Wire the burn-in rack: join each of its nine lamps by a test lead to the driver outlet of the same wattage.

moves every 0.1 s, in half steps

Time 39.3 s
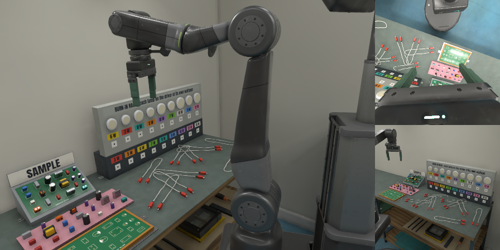C517 R464535452500600500471500404110e538489398

hold
B500497498
B499490494
B498480488
B497469482
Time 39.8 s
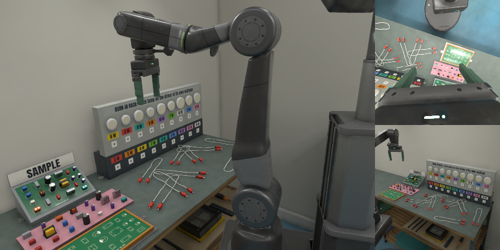C517 R468535459500600500468500405110e540489403

B496460476
R503500504 B496453472
B495446468
B494441464
B493437461
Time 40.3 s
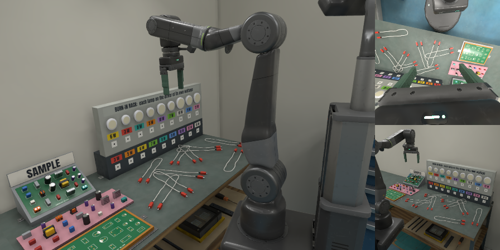C517 R488535496500600500457500410110e552489429

B492434460
B492433460
B493434460
B493437462
B494441464
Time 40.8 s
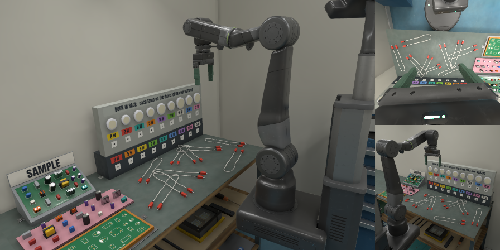C517 R521536538500600500444500417110e574489462

B494446467
B495452471
B496459476
B497468481
B498478486
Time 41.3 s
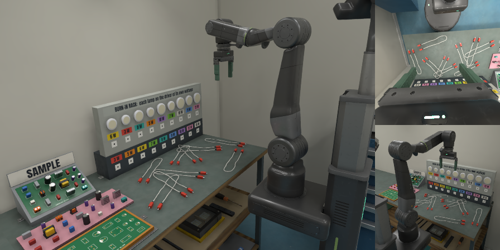C517 R543535561500600500437500423110e592489483

B499488492
hold
hold
hold
hold
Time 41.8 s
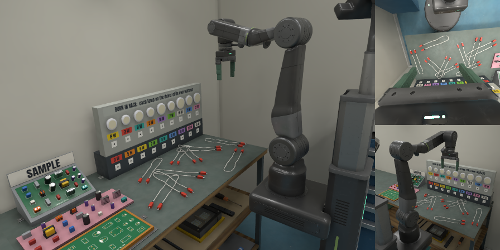C517 R546535563500600500436500424110e594489485

hold
hold
hold
R486512516505500505460
R470524534510500513460
R458538548519500522460
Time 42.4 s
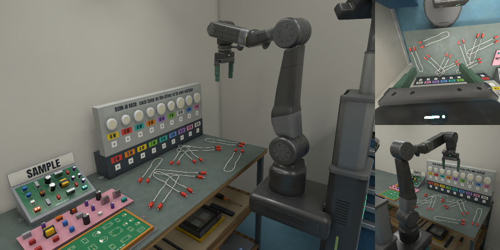C517 R543538567495600503436500424110e593489486

R449546557526500531500
R447550558529500534500
R451550553529500534500
R456548546526502531500
R463542539524502525500
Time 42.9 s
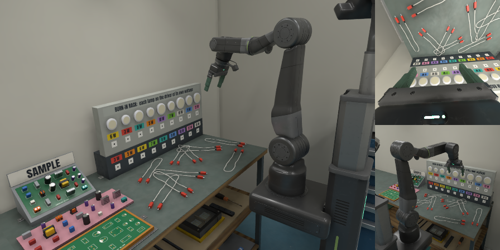C517 R530552582468591527435500424100e593489486

R470538530517500518460
R477530521512500513460
R485520512507500507464
R492508503
R498502500
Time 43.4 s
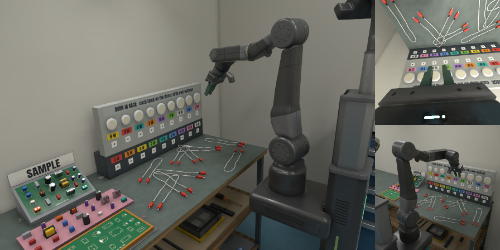C517 R524559587459584535435500424024e592489488

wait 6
R500498498
hold
hold
hold
R500502498
R500510498e502512500
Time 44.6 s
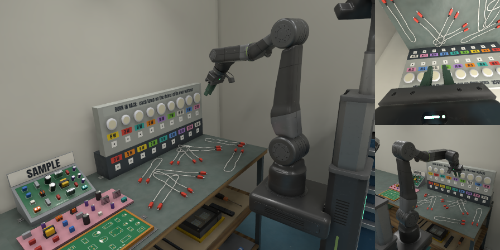C517 R524559587459584535435500424024e592489488

R502524498e502526500
R502534500e502536500
R500542500e500540500
R500552500e498542502
R500548498e500542500
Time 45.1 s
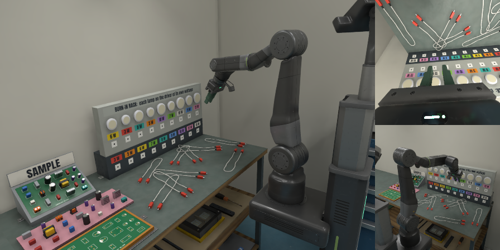C517 R524570587459584535435500424024e592498488

R500544498e500542500
R500540498e500542500
R500540500e500542500
R500540500e500542500
R502540498e500542500
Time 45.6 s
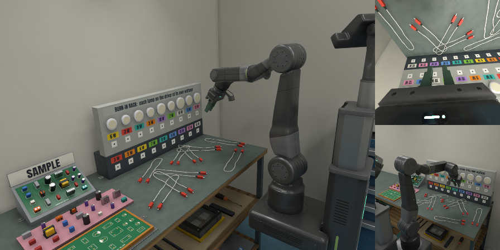C517 R524583587459584535435500424024e592510488

R502540498e502540498
R500538500e500540500
R500538500e500540500
R500540498e500540500
R500538498e502540500
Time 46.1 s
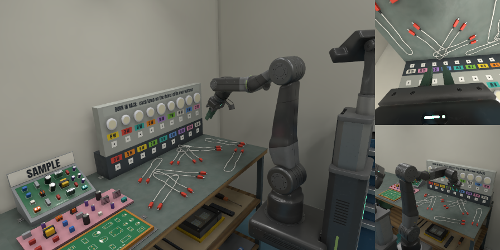C517 R524594587459584535435500424024e592521488

R500538500e500540500
R502534500e502540498
R502524498e504538497
R500510498e502522498
hold
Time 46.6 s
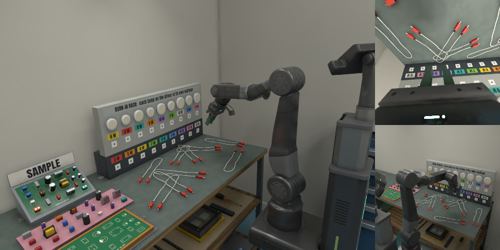C517 R524600587459584535435500424024e592531487

hold
hold
hold
R517504506500512500500
R532506514500528500500
R543508518500540500500
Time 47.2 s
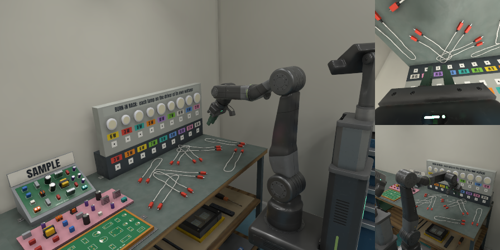C517 R528601589463584539428500431024e593530487

R545512520500550500500
R545512520500554500500
R541512519502556500500
R539514517502558500500
R536514515500558500500
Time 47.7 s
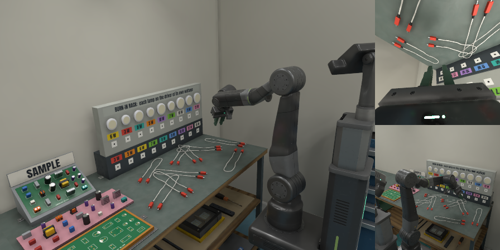C517 R539604594486584553403500475024e592530487

R534514516500558500500
R532514516500558500500
R532516514500558500500
R532516514500558500500
R532516512500556500500
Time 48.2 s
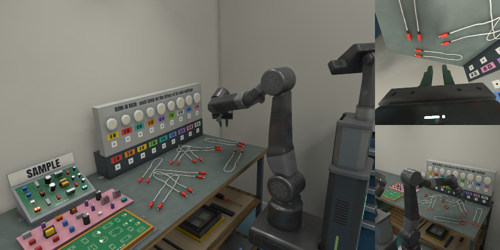C517 R548609599516584552404500529024e585532495

R530516512502556500500
R530516512502558500500
R530518512500558500500
R530518512500558500500
R528518512500556500500
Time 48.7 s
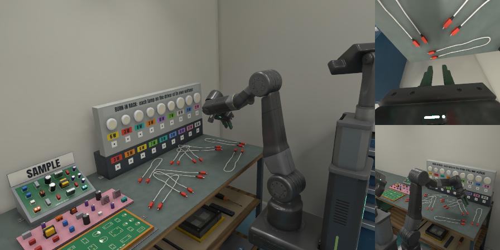C517 R557614602541584536434500575024e576535507

R528518512500556500500
R530520512500558500500
R530520512500558500500
R530522512500556500500
R530524512500556500500
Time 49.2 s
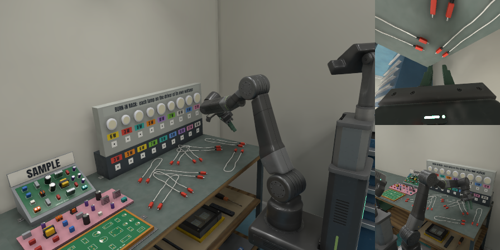C517 R565619606553584509483500599024e570541522

R530526512500556500500
R530532510500556500500
R530536510500556500500
R527538508500552500500
R521540507500546500500
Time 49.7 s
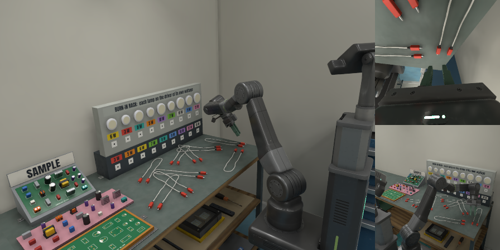C517 R572629610550584481535500594024e568550538

R515540504500536500500
R508536503500524500500
R504524499500512500500
R500512498
hold
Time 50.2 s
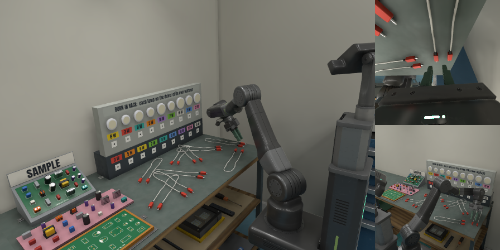C517 R575637611546584471554501584024e568555545

hold
hold
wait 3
R499518496499500496500
R497538492499498492500
R497540494
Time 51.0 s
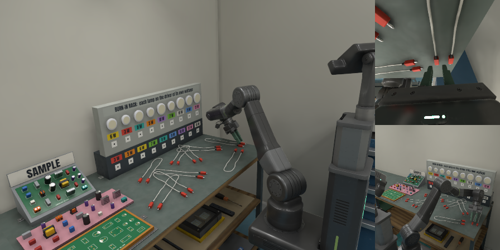C517 R574642610548582470553500585024e567556546

R499528496500500498500
R502518498
R502510498500500500476
hold
R500498498
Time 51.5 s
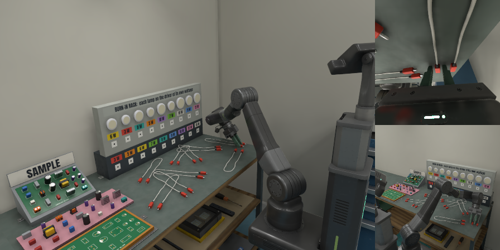C517 R574647610549582470553499585024e566558548

hold
hold
hold
hold
hold
R500494498
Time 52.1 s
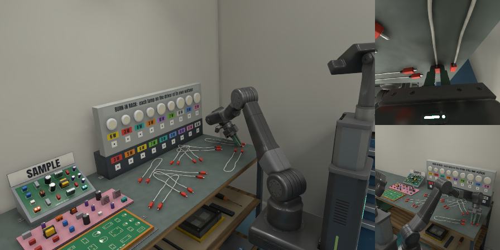C517 R574647610549582470553499585012e566558548

R498474500500494500500
R493454505500484500500
R480450513500468500500
R468456520500452500500
R463466527500444500500
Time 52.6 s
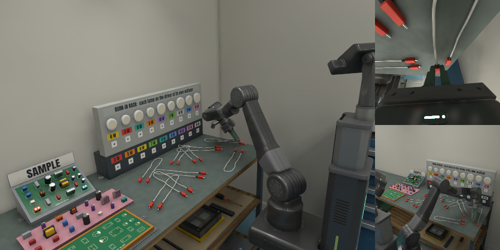C517 R570637613555582482531500595012e564555543

R463478527500444500500
R465488527500444502500
R465490527500444502500
R467492525502444500500
R467494525502442500500
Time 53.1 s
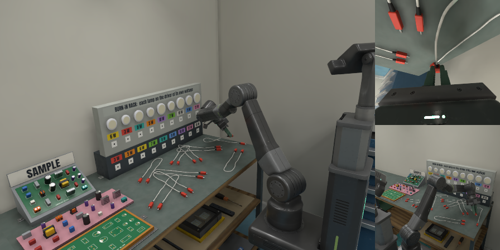C517 R561633621556582509483500599012e561551536

R469494524500442502500
R469496522498444502500
R471494522500444502500
R473494522500444502500
R473494522500444500500
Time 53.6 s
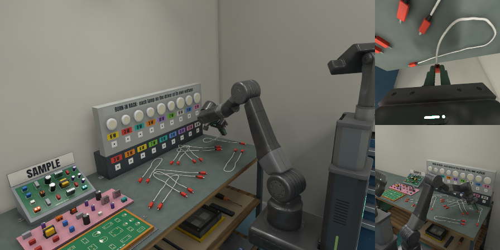C517 R552632628542583537434500575012e564547530

R471496522500444500500
R471496522500444500500
R471494522500442502500
R471496522500442502500
R471496522500444500500
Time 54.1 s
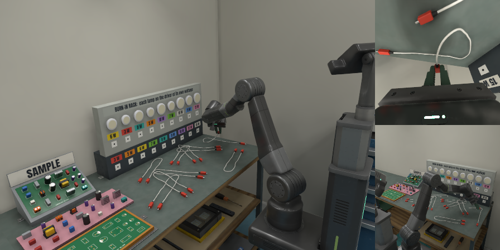C517 R544631634517583553405500530012e568544527

R471496522498446500500
R471496522498448500500
R473496522500450500500
R475498522500452500500
R472500520500454500500
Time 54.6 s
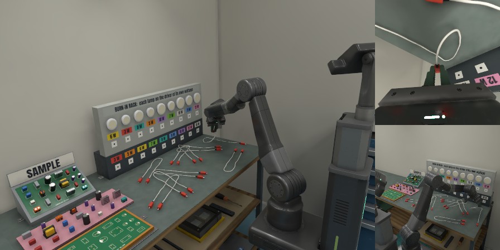C517 R536631641490583554402500481012e570545530

R470500520500454498500
R471502524500454498500
R467504527500452500500
R464508529500452500500
R464510529500456500500
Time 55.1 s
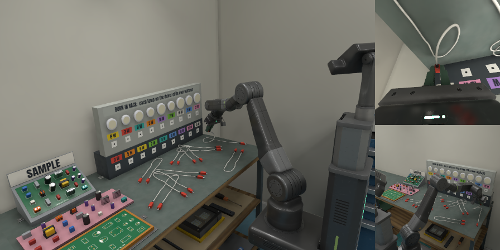C517 R526633649466584543422501437012e569551540

R465514527500468500500
R469514524500480500500
R480508515500490500500
R491504505
hold
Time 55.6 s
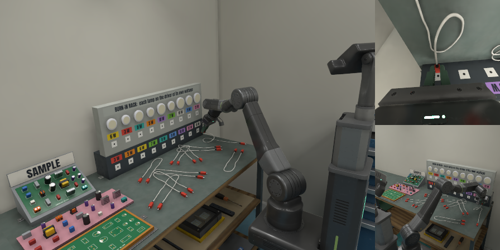C517 R519636655459584536435500424012e566558548

hold
hold
R500498498
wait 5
R499496496
hold
hold
hold
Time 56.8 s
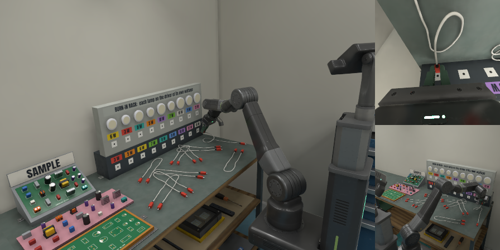C517 R519636655459584536434500424012e566558548

R493496507502500502500
R486494516502498502500
R484494516
R487498510
R489498508502500502500
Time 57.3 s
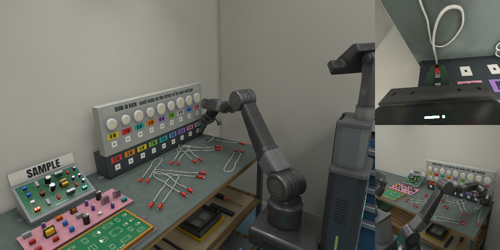C517 R516635658458583536435501424012e564561551

R489496508
R489498508502500502500
R487498508
R485496510503500504500
R483498512
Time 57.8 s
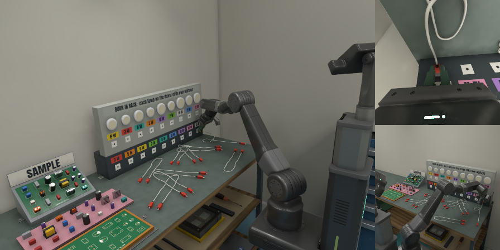C517 R514636661457583537435500424012e563563552

R487496510
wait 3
R485496510
R483498510504502503500
hold
hold
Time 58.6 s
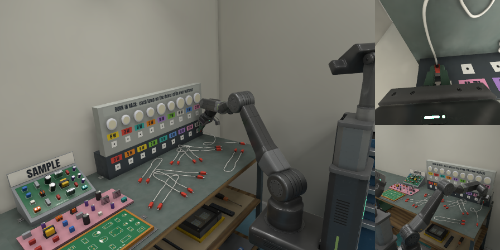C517 R514636661458583536435500424012e563564553

R492496503504500501500
R500496498502500500500
R501496496
hold
hold
R499496496500500500512
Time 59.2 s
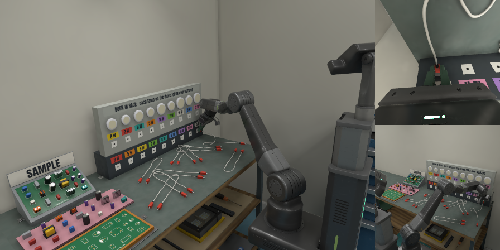C517 R514636661458583537435501424012e563563552

hold
hold
hold
R507488491
R517468479500502502500
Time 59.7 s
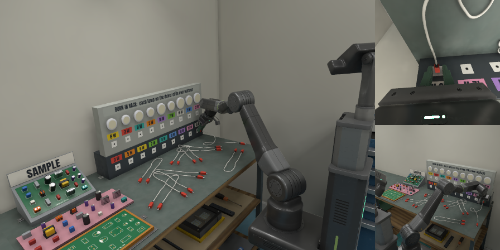C517 R514635660458583536435501424024e563562551

R525454464500514502500
R530456452500532500500
R527468446500544500500
R523482448500546500500
R520492455500546498500
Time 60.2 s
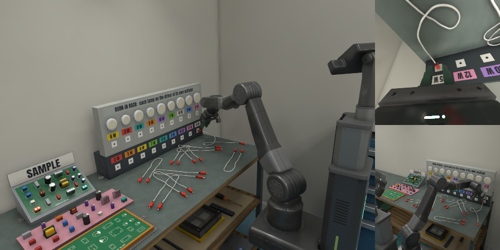C517 R521626649468583546418500443024e567549536

R517496459500546498500
R515498462500544500500
R515498464500544502500
R513498464500546500500
R513498464498548500500
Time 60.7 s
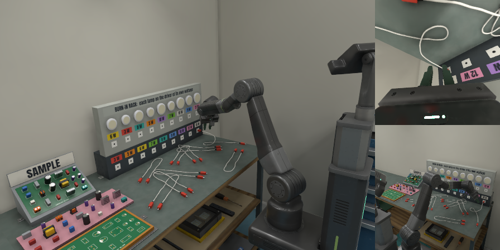C517 R526625639490583555402500482024e566545527

R515500462498550500500
R517500459500554500500
R517500459500556500500
R517500459500556500500
R517500459500556500500
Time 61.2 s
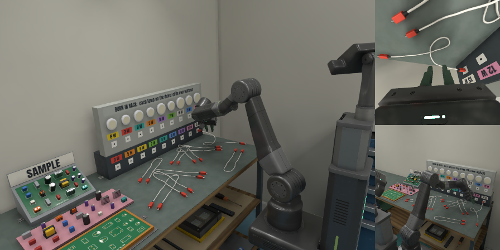C517 R530625627520583551407500536024e562545524

R517500459500556500500
R517502459500556500500
R517502459500556502500
R516500457500556502500
R518500455500556500500
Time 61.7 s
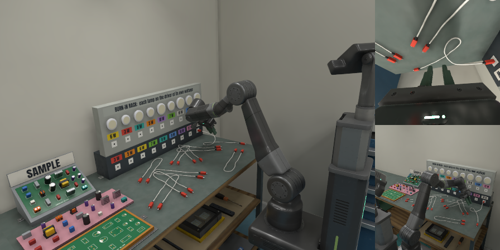C517 R534626616543584534438499579024e557547524

R520504453498554500500
R520508453498554500500
R520514453500554500500
R518524457500548500500
R514532466500540500500
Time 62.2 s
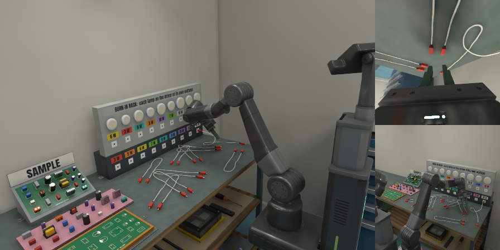C517 R539630604554584509484499599024e555549527

R509536479500528500500
R505530489500516500500
R503518494
R502508498500502500500
hold
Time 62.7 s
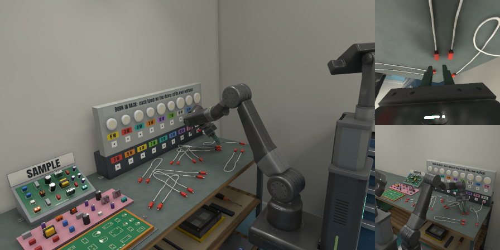C517 R541637601555584501499499600024e553551529

hold
R500498498
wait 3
R497520496498502500500
R493540495
R494542497
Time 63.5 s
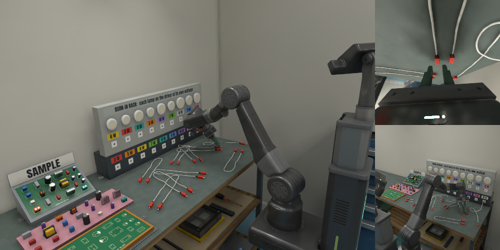C517 R540641601555584500500500600024e552553531

R497530496
R500518498
R502510498500502502476
hold
hold
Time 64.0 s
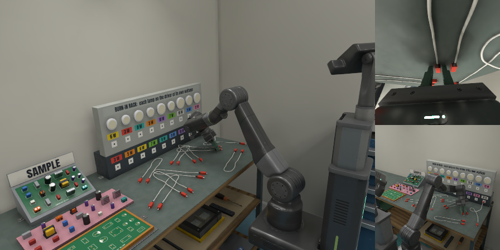C517 R539646601554584499501500600012e551554532

hold
R500494500500498500500
R498476502500492500500
R495456507500484500500
R488452514502468500500
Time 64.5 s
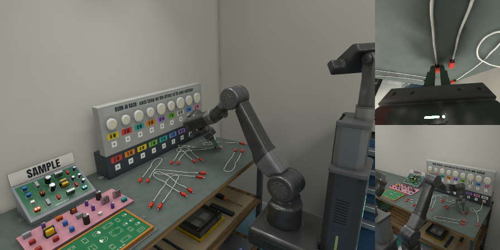C517 R539641602554584503494501600012e552552530

R483458521502454500500
R479466525500448500500
R477476527500446500500
R477482527500444500500
R477486527500444500500
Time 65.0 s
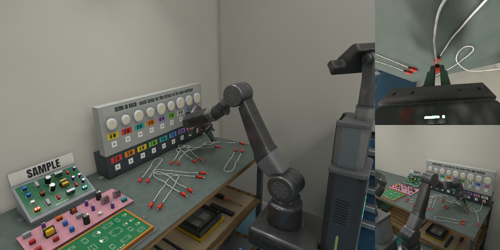C517 R533633609547584528448501586012e554548524

R479490527500444502500
R479492525500444502500
R481492525502446502500
R481492525502446500500
R479494525500444500500
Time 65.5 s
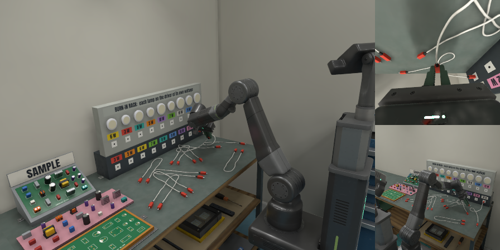C517 R528632615528584546415500552012e559544520

R479494525500444502500
R481496525500446502500
R479496525500446500500
R479498523500446500500
R481498523500448500500
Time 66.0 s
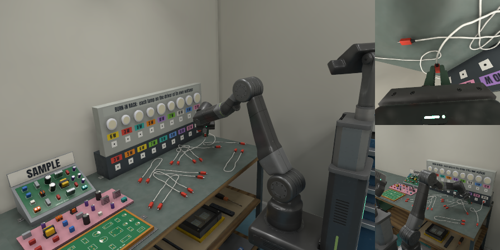C517 R521631623498584554400500497012e564543520

R481498523500450500500
R481500521500454500500
R481500521500456500500
R481502521500456500500
R479504521500456500500
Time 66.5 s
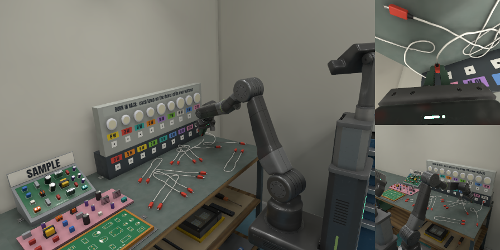C517 R516631629477584549409500458012e565544525

R477504523502458500500
R475506524500460500500
R475510524500462500500
R475512524500472502500
R475512522500482500500
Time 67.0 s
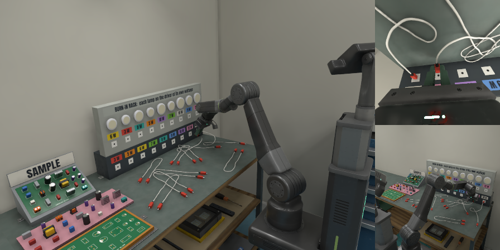C517 R508634637460584537432499427012e563550535

R482508515
R491504505
R498500500
hold
hold
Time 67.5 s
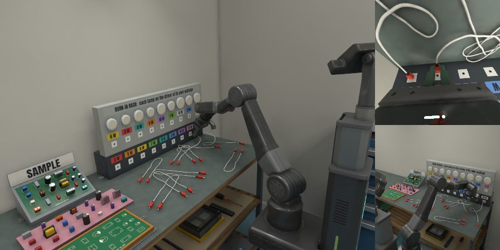C517 R506636640459584535435500424012e561553538

hold
hold
R502496500496498497500
R502496502493498491500
R495496507493500491500
R487496512
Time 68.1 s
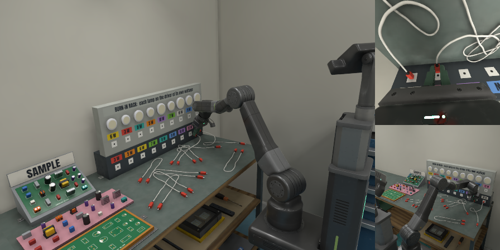C517 R505635641463587531435500424012e560555540

R487498512500500498500
R487498510
R489496508
R491498507500500502500
R489498508
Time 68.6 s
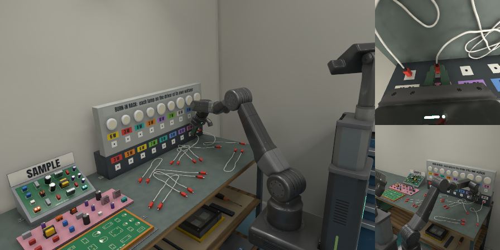C517 R502635644463588531435499424012e558558543

R487498510502500502500
R483500512
R483500512503500504500
R485500510
R487500510504500503500
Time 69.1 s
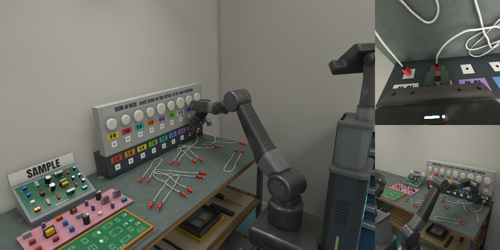C517 R501635645463588530435499424012e556560545

hold
hold
R494498503502500502500
R501498496502500500500
hold
R501498496500500500500
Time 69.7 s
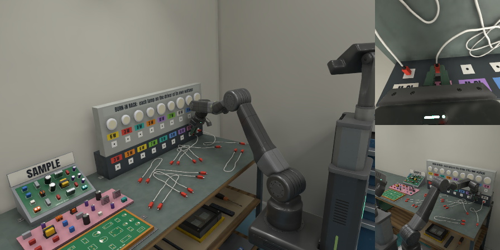C517 R501635645464588531435500424012e557559544

hold
hold
hold
R501498496500500500512
hold
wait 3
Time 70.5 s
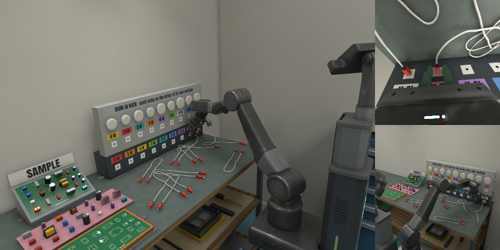C517 R501635644464588531435500424024e557558543

R500498498
R501496496
R513476488
R525456478500506500500
R536454469502526500500
R540468464502544502500
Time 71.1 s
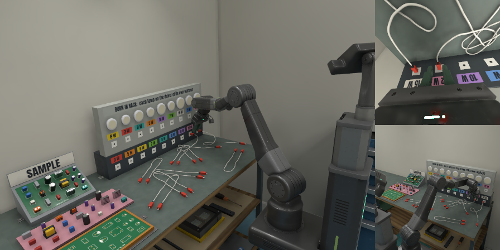C517 R507628640468588536425500433024e560553538

R536478465502552502500
R532486469500554500500
R531492474500554500500
R529494476502554502500
R529496476502554502500
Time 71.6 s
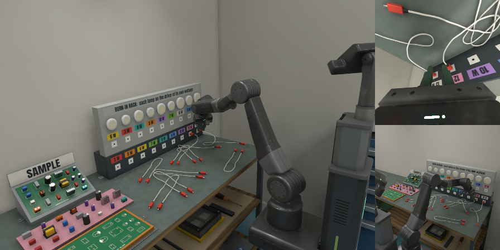C517 R516625632489587549402500478024e563546527

R527498474502556500500
R527500476502558500500
R527500476502558500500
R529500476502558500500
R527500476502558500500
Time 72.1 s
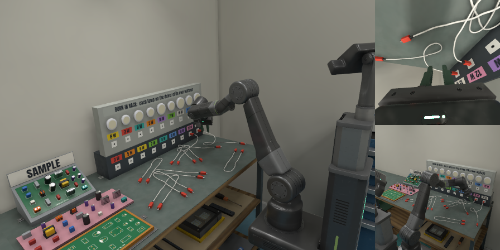C517 R523625626516586549405500532024e560545524

R527502476502558500500
R527502476502558500500
R527502476500556500500
R527502476500556500500
R529504476502558498500
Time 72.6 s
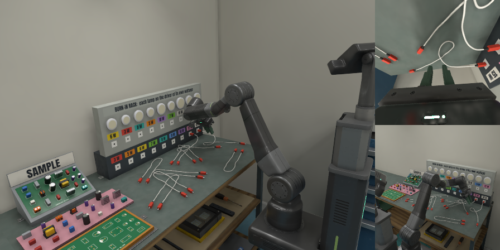C517 R530626620540585534436499577024e556548526

R531506474502558498500
R531510474500558498500
R531514474500556498500
R529522474500552498500
R527526478500548498500
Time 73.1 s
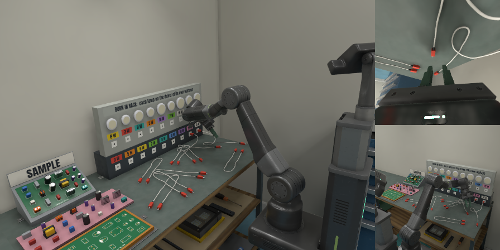C517 R538631613553584509484500599024e553553532

R520530483500536498500
R511530488500524500500
R505522493500514500500
R504512497
R502504498
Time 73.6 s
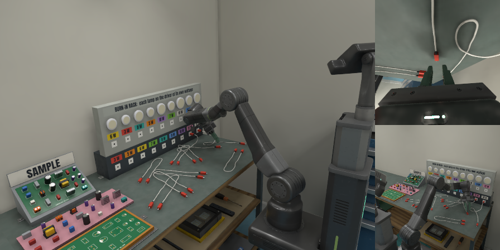C517 R541637611554584500500500600024e552556536

hold
hold
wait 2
R498518498
R494538497
R496540497
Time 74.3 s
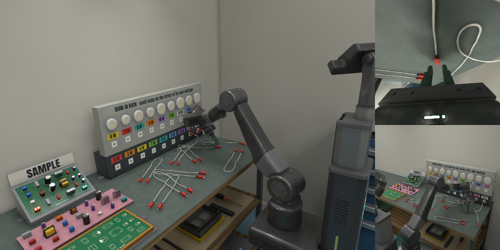C517 R540641611554584500500500600024e550557537

R500530498
R500518498
R500508498500502500476
R500502498
hold
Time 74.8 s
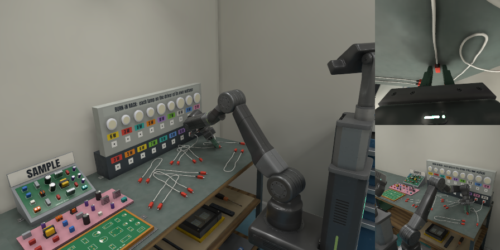C517 R540646611554584500501500600024e549559539

hold
hold
hold
R502494500500498500500
R500474502500492500500
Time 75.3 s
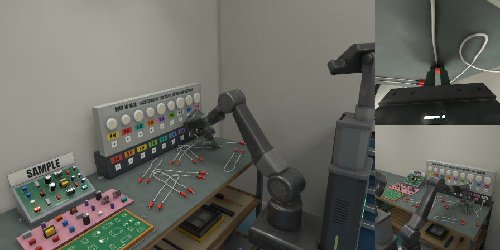C517 R540646611554584500500500600012e549559539

R499452504502484500500
R495438511502468500500
R494434517500452500500
R492438519500444500500
R493446521500444500500
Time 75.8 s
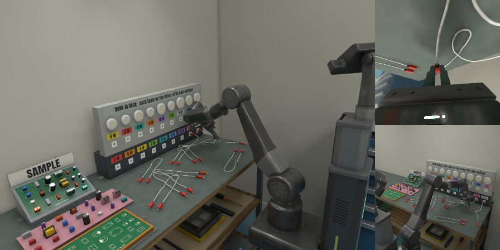C517 R538632614552584516471500596012e554551531

R493452523500444500500
R493456523500442500500
R495458521502442500500
R493460523502442500500
R491462525500442500500
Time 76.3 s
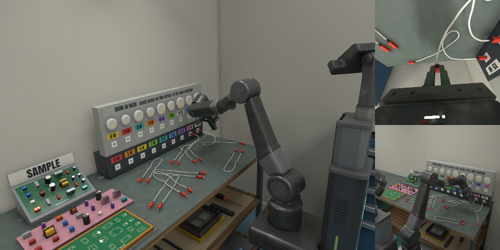C517 R536620621536584541425500567012e562544522

R491464525500442500500
R491466525500444500500
R492466527500444500500
R490468530500442500500
R492470529500444500500
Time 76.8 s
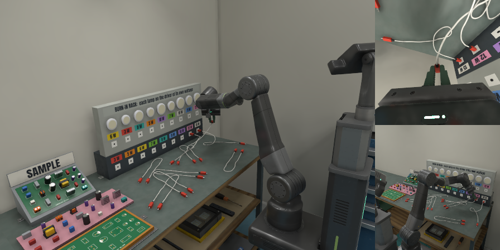C517 R534611629510584554402500518012e570540518

R490474530500446500500
R488476532500446500500
R488478534500448500500
R485482536500448500500
R481486541500448500500
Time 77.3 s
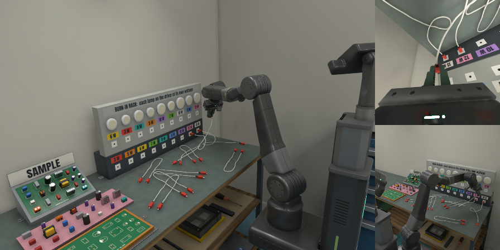C517 R530604639480584550407500463012e572541524

R478488543502446500500
R474494546502448500500
R470498544500454500500
R467504539500466500500
R470504532500480500500
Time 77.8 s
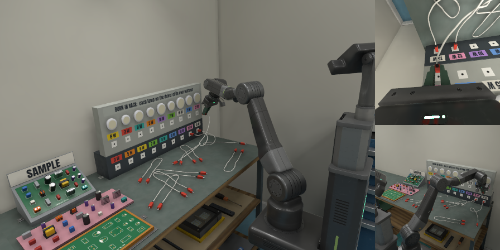C517 R522604652460584537432500427012e569551540

R480502519500490502500
R489500508
R496498501502500500500
hold
hold
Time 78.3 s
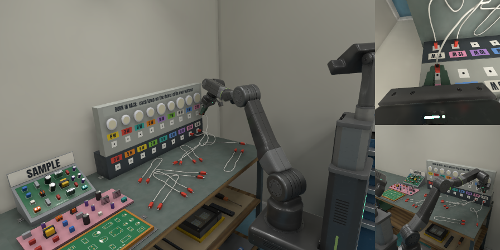C517 R519604655459584536435500424012e568555544

hold
hold
R497498504498500498500
R491498511
R488498514
R489496510
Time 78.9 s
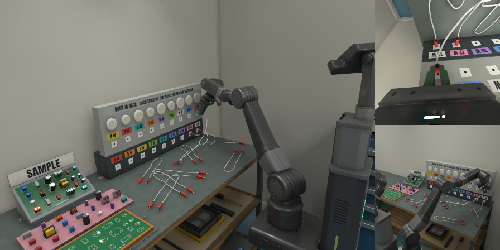C517 R517604658459584535435500424012e566558547

R489496508
R491498505
R489498506502502502500
R487498508
R483500512502500502500
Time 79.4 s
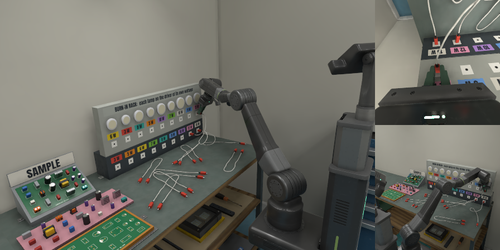C517 R515604659460584535434500424012e564560550

R482500515
R482500515504500503500
hold
hold
hold
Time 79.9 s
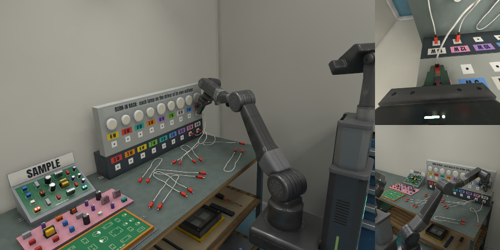C517 R514604660460585534435500424012e563562551

hold
R489500508
R494500503502502502500
R501500496
R503500496
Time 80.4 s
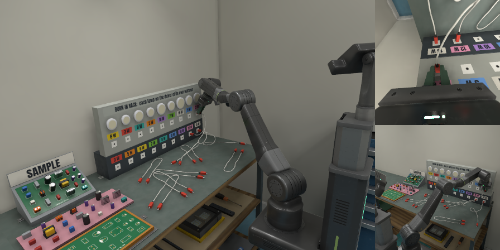C517 R514604660459584535435500424012e564561550

R501500496500500500500
hold
hold
R501500496500500498512
hold
hold
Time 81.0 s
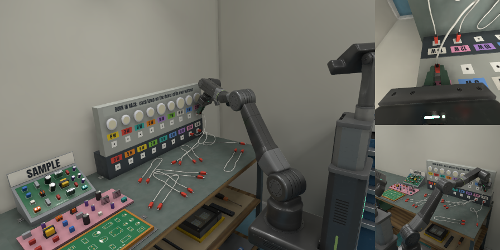C517 R514604660460584536435501424012e564560550

R501500496498500500500
hold
R501496496
R501492494
R506476481
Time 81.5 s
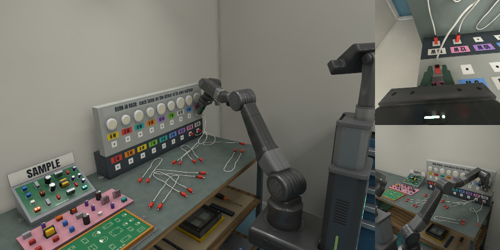C517 R515604660460584535435500424024e564560550

R507460461500496500500
R492458426500484500500
R472472397500472500500
R458492383500460500500
R450510382500452500500
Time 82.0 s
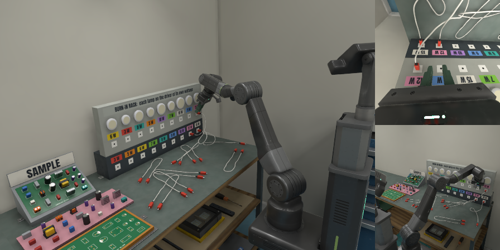C517 R511597642454584529447500415024e568548535

R446522384500446500500
R447526388500444500500
R449530394498444500500
R452534398498442500500
R454536399500442500500
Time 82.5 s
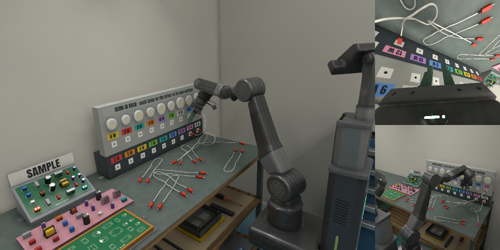C517 R495605609446584500501500400024e567544525

R452538401500442500500
R452542401498442500500
R452548399498444500500
R452552399498446502500
R454558401500448500500
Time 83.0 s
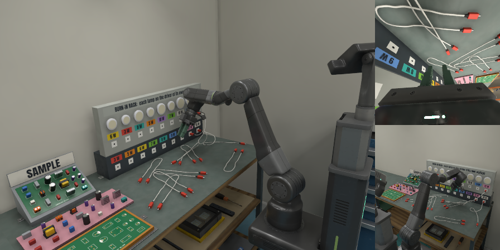C517 R482618582454584471553500415024e559545523

R460566415500458500500
R468566430500468500500
R480560454498478500500
R491548475498486500500
R498530488500494500500
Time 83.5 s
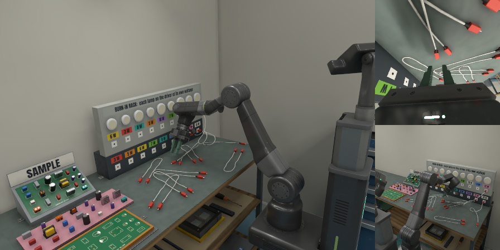C517 R474633566463584459574499432024e551549523

R499514496
hold
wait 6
R502500500
hold
hold
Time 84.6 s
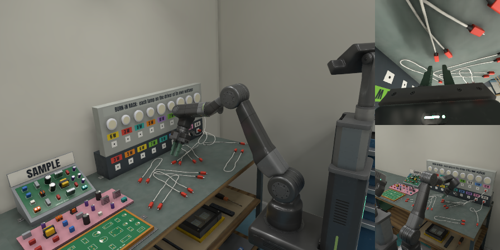C517 R474637565464584459575500433024e550550523

R502498500
hold
R502502498500498500500
R498520498500496502500
R496538499500494502500
R498540498
R500530498500498500500
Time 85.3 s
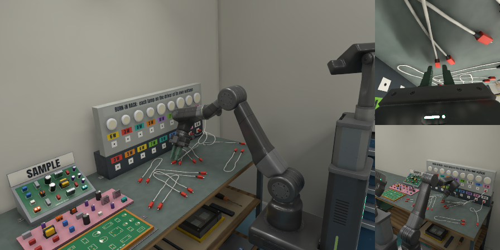C517 R473642565465584458577500436024e547552525

R502518498
R502510498502500500476
hold
R502498500500500500500
hold
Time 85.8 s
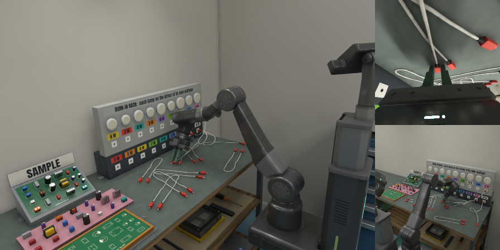C517 R474646565465584458577500436012e547553526

hold
hold
R500494500
R503472504500506500500
R510448513500514500500
R523442535500530500500
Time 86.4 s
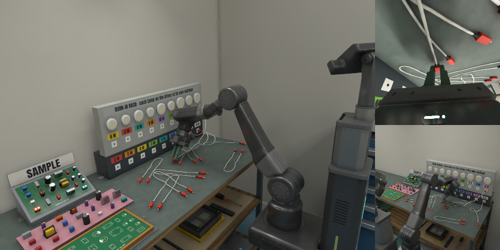C517 R474641567463584460574500432012e549551525

R532448558500548500500
R535466568500556500500
R537480568500556500500
R535490564500556500500
R535492562502558500500
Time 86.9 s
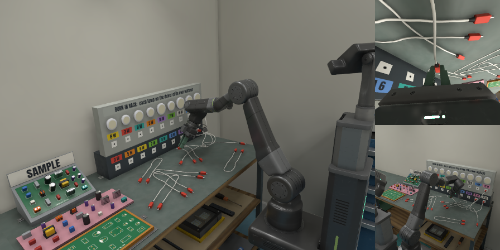C517 R483632583449584479537499407012e560545523

R532492560502558500500
R532492558502558500500
R532494558500556500500
R532494560500556500500
R533496566502558500500
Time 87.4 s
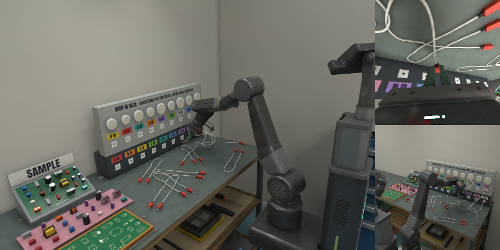C517 R492631602447584512478499403012e565542521

R529498569502558500500
R516506573500552500500
R500514575500546500500
R484520561502532500500
R477518541502518500500
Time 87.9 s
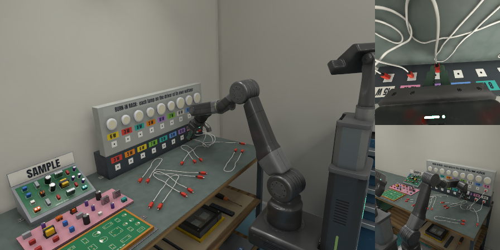C517 R495634621457584534438500422012e560547526

R483512522
R491504509
hold
R500500498
hold
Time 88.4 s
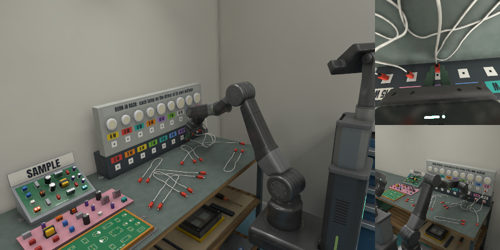C517 R492636624459584536435500424012e557549529

hold
hold
R497496506498502498500
R492496513496502497500
R488498514
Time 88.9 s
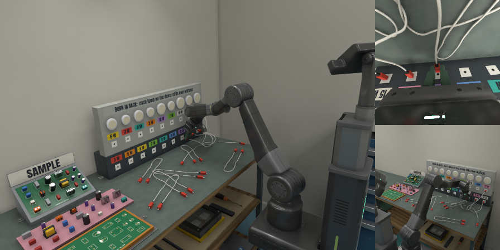C517 R490635626460585534435500424012e556550531

R489498510500500498500
R489498508
R491498507502500502500
R489498508
R487498510
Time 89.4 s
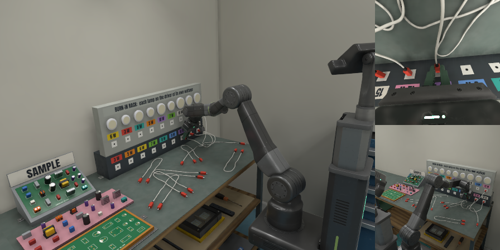C517 R488635629461585534434500424012e554553533

R483500512502500502500
R482500515503500504500
R483502512
hold
hold
R494500503502500502500
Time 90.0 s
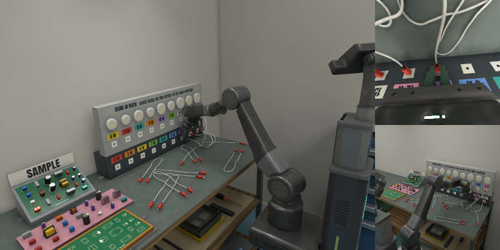C517 R487635629461585534435500424012e553554534

R502500498500500500500
R503500496
hold
hold
R501500496500500500512
hold
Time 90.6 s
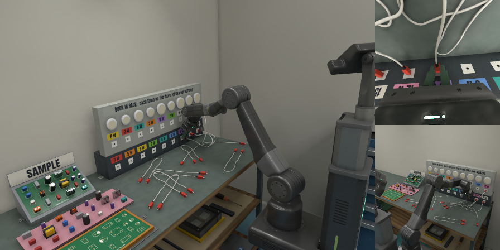C517 R487635629460585534434500424012e553553533

hold
hold
hold
hold
R505486493
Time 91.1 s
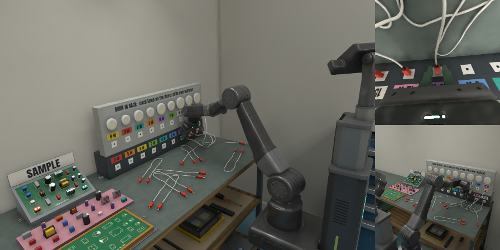C517 R487636629460585534434500424024e553553533

R515464480500498500500
R525452464500486500500
R528458452500466500500
R528470450500452500500
R523482448500444500500
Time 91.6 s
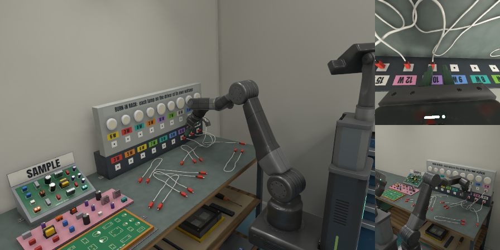C517 R493627621455585527449500414024e562546527

R519492449500442500500
R518496451500442500500
R516498455500444502500
R514498458500442502500
R514500458498442500500
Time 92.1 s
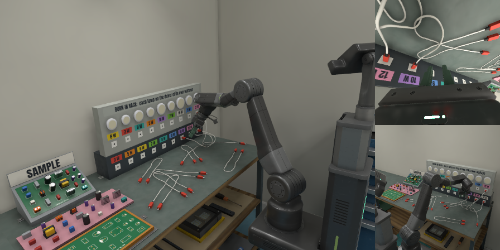C517 R498625608447585500500501400024e566545528

R515502460498442500500
R513500460500442500500
R515498460500444500500
R515500460500444500500
R513500462500442500500
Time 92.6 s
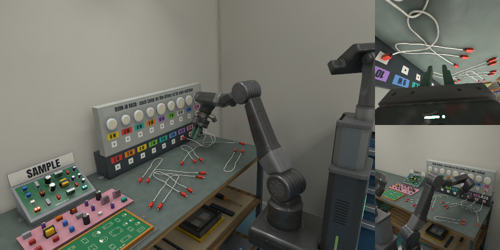C517 R502626596456585470557500418024e564548532

R513500460500442500500
R513500460498444500500
R515500460498444500500
R515500460500444500500
R514502458500442500500
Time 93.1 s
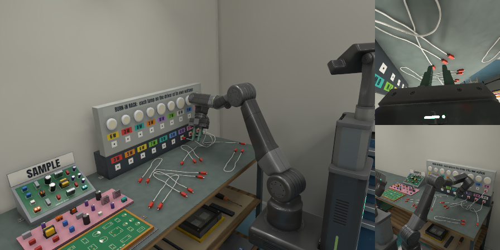C517 R505626587476584452589500455024e559551534

R514502456500442500500
R516504453500444500500
R518506451498444500500
R516514453498446500500
R514524458500450500500
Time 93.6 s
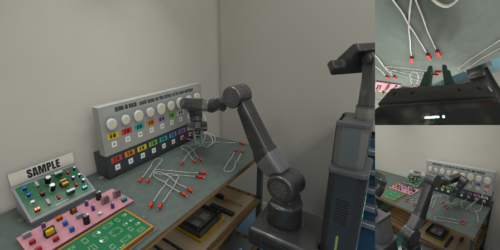C517 R510628574506584446599500513024e553551530

R512532466500458500500
R507536479500470500500
R505532489500482500500
R503518496
R502508498
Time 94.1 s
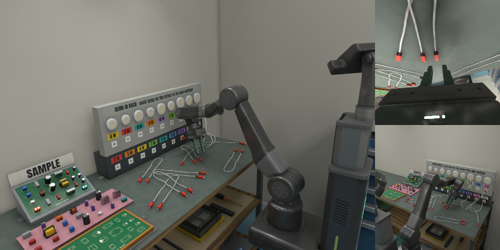C517 R511636569520584449593501537024e550552528

hold
hold
hold
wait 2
R498520498498498498500
R496540499496498497500
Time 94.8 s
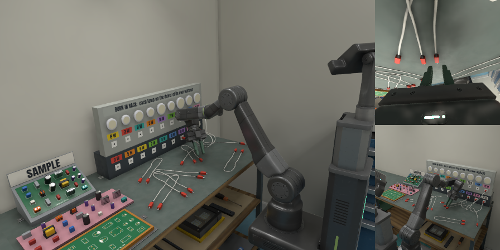C517 R511640568521583448593500537024e549553529

R498542500496498497500
R500530500
R502518498
R502508498500500500476
hold
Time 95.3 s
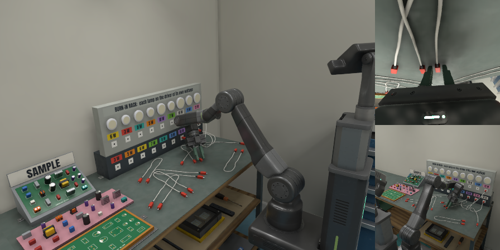C517 R511646569522582447593500538024e546556531

hold
hold
hold
hold
R500496500500502500500
R498476502500508500500
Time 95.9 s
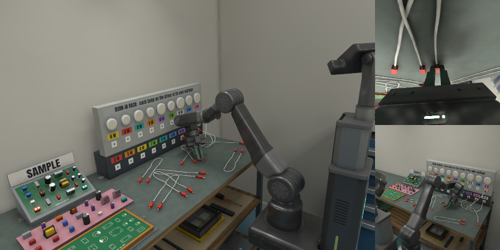C517 R511646569522582447593500537012e546556532

R495456507500518500500
R490452513502534502500
R485458520502548502500
R481468525500556500500
R482476529500558500500
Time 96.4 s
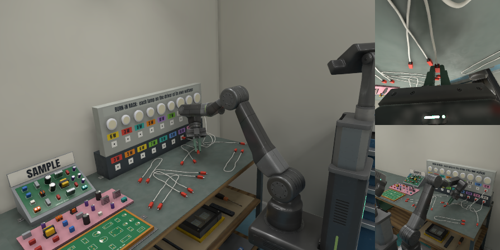C517 R507635573502583444600499503012e552553532

R480482529500558500500
R481486527502558500500
R481490525502558500500
R481490525502558502500
R481492525502558502500
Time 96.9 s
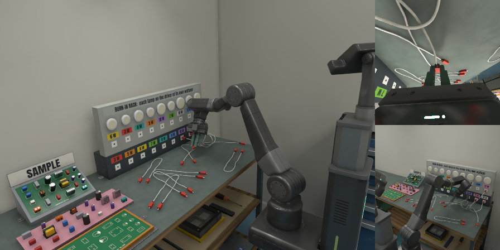C517 R502632581472583452586500449012e559550532

R483494524500558500500
R481494525500558500500
R481496525502558500500
R483496522502556500500
R483496522502556500500
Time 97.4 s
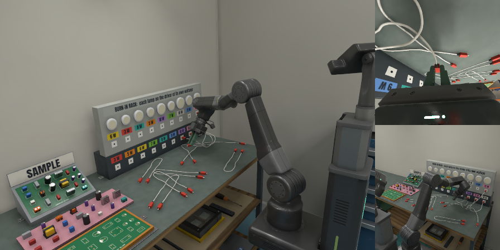C517 R497631588452583471551500414012e564545527

R481496525502558500500
R481498525500558500500
R481498525500558498500
R479500525500558498500
R477500525502558500500
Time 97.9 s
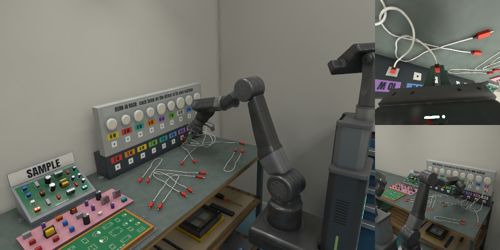C517 R491631596445584504493500400012e565542520

R475504528502556500500
R475504528500554500500
R477508525500550500500
R477508523502544500500
R475508524500538500500
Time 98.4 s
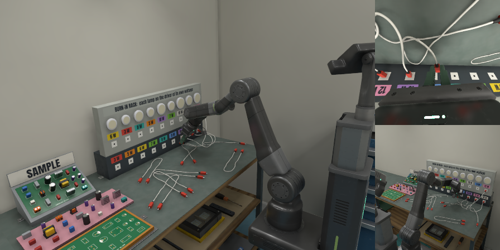C517 R485633603453584527450500413012e559543518

R475510524500528500500
R479512521500518500500
R486508514
R491504507
hold
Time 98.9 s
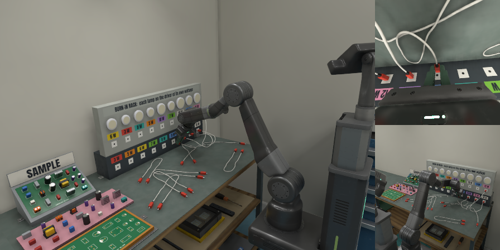C517 R479636608459584535435500424012e553547521

hold
hold
R502498500
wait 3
R504496501502502502500
R504496503503502504500
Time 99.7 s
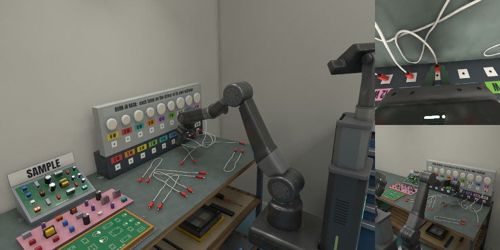C517 R478636609459584535435500424012e553547521

R497496508503500504500
R490496513502500502500
R487498512
R487498510
R489498510
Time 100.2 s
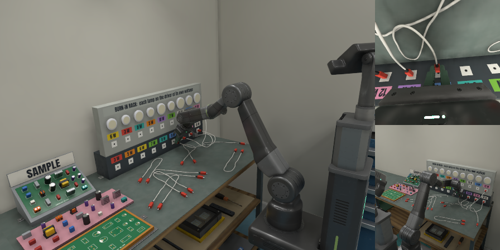C517 R476635612458583537435500424012e552548523

R491498507502500502500
R491498507
R487498510
R484500514503500504500
R482500517
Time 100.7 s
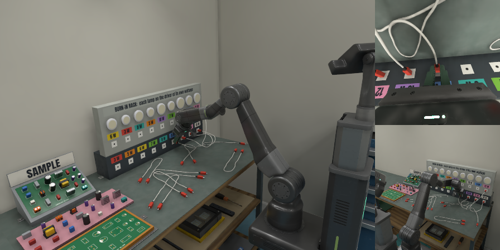C517 R474635613457583537435500424012e550550524

R484500514
hold
hold
R497498504502500502500
R504498497500500500500
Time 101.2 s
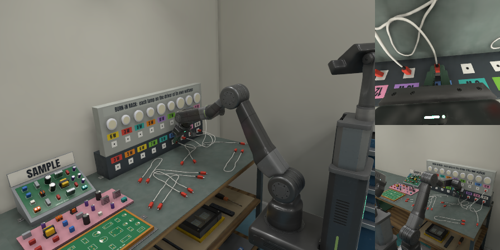C517 R474635614457582537435500424012e550550524

hold
R504498497
hold
hold
R504498497500500500512
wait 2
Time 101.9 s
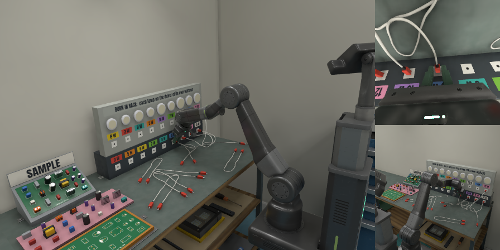C517 R474635614457582537435500424024e550550524

hold
R507488491
R517468479
R526458468500490500500
R527466462500472498500
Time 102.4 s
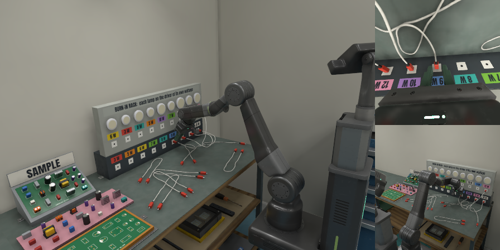C517 R478629609455582534439500420024e555546520

R527476460500458498500
R525484462500452500500
R523488463500448500500
R521492463500446498500
R521492463500444498500
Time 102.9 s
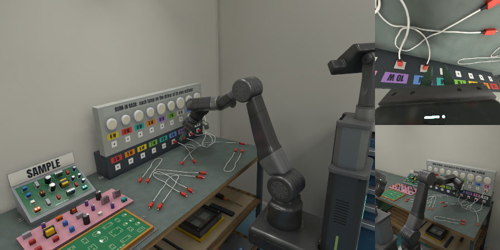C517 R484626598445583510483501402024e563542519

R520496465500444500500
R518498465500444500500
R518500465500444498500
R518498467500444500500
R518500469500444500500
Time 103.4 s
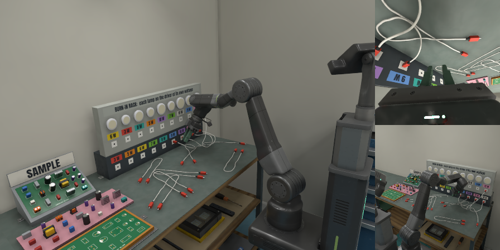C517 R489626590448583481535501406024e563544523

R518500469500444498500
R516500468500444498500
R516500468500444500500
R518500467500444500500
R518502467500444500500
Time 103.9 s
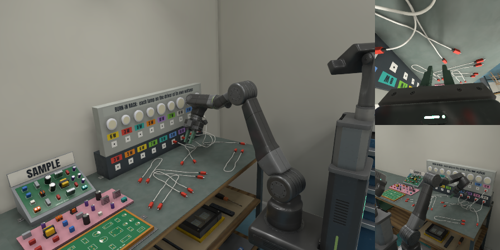C517 R494626581466584457578501438024e559548528

R516502466500444500500
R518504465500444498500
R520506465500446498500
R519508463500446500500
R519510461500444500500
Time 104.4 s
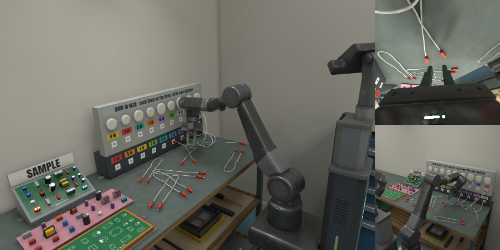C517 R498628573489584446598500481024e553551529

R519516463502446500500
R518524465502452500500
R514528472500460500500
R510532483500470500500
R505526491500482500500
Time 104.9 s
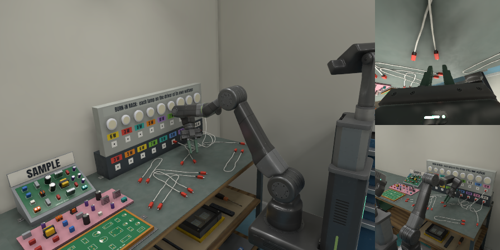C517 R502635565513584447597500524024e548552527

R503516496
R502508498
hold
hold
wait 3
R500520498500498500500
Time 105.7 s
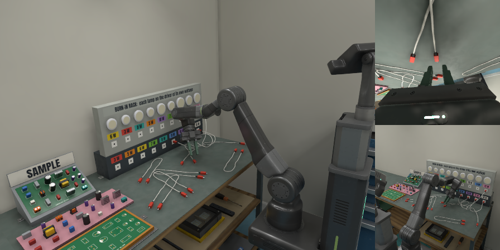C517 R502637565514584448597500526024e547553527

R497538496500494498500
R498540498
R500530498
R502518500
R502508500500500502476
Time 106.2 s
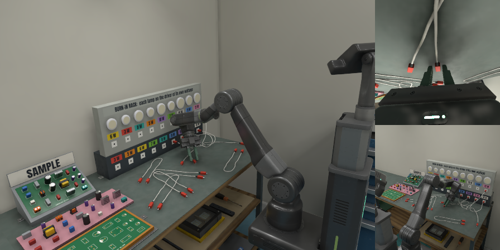C517 R502646564516584448596499528024e544556529

hold
R502500498
hold
hold
hold
R500494500
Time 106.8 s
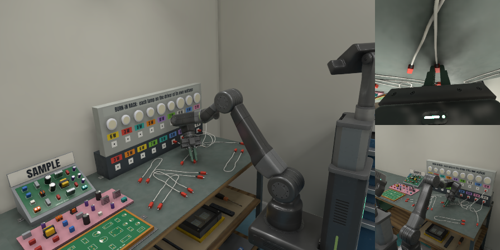C517 R502646564515584448596500528012e544556529

R501474504500506500500
R503450510502514500500
R507434523500530500500
R509430535500544500500
R510438545500552500500
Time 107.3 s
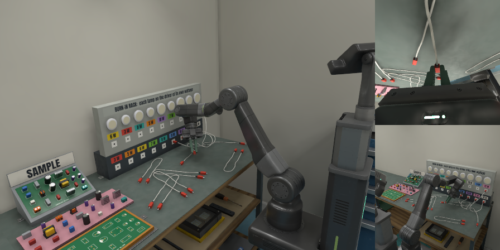C517 R503633570504584446600500507012e551552529

R510448547500554500500
R508456547500556500500
R508460545500556500500
R510464545500554500500
R510466545500554502500
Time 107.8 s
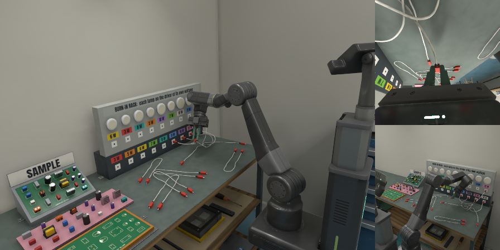C517 R505621583476584451590499456012e561549531

R508470543500554502500
R508472543502554500500
R508472543502554500500
R510474543500554500500
R510474543500554500500
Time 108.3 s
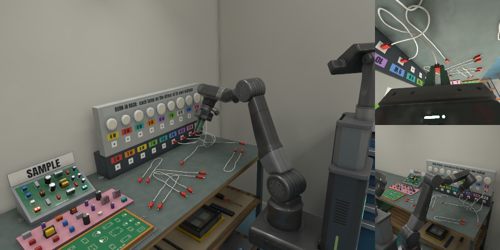C517 R507614596455584470556500417012e569545528

R508476545502554500500
R508476545502554500500
R510478547500556500500
R511478549500556500500
R511480551502554500500
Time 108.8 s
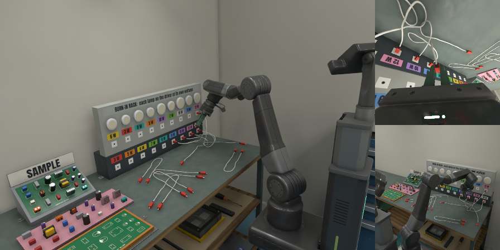C517 R510608609446584497506500400012e573542524

R509482553502554500500
R509482555500554500500
R506484560500554500500
R503486564502554500500
R493490568502550500500
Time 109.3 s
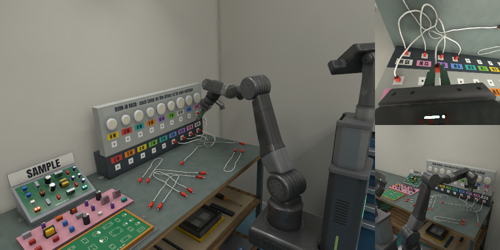C517 R512604626452584524456500410012e572542525

R483496565502544502500
R475502554502530500500
R475504538500518500500
R481504521
R491500507
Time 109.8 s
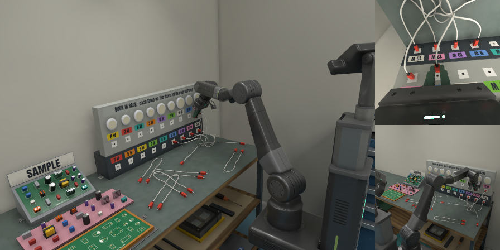C517 R506604639459584535435500424012e565548532

R498498500
hold
R500498498
hold
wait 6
R495496505
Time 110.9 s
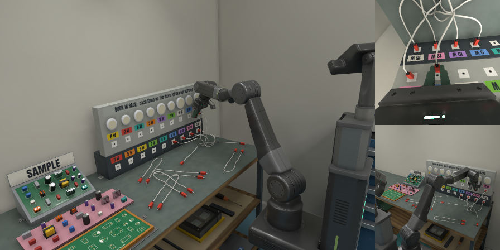C517 R505604640459584535435500424012e565548533

R490496513500502498500
R488500516
R487498512
R489496508502500502500
R491498505
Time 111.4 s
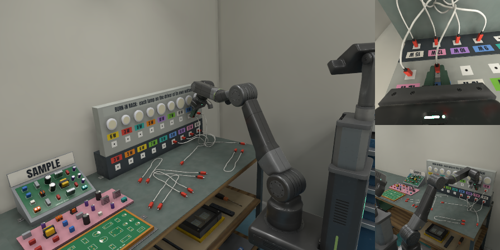C517 R502604644459584536434501425012e562551536

R491498507
R487498510502500502500
R483498510
R482498513503500504500
R482500513
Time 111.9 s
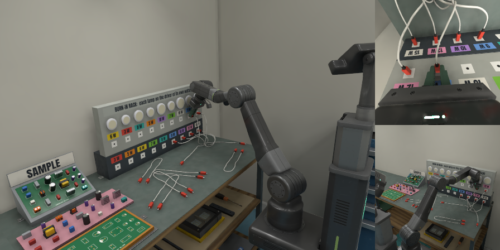C517 R500604645460585535434500424012e560554539

hold
hold
R496498501502500502500
R501498496
R503498494
R501498494500500500500
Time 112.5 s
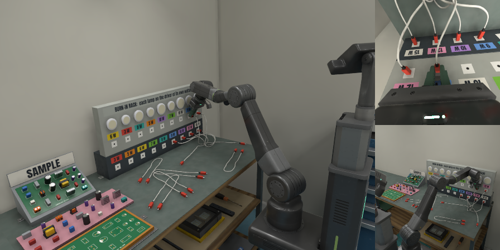C517 R500604645459584536434501425012e560553538

hold
hold
R501498496500498500512
hold
hold
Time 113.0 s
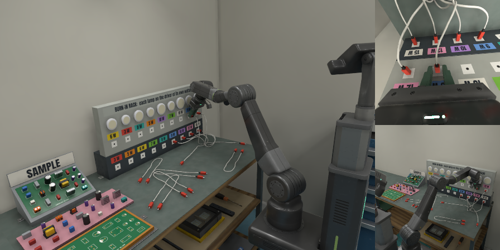C517 R500604645459584536435501424024e560553538

hold
R503494496
R515478488500502500500
R532462480500506500500
R553460473500522500500
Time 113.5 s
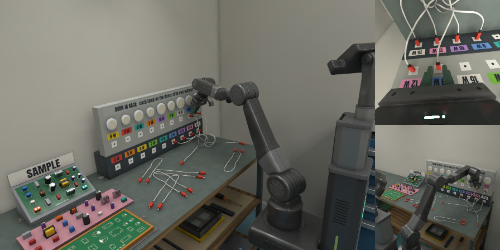C517 R505599642461584537432500427024e563550535

R568470469500540500500
R570486468500550500500
R567500475500554500500
R560508480500556500500
R556510480500556500500
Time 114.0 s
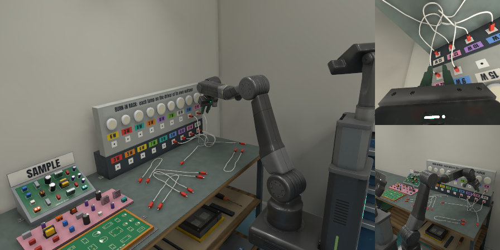C517 R524598635483584551405500468024e570541522

R552512481500554500500
R550512483500554500500
R548514483500556500500
R546514484500556500500
R546514484500556500500
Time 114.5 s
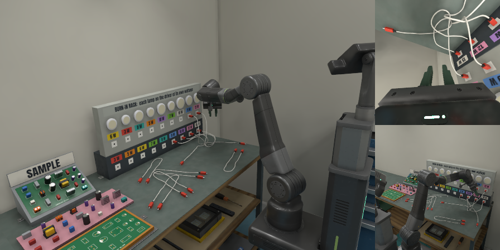C517 R537602631510584553402500520024e571540518

R545516486500556500500
R543518486500556500500
R543518486500554500500
R543518486500554500500
R542518484500556498500
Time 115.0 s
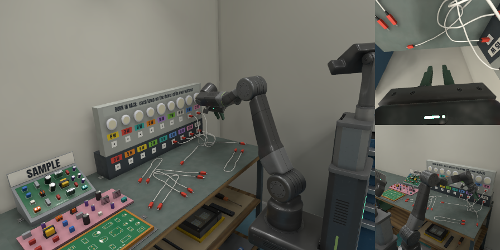C517 R549607628536584541425500567024e568542523

R542520484500556498500
R543520486500554500500
R543522486500554500500
R543524486500556500500
R543524486500556500500
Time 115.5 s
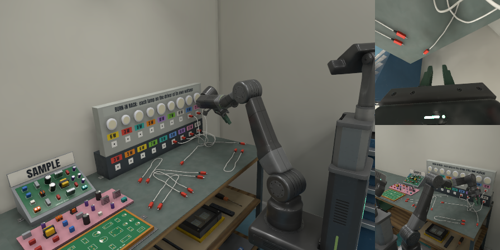C517 R560614624552584517470500595024e565547531

R544526484500554500500
R544528484500554500500
R544532484500554500500
R547536486500554500500
R547542486500554500500
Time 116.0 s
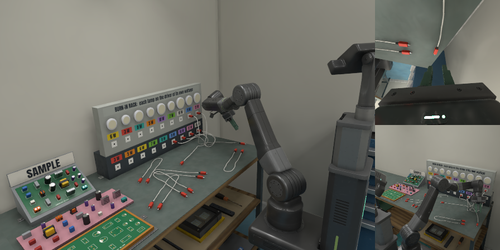C517 R571622621553584491516500599024e567552541

R543546486500550500500
R535548487500544500500
R523546489500532500500
R513540492500520500500
R505526495502510500500
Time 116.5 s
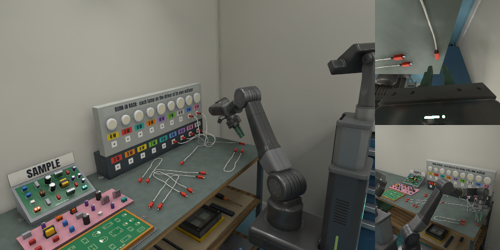C517 R580636619547584472551500586024e570557549

R504514497
R502504498500500500500
hold
hold
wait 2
R498518498497500496500
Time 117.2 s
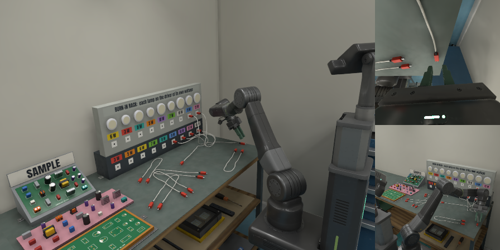C517 R580637619547584472551500586024e570558550

R496538497497500494500
R496540499497500496500
R500528498
R502518498
R502510498500500500476
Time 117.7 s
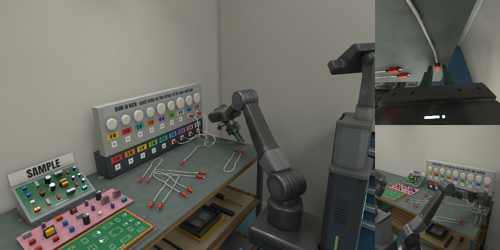C517 R579646619549582471552500586024e568562553

hold
hold
hold
R497494496502498500500
R494472497502492500500
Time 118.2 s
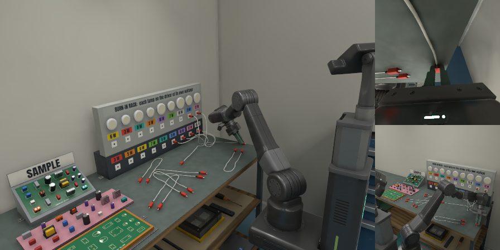C517 R579646619549582471551500586012e568562553

R486446498500484500500
R469432496500468500500
R455430496500452500500
R449438495500444500500
R447448497500442500500
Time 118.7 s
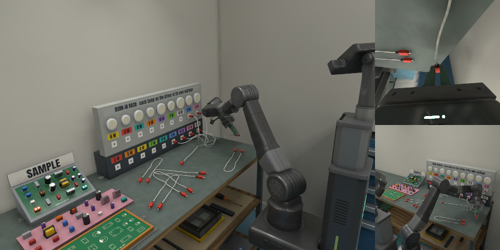C517 R570630618556582490519500598012e565554542

R447458497500442500500
R447464497500442502500
R449466497500444502500
R451468496500444500500
R451472496500442500500
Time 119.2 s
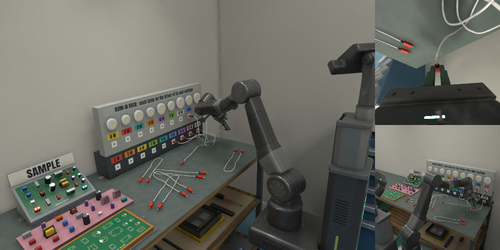C517 R556620618553582520464500593012e564546528

R451472496500442502500
R453474496500442502500
R453474498500442502500
R453476498500442500500
R451478496498444500500
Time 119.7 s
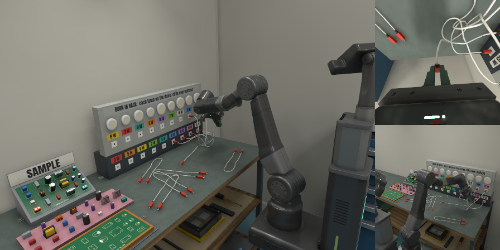C517 R542613618534583545420500560012e568540516

R451480496498444502500
R451478496500442502500
R451480496500442500500
R449480497500442500500
R447482497500442500500
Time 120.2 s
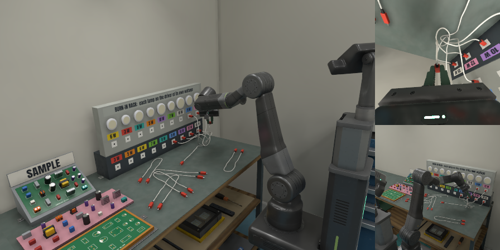C517 R528608617505583555400501509012e572537510

R445482497498442500500
R441484498498442500500
R439486500500442500500
R436488503500442500500
R432488505498442500500
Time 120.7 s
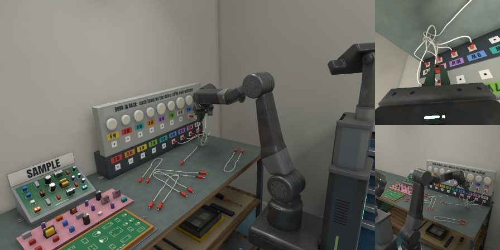C517 R511604618476584549411501455012e571537511

R429492510498446500500
R430498518500452500500
R440502522500464500500
R455504522500478502500
R472502516
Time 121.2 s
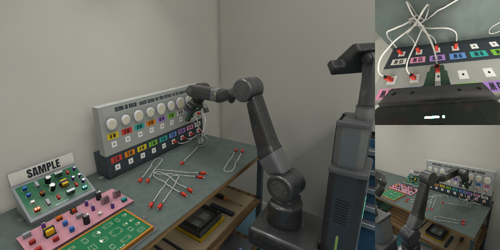C517 R494604623459584536434500425012e563543522

R489500508500498500500
hold
R500498500
hold
hold
hold
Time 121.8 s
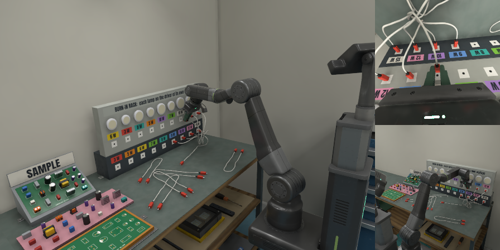C517 R492604624459584535435500424012e562544523

R497496506502500502500
R490496515
R488498516502500502500
R489498512
R491496507
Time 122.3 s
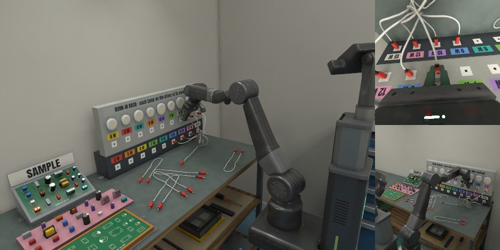C517 R490604627458583536435500424012e560546526

R491498507500500502500
R489498508502500502500
R489498510502500502500
R485498512
R484500514503500504500
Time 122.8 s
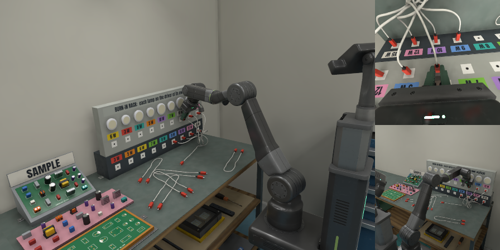C517 R487604629458583536435500424012e558548528

hold
R485500512
hold
hold
R494498503502502502500
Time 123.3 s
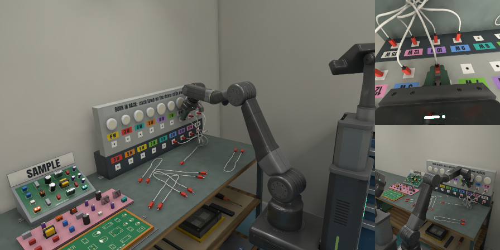C517 R487604629458583536435500424012e558549529

R502498498502502500500
R503498496
hold
hold
R502498498500500500512
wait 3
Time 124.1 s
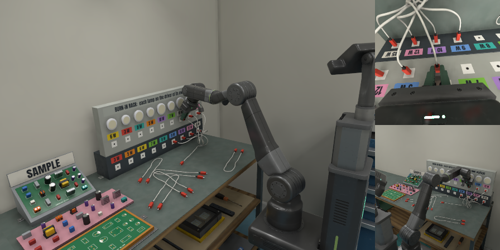C517 R487604629458583537435501424012e558548527

hold
hold
R504486487
R508468471500498500500
R502458439500488500500
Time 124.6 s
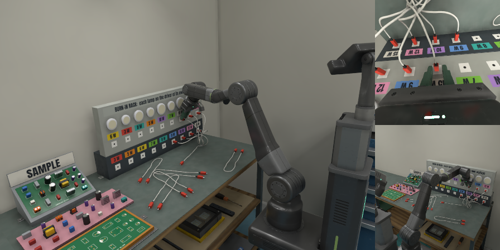C517 R488602628458583537435501424024e560546525

R485468405500472500500
R468482385500458500500
R458500383500448498500
R455512387500444498500
R456518395498442500500
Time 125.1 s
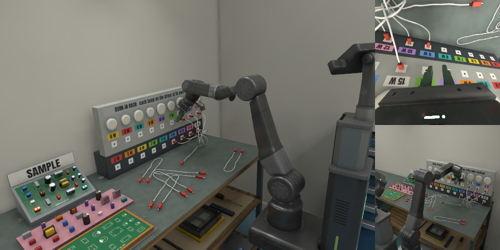C517 R480598598448583518470501405024e565539513

R458520401498440500500
R461522406500440498500
R462524410500442498500
R462524414498442500500
R464524416498440500500
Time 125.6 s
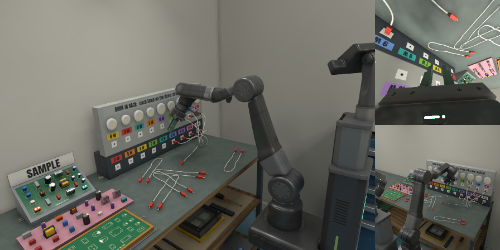C517 R468604572447584487525501403024e561540511

R465526418500442500500
R464528416500442500500
R464532416500442500500
R464534414500442500500
R464538412500442498500
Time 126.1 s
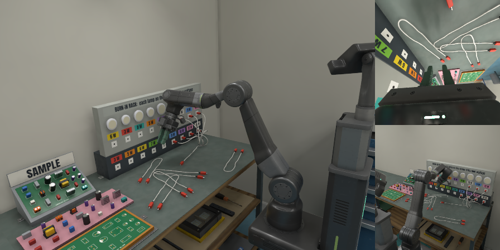C517 R458613549462584461573501431024e550545512

R461542408500442498500
R459548405498442500500
R461556408498448500500
R467562418500456500500
R475560437500468500500
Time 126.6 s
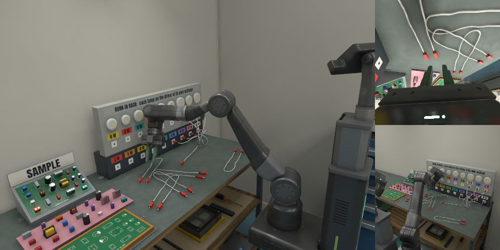C517 R447628525487584448597500476024e533555509

R487554461500480500500
R494540483500490500500
R499522494500496500500
R502508500500498502500
hold
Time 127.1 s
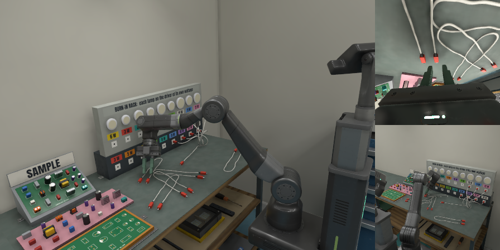C517 R445638519493584447599500487024e527559507

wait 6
R502498502
hold
hold
hold
R500516498494498501500
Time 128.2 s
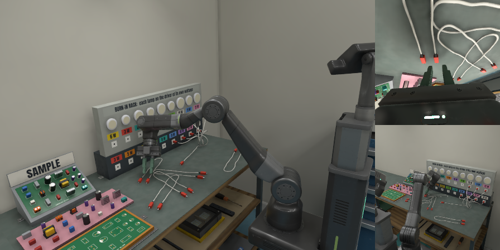C517 R445638520493584447599500487024e527559508

R497534496490496501500
R498538498
R500528498498498500500
R502516498
R502508500500500500476
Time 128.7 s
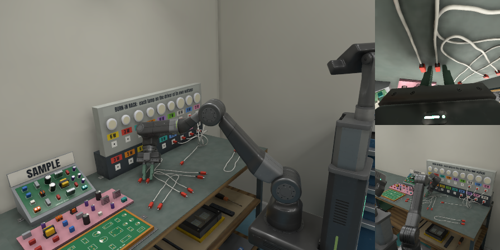C517 R444646519494582443599500489024e524563510

hold
hold
R502498500
hold
hold
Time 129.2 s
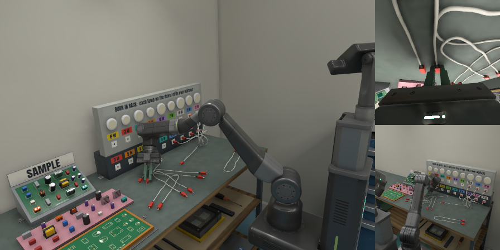C517 R444646519494582443599500489012e524563510

R502494500
R505472505500506500500
R510450517500514500500
R519444538500530500500
R528452559502546500500
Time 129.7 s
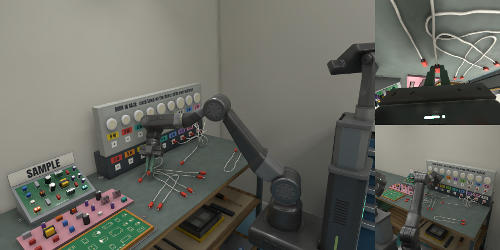C517 R447637525484582445596499472012e529558510

R533466568502554500500
R533480566502554500500
R529490563502554500500
R528492559502556500500
R528492557502556500500
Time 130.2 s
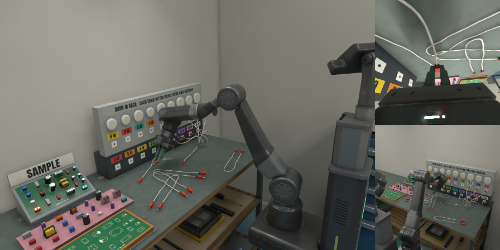C517 R455633543459582461568500427012e545548511

R526494555502556500500
R525496553500556498500
R525494553500556498500
R525494553502554500500
R525494551502554500500
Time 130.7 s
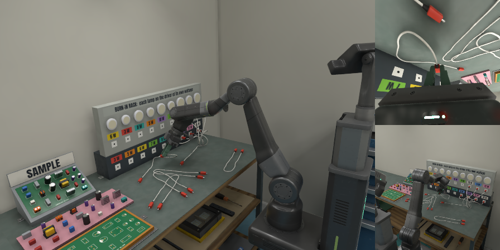C517 R461631558445583487522500402012e555542509

R525494553502556498500
R526496555502556498500
R526496557500556500500
R526498559500556500500
R525500563500556498500
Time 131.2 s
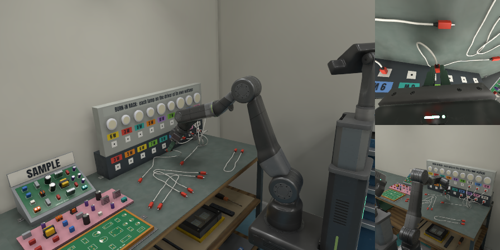C517 R468631574448584517469499405012e559540506

R519502566502554498500
R507508570502548500500
R497514567500542500500
R485518554500530500500
R479518539500518500500
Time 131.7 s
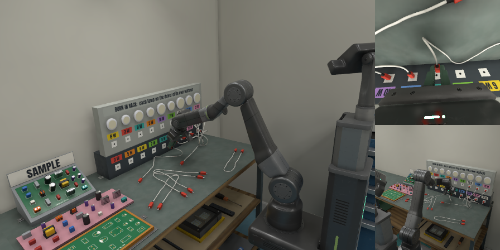C517 R468634590458584534437500422012e552544512

R485512522
R493504509
R498498502
hold
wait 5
R500500498
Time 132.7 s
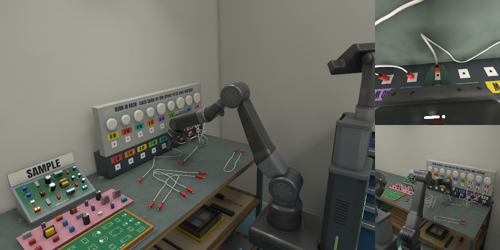C517 R466636593459584535435500424012e549546514

hold
hold
hold
R497496504502500502500
R490496513504502503500
R488498514
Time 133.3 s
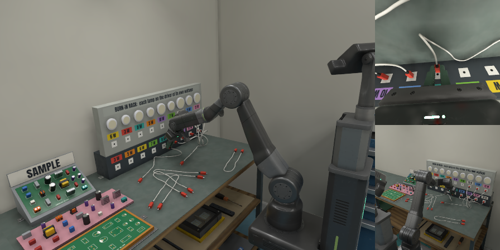C517 R464635595458583537434500424012e548547514

R489498512500500502500
R491496509
R491498507502500502500
R491500507
R487500512
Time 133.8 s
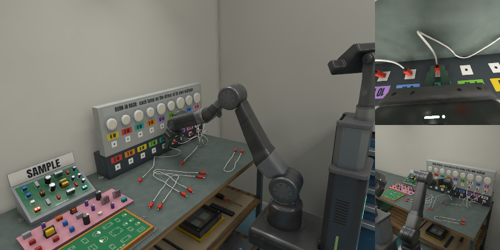C517 R462635597458582538434500425012e546549516

R483500512501500504500
R482502515503500504500
hold
hold
R494500503500500502500
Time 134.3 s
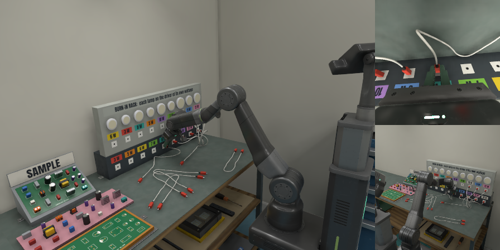C517 R461635598457582537434500425012e545550517

R501500496500500500500
R503500496
R503500496
hold
hold
R503500496498500500512
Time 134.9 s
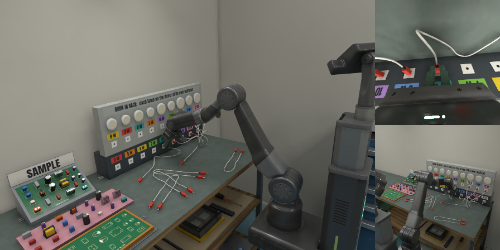C517 R461635598457582538434500425012e545549516

hold
hold
hold
hold
hold
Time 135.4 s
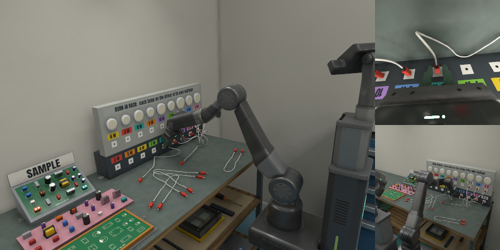C517 R461636597457582537434500425024e546549516

R507486493500498498500
R518468481
R526458470500490500500
R530462466500472500500
R528474466500460500500
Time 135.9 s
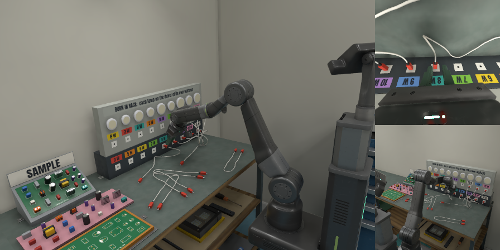C517 R466628592454583532443500418024e553544512

R524482467500454500500
R524490467500452498500
R524492467500450500500
R522494467500446500500
R522496467500444498500
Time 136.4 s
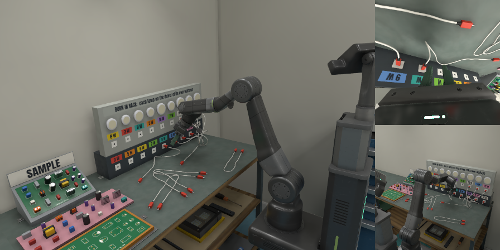C517 R473626582444583506491501400024e560541512

R520498467500444498500
R520500467500442498500
R522500469500442500500
R522502467500444500500
R520502467500444498500
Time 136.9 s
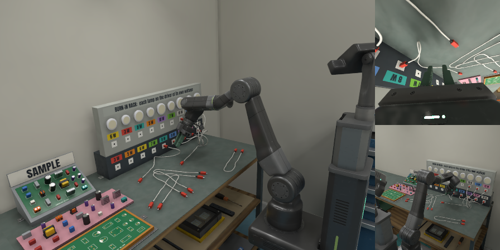C517 R478626573450584477543501410024e560542517

R520504467500442498500
R521508465500442500500
R523510465500444500500
R521516465500446498500
R518524469500450498500
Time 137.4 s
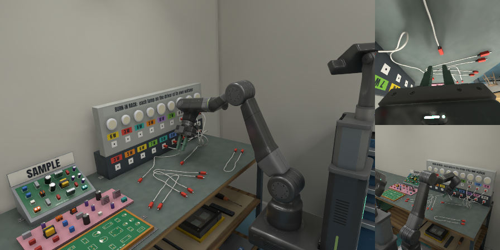C517 R483630564470584455583500445024e555546521

R515530476500460500500
R510534485500472500500
R507528491500482500500
R503518496
R502508498
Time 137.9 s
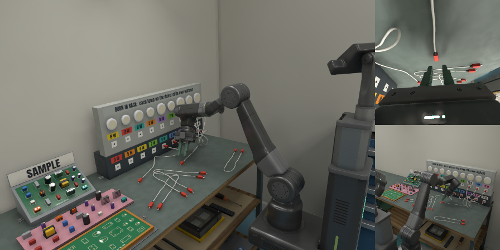C517 R485637561479584450592500462024e551549524

hold
hold
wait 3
R498518500498496500500
R496538501494494503500
R496542501
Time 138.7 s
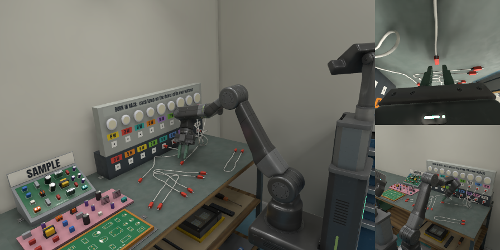C517 R485641562480583447593500464024e549552526

R500530500498498500500
R502518498
R502510498500500500476
hold
hold
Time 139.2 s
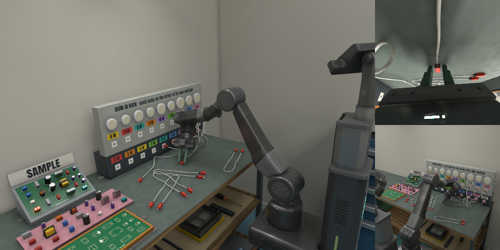C517 R485646562480582446594500465024e547554528

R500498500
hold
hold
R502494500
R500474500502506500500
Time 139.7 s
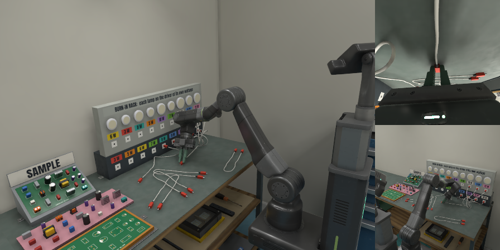C517 R484646562480582447594500465012e547554528

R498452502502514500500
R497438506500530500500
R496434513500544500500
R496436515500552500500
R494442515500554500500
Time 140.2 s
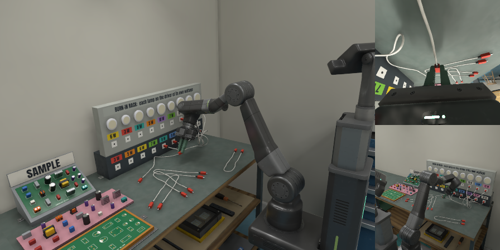C517 R483630564465583456578500437012e556546521

R492450515502554500500
R492452515502554500500
R494454515502554500500
R492456517502554500500
R491458519500556500500
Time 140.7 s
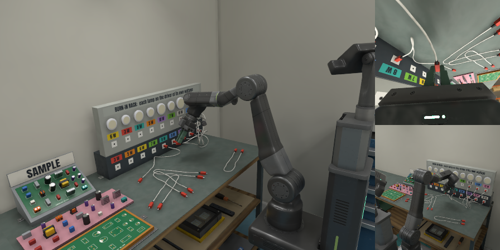C517 R481617569448583480536500407012e566539511

R491460521500556500500
R491460521500554500500
R489460524502554500500
R488464530502554500500
R484468532500554500500
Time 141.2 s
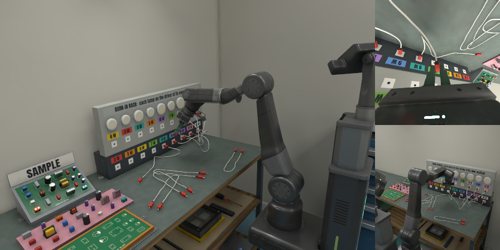C517 R478607576446583509484501401012e570536503

R479474539500554500500
R476480544500552500500
R469490542500548500500
R467498543500542500500
R467504537500530500500
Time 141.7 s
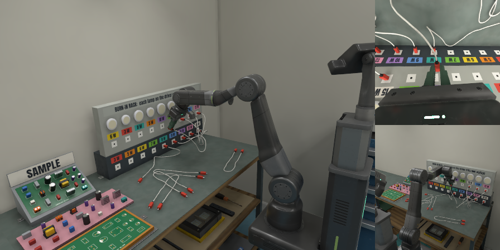C517 R471603587455584531445500417012e561539506

R470506530500518500500
R480504519
R491502509
hold
hold
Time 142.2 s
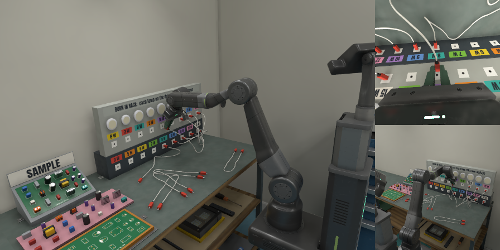C517 R465604593459584536435501424012e556542509

R502498498500502500500
hold
hold
hold
R518506483
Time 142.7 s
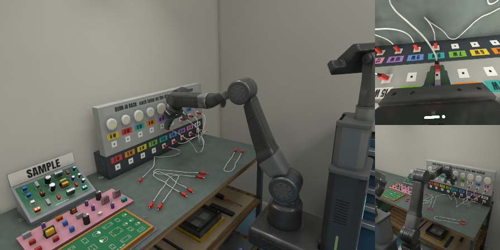C517 R465604593459584536435501424012e555542509

R534518465500496502500
R544538454500486502500
R548562451498474500500
R543572458498464498500
R536572465500460498500
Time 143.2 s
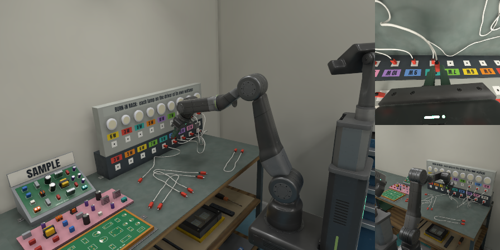C517 R475615583454584529446500416012e565537504

R530570472500462500500
R525568474500464500500
R521568479500466500500
R518564481500472500500
R514554486500482500500
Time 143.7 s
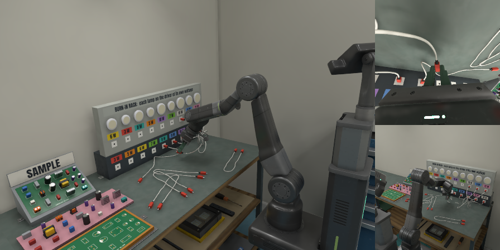C517 R482637576446584511480500402012e564538508

R511544490500490500500
R507526495
R504512497
hold
hold
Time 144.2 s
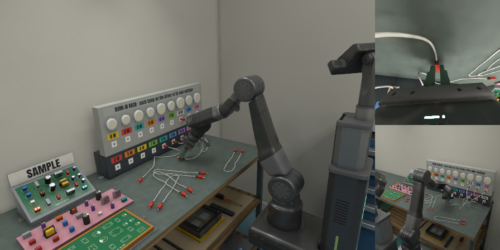C517 R483644574446584509484500401012e563540510

hold
R500500498500500500509
R500504498
R502508500
R502508500
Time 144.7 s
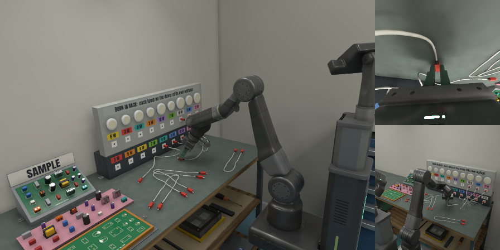C517 R483644574446584509484500401012e562540511

R502510500
R502514500
R502512500500500498509
hold
hold
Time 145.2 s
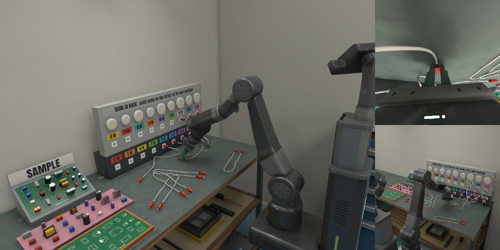C517 R483646574446584509484500401013e561540512

hold
hold
R502500498500500500490
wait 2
R500494498
R500474500500502500500
R498446502500506500500
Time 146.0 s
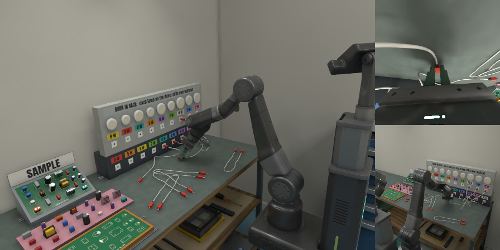C517 R483644575446584509483500401012e562540511

R497418504500514500500
R493400509500526500500
R488394514502534500500
R482396519502538500500
R477396527500540502500
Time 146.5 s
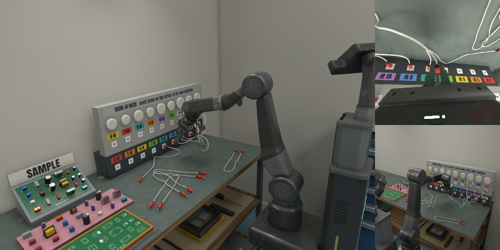C517 R479616579452584524456500410012e569536502

R471402536500540502500
R456434546500534500500
R446468552500526500500
R452494547500516502500
R464504533
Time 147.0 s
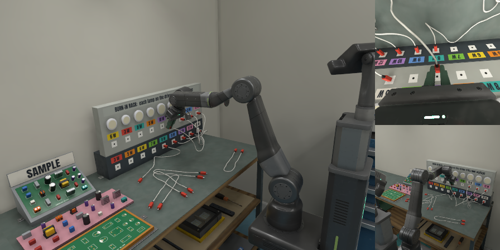C517 R468604590459584535436500423012e559540507

R478504519
R491502507500502500500
R498498502
hold
hold
R502500498
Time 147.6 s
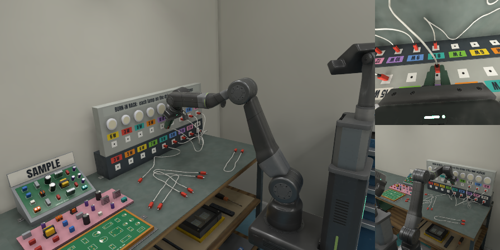C517 R465604593459584535435500424012e556542509

hold
hold
hold
R497498508
R494498517500498498500
R492498515
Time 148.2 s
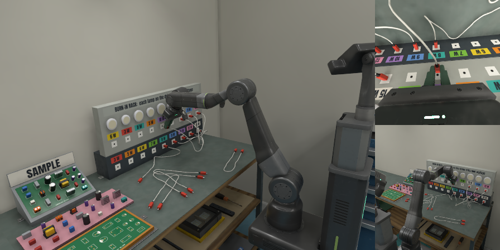C517 R464605595459584535435500424012e554543511

R491496511500500500500
R491498509
R491500509500500502500
R489498508503500504500
R487498512
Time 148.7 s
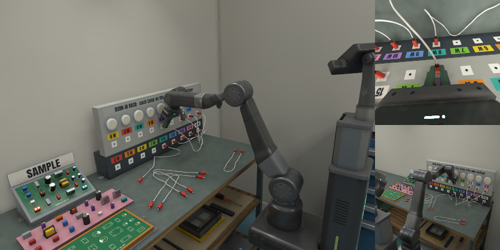C517 R462604597459584535435500424012e552545513

R483500512
R482500515
R487500510
hold
hold
R494500503
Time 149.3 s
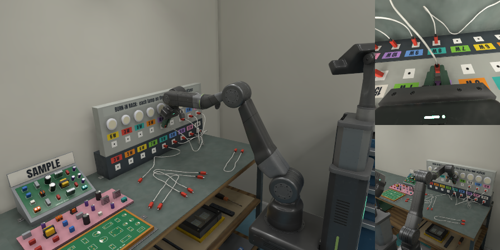C517 R461604598460585535435500424012e550546514

R502500498502500502500
R503500496500500500500
hold
hold
R502500498500500500512
hold
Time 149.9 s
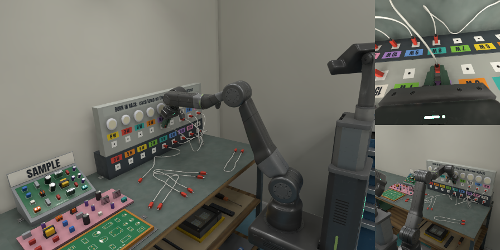C517 R461604598459584536435500424012e551545513

hold
hold
R506494497
R517478492
R536462485500502500500
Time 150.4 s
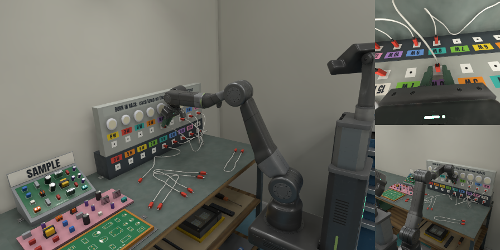C517 R463602597459584536435500424024e552544512

R570460482500510500500
R601470484500520500500
R616488490500530500500
R621506496500536500500
R623520500500542500500
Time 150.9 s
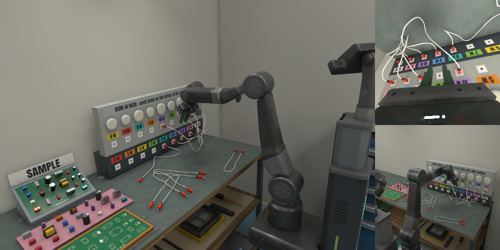C517 R492598594469584545418500443024e570535502

R623526500500546500500
R621530500500548498500
R621534500500550498500
R621540500500552500500
R619544498500552500500
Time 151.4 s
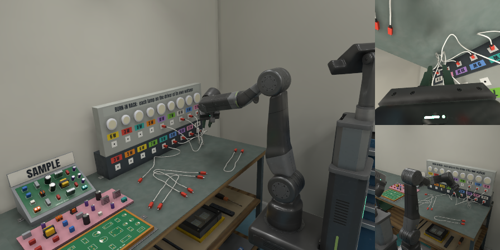C517 R525608595492584554401499487024e583532494

R617548498500552500500
R615550501502550498500
R611556501500546498500
R605562500500540500500
R589566500500534500500
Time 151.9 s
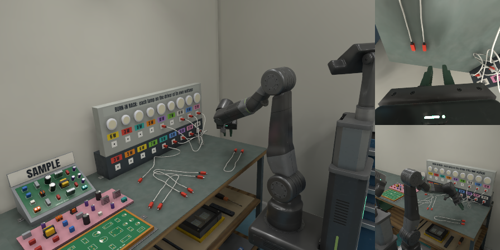C517 R555624595515584552404499529024e586531494

R570564499500526498500
R544558498500516498500
R524548499502510500500
R510530499
R504514499
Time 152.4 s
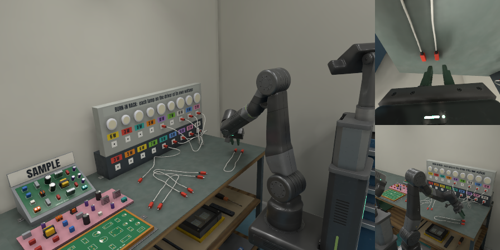C517 R564637595522583551408499540024e584532500

hold
hold
hold
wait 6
R497522496498502500500
R497542494498504498500
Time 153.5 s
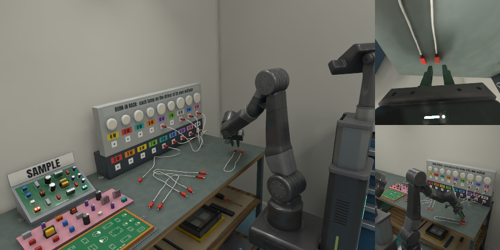C517 R564640594522584550409500541024e583533501

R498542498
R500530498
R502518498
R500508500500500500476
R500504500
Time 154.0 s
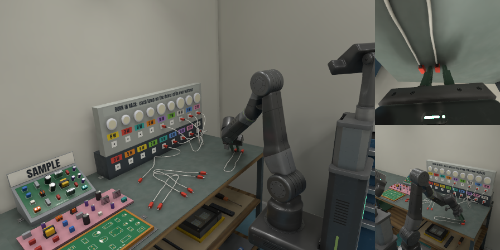C517 R564646594523584549409501542024e579534506

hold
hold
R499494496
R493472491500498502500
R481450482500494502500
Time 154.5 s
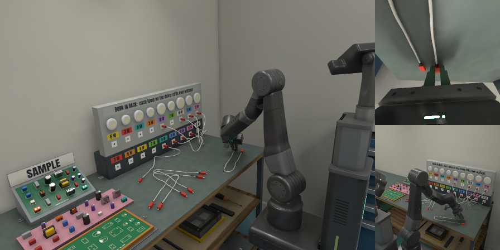C517 R562643593522584550409500541012e580534504

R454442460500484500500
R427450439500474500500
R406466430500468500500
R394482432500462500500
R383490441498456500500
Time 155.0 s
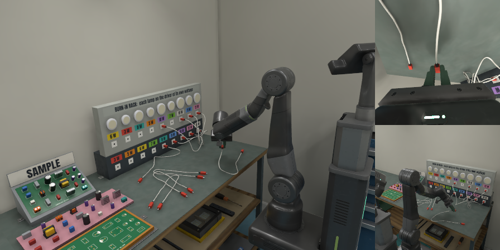C517 R539633577508584554401501513012e585531491

R376492452498454500500
R372494463498450500500
R367496473498448502500
R367496484500448502500
R366496492500448502500
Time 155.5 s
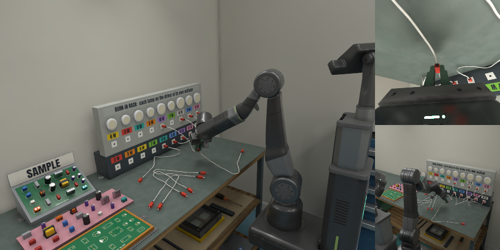C517 R507631569485584552404501471012e577532492

R365498498500450502500
R367500504500454500500
R368502510500456500500
R371506515500460502500
R382512524500468502500
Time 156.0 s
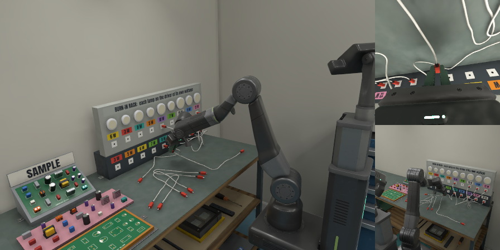C517 R468632571464584540427501432012e558539500

R399516528500474502500
R423516529500482502500
R449514527500492502500
R472510520
R489506510500500500500
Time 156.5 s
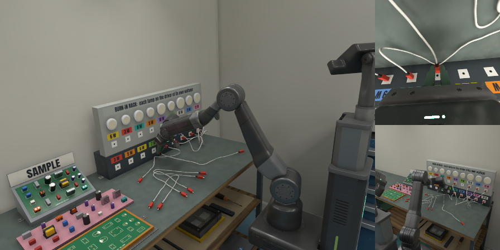C517 R452636578459584536434500425012e543547507

hold
hold
R502498500
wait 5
R504498499
hold
hold
hold
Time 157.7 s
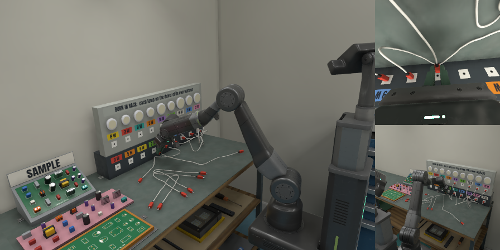C517 R452636578459584536434500425012e543548508

R504496503496498497500
R505494505493498491500
R497494508493498493500
R491498509495500495500
R489498510
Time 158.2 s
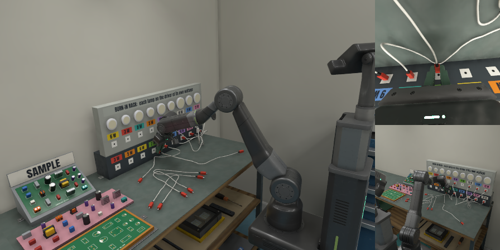C517 R451636580464588531435500424012e541550510

R489498510
R491498509500500502500
R491498509
R489498510502500502500
R487498512
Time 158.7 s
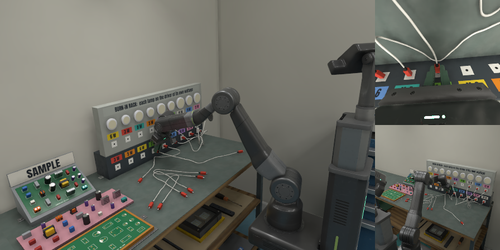C517 R448635582464588531435500424012e538552511

R486500514503500504500
R484500516
R489500512
hold
hold
R497498504502500502500
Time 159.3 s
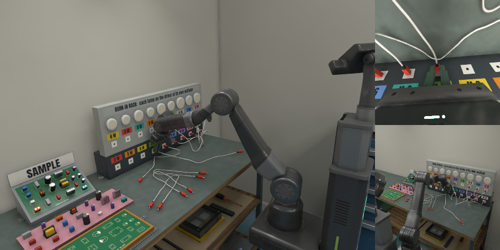C517 R447635583464588531435500424012e537553512

R502498500500500500500
R504498499
R504498499
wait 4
R504498499
hold
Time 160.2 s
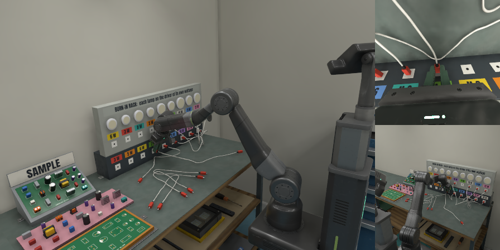C517 R447635583463588531435500424012e538552512

hold
R506498499500500500512
hold
hold
R506498499500502498500
hold
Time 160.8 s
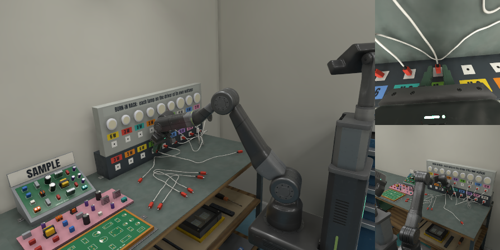C517 R448635583464588531435500424024e538552512

hold
R507488495
R523468489
R548452481500508502500
R576446478500520502500
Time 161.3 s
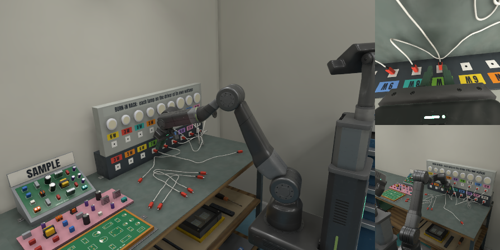C517 R453630581464588532433500426024e544548509

R596448477500532500500
R610456479500542500500
R615468483502550500500
R613474485502554500500
R607478488502554500500
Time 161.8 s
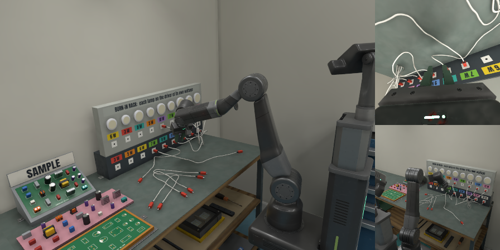C517 R485618575481587546407500463024e564537498

R604482490502556500500
R600486491502556500500
R598488493502556500500
R596490497502556500500
R595494501502554498500
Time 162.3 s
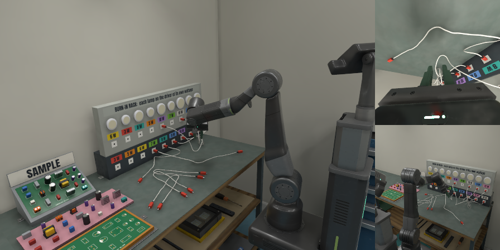C517 R512615573506586551401499514024e576533493

R595496503502554498500
R596500505502556498500
R596504511502556498500
R597508515502554498500
R597514519502554498500
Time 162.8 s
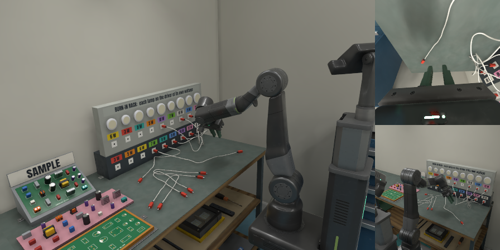C517 R538616576532585542421500562024e580532493

R600518527502554498500
R602528535500554498500
R600538539500552498500
R588548541502546498500
R572556537502536498500
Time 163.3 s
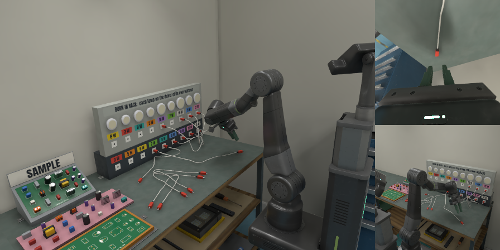C517 R564626586549584523458500591024e578534503

R552556527500526498500
R528550516500516498500
R513538506502508500500
R504520501
R502506500500500500500
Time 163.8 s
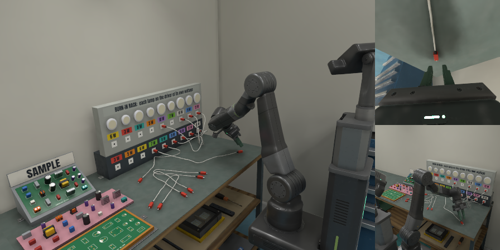C517 R570637590551584517469500595024e574537512

hold
R500500498
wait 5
R498500498
hold
hold
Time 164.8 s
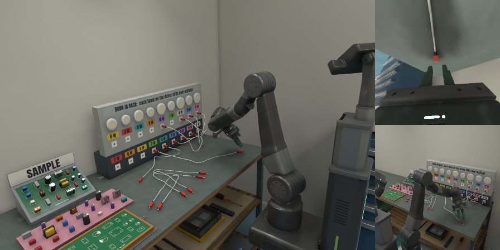C517 R570637590552584517468500595024e574537512

hold
R497518494
R495538493
R495540495
R500530498
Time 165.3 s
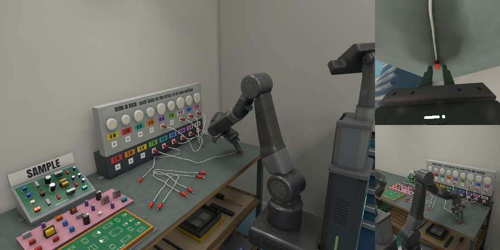C517 R569644589552584517468500595024e571538515

R502518498
R502510498502500500476
hold
hold
hold
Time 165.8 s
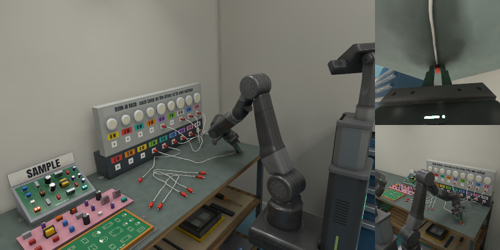C517 R569646589552584518468499595016e570539516

hold
hold
R500494500
R494474501500496500500
R486448500500490500500
R464428503500474500500
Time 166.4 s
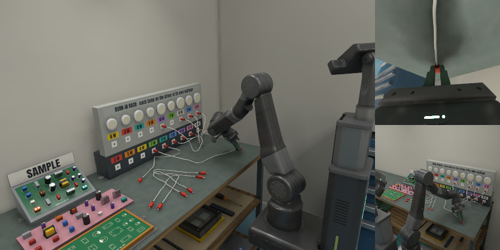C517 R567641589551584519465499594012e572537513

R442420506500458500500
R429426510500448500500
R427440510500446500500
R429452510500446500500
R429456512500444500500
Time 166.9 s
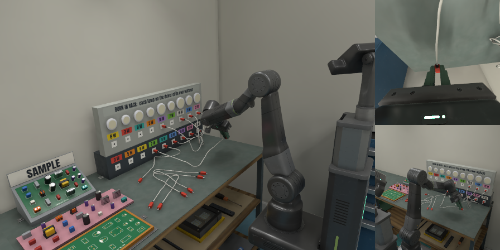C517 R551624591539584538430500571012e576534502

R431462511500444500500
R433464509500446500500
R435466509500446500500
R435470509500446502500
R433472509500444502500
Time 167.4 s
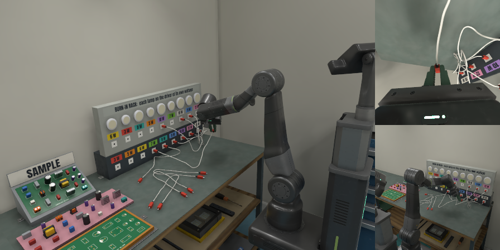C517 R532614594515584553404501526012e578533498

R433472509500444500500
R431474511500444500500
R427476510500446500500
R425478510500446500500
R421480513500444500500
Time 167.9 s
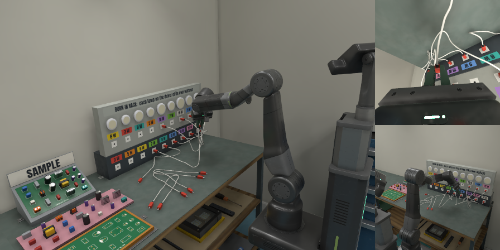C517 R510606598484584552405501469012e576534499

R416482517500444502500
R412484520500446502500
R410492524500450500500
R415498530500458500500
R436502531500472500500
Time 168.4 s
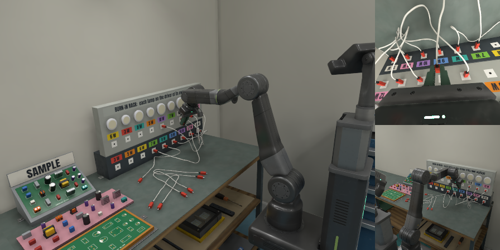C517 R485604604462584538430500429012e565539510

R457502528500486500500
R476502517
R489500506500498502500
R498498500
R502498500
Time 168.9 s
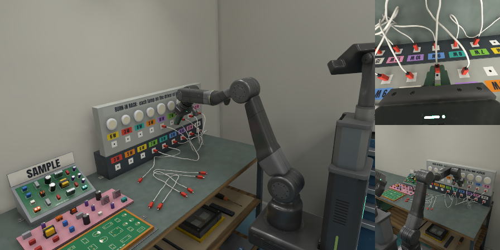C517 R479604609458584535435500424012e559542515

hold
hold
hold
R497498506500500498500
R494498513
R490498513500500498500
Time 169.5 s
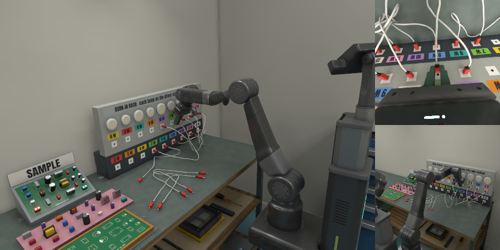C517 R478604610459584535435500424012e558543517

R489498510
R489498508
R491498507500500502500
R489498510
R487500512502500502500
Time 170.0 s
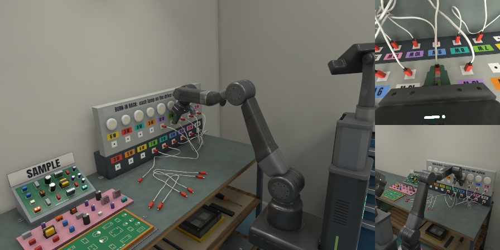C517 R475604613460585535435500424012e555546520

R485502512
R484502514503500504500
R485502512
hold
hold
R495502505502502502500
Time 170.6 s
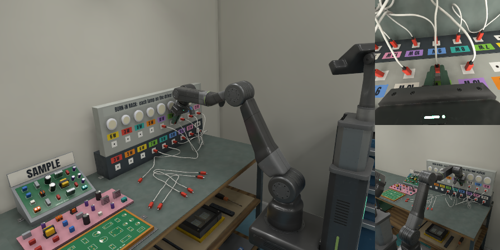C517 R474604613460585535435500424012e554547521

R502500498502502500500
R503500496500500500500
hold
hold
R502500498500500500512
hold
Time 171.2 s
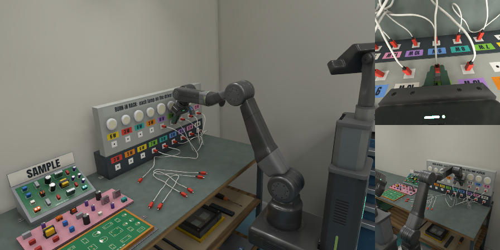C517 R474604613459584535435500424012e555546520

hold
hold
hold
hold
R503494496
R512478482
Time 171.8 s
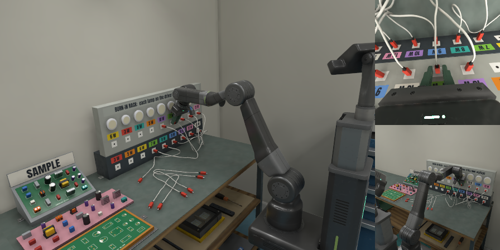C517 R475604613460585535435500424024e555546520

R521462461500496500500
R528460426500476498500
R529472399500456498500
R524486394500448500500
R521500398500444500500
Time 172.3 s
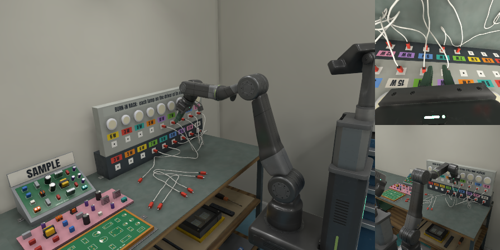C517 R480597595453585526453501412024e567537507

R515510405500440500500
R514512411498440500500
R513514418498442500500
R512514422498442500500
R512516424498440498500
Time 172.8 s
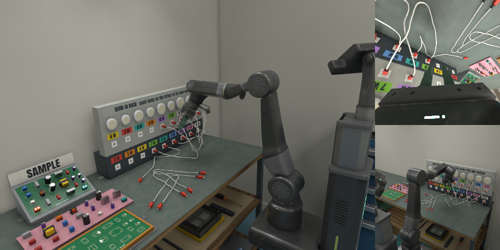C517 R485600569447585494512501401024e574534501

R512518426500440498500
R510518428500442500500
R511516430498442500500
R511518432498442500500
R511520432498442500500
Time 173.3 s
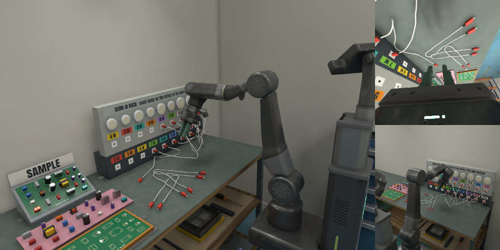C517 R487605549458585467563501422024e573534501

R511520432500442500500
R509520432500440500500
R511522432498442498500
R511524430498442498500
R511526430500442500500
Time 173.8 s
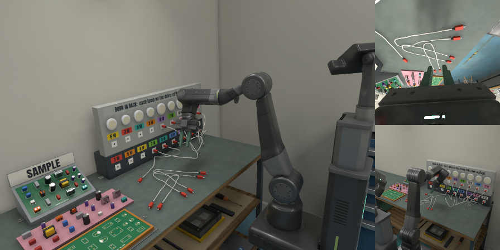C517 R490611531483584449595500468024e567536501

R512526428500442500500
R512528426500442500500
R512532424500442500500
R513538419498444500500
R513544418498444498500
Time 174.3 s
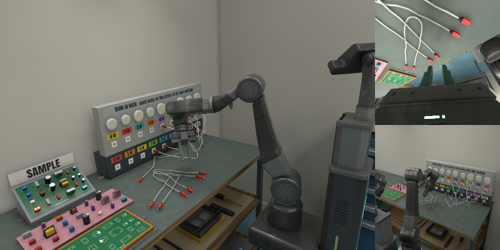C517 R493620510512584448597500523024e561537496

R514552421500448498500
R512560428500454500500
R509556448500466500500
R506546471500480500500
R505530489500492500500
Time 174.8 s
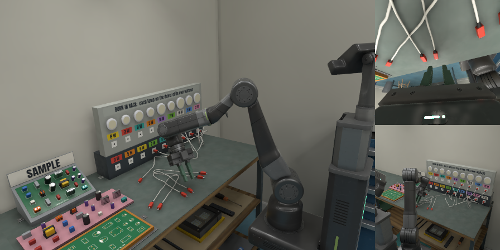C517 R495635494532584456582499557024e552540490

R504514497500498502500
R502506500
hold
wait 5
R502498502
hold
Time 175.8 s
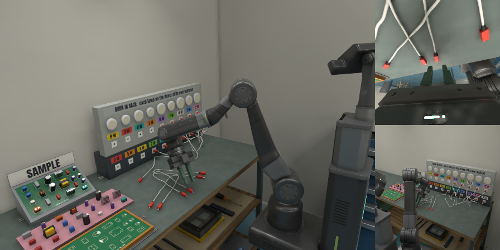C517 R495637493532584456582499558024e552540490

hold
hold
R502518498496496497500
R500536498491494495500
R498538500
R502528500
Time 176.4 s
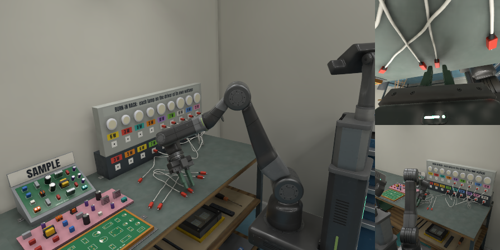C517 R495644493535582454580500560024e546543492

R504518499
R502508500500500500476
R502502500
R502500500
hold
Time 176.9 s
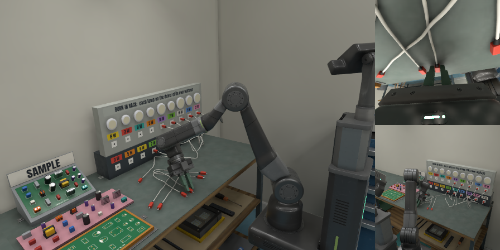C517 R495646493535582454580500560012e545544492

hold
hold
R500494502
R497474504500506502500
R489454510500516502500
R475448522500532500500
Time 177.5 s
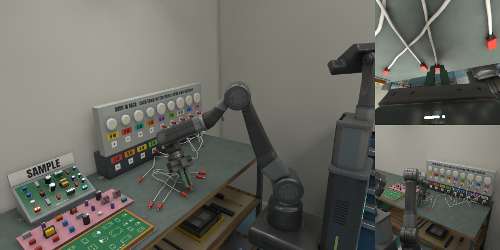C517 R494641494532582452583500555012e548542492

R458454532500546500500
R452468537500554500500
R452480537500556500500
R454488534500556500500
R456492532502556500500
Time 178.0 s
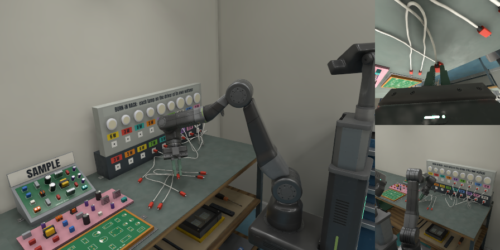C517 R481633504506582443600499509012e551542498

R458494532502556502500
R460494532502556502500
R464496529502556500500
R463496527500556500500
R464496529500556500500
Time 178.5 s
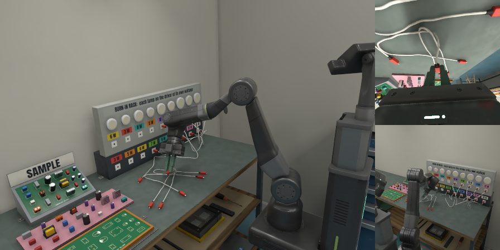C517 R471633511479583448592499462012e554540499

R464494529502556500500
R463494527502556500500
R465496527502556500500
R465496527502556500500
R463496527502556500500
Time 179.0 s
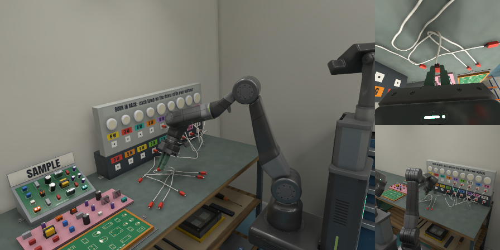C517 R459632520454583469555499416012e557539497

R463496527502556500500
R463496527500554500500
R465496527500552502500
R465498527502550500500
R467498525500548500500
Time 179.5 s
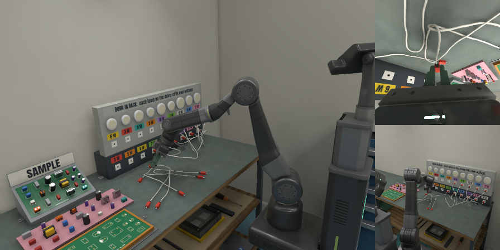C517 R450631527445584493512499401012e555539494

R467498525500546500500
R467498527500546500500
R465500527500546500500
R462504531500546500500
R458506534500546500500
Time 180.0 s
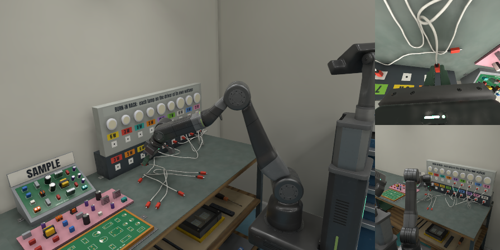C517 R438631535449584519465500406012e546543493

R456510536500546500500
R455512538502544500500
R458514536500532502500
R468514529500518502500
R482510519500508500500
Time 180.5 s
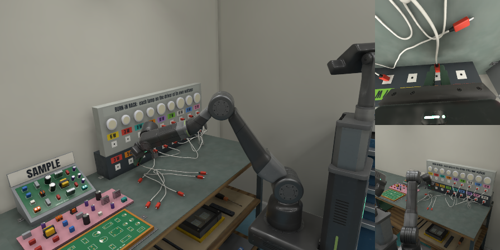C517 R426635545459584534436500423012e531553494

R491504509
hold
hold
hold
hold
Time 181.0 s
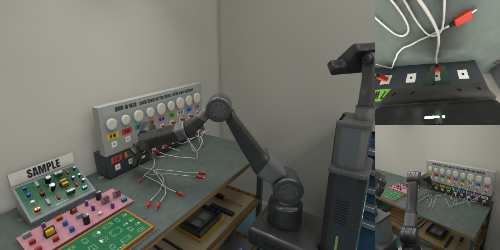C517 R425636546459584535435500424012e529554495

hold
hold
R504496503503502504500
R507496507505502505500
R500494512
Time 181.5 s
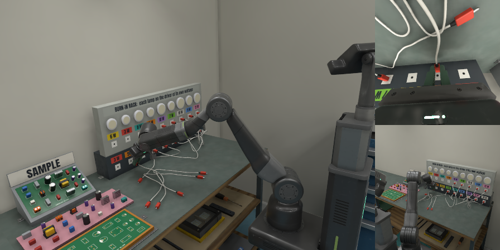C517 R425636547458583537435500424012e530554495

R490494517502500502500
R486498516
R489498512500500502500
R491498509
R491498509500500502500
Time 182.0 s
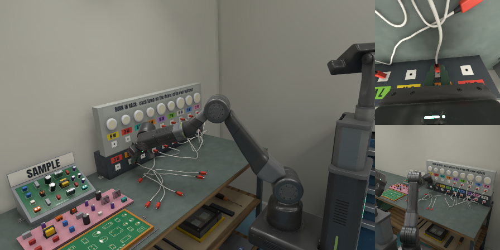C517 R422636550457582537435500424012e528556497

R491498509502500502500
R487498512
R486500514
R484500516503500504500
R488500514
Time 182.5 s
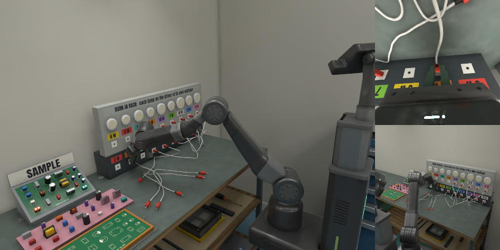C517 R420635552457582538435500424012e526558497

hold
R487500512
hold
R489500512
R497500504500500502500
R504500499498500500500
R504500499
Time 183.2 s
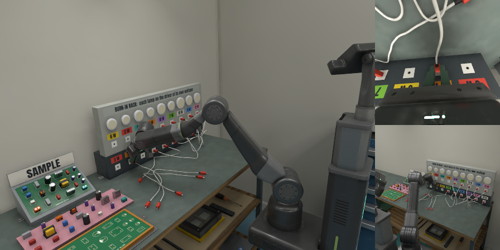C517 R420635552457582537435500424012e526557497

R504500499
hold
hold
R504500499500500500512
hold
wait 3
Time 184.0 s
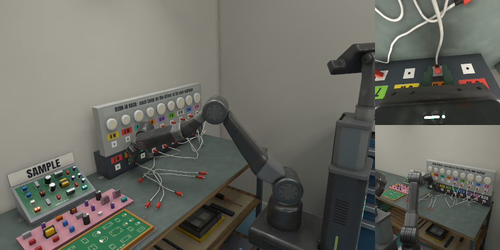C517 R420636552457582537435500424024e526557497

hold
R509486495
R524466481500498500500
R540456464500486500500
R552458453500464500500
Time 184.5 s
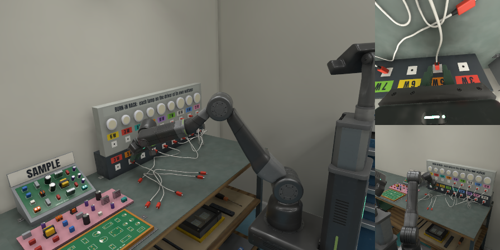C517 R425630547455582535438500421024e533552495

R556470450500452500500
R552480453500448500500
R545490458500450498500
R541496462500452498500
R540498464500450500500
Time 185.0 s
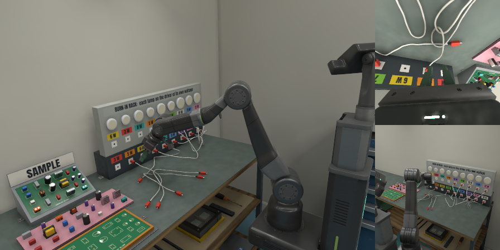C517 R438626535444582512480500402024e549542493

R538498465500450500500
R538498465500448498500
R538498465500446498500
R538498465500444500500
R538500465500442500500
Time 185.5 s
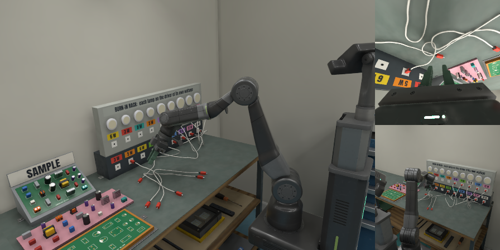C517 R448626525446582484530501405024e556539495

R537500463500440498500
R538500465500440498500
R538500465500442500500
R538500465500442500500
R536500465500442500500
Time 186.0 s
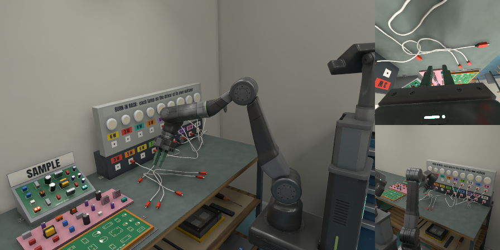C517 R458626515463583458576501435024e555540498

R536500465500442500500
R538500465500442498500
R538500465500442500500
R539500462500442500500
R541500462500442500500
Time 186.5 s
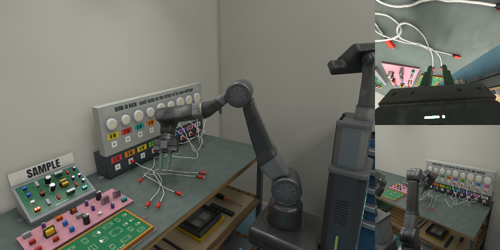C517 R468626505491583445599501485024e550542498

R541500460502442500500
R541502460502442500500
R545504458500442500500
R548506455500444498500
R548512453500446498500
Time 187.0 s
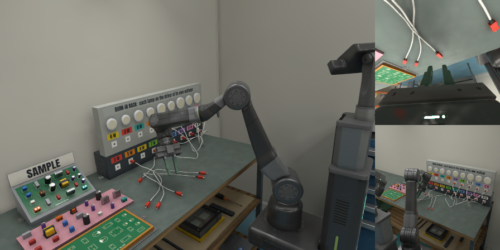C517 R478627495519583448594500534024e547543493

R546522455500448500500
R538532465500458500500
R527536476500470500500
R515532488500482500500
R507520495
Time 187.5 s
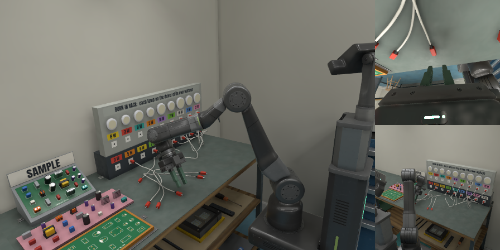C517 R488636486538583460573500569024e545543487

R504508499
R502502502500500500500
hold
R502498500
hold
hold
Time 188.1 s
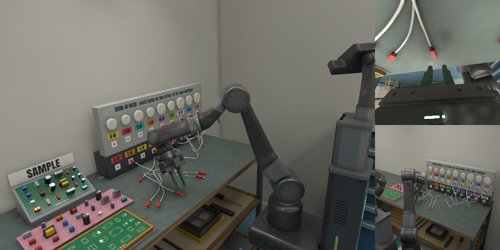C517 R488637485539583460572500569024e544544487

hold
R487506508498488500500
R473514512498476498500
R475522509497480496500
R487526506498488498500
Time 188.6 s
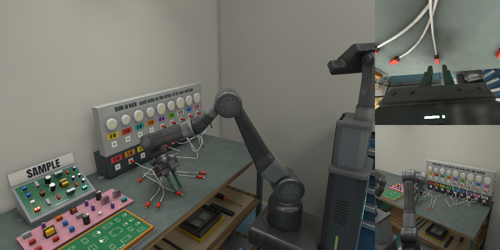C517 R483641487545582464563500578024e537548487

R496526503
R502526500
R504518501
R502508502500500500476
R502502500
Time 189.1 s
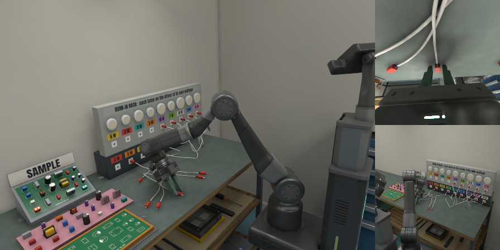C517 R483646488545582464562500579024e533551487

hold
hold
hold
hold
R502494502500502500500
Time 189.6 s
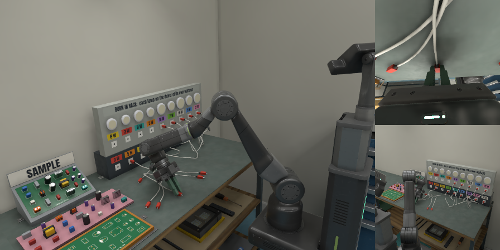C517 R483646488545582464562500578012e533551487

R501472508500508500500
R498446514500516502500
R494432531500532502500
R490432546500548500500
R489440554500556500500
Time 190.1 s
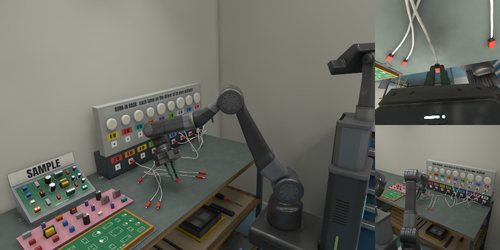C517 R481633494535582455579500561012e541546492

R489450554500556500500
R487458552500556500500
R487464552500558500500
R489468550502558500500
R491472550502558502500
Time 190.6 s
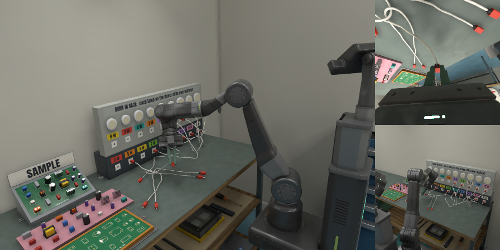C517 R477621510503582443600500505012e550542499

R490472548500558502500
R490472548500556500500
R488476548502556500500
R488476546502558500500
R490476546500558500500
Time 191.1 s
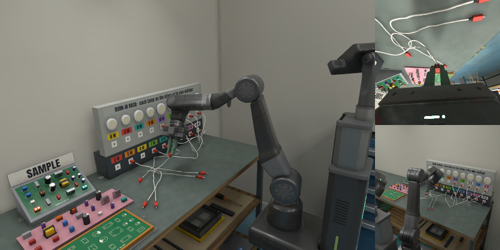C517 R473615522476583449590500457012e561538500

R490478546502558500500
R488480546502558500500
R488480546502558500500
R490482548500556500500
R488482548500556500500
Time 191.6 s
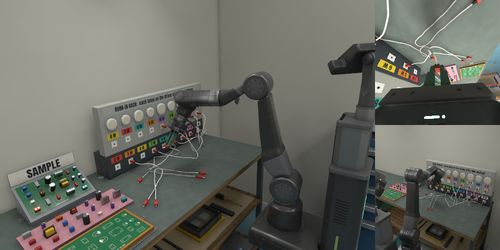C517 R470610537451583472549500413012e569535498

R487482550502558500500
R489482550502558500500
R489484552500558500500
R487486554500558500500
R483486557502558500500
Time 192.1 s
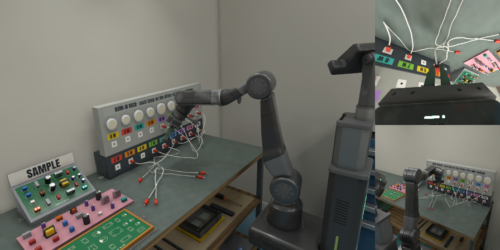C517 R466605552445583502496500400012e571534496

R482486559502558500500
R480490563500558500500
R477492566500558500500
R469494567500554500500
R464498563500548500500
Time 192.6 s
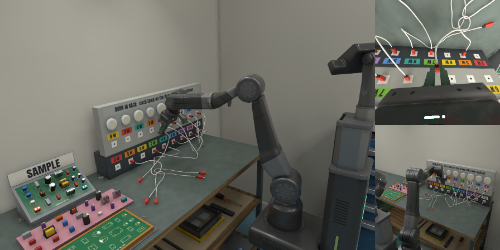C517 R459603568452584527450500413012e561537499

R465502555500536500500
R469504542500520500500
R481502525500510500500
R491500511
hold
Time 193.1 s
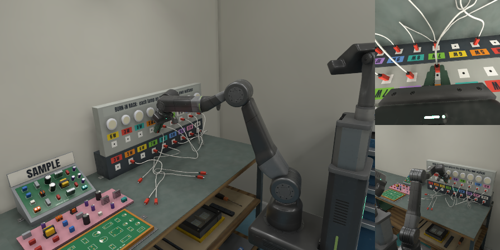C517 R452604578459584536435500424012e551543504

hold
hold
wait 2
R497498506503498504500
R490498515505498505500
R488498516
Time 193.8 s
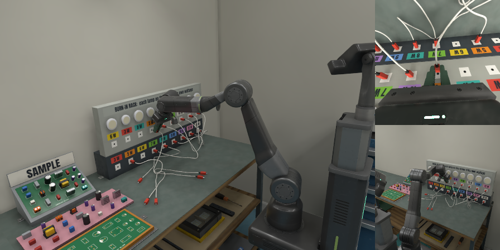C517 R450604580457582537435500424012e550543504

R489498512
R491498509500500502500
R491498507
R491498507502500502500
R489498510
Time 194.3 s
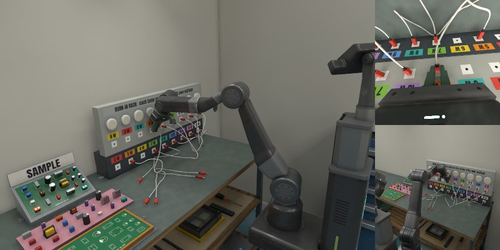C517 R448604582456582537435500424012e548545506

R485500512503500504500
R484500514
R485500512
hold
hold
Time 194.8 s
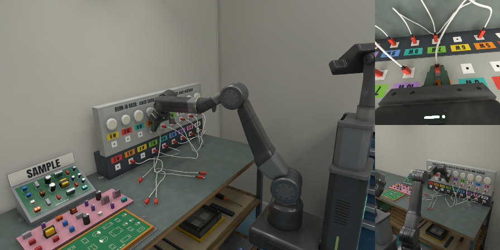C517 R447604583456582537435500424012e546546507

R496498503502500502500
R502498498500500500500
R504498497
hold
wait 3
R503498496
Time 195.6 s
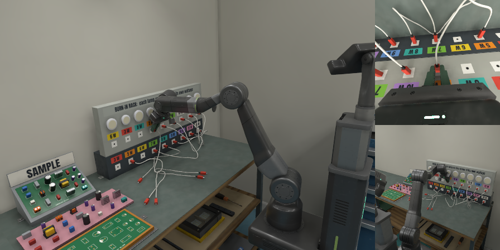C517 R447604583456582537435500424012e547545507

hold
hold
R503498496498500500512
hold
hold
hold
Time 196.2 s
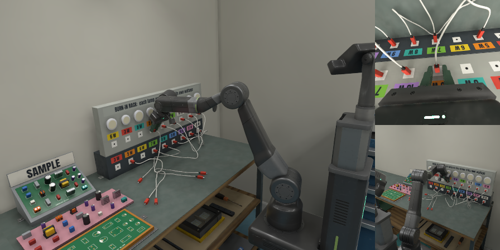C517 R447604582456582537435499424024e547545506

R509488493500500500504
R524470481500498500500
R540460466500486500500
R552466453500466500500
R556480448500452498500
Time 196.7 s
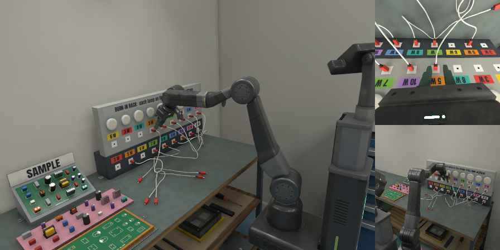C517 R456597574450582529449500414028e557540502

R552492451500446498500
R546502455500444498500
R543508458500444500500
R539510460500444500500
R539512462500444498500
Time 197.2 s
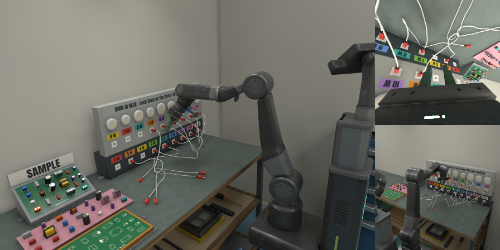C517 R468599562443582501500500400028e569535500

R537512463500444498500
R534512465500442500500
R534512467500442500500
R532514467500444498500
R532516467500444498500
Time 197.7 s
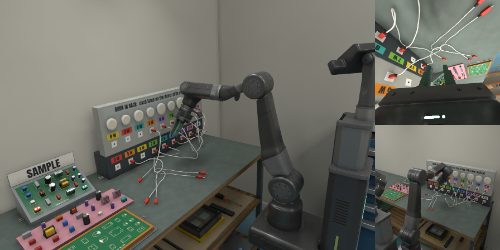C517 R477603553452583471551500414028e570536503

R532516469500444498500
R532516469500444500500
R530518470502442500500
R530518468502442500500
R530518468500444500500
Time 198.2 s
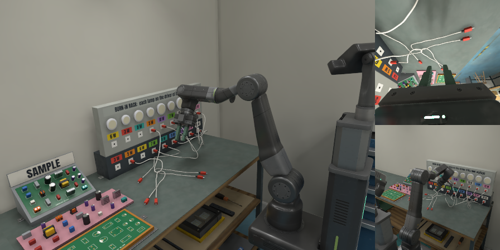C517 R485608545473583451588501453028e565538507

R530518470500444498500
R530518470500444498500
R530520470500444500500
R532522469502444500500
R532524467502444500500
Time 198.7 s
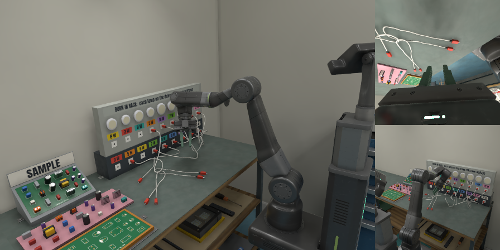C517 R494614536503584445600500505028e559540508

R532524467500444500500
R532526467500444500500
R532530467500444500500
R534534467500444500500
R534538467502444500500
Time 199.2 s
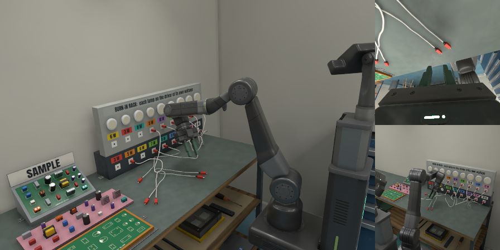C517 R502622528531584454583500556028e555541503

R532542467502446500500
R530546470500452500500
R525548476500460500500
R516544486500472502500
R509534493500484502500
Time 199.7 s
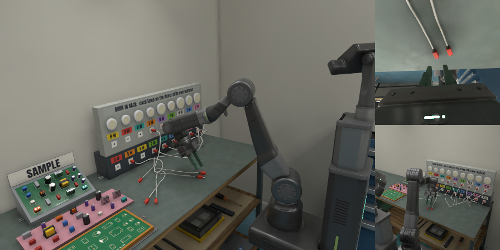C517 R508635521545584469557500582028e552541498

R504520497
R502508500500498500500
R502502500
hold
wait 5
R500498500
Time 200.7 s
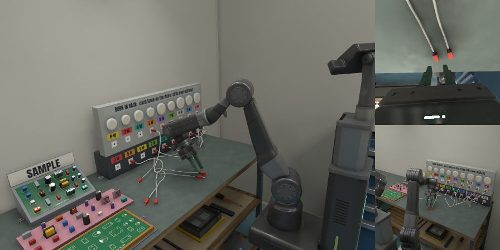C517 R508637521545584470555500584028e551541498

hold
hold
hold
R500520498502496500500
R498540498502494500500
R498542498
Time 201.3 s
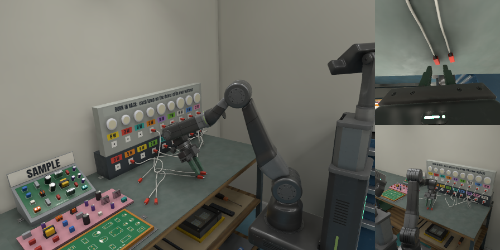C517 R508641521546584472553499585028e548543498

R500530498
R502518500
R502508500500500500472
R502502500
hold
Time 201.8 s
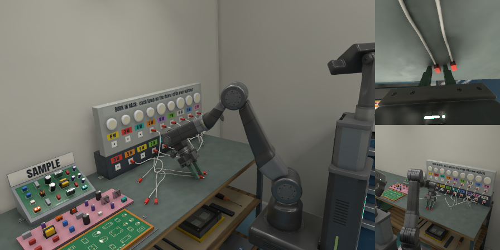C517 R507646521547584472553499585028e546544499

hold
hold
hold
R502494500
R498472502500506500500
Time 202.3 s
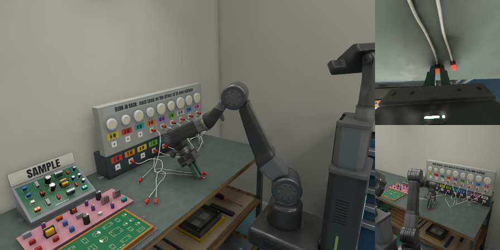C517 R507645521546584471553499585012e546544499

R492444503500516500500
R485424508500532500500
R478416513500548500500
R472418518500556500500
R472426518500558500500
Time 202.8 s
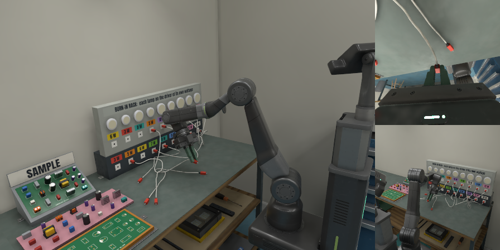C517 R501625525532584456582499557012e553541501

R470436516500558502500
R470442516500558502500
R470446516498558500500
R468448518498558500500
R466452519500558500500
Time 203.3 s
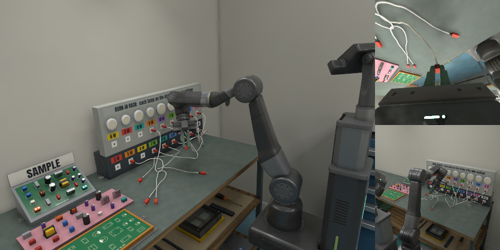C517 R492610530503584446600500505012e560539503

R466456519500558500500
R464460519500558502500
R461464521500558502500
R459472522500558500500
R457478524500558500500
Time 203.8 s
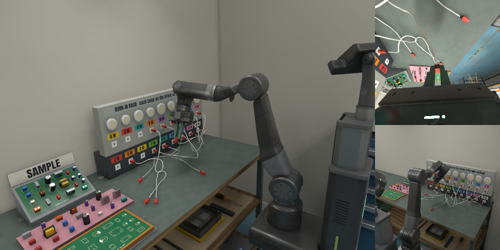C517 R481600536474584452588500452012e565537503

R455486524502558502500
R455496524502558502500
R455508524500558500500
R455518526500558500500
R457526524500558500500
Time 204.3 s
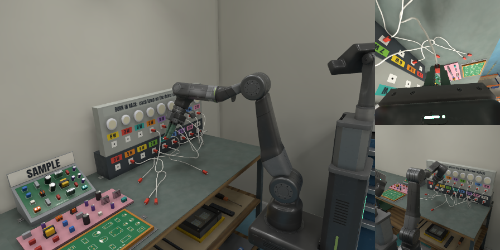C517 R468602543453584473549500413012e567536500

R461532521502558502500
R464536521502558502500
R464540519500558500500
R464546521500558500500
R466548521502556500500
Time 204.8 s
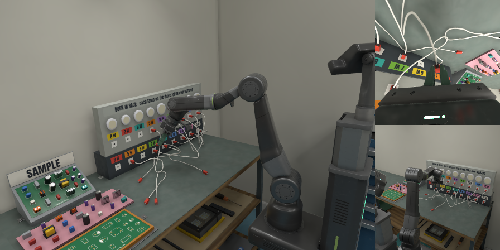C517 R457614549446584502496500400012e563537498

R466548521502554500500
R466546521500552500500
R466548521500548502500
R467548523500546502500
R463546525500544502500
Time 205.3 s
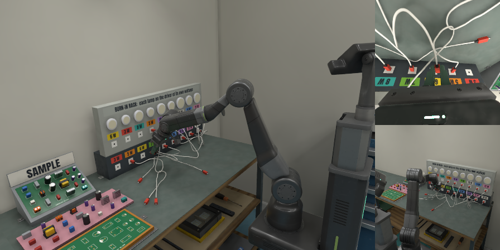C517 R448626555452584525455500411012e551541498

R461544527500540500500
R465540527500530500500
R469530526502518502500
R480516519502508502500
R491506509
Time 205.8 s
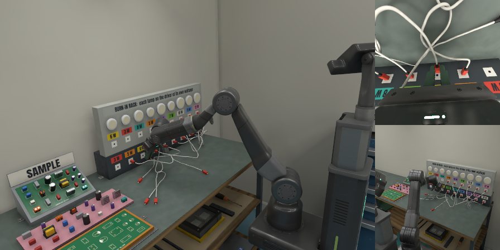C517 R439635561459584536435501424012e538549501

hold
hold
hold
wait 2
R497498508498500498500
R494498517
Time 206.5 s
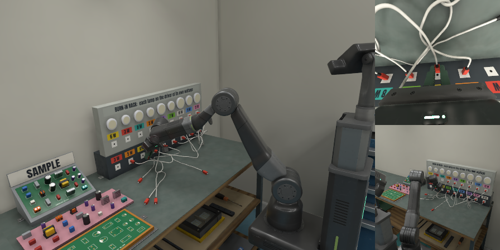C517 R438636563459584535435501424012e537550502

R492498517498502498500
R489498512
R489498510
R491498509502500502500
R491498509
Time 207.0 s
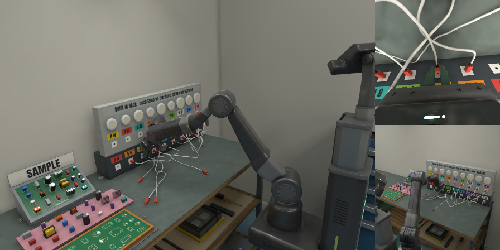C517 R435635566460585535434501424012e534553503

R487498512503500504500
R486500514
R484500516
R486500514
hold
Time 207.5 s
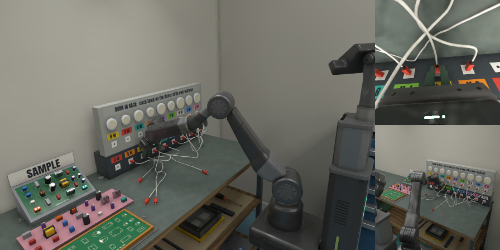C517 R434635567460585535435501424012e532554504

hold
R497500504502500502500
R502500500500500502500
R504500499
R504500499
hold
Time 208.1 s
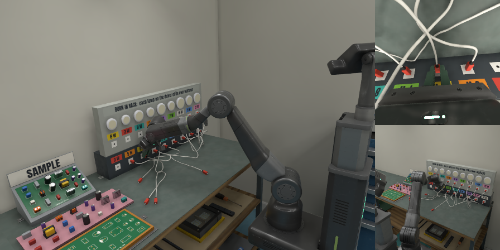C517 R434635567459584535435500424012e533553504

hold
R504498499500500498512
hold
hold
hold
hold
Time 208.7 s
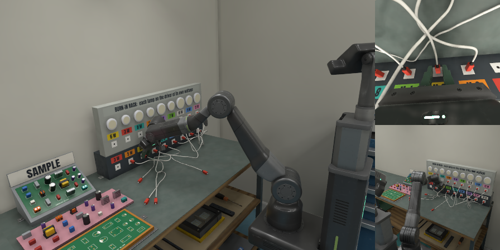C517 R434636567460585535435501424024e533553504

R502498500
R505486493
R513466478
R517454463498488502500
R516460453498466502500
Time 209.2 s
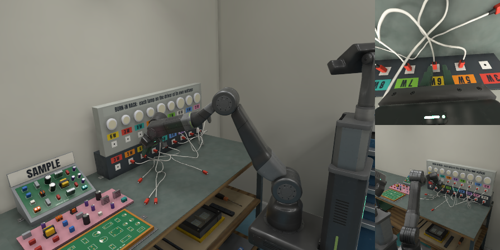C517 R437629561457585531441500420024e537550502

R510472452500450500500
R506482453500446500500
R502490455500446500500
R501494460500444500500
R499496460500444500500
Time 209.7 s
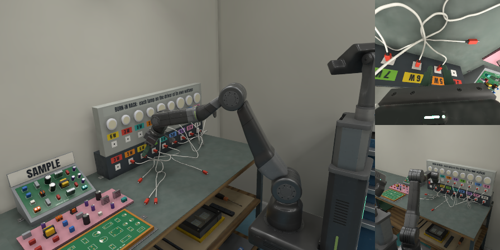C517 R437625549447584506488500401024e544545501

R499498462500444500500
R499498462498442502500
R499500462498442502500
R499500462500442500500
R499500462500442500500
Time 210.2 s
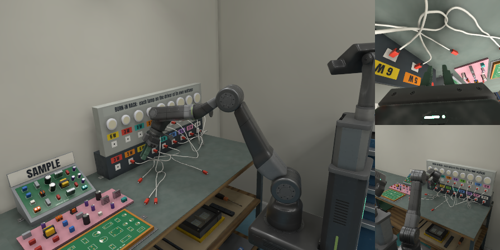C517 R436626538451584477542500409024e542548504

R499502462500442500500
R499504462500442500500
R499506460498442500500
R500510458498442500500
R498516458500446502500
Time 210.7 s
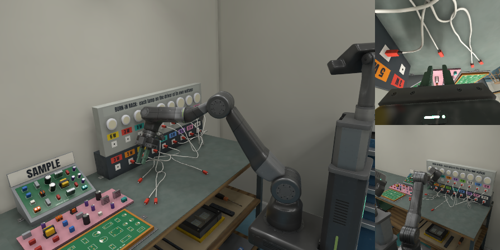C517 R436628527470584455583500445024e533555508

R499524462500450502500
R500530472498458500500
R502534482498468500500
R501528490500482500500
R501516496
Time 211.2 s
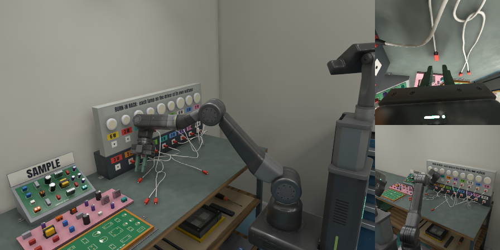C517 R435636521485584447596500471024e524562509

R502506500500498500500
hold
hold
R502498500
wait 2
R500520498502498500500
R499540496502494502500
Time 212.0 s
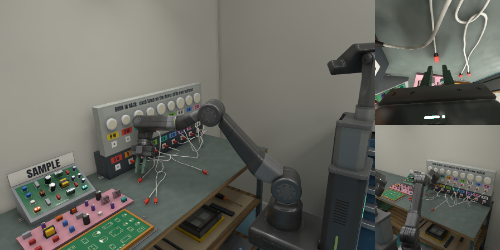C517 R435638521485584448596500473024e523564509

R499542496
R502530500
R502516500
R502508500500500500476
hold
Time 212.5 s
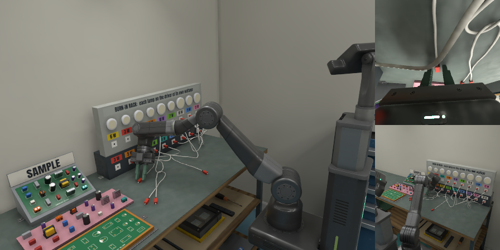C517 R434646521486584448597500475024e521566509

hold
hold
R502494502
R504472503500506500500
R505448507500516500500
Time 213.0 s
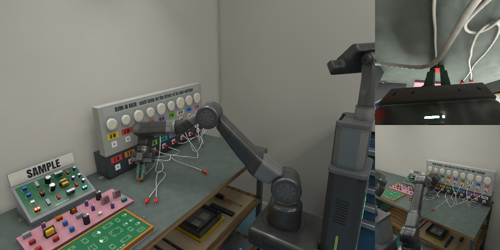C517 R435644521485584448596500473012e522565509

R508434513500532500500
R509432519500546500500
R511434521500554500500
R511442523500556500500
R511448523500556502500
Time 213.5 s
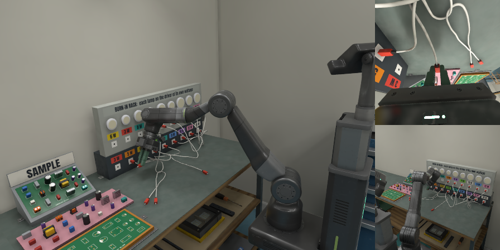C517 R436629525467584457580500440012e535552506

R511452525500556502500
R511454525500558500500
R512458527502558500500
R512460527502556500500
R514460528500556500500
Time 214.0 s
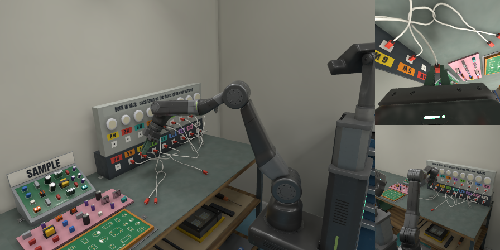C517 R439615533448584483532501405012e549543499

R514462530500556500500
R514464532500556500500
R515466536500558500500
R516470542500558500500
R514472547500558502500
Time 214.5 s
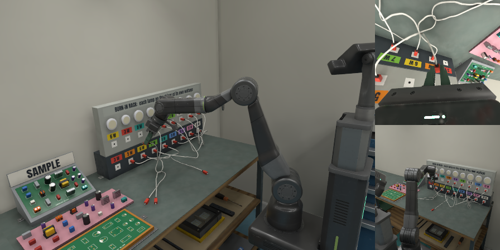C517 R443606543447584512478500402012e555539495

R511478553500556502500
R502486558500552500500
R492496560500548500500
R483504551500534500500
R477506539500520500500
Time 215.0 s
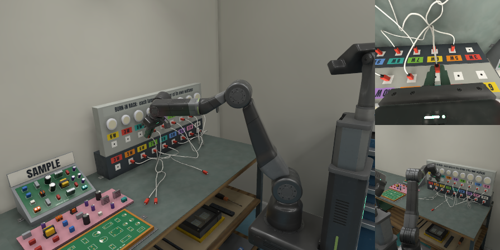C517 R442604558457584534438500422012e548543497

R483504524
R491500511
hold
hold
hold
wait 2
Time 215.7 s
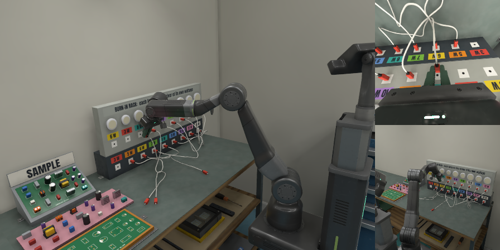C517 R439604562459584536435500424012e544545499

R497500508500500498500
R490500517497500496500
R488498518
R490496513
R491496509
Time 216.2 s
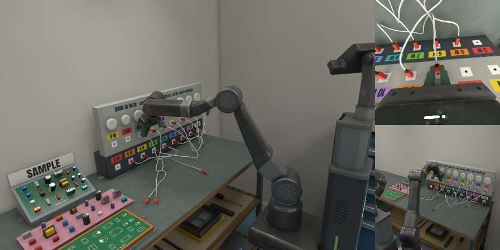C517 R436604565460585534435500424012e540548501

R491498509
R491498509502500502500
R489498510
R487500512
R484500514501500504500
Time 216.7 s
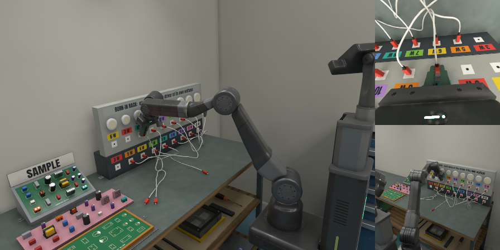C517 R434604567460585535435501424012e537550503

R487500512
hold
hold
R496500503502500502500
R504500497500500502500
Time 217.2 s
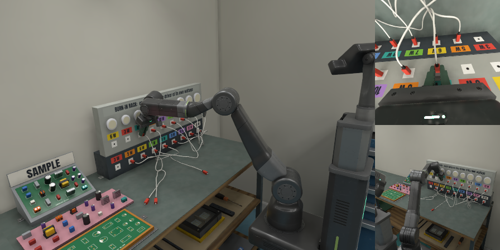C517 R434604567460585535435501424012e537550503

hold
R504500497500502500500
hold
hold
R504500499498498498512
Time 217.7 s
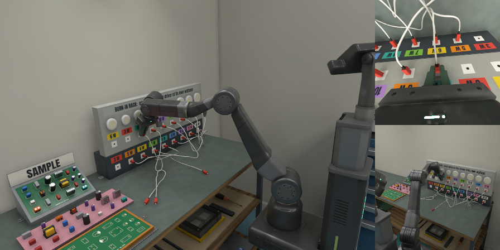C517 R434604567460585535434500425012e538550502

hold
R504500497500500500500
hold
hold
hold
R504494497
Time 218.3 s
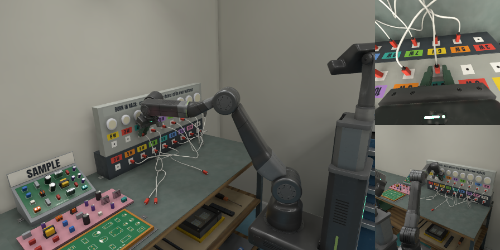C517 R434604567460585535435500424024e538550502

R510478487
R520460469500496500500
R528460438500482500500
R530472409500466500500
R525488400500454500500
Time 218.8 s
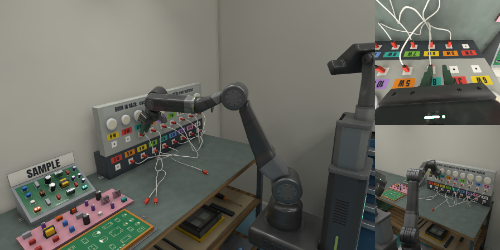C517 R438598557457585531442500418024e548543496

R519506403500448500500
R514516411500446500500
R513518418500444500500
R514520421498444500500
R512522426498446500500
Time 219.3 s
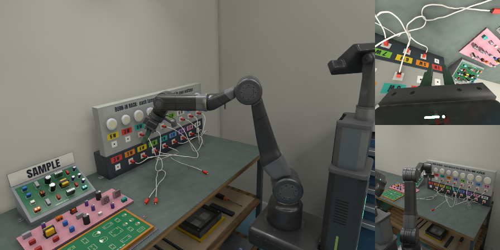C517 R443601530447585504494501400024e558538491

R512524428500446500500
R511524430500446500500
R511526432500446500500
R511528434498446500500
R511530434498444500500
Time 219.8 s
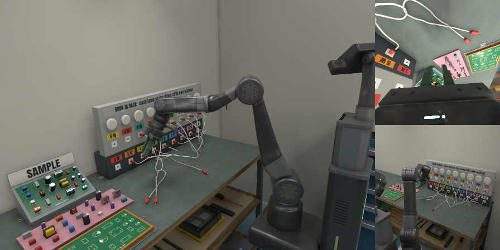C517 R445609510452585477544500410024e558538491

R511532432500444500500
R511536430500446500500
R513538430498446500500
R512544428498446500500
R512550426500446500500
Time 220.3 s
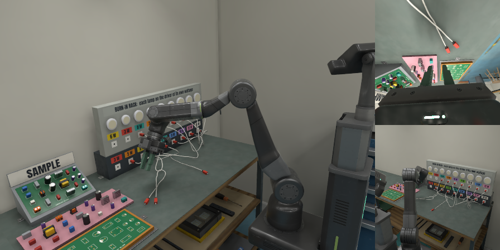C517 R447618493468584457580500440024e550541490

R513560432500452500500
R510564442498460500500
R507556461498472500500
R505546479500484500500
R505528493500492500500
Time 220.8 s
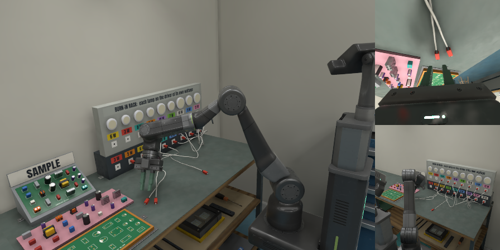C517 R449636477486584448597500475024e540546487

R504512499
hold
hold
R502498500
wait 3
R502516498500498500500
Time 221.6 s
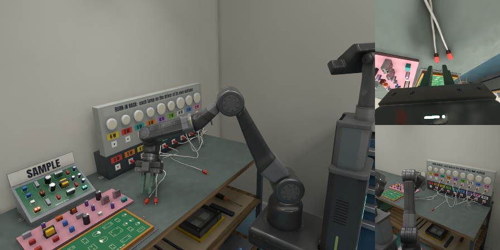C517 R450637477487584447597500476024e539547487

R500534498
R500538498500498500500
R502528500
R502518500
R502508500500500500476
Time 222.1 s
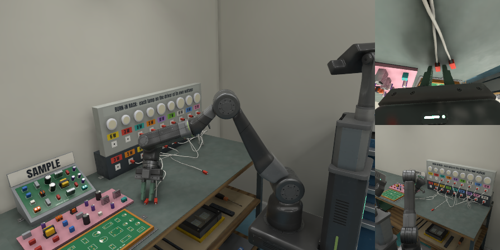C517 R449646477488584447597500477024e535549488

hold
R504498499
hold
hold
hold
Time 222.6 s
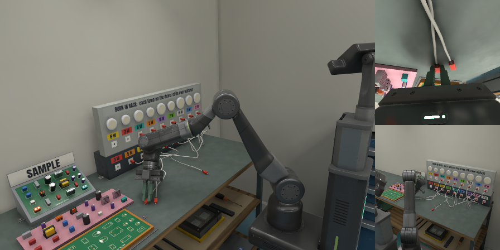C517 R449646477488584447597500477012e535550488

R500494502500502502500
R497472508500508502500
R494450517500516500500
R484444532500532500500
R472452548500550500500
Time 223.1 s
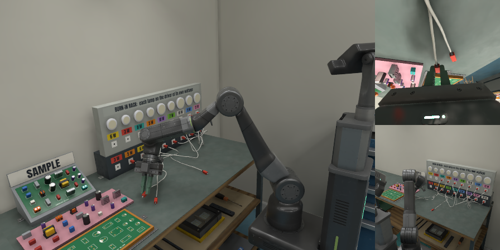C517 R447638481480584450593500464012e539547488

R469466555500558500500
R471476552500558502500
R472484550500558502500
R472488548500558500500
R474490546500558500500
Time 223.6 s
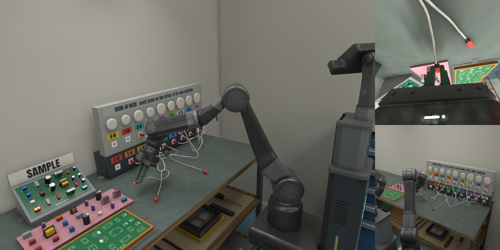C517 R439632494459584465565500424012e545544489

R474492546502560502500
R474494544502558502500
R476496544500558500500
R475496542500556500500
R475496542500554502500
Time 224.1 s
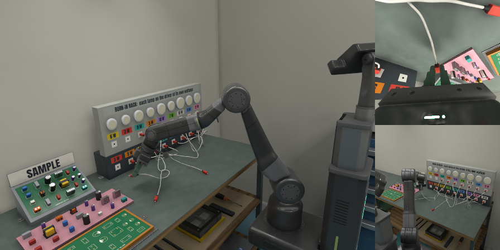C517 R430631507446584495510500400012e544544487

R475496542500552502500
R475498542500552500500
R472502546500556500500
R466504549500556502500
R463508551500554502500
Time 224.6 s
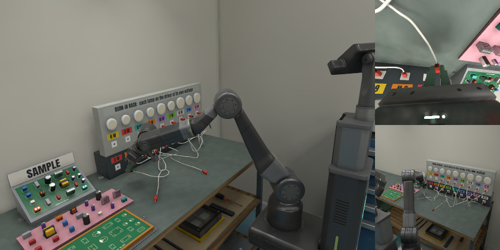C517 R423631518449584520464500407012e535550486

R461510552500550502500
R462514547500536500500
R469516537500522500500
R481510523
R491502509500502502500
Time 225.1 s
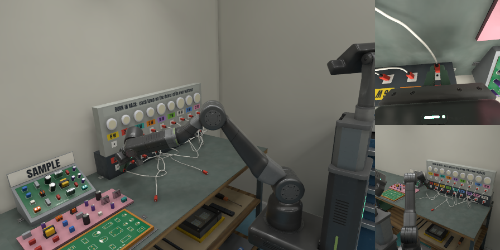C517 R412635530459584536435500424012e522560488

hold
R502498500
hold
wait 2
R497498510498500498500
R492498519497500496500
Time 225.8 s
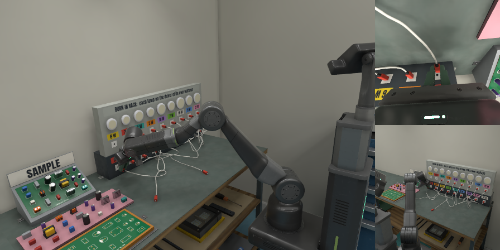C517 R411635531459584535435500424012e521561489

R490500517
R490498513
R491496511500500502500
R491498509
R491500509502500502500
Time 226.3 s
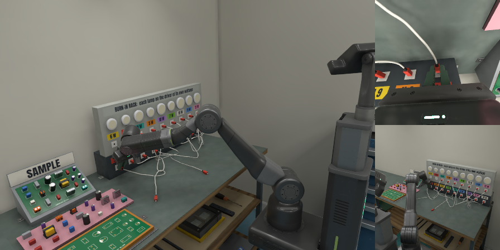C517 R408636535460585535435500424012e518564491

R489498512
R486500514
R484500516501500504500
R487500512
hold
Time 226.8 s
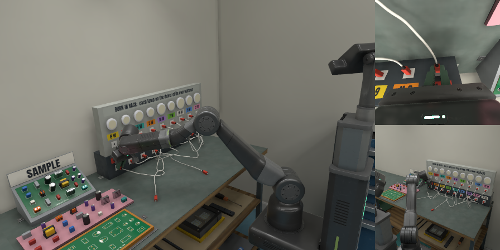C517 R407635536460585535435500424012e516566491

hold
R497500504
R504500499500498502500
R506498497500500500500
hold
hold
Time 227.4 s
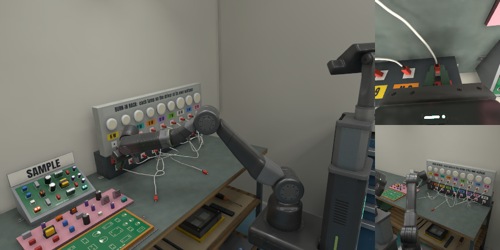C517 R407635536459584535435500424012e517565491

R504498499500500500512
hold
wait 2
R504498499
hold
R504494497
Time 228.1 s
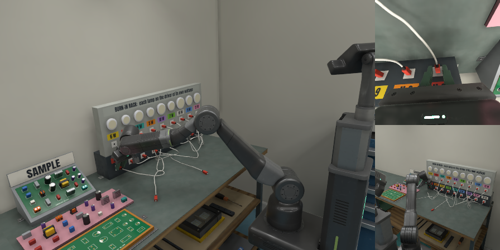C517 R407636536460584535435500424024e517565491

R515476488
R527458476500496500500
R543454458500476500500
R553462446500456500500
R555472444500448500500
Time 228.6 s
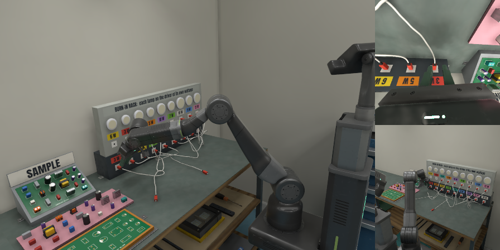C517 R416627527454584528449500414024e529554488

R549486447500444500500
R542496452498444500500
R539498456498446500500
R539498458500446500500
R537498461500446500500
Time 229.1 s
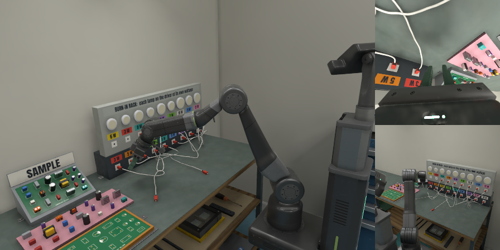C517 R428625513446584498504500400024e542545488

R535498461500446500500
R535498461500446500500
R537498461500444500500
R537500461498442500500
R535498461498442500500
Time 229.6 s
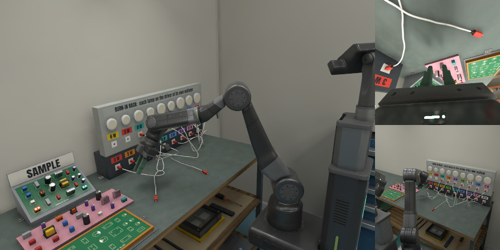C517 R437626502454584470554500416024e547543491

R535498461500444500500
R537500459500444500500
R539500458498442500500
R539500458498442500500
R539502456500444500500
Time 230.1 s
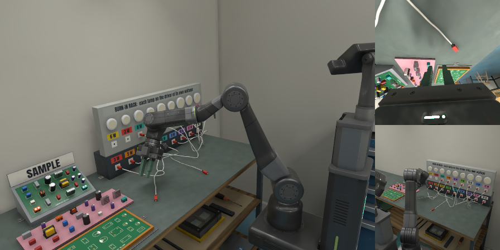C517 R447626491476583450590500456024e545544492

R542504452500444500500
R544508452498444500500
R542516454498448500500
R539526456500454500500
R530536468500466500500
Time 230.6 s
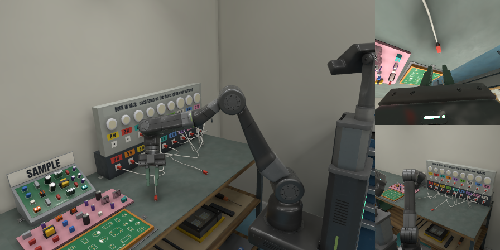C517 R457630479500583445600500499024e541546489

R518538483498478500500
R509528495500488500500
R504514499
R504502499500500500500
hold
hold
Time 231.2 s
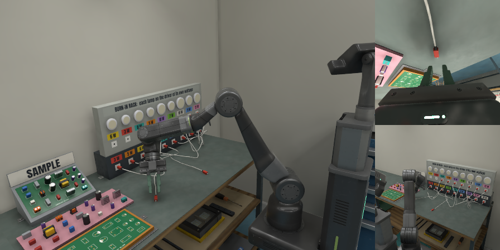C517 R459637477506583445599500510024e538548488

hold
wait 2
R500506514502498500500
R500514526
R499524522502498502500
R502528512
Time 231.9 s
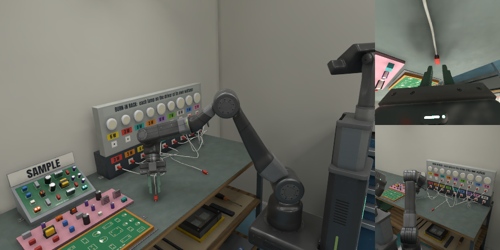C517 R458641481506584446599500512024e536549489

R503530506
R502526502500500500500
R502518500
R502508500500500500476
R502502500
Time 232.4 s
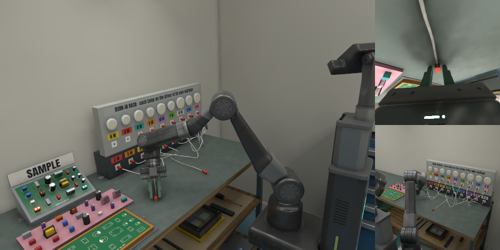C517 R458646481507584446599500512022e533551490

hold
hold
R502494502
R501472504500506500500
R499446510500514500500
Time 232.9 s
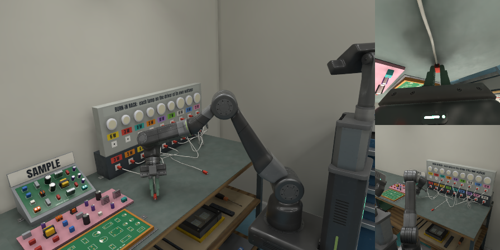C517 R458644482506584446600500510012e534550490

R495430523500530500500
R489428536500546500500
R484436543500552502500
R482444545500554502500
R484452545500556500500
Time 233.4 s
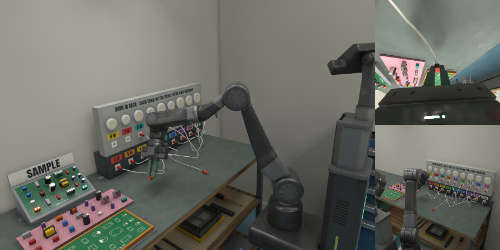C517 R454625492480584449593500464012e546543492

R484458545500556500500
R484462543500556500500
R484466543500556500500
R484468545500556500500
R484468545500556500500
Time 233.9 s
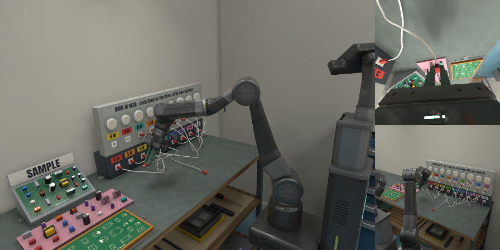C517 R449616505458584466562499421012e556539491

R484470543502556502500
R484472543502554502500
R484474545500554500500
R482474545500556500500
R480474547500556500500
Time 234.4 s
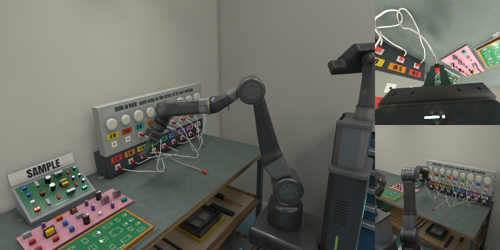C517 R443609517446584492513500401012e559537489

R480476549500556500500
R481480553500556500500
R477482554502556502500
R474484558502556500500
R470486561500556500500
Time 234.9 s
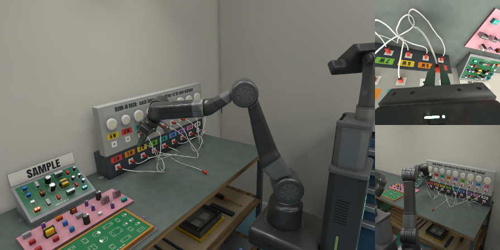C517 R436604532450584521461500408012e553540489

R464492563500552502500
R462498560500544502500
R462502549500532500500
R469504539500518500500
R481502523500508502500
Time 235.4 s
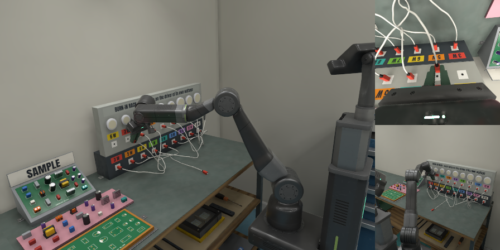C517 R427604545459584535435500424012e537549493

R491500511
hold
hold
hold
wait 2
R504496501497500496500
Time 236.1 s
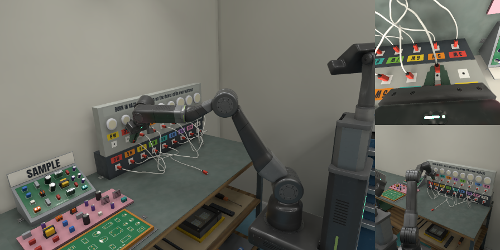C517 R425605546459584535435500424012e536550494

R505496505495498495500
R499496510495498495500
R492498513
R488498514
R489496512
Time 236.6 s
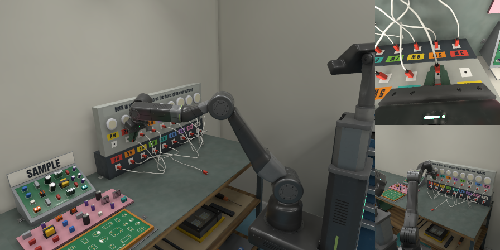C517 R423604549462586533435500424012e532553496

R491498509
R491498509502500502500
R491498511
R489498512
R486500514503500504500
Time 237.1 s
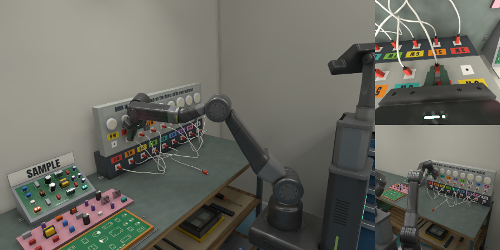C517 R421604551462586533435501424012e529555497

R484500516
R487500512
hold
hold
R497500504500500502500
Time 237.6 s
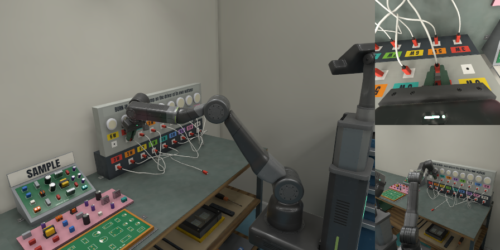C517 R420604552462586533435501424012e527557498

R504498499
R506498497500498502500
hold
R504498499
hold
R504498499500500498512
hold
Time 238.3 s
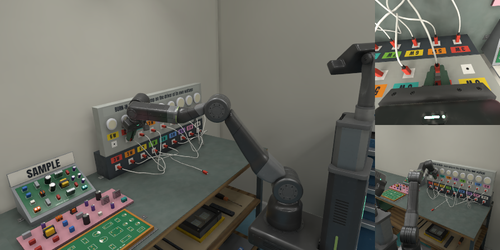C517 R420604552461586533435500424012e528556497

hold
hold
hold
hold
R506496499
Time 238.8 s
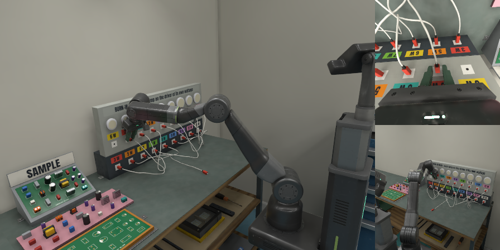C517 R421604551462586533435501424024e528556497

R519478491
R536458483500494500500
R564458477500476502500
R586470476500456502500
R592484482500446500500
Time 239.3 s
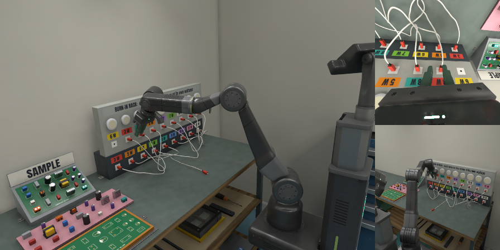C517 R436596546455586524455501411024e544545495

R584500483500444500500
R575510486500444500500
R569510489500444500500
R563512489500444500500
R561514490500444498500
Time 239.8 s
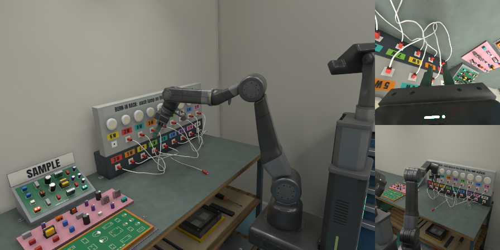C517 R455599543448586497506501400024e563536495

R559514490500444498500
R559516490498442500500
R557516490498442500500
R557518490500442500500
R555520489500442500500
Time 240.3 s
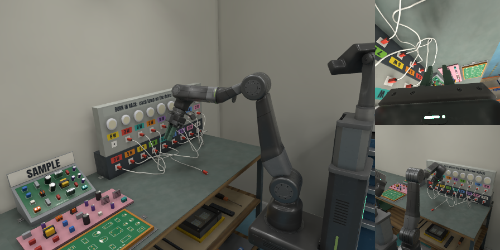C517 R471604540457585470557500418024e567536499

R555520489500442500500
R553520491500442500500
R553520491498442500500
R555522491498442500500
R555524491500442500500
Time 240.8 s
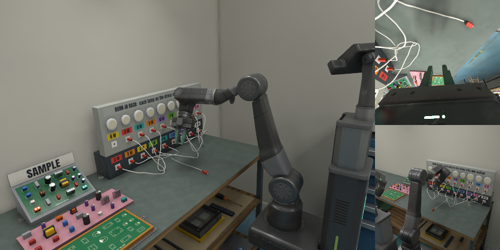C517 R485610538479585451592500461024e564537504

R555526491500442500500
R557528488500442498500
R557528488500442498500
R559530488498442500500
R561538490498442500500
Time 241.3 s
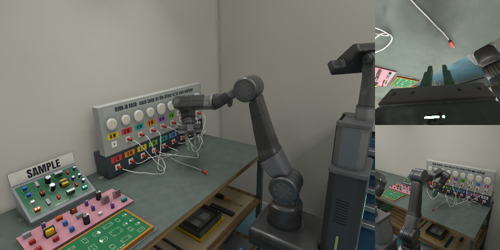C517 R501619535508584447599500515024e561539506

R561544490500444500500
R559550488500448498500
R553554491500452498500
R538554495500464500500
R524546495500476500500
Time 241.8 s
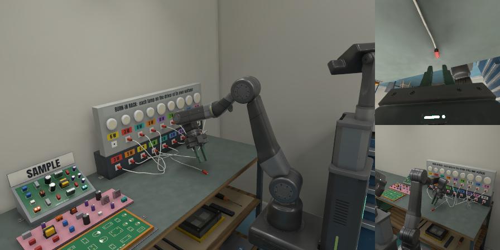C517 R514633533530584454584500554024e558540505

R514530496500488500500
R506516499
hold
hold
hold
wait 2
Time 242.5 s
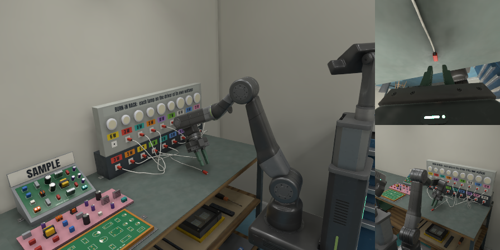C517 R515637533531584455582500557024e557541506

R497522494500498500500
R495542493500496500500
R497542494
R500530498
R502518498
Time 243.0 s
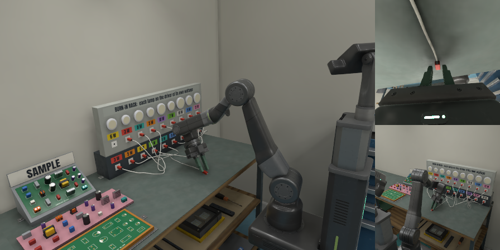C517 R514645532532584456581500559024e552543507

R502510500500500502476
hold
hold
hold
hold
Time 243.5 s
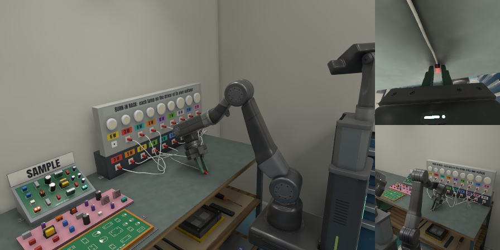C517 R514646532532584456581500559018e552543508

hold
R500494498
R496474497500504500500
R486450498500512500500
R465432497500530500500
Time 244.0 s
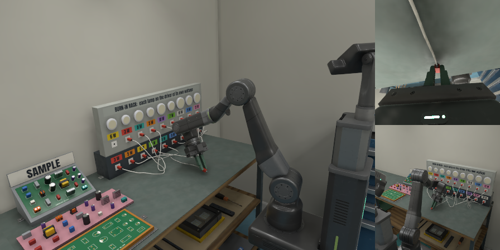C517 R512641532530584455583500555012e554542507

R447428493500546500500
R438438492500554500500
R436448492500556500500
R439458494498556500500
R441464494498554502500
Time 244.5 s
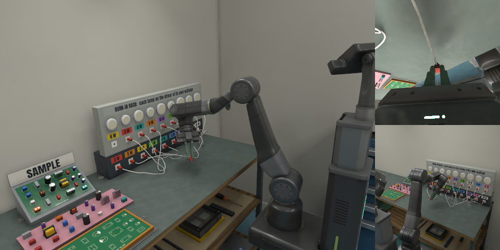C517 R497626530508584447599499515012e558540506

R441468494500554502500
R442468492500556500500
R445470493500556500500
R447474493500556502500
R447476493500556502500
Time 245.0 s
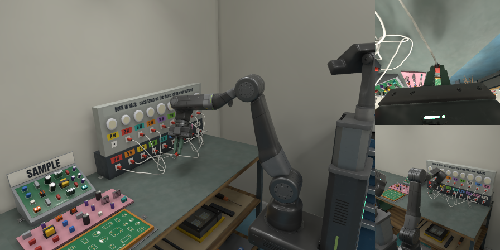C517 R481618529480584449593500463012e562538502

R447476493500556500500
R447476495500554500500
R447478495502554502500
R447480493500556500500
R447480493500556500500
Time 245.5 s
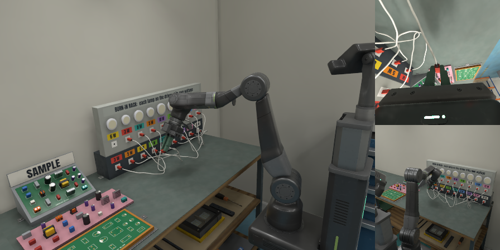C517 R466612527457584467561500421012e565536496

R447480493500556502500
R447482493500554502500
R447484495500552500500
R447486495500550500500
R447486493500548502500
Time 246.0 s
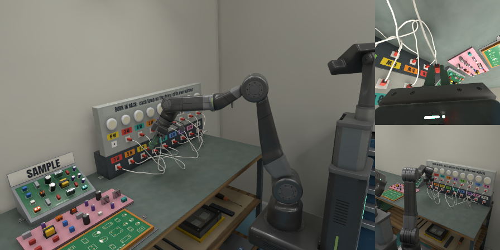C517 R450607526446584492515500401012e563536491

R447486493500546502500
R445488495500546500500
R441490496500548500500
R433490499500550502500
R426490502500552502500
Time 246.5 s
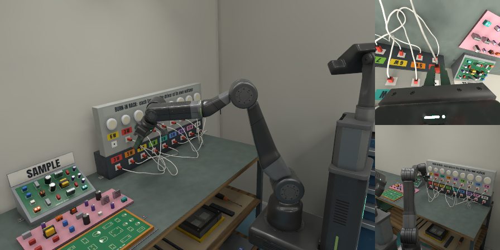C517 R432604524449584519465500406012e549541488

R423494510500550500500
R423498516500544500500
R438502522500530502500
R457504524500516502500
R478502517500506502500
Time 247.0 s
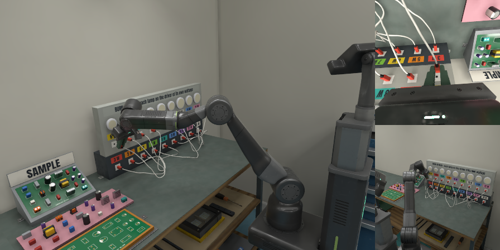C517 R413604529459584535436500423012e527555487

R491500507
R498496502
hold
hold
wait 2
R506498503498502498500
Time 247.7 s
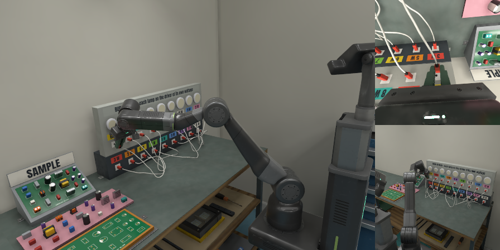C517 R412604530458584535435500424012e526557487

R507498509
R500498514
R492498517
R488498516
R490498513500500500500
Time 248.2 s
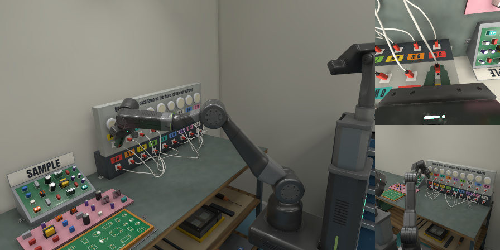C517 R411605533460585535435500424012e523559489

R491498511
R491496509
R491496509502500502500
R488498514503500504500
R484502516
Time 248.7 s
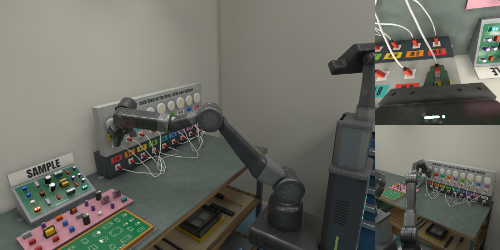C517 R408604535460585535435501424012e519563490

R482502517503500504500
R482502517
hold
hold
R497500504501500504500
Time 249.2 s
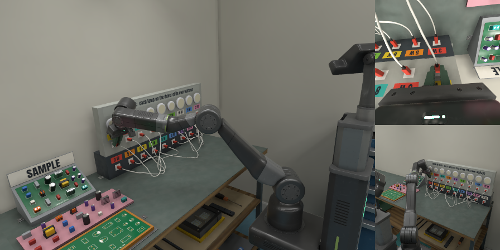C517 R407604536460585535435501424012e518565491

R504500499500500502500
R506500497
R504500499500500500500
hold
hold
R504500499500500500512
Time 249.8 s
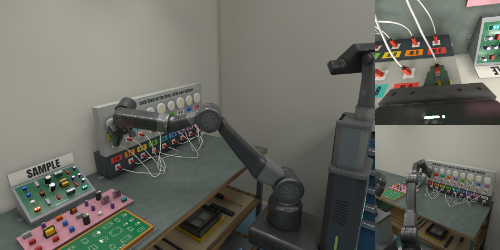C517 R407604536460584535435500424012e519563491

hold
hold
hold
hold
hold
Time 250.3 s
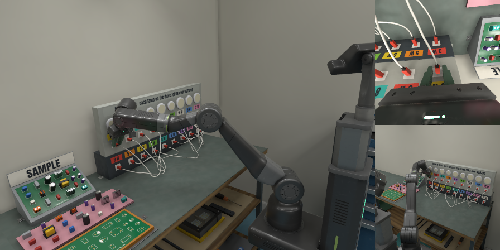C517 R407605536460584535435500424024e519563491

R510484497
R523464493498500500500
R543442490
R563428491
R582422493
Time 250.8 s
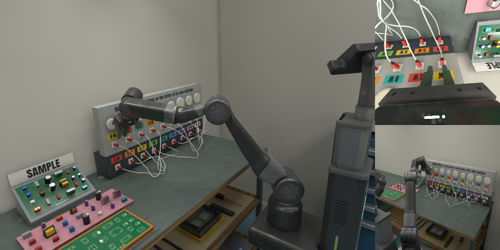C517 R418591534459585535435500424024e528555489

R593424498
R599430503502500500500
R603440504
R604452506500500502540
R600466507500500500540
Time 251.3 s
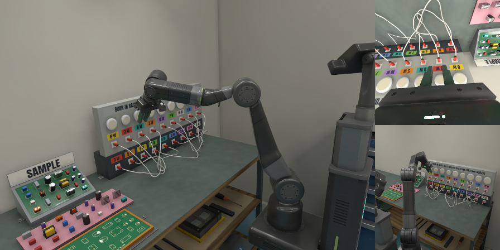C517 R442576534458584535435500424024e554539488

R586478507500502500540
R565488503500502500540
R543494502500500500540
R524496501500500500540
R510498501500500498540
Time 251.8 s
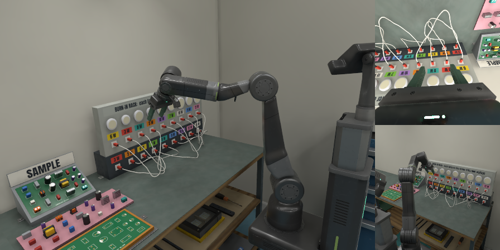C517 R458573535458584536435500424064e569534486

R504500501500500498540
R502500500500500500540
R502498500500500500521
hold
hold
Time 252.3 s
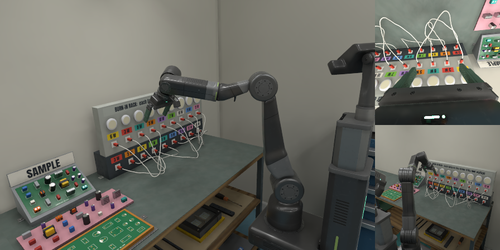C517 R458573536459584535435500424110e569534486

hold
hold
hold
hold
hold
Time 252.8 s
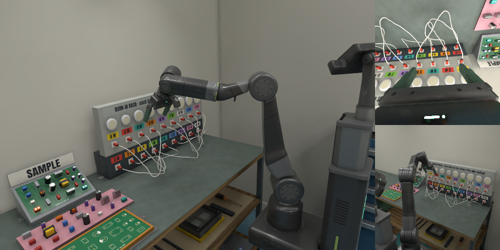C517 R458573536459584535435500424110e569534486

hold
hold
hold
hold
hold
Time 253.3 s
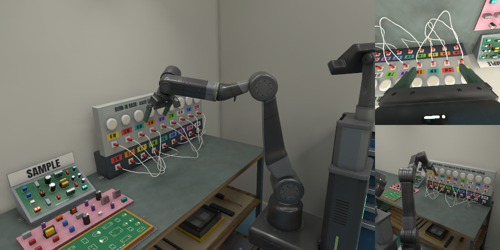C517 R458573536459584535435500424110e569534486

done
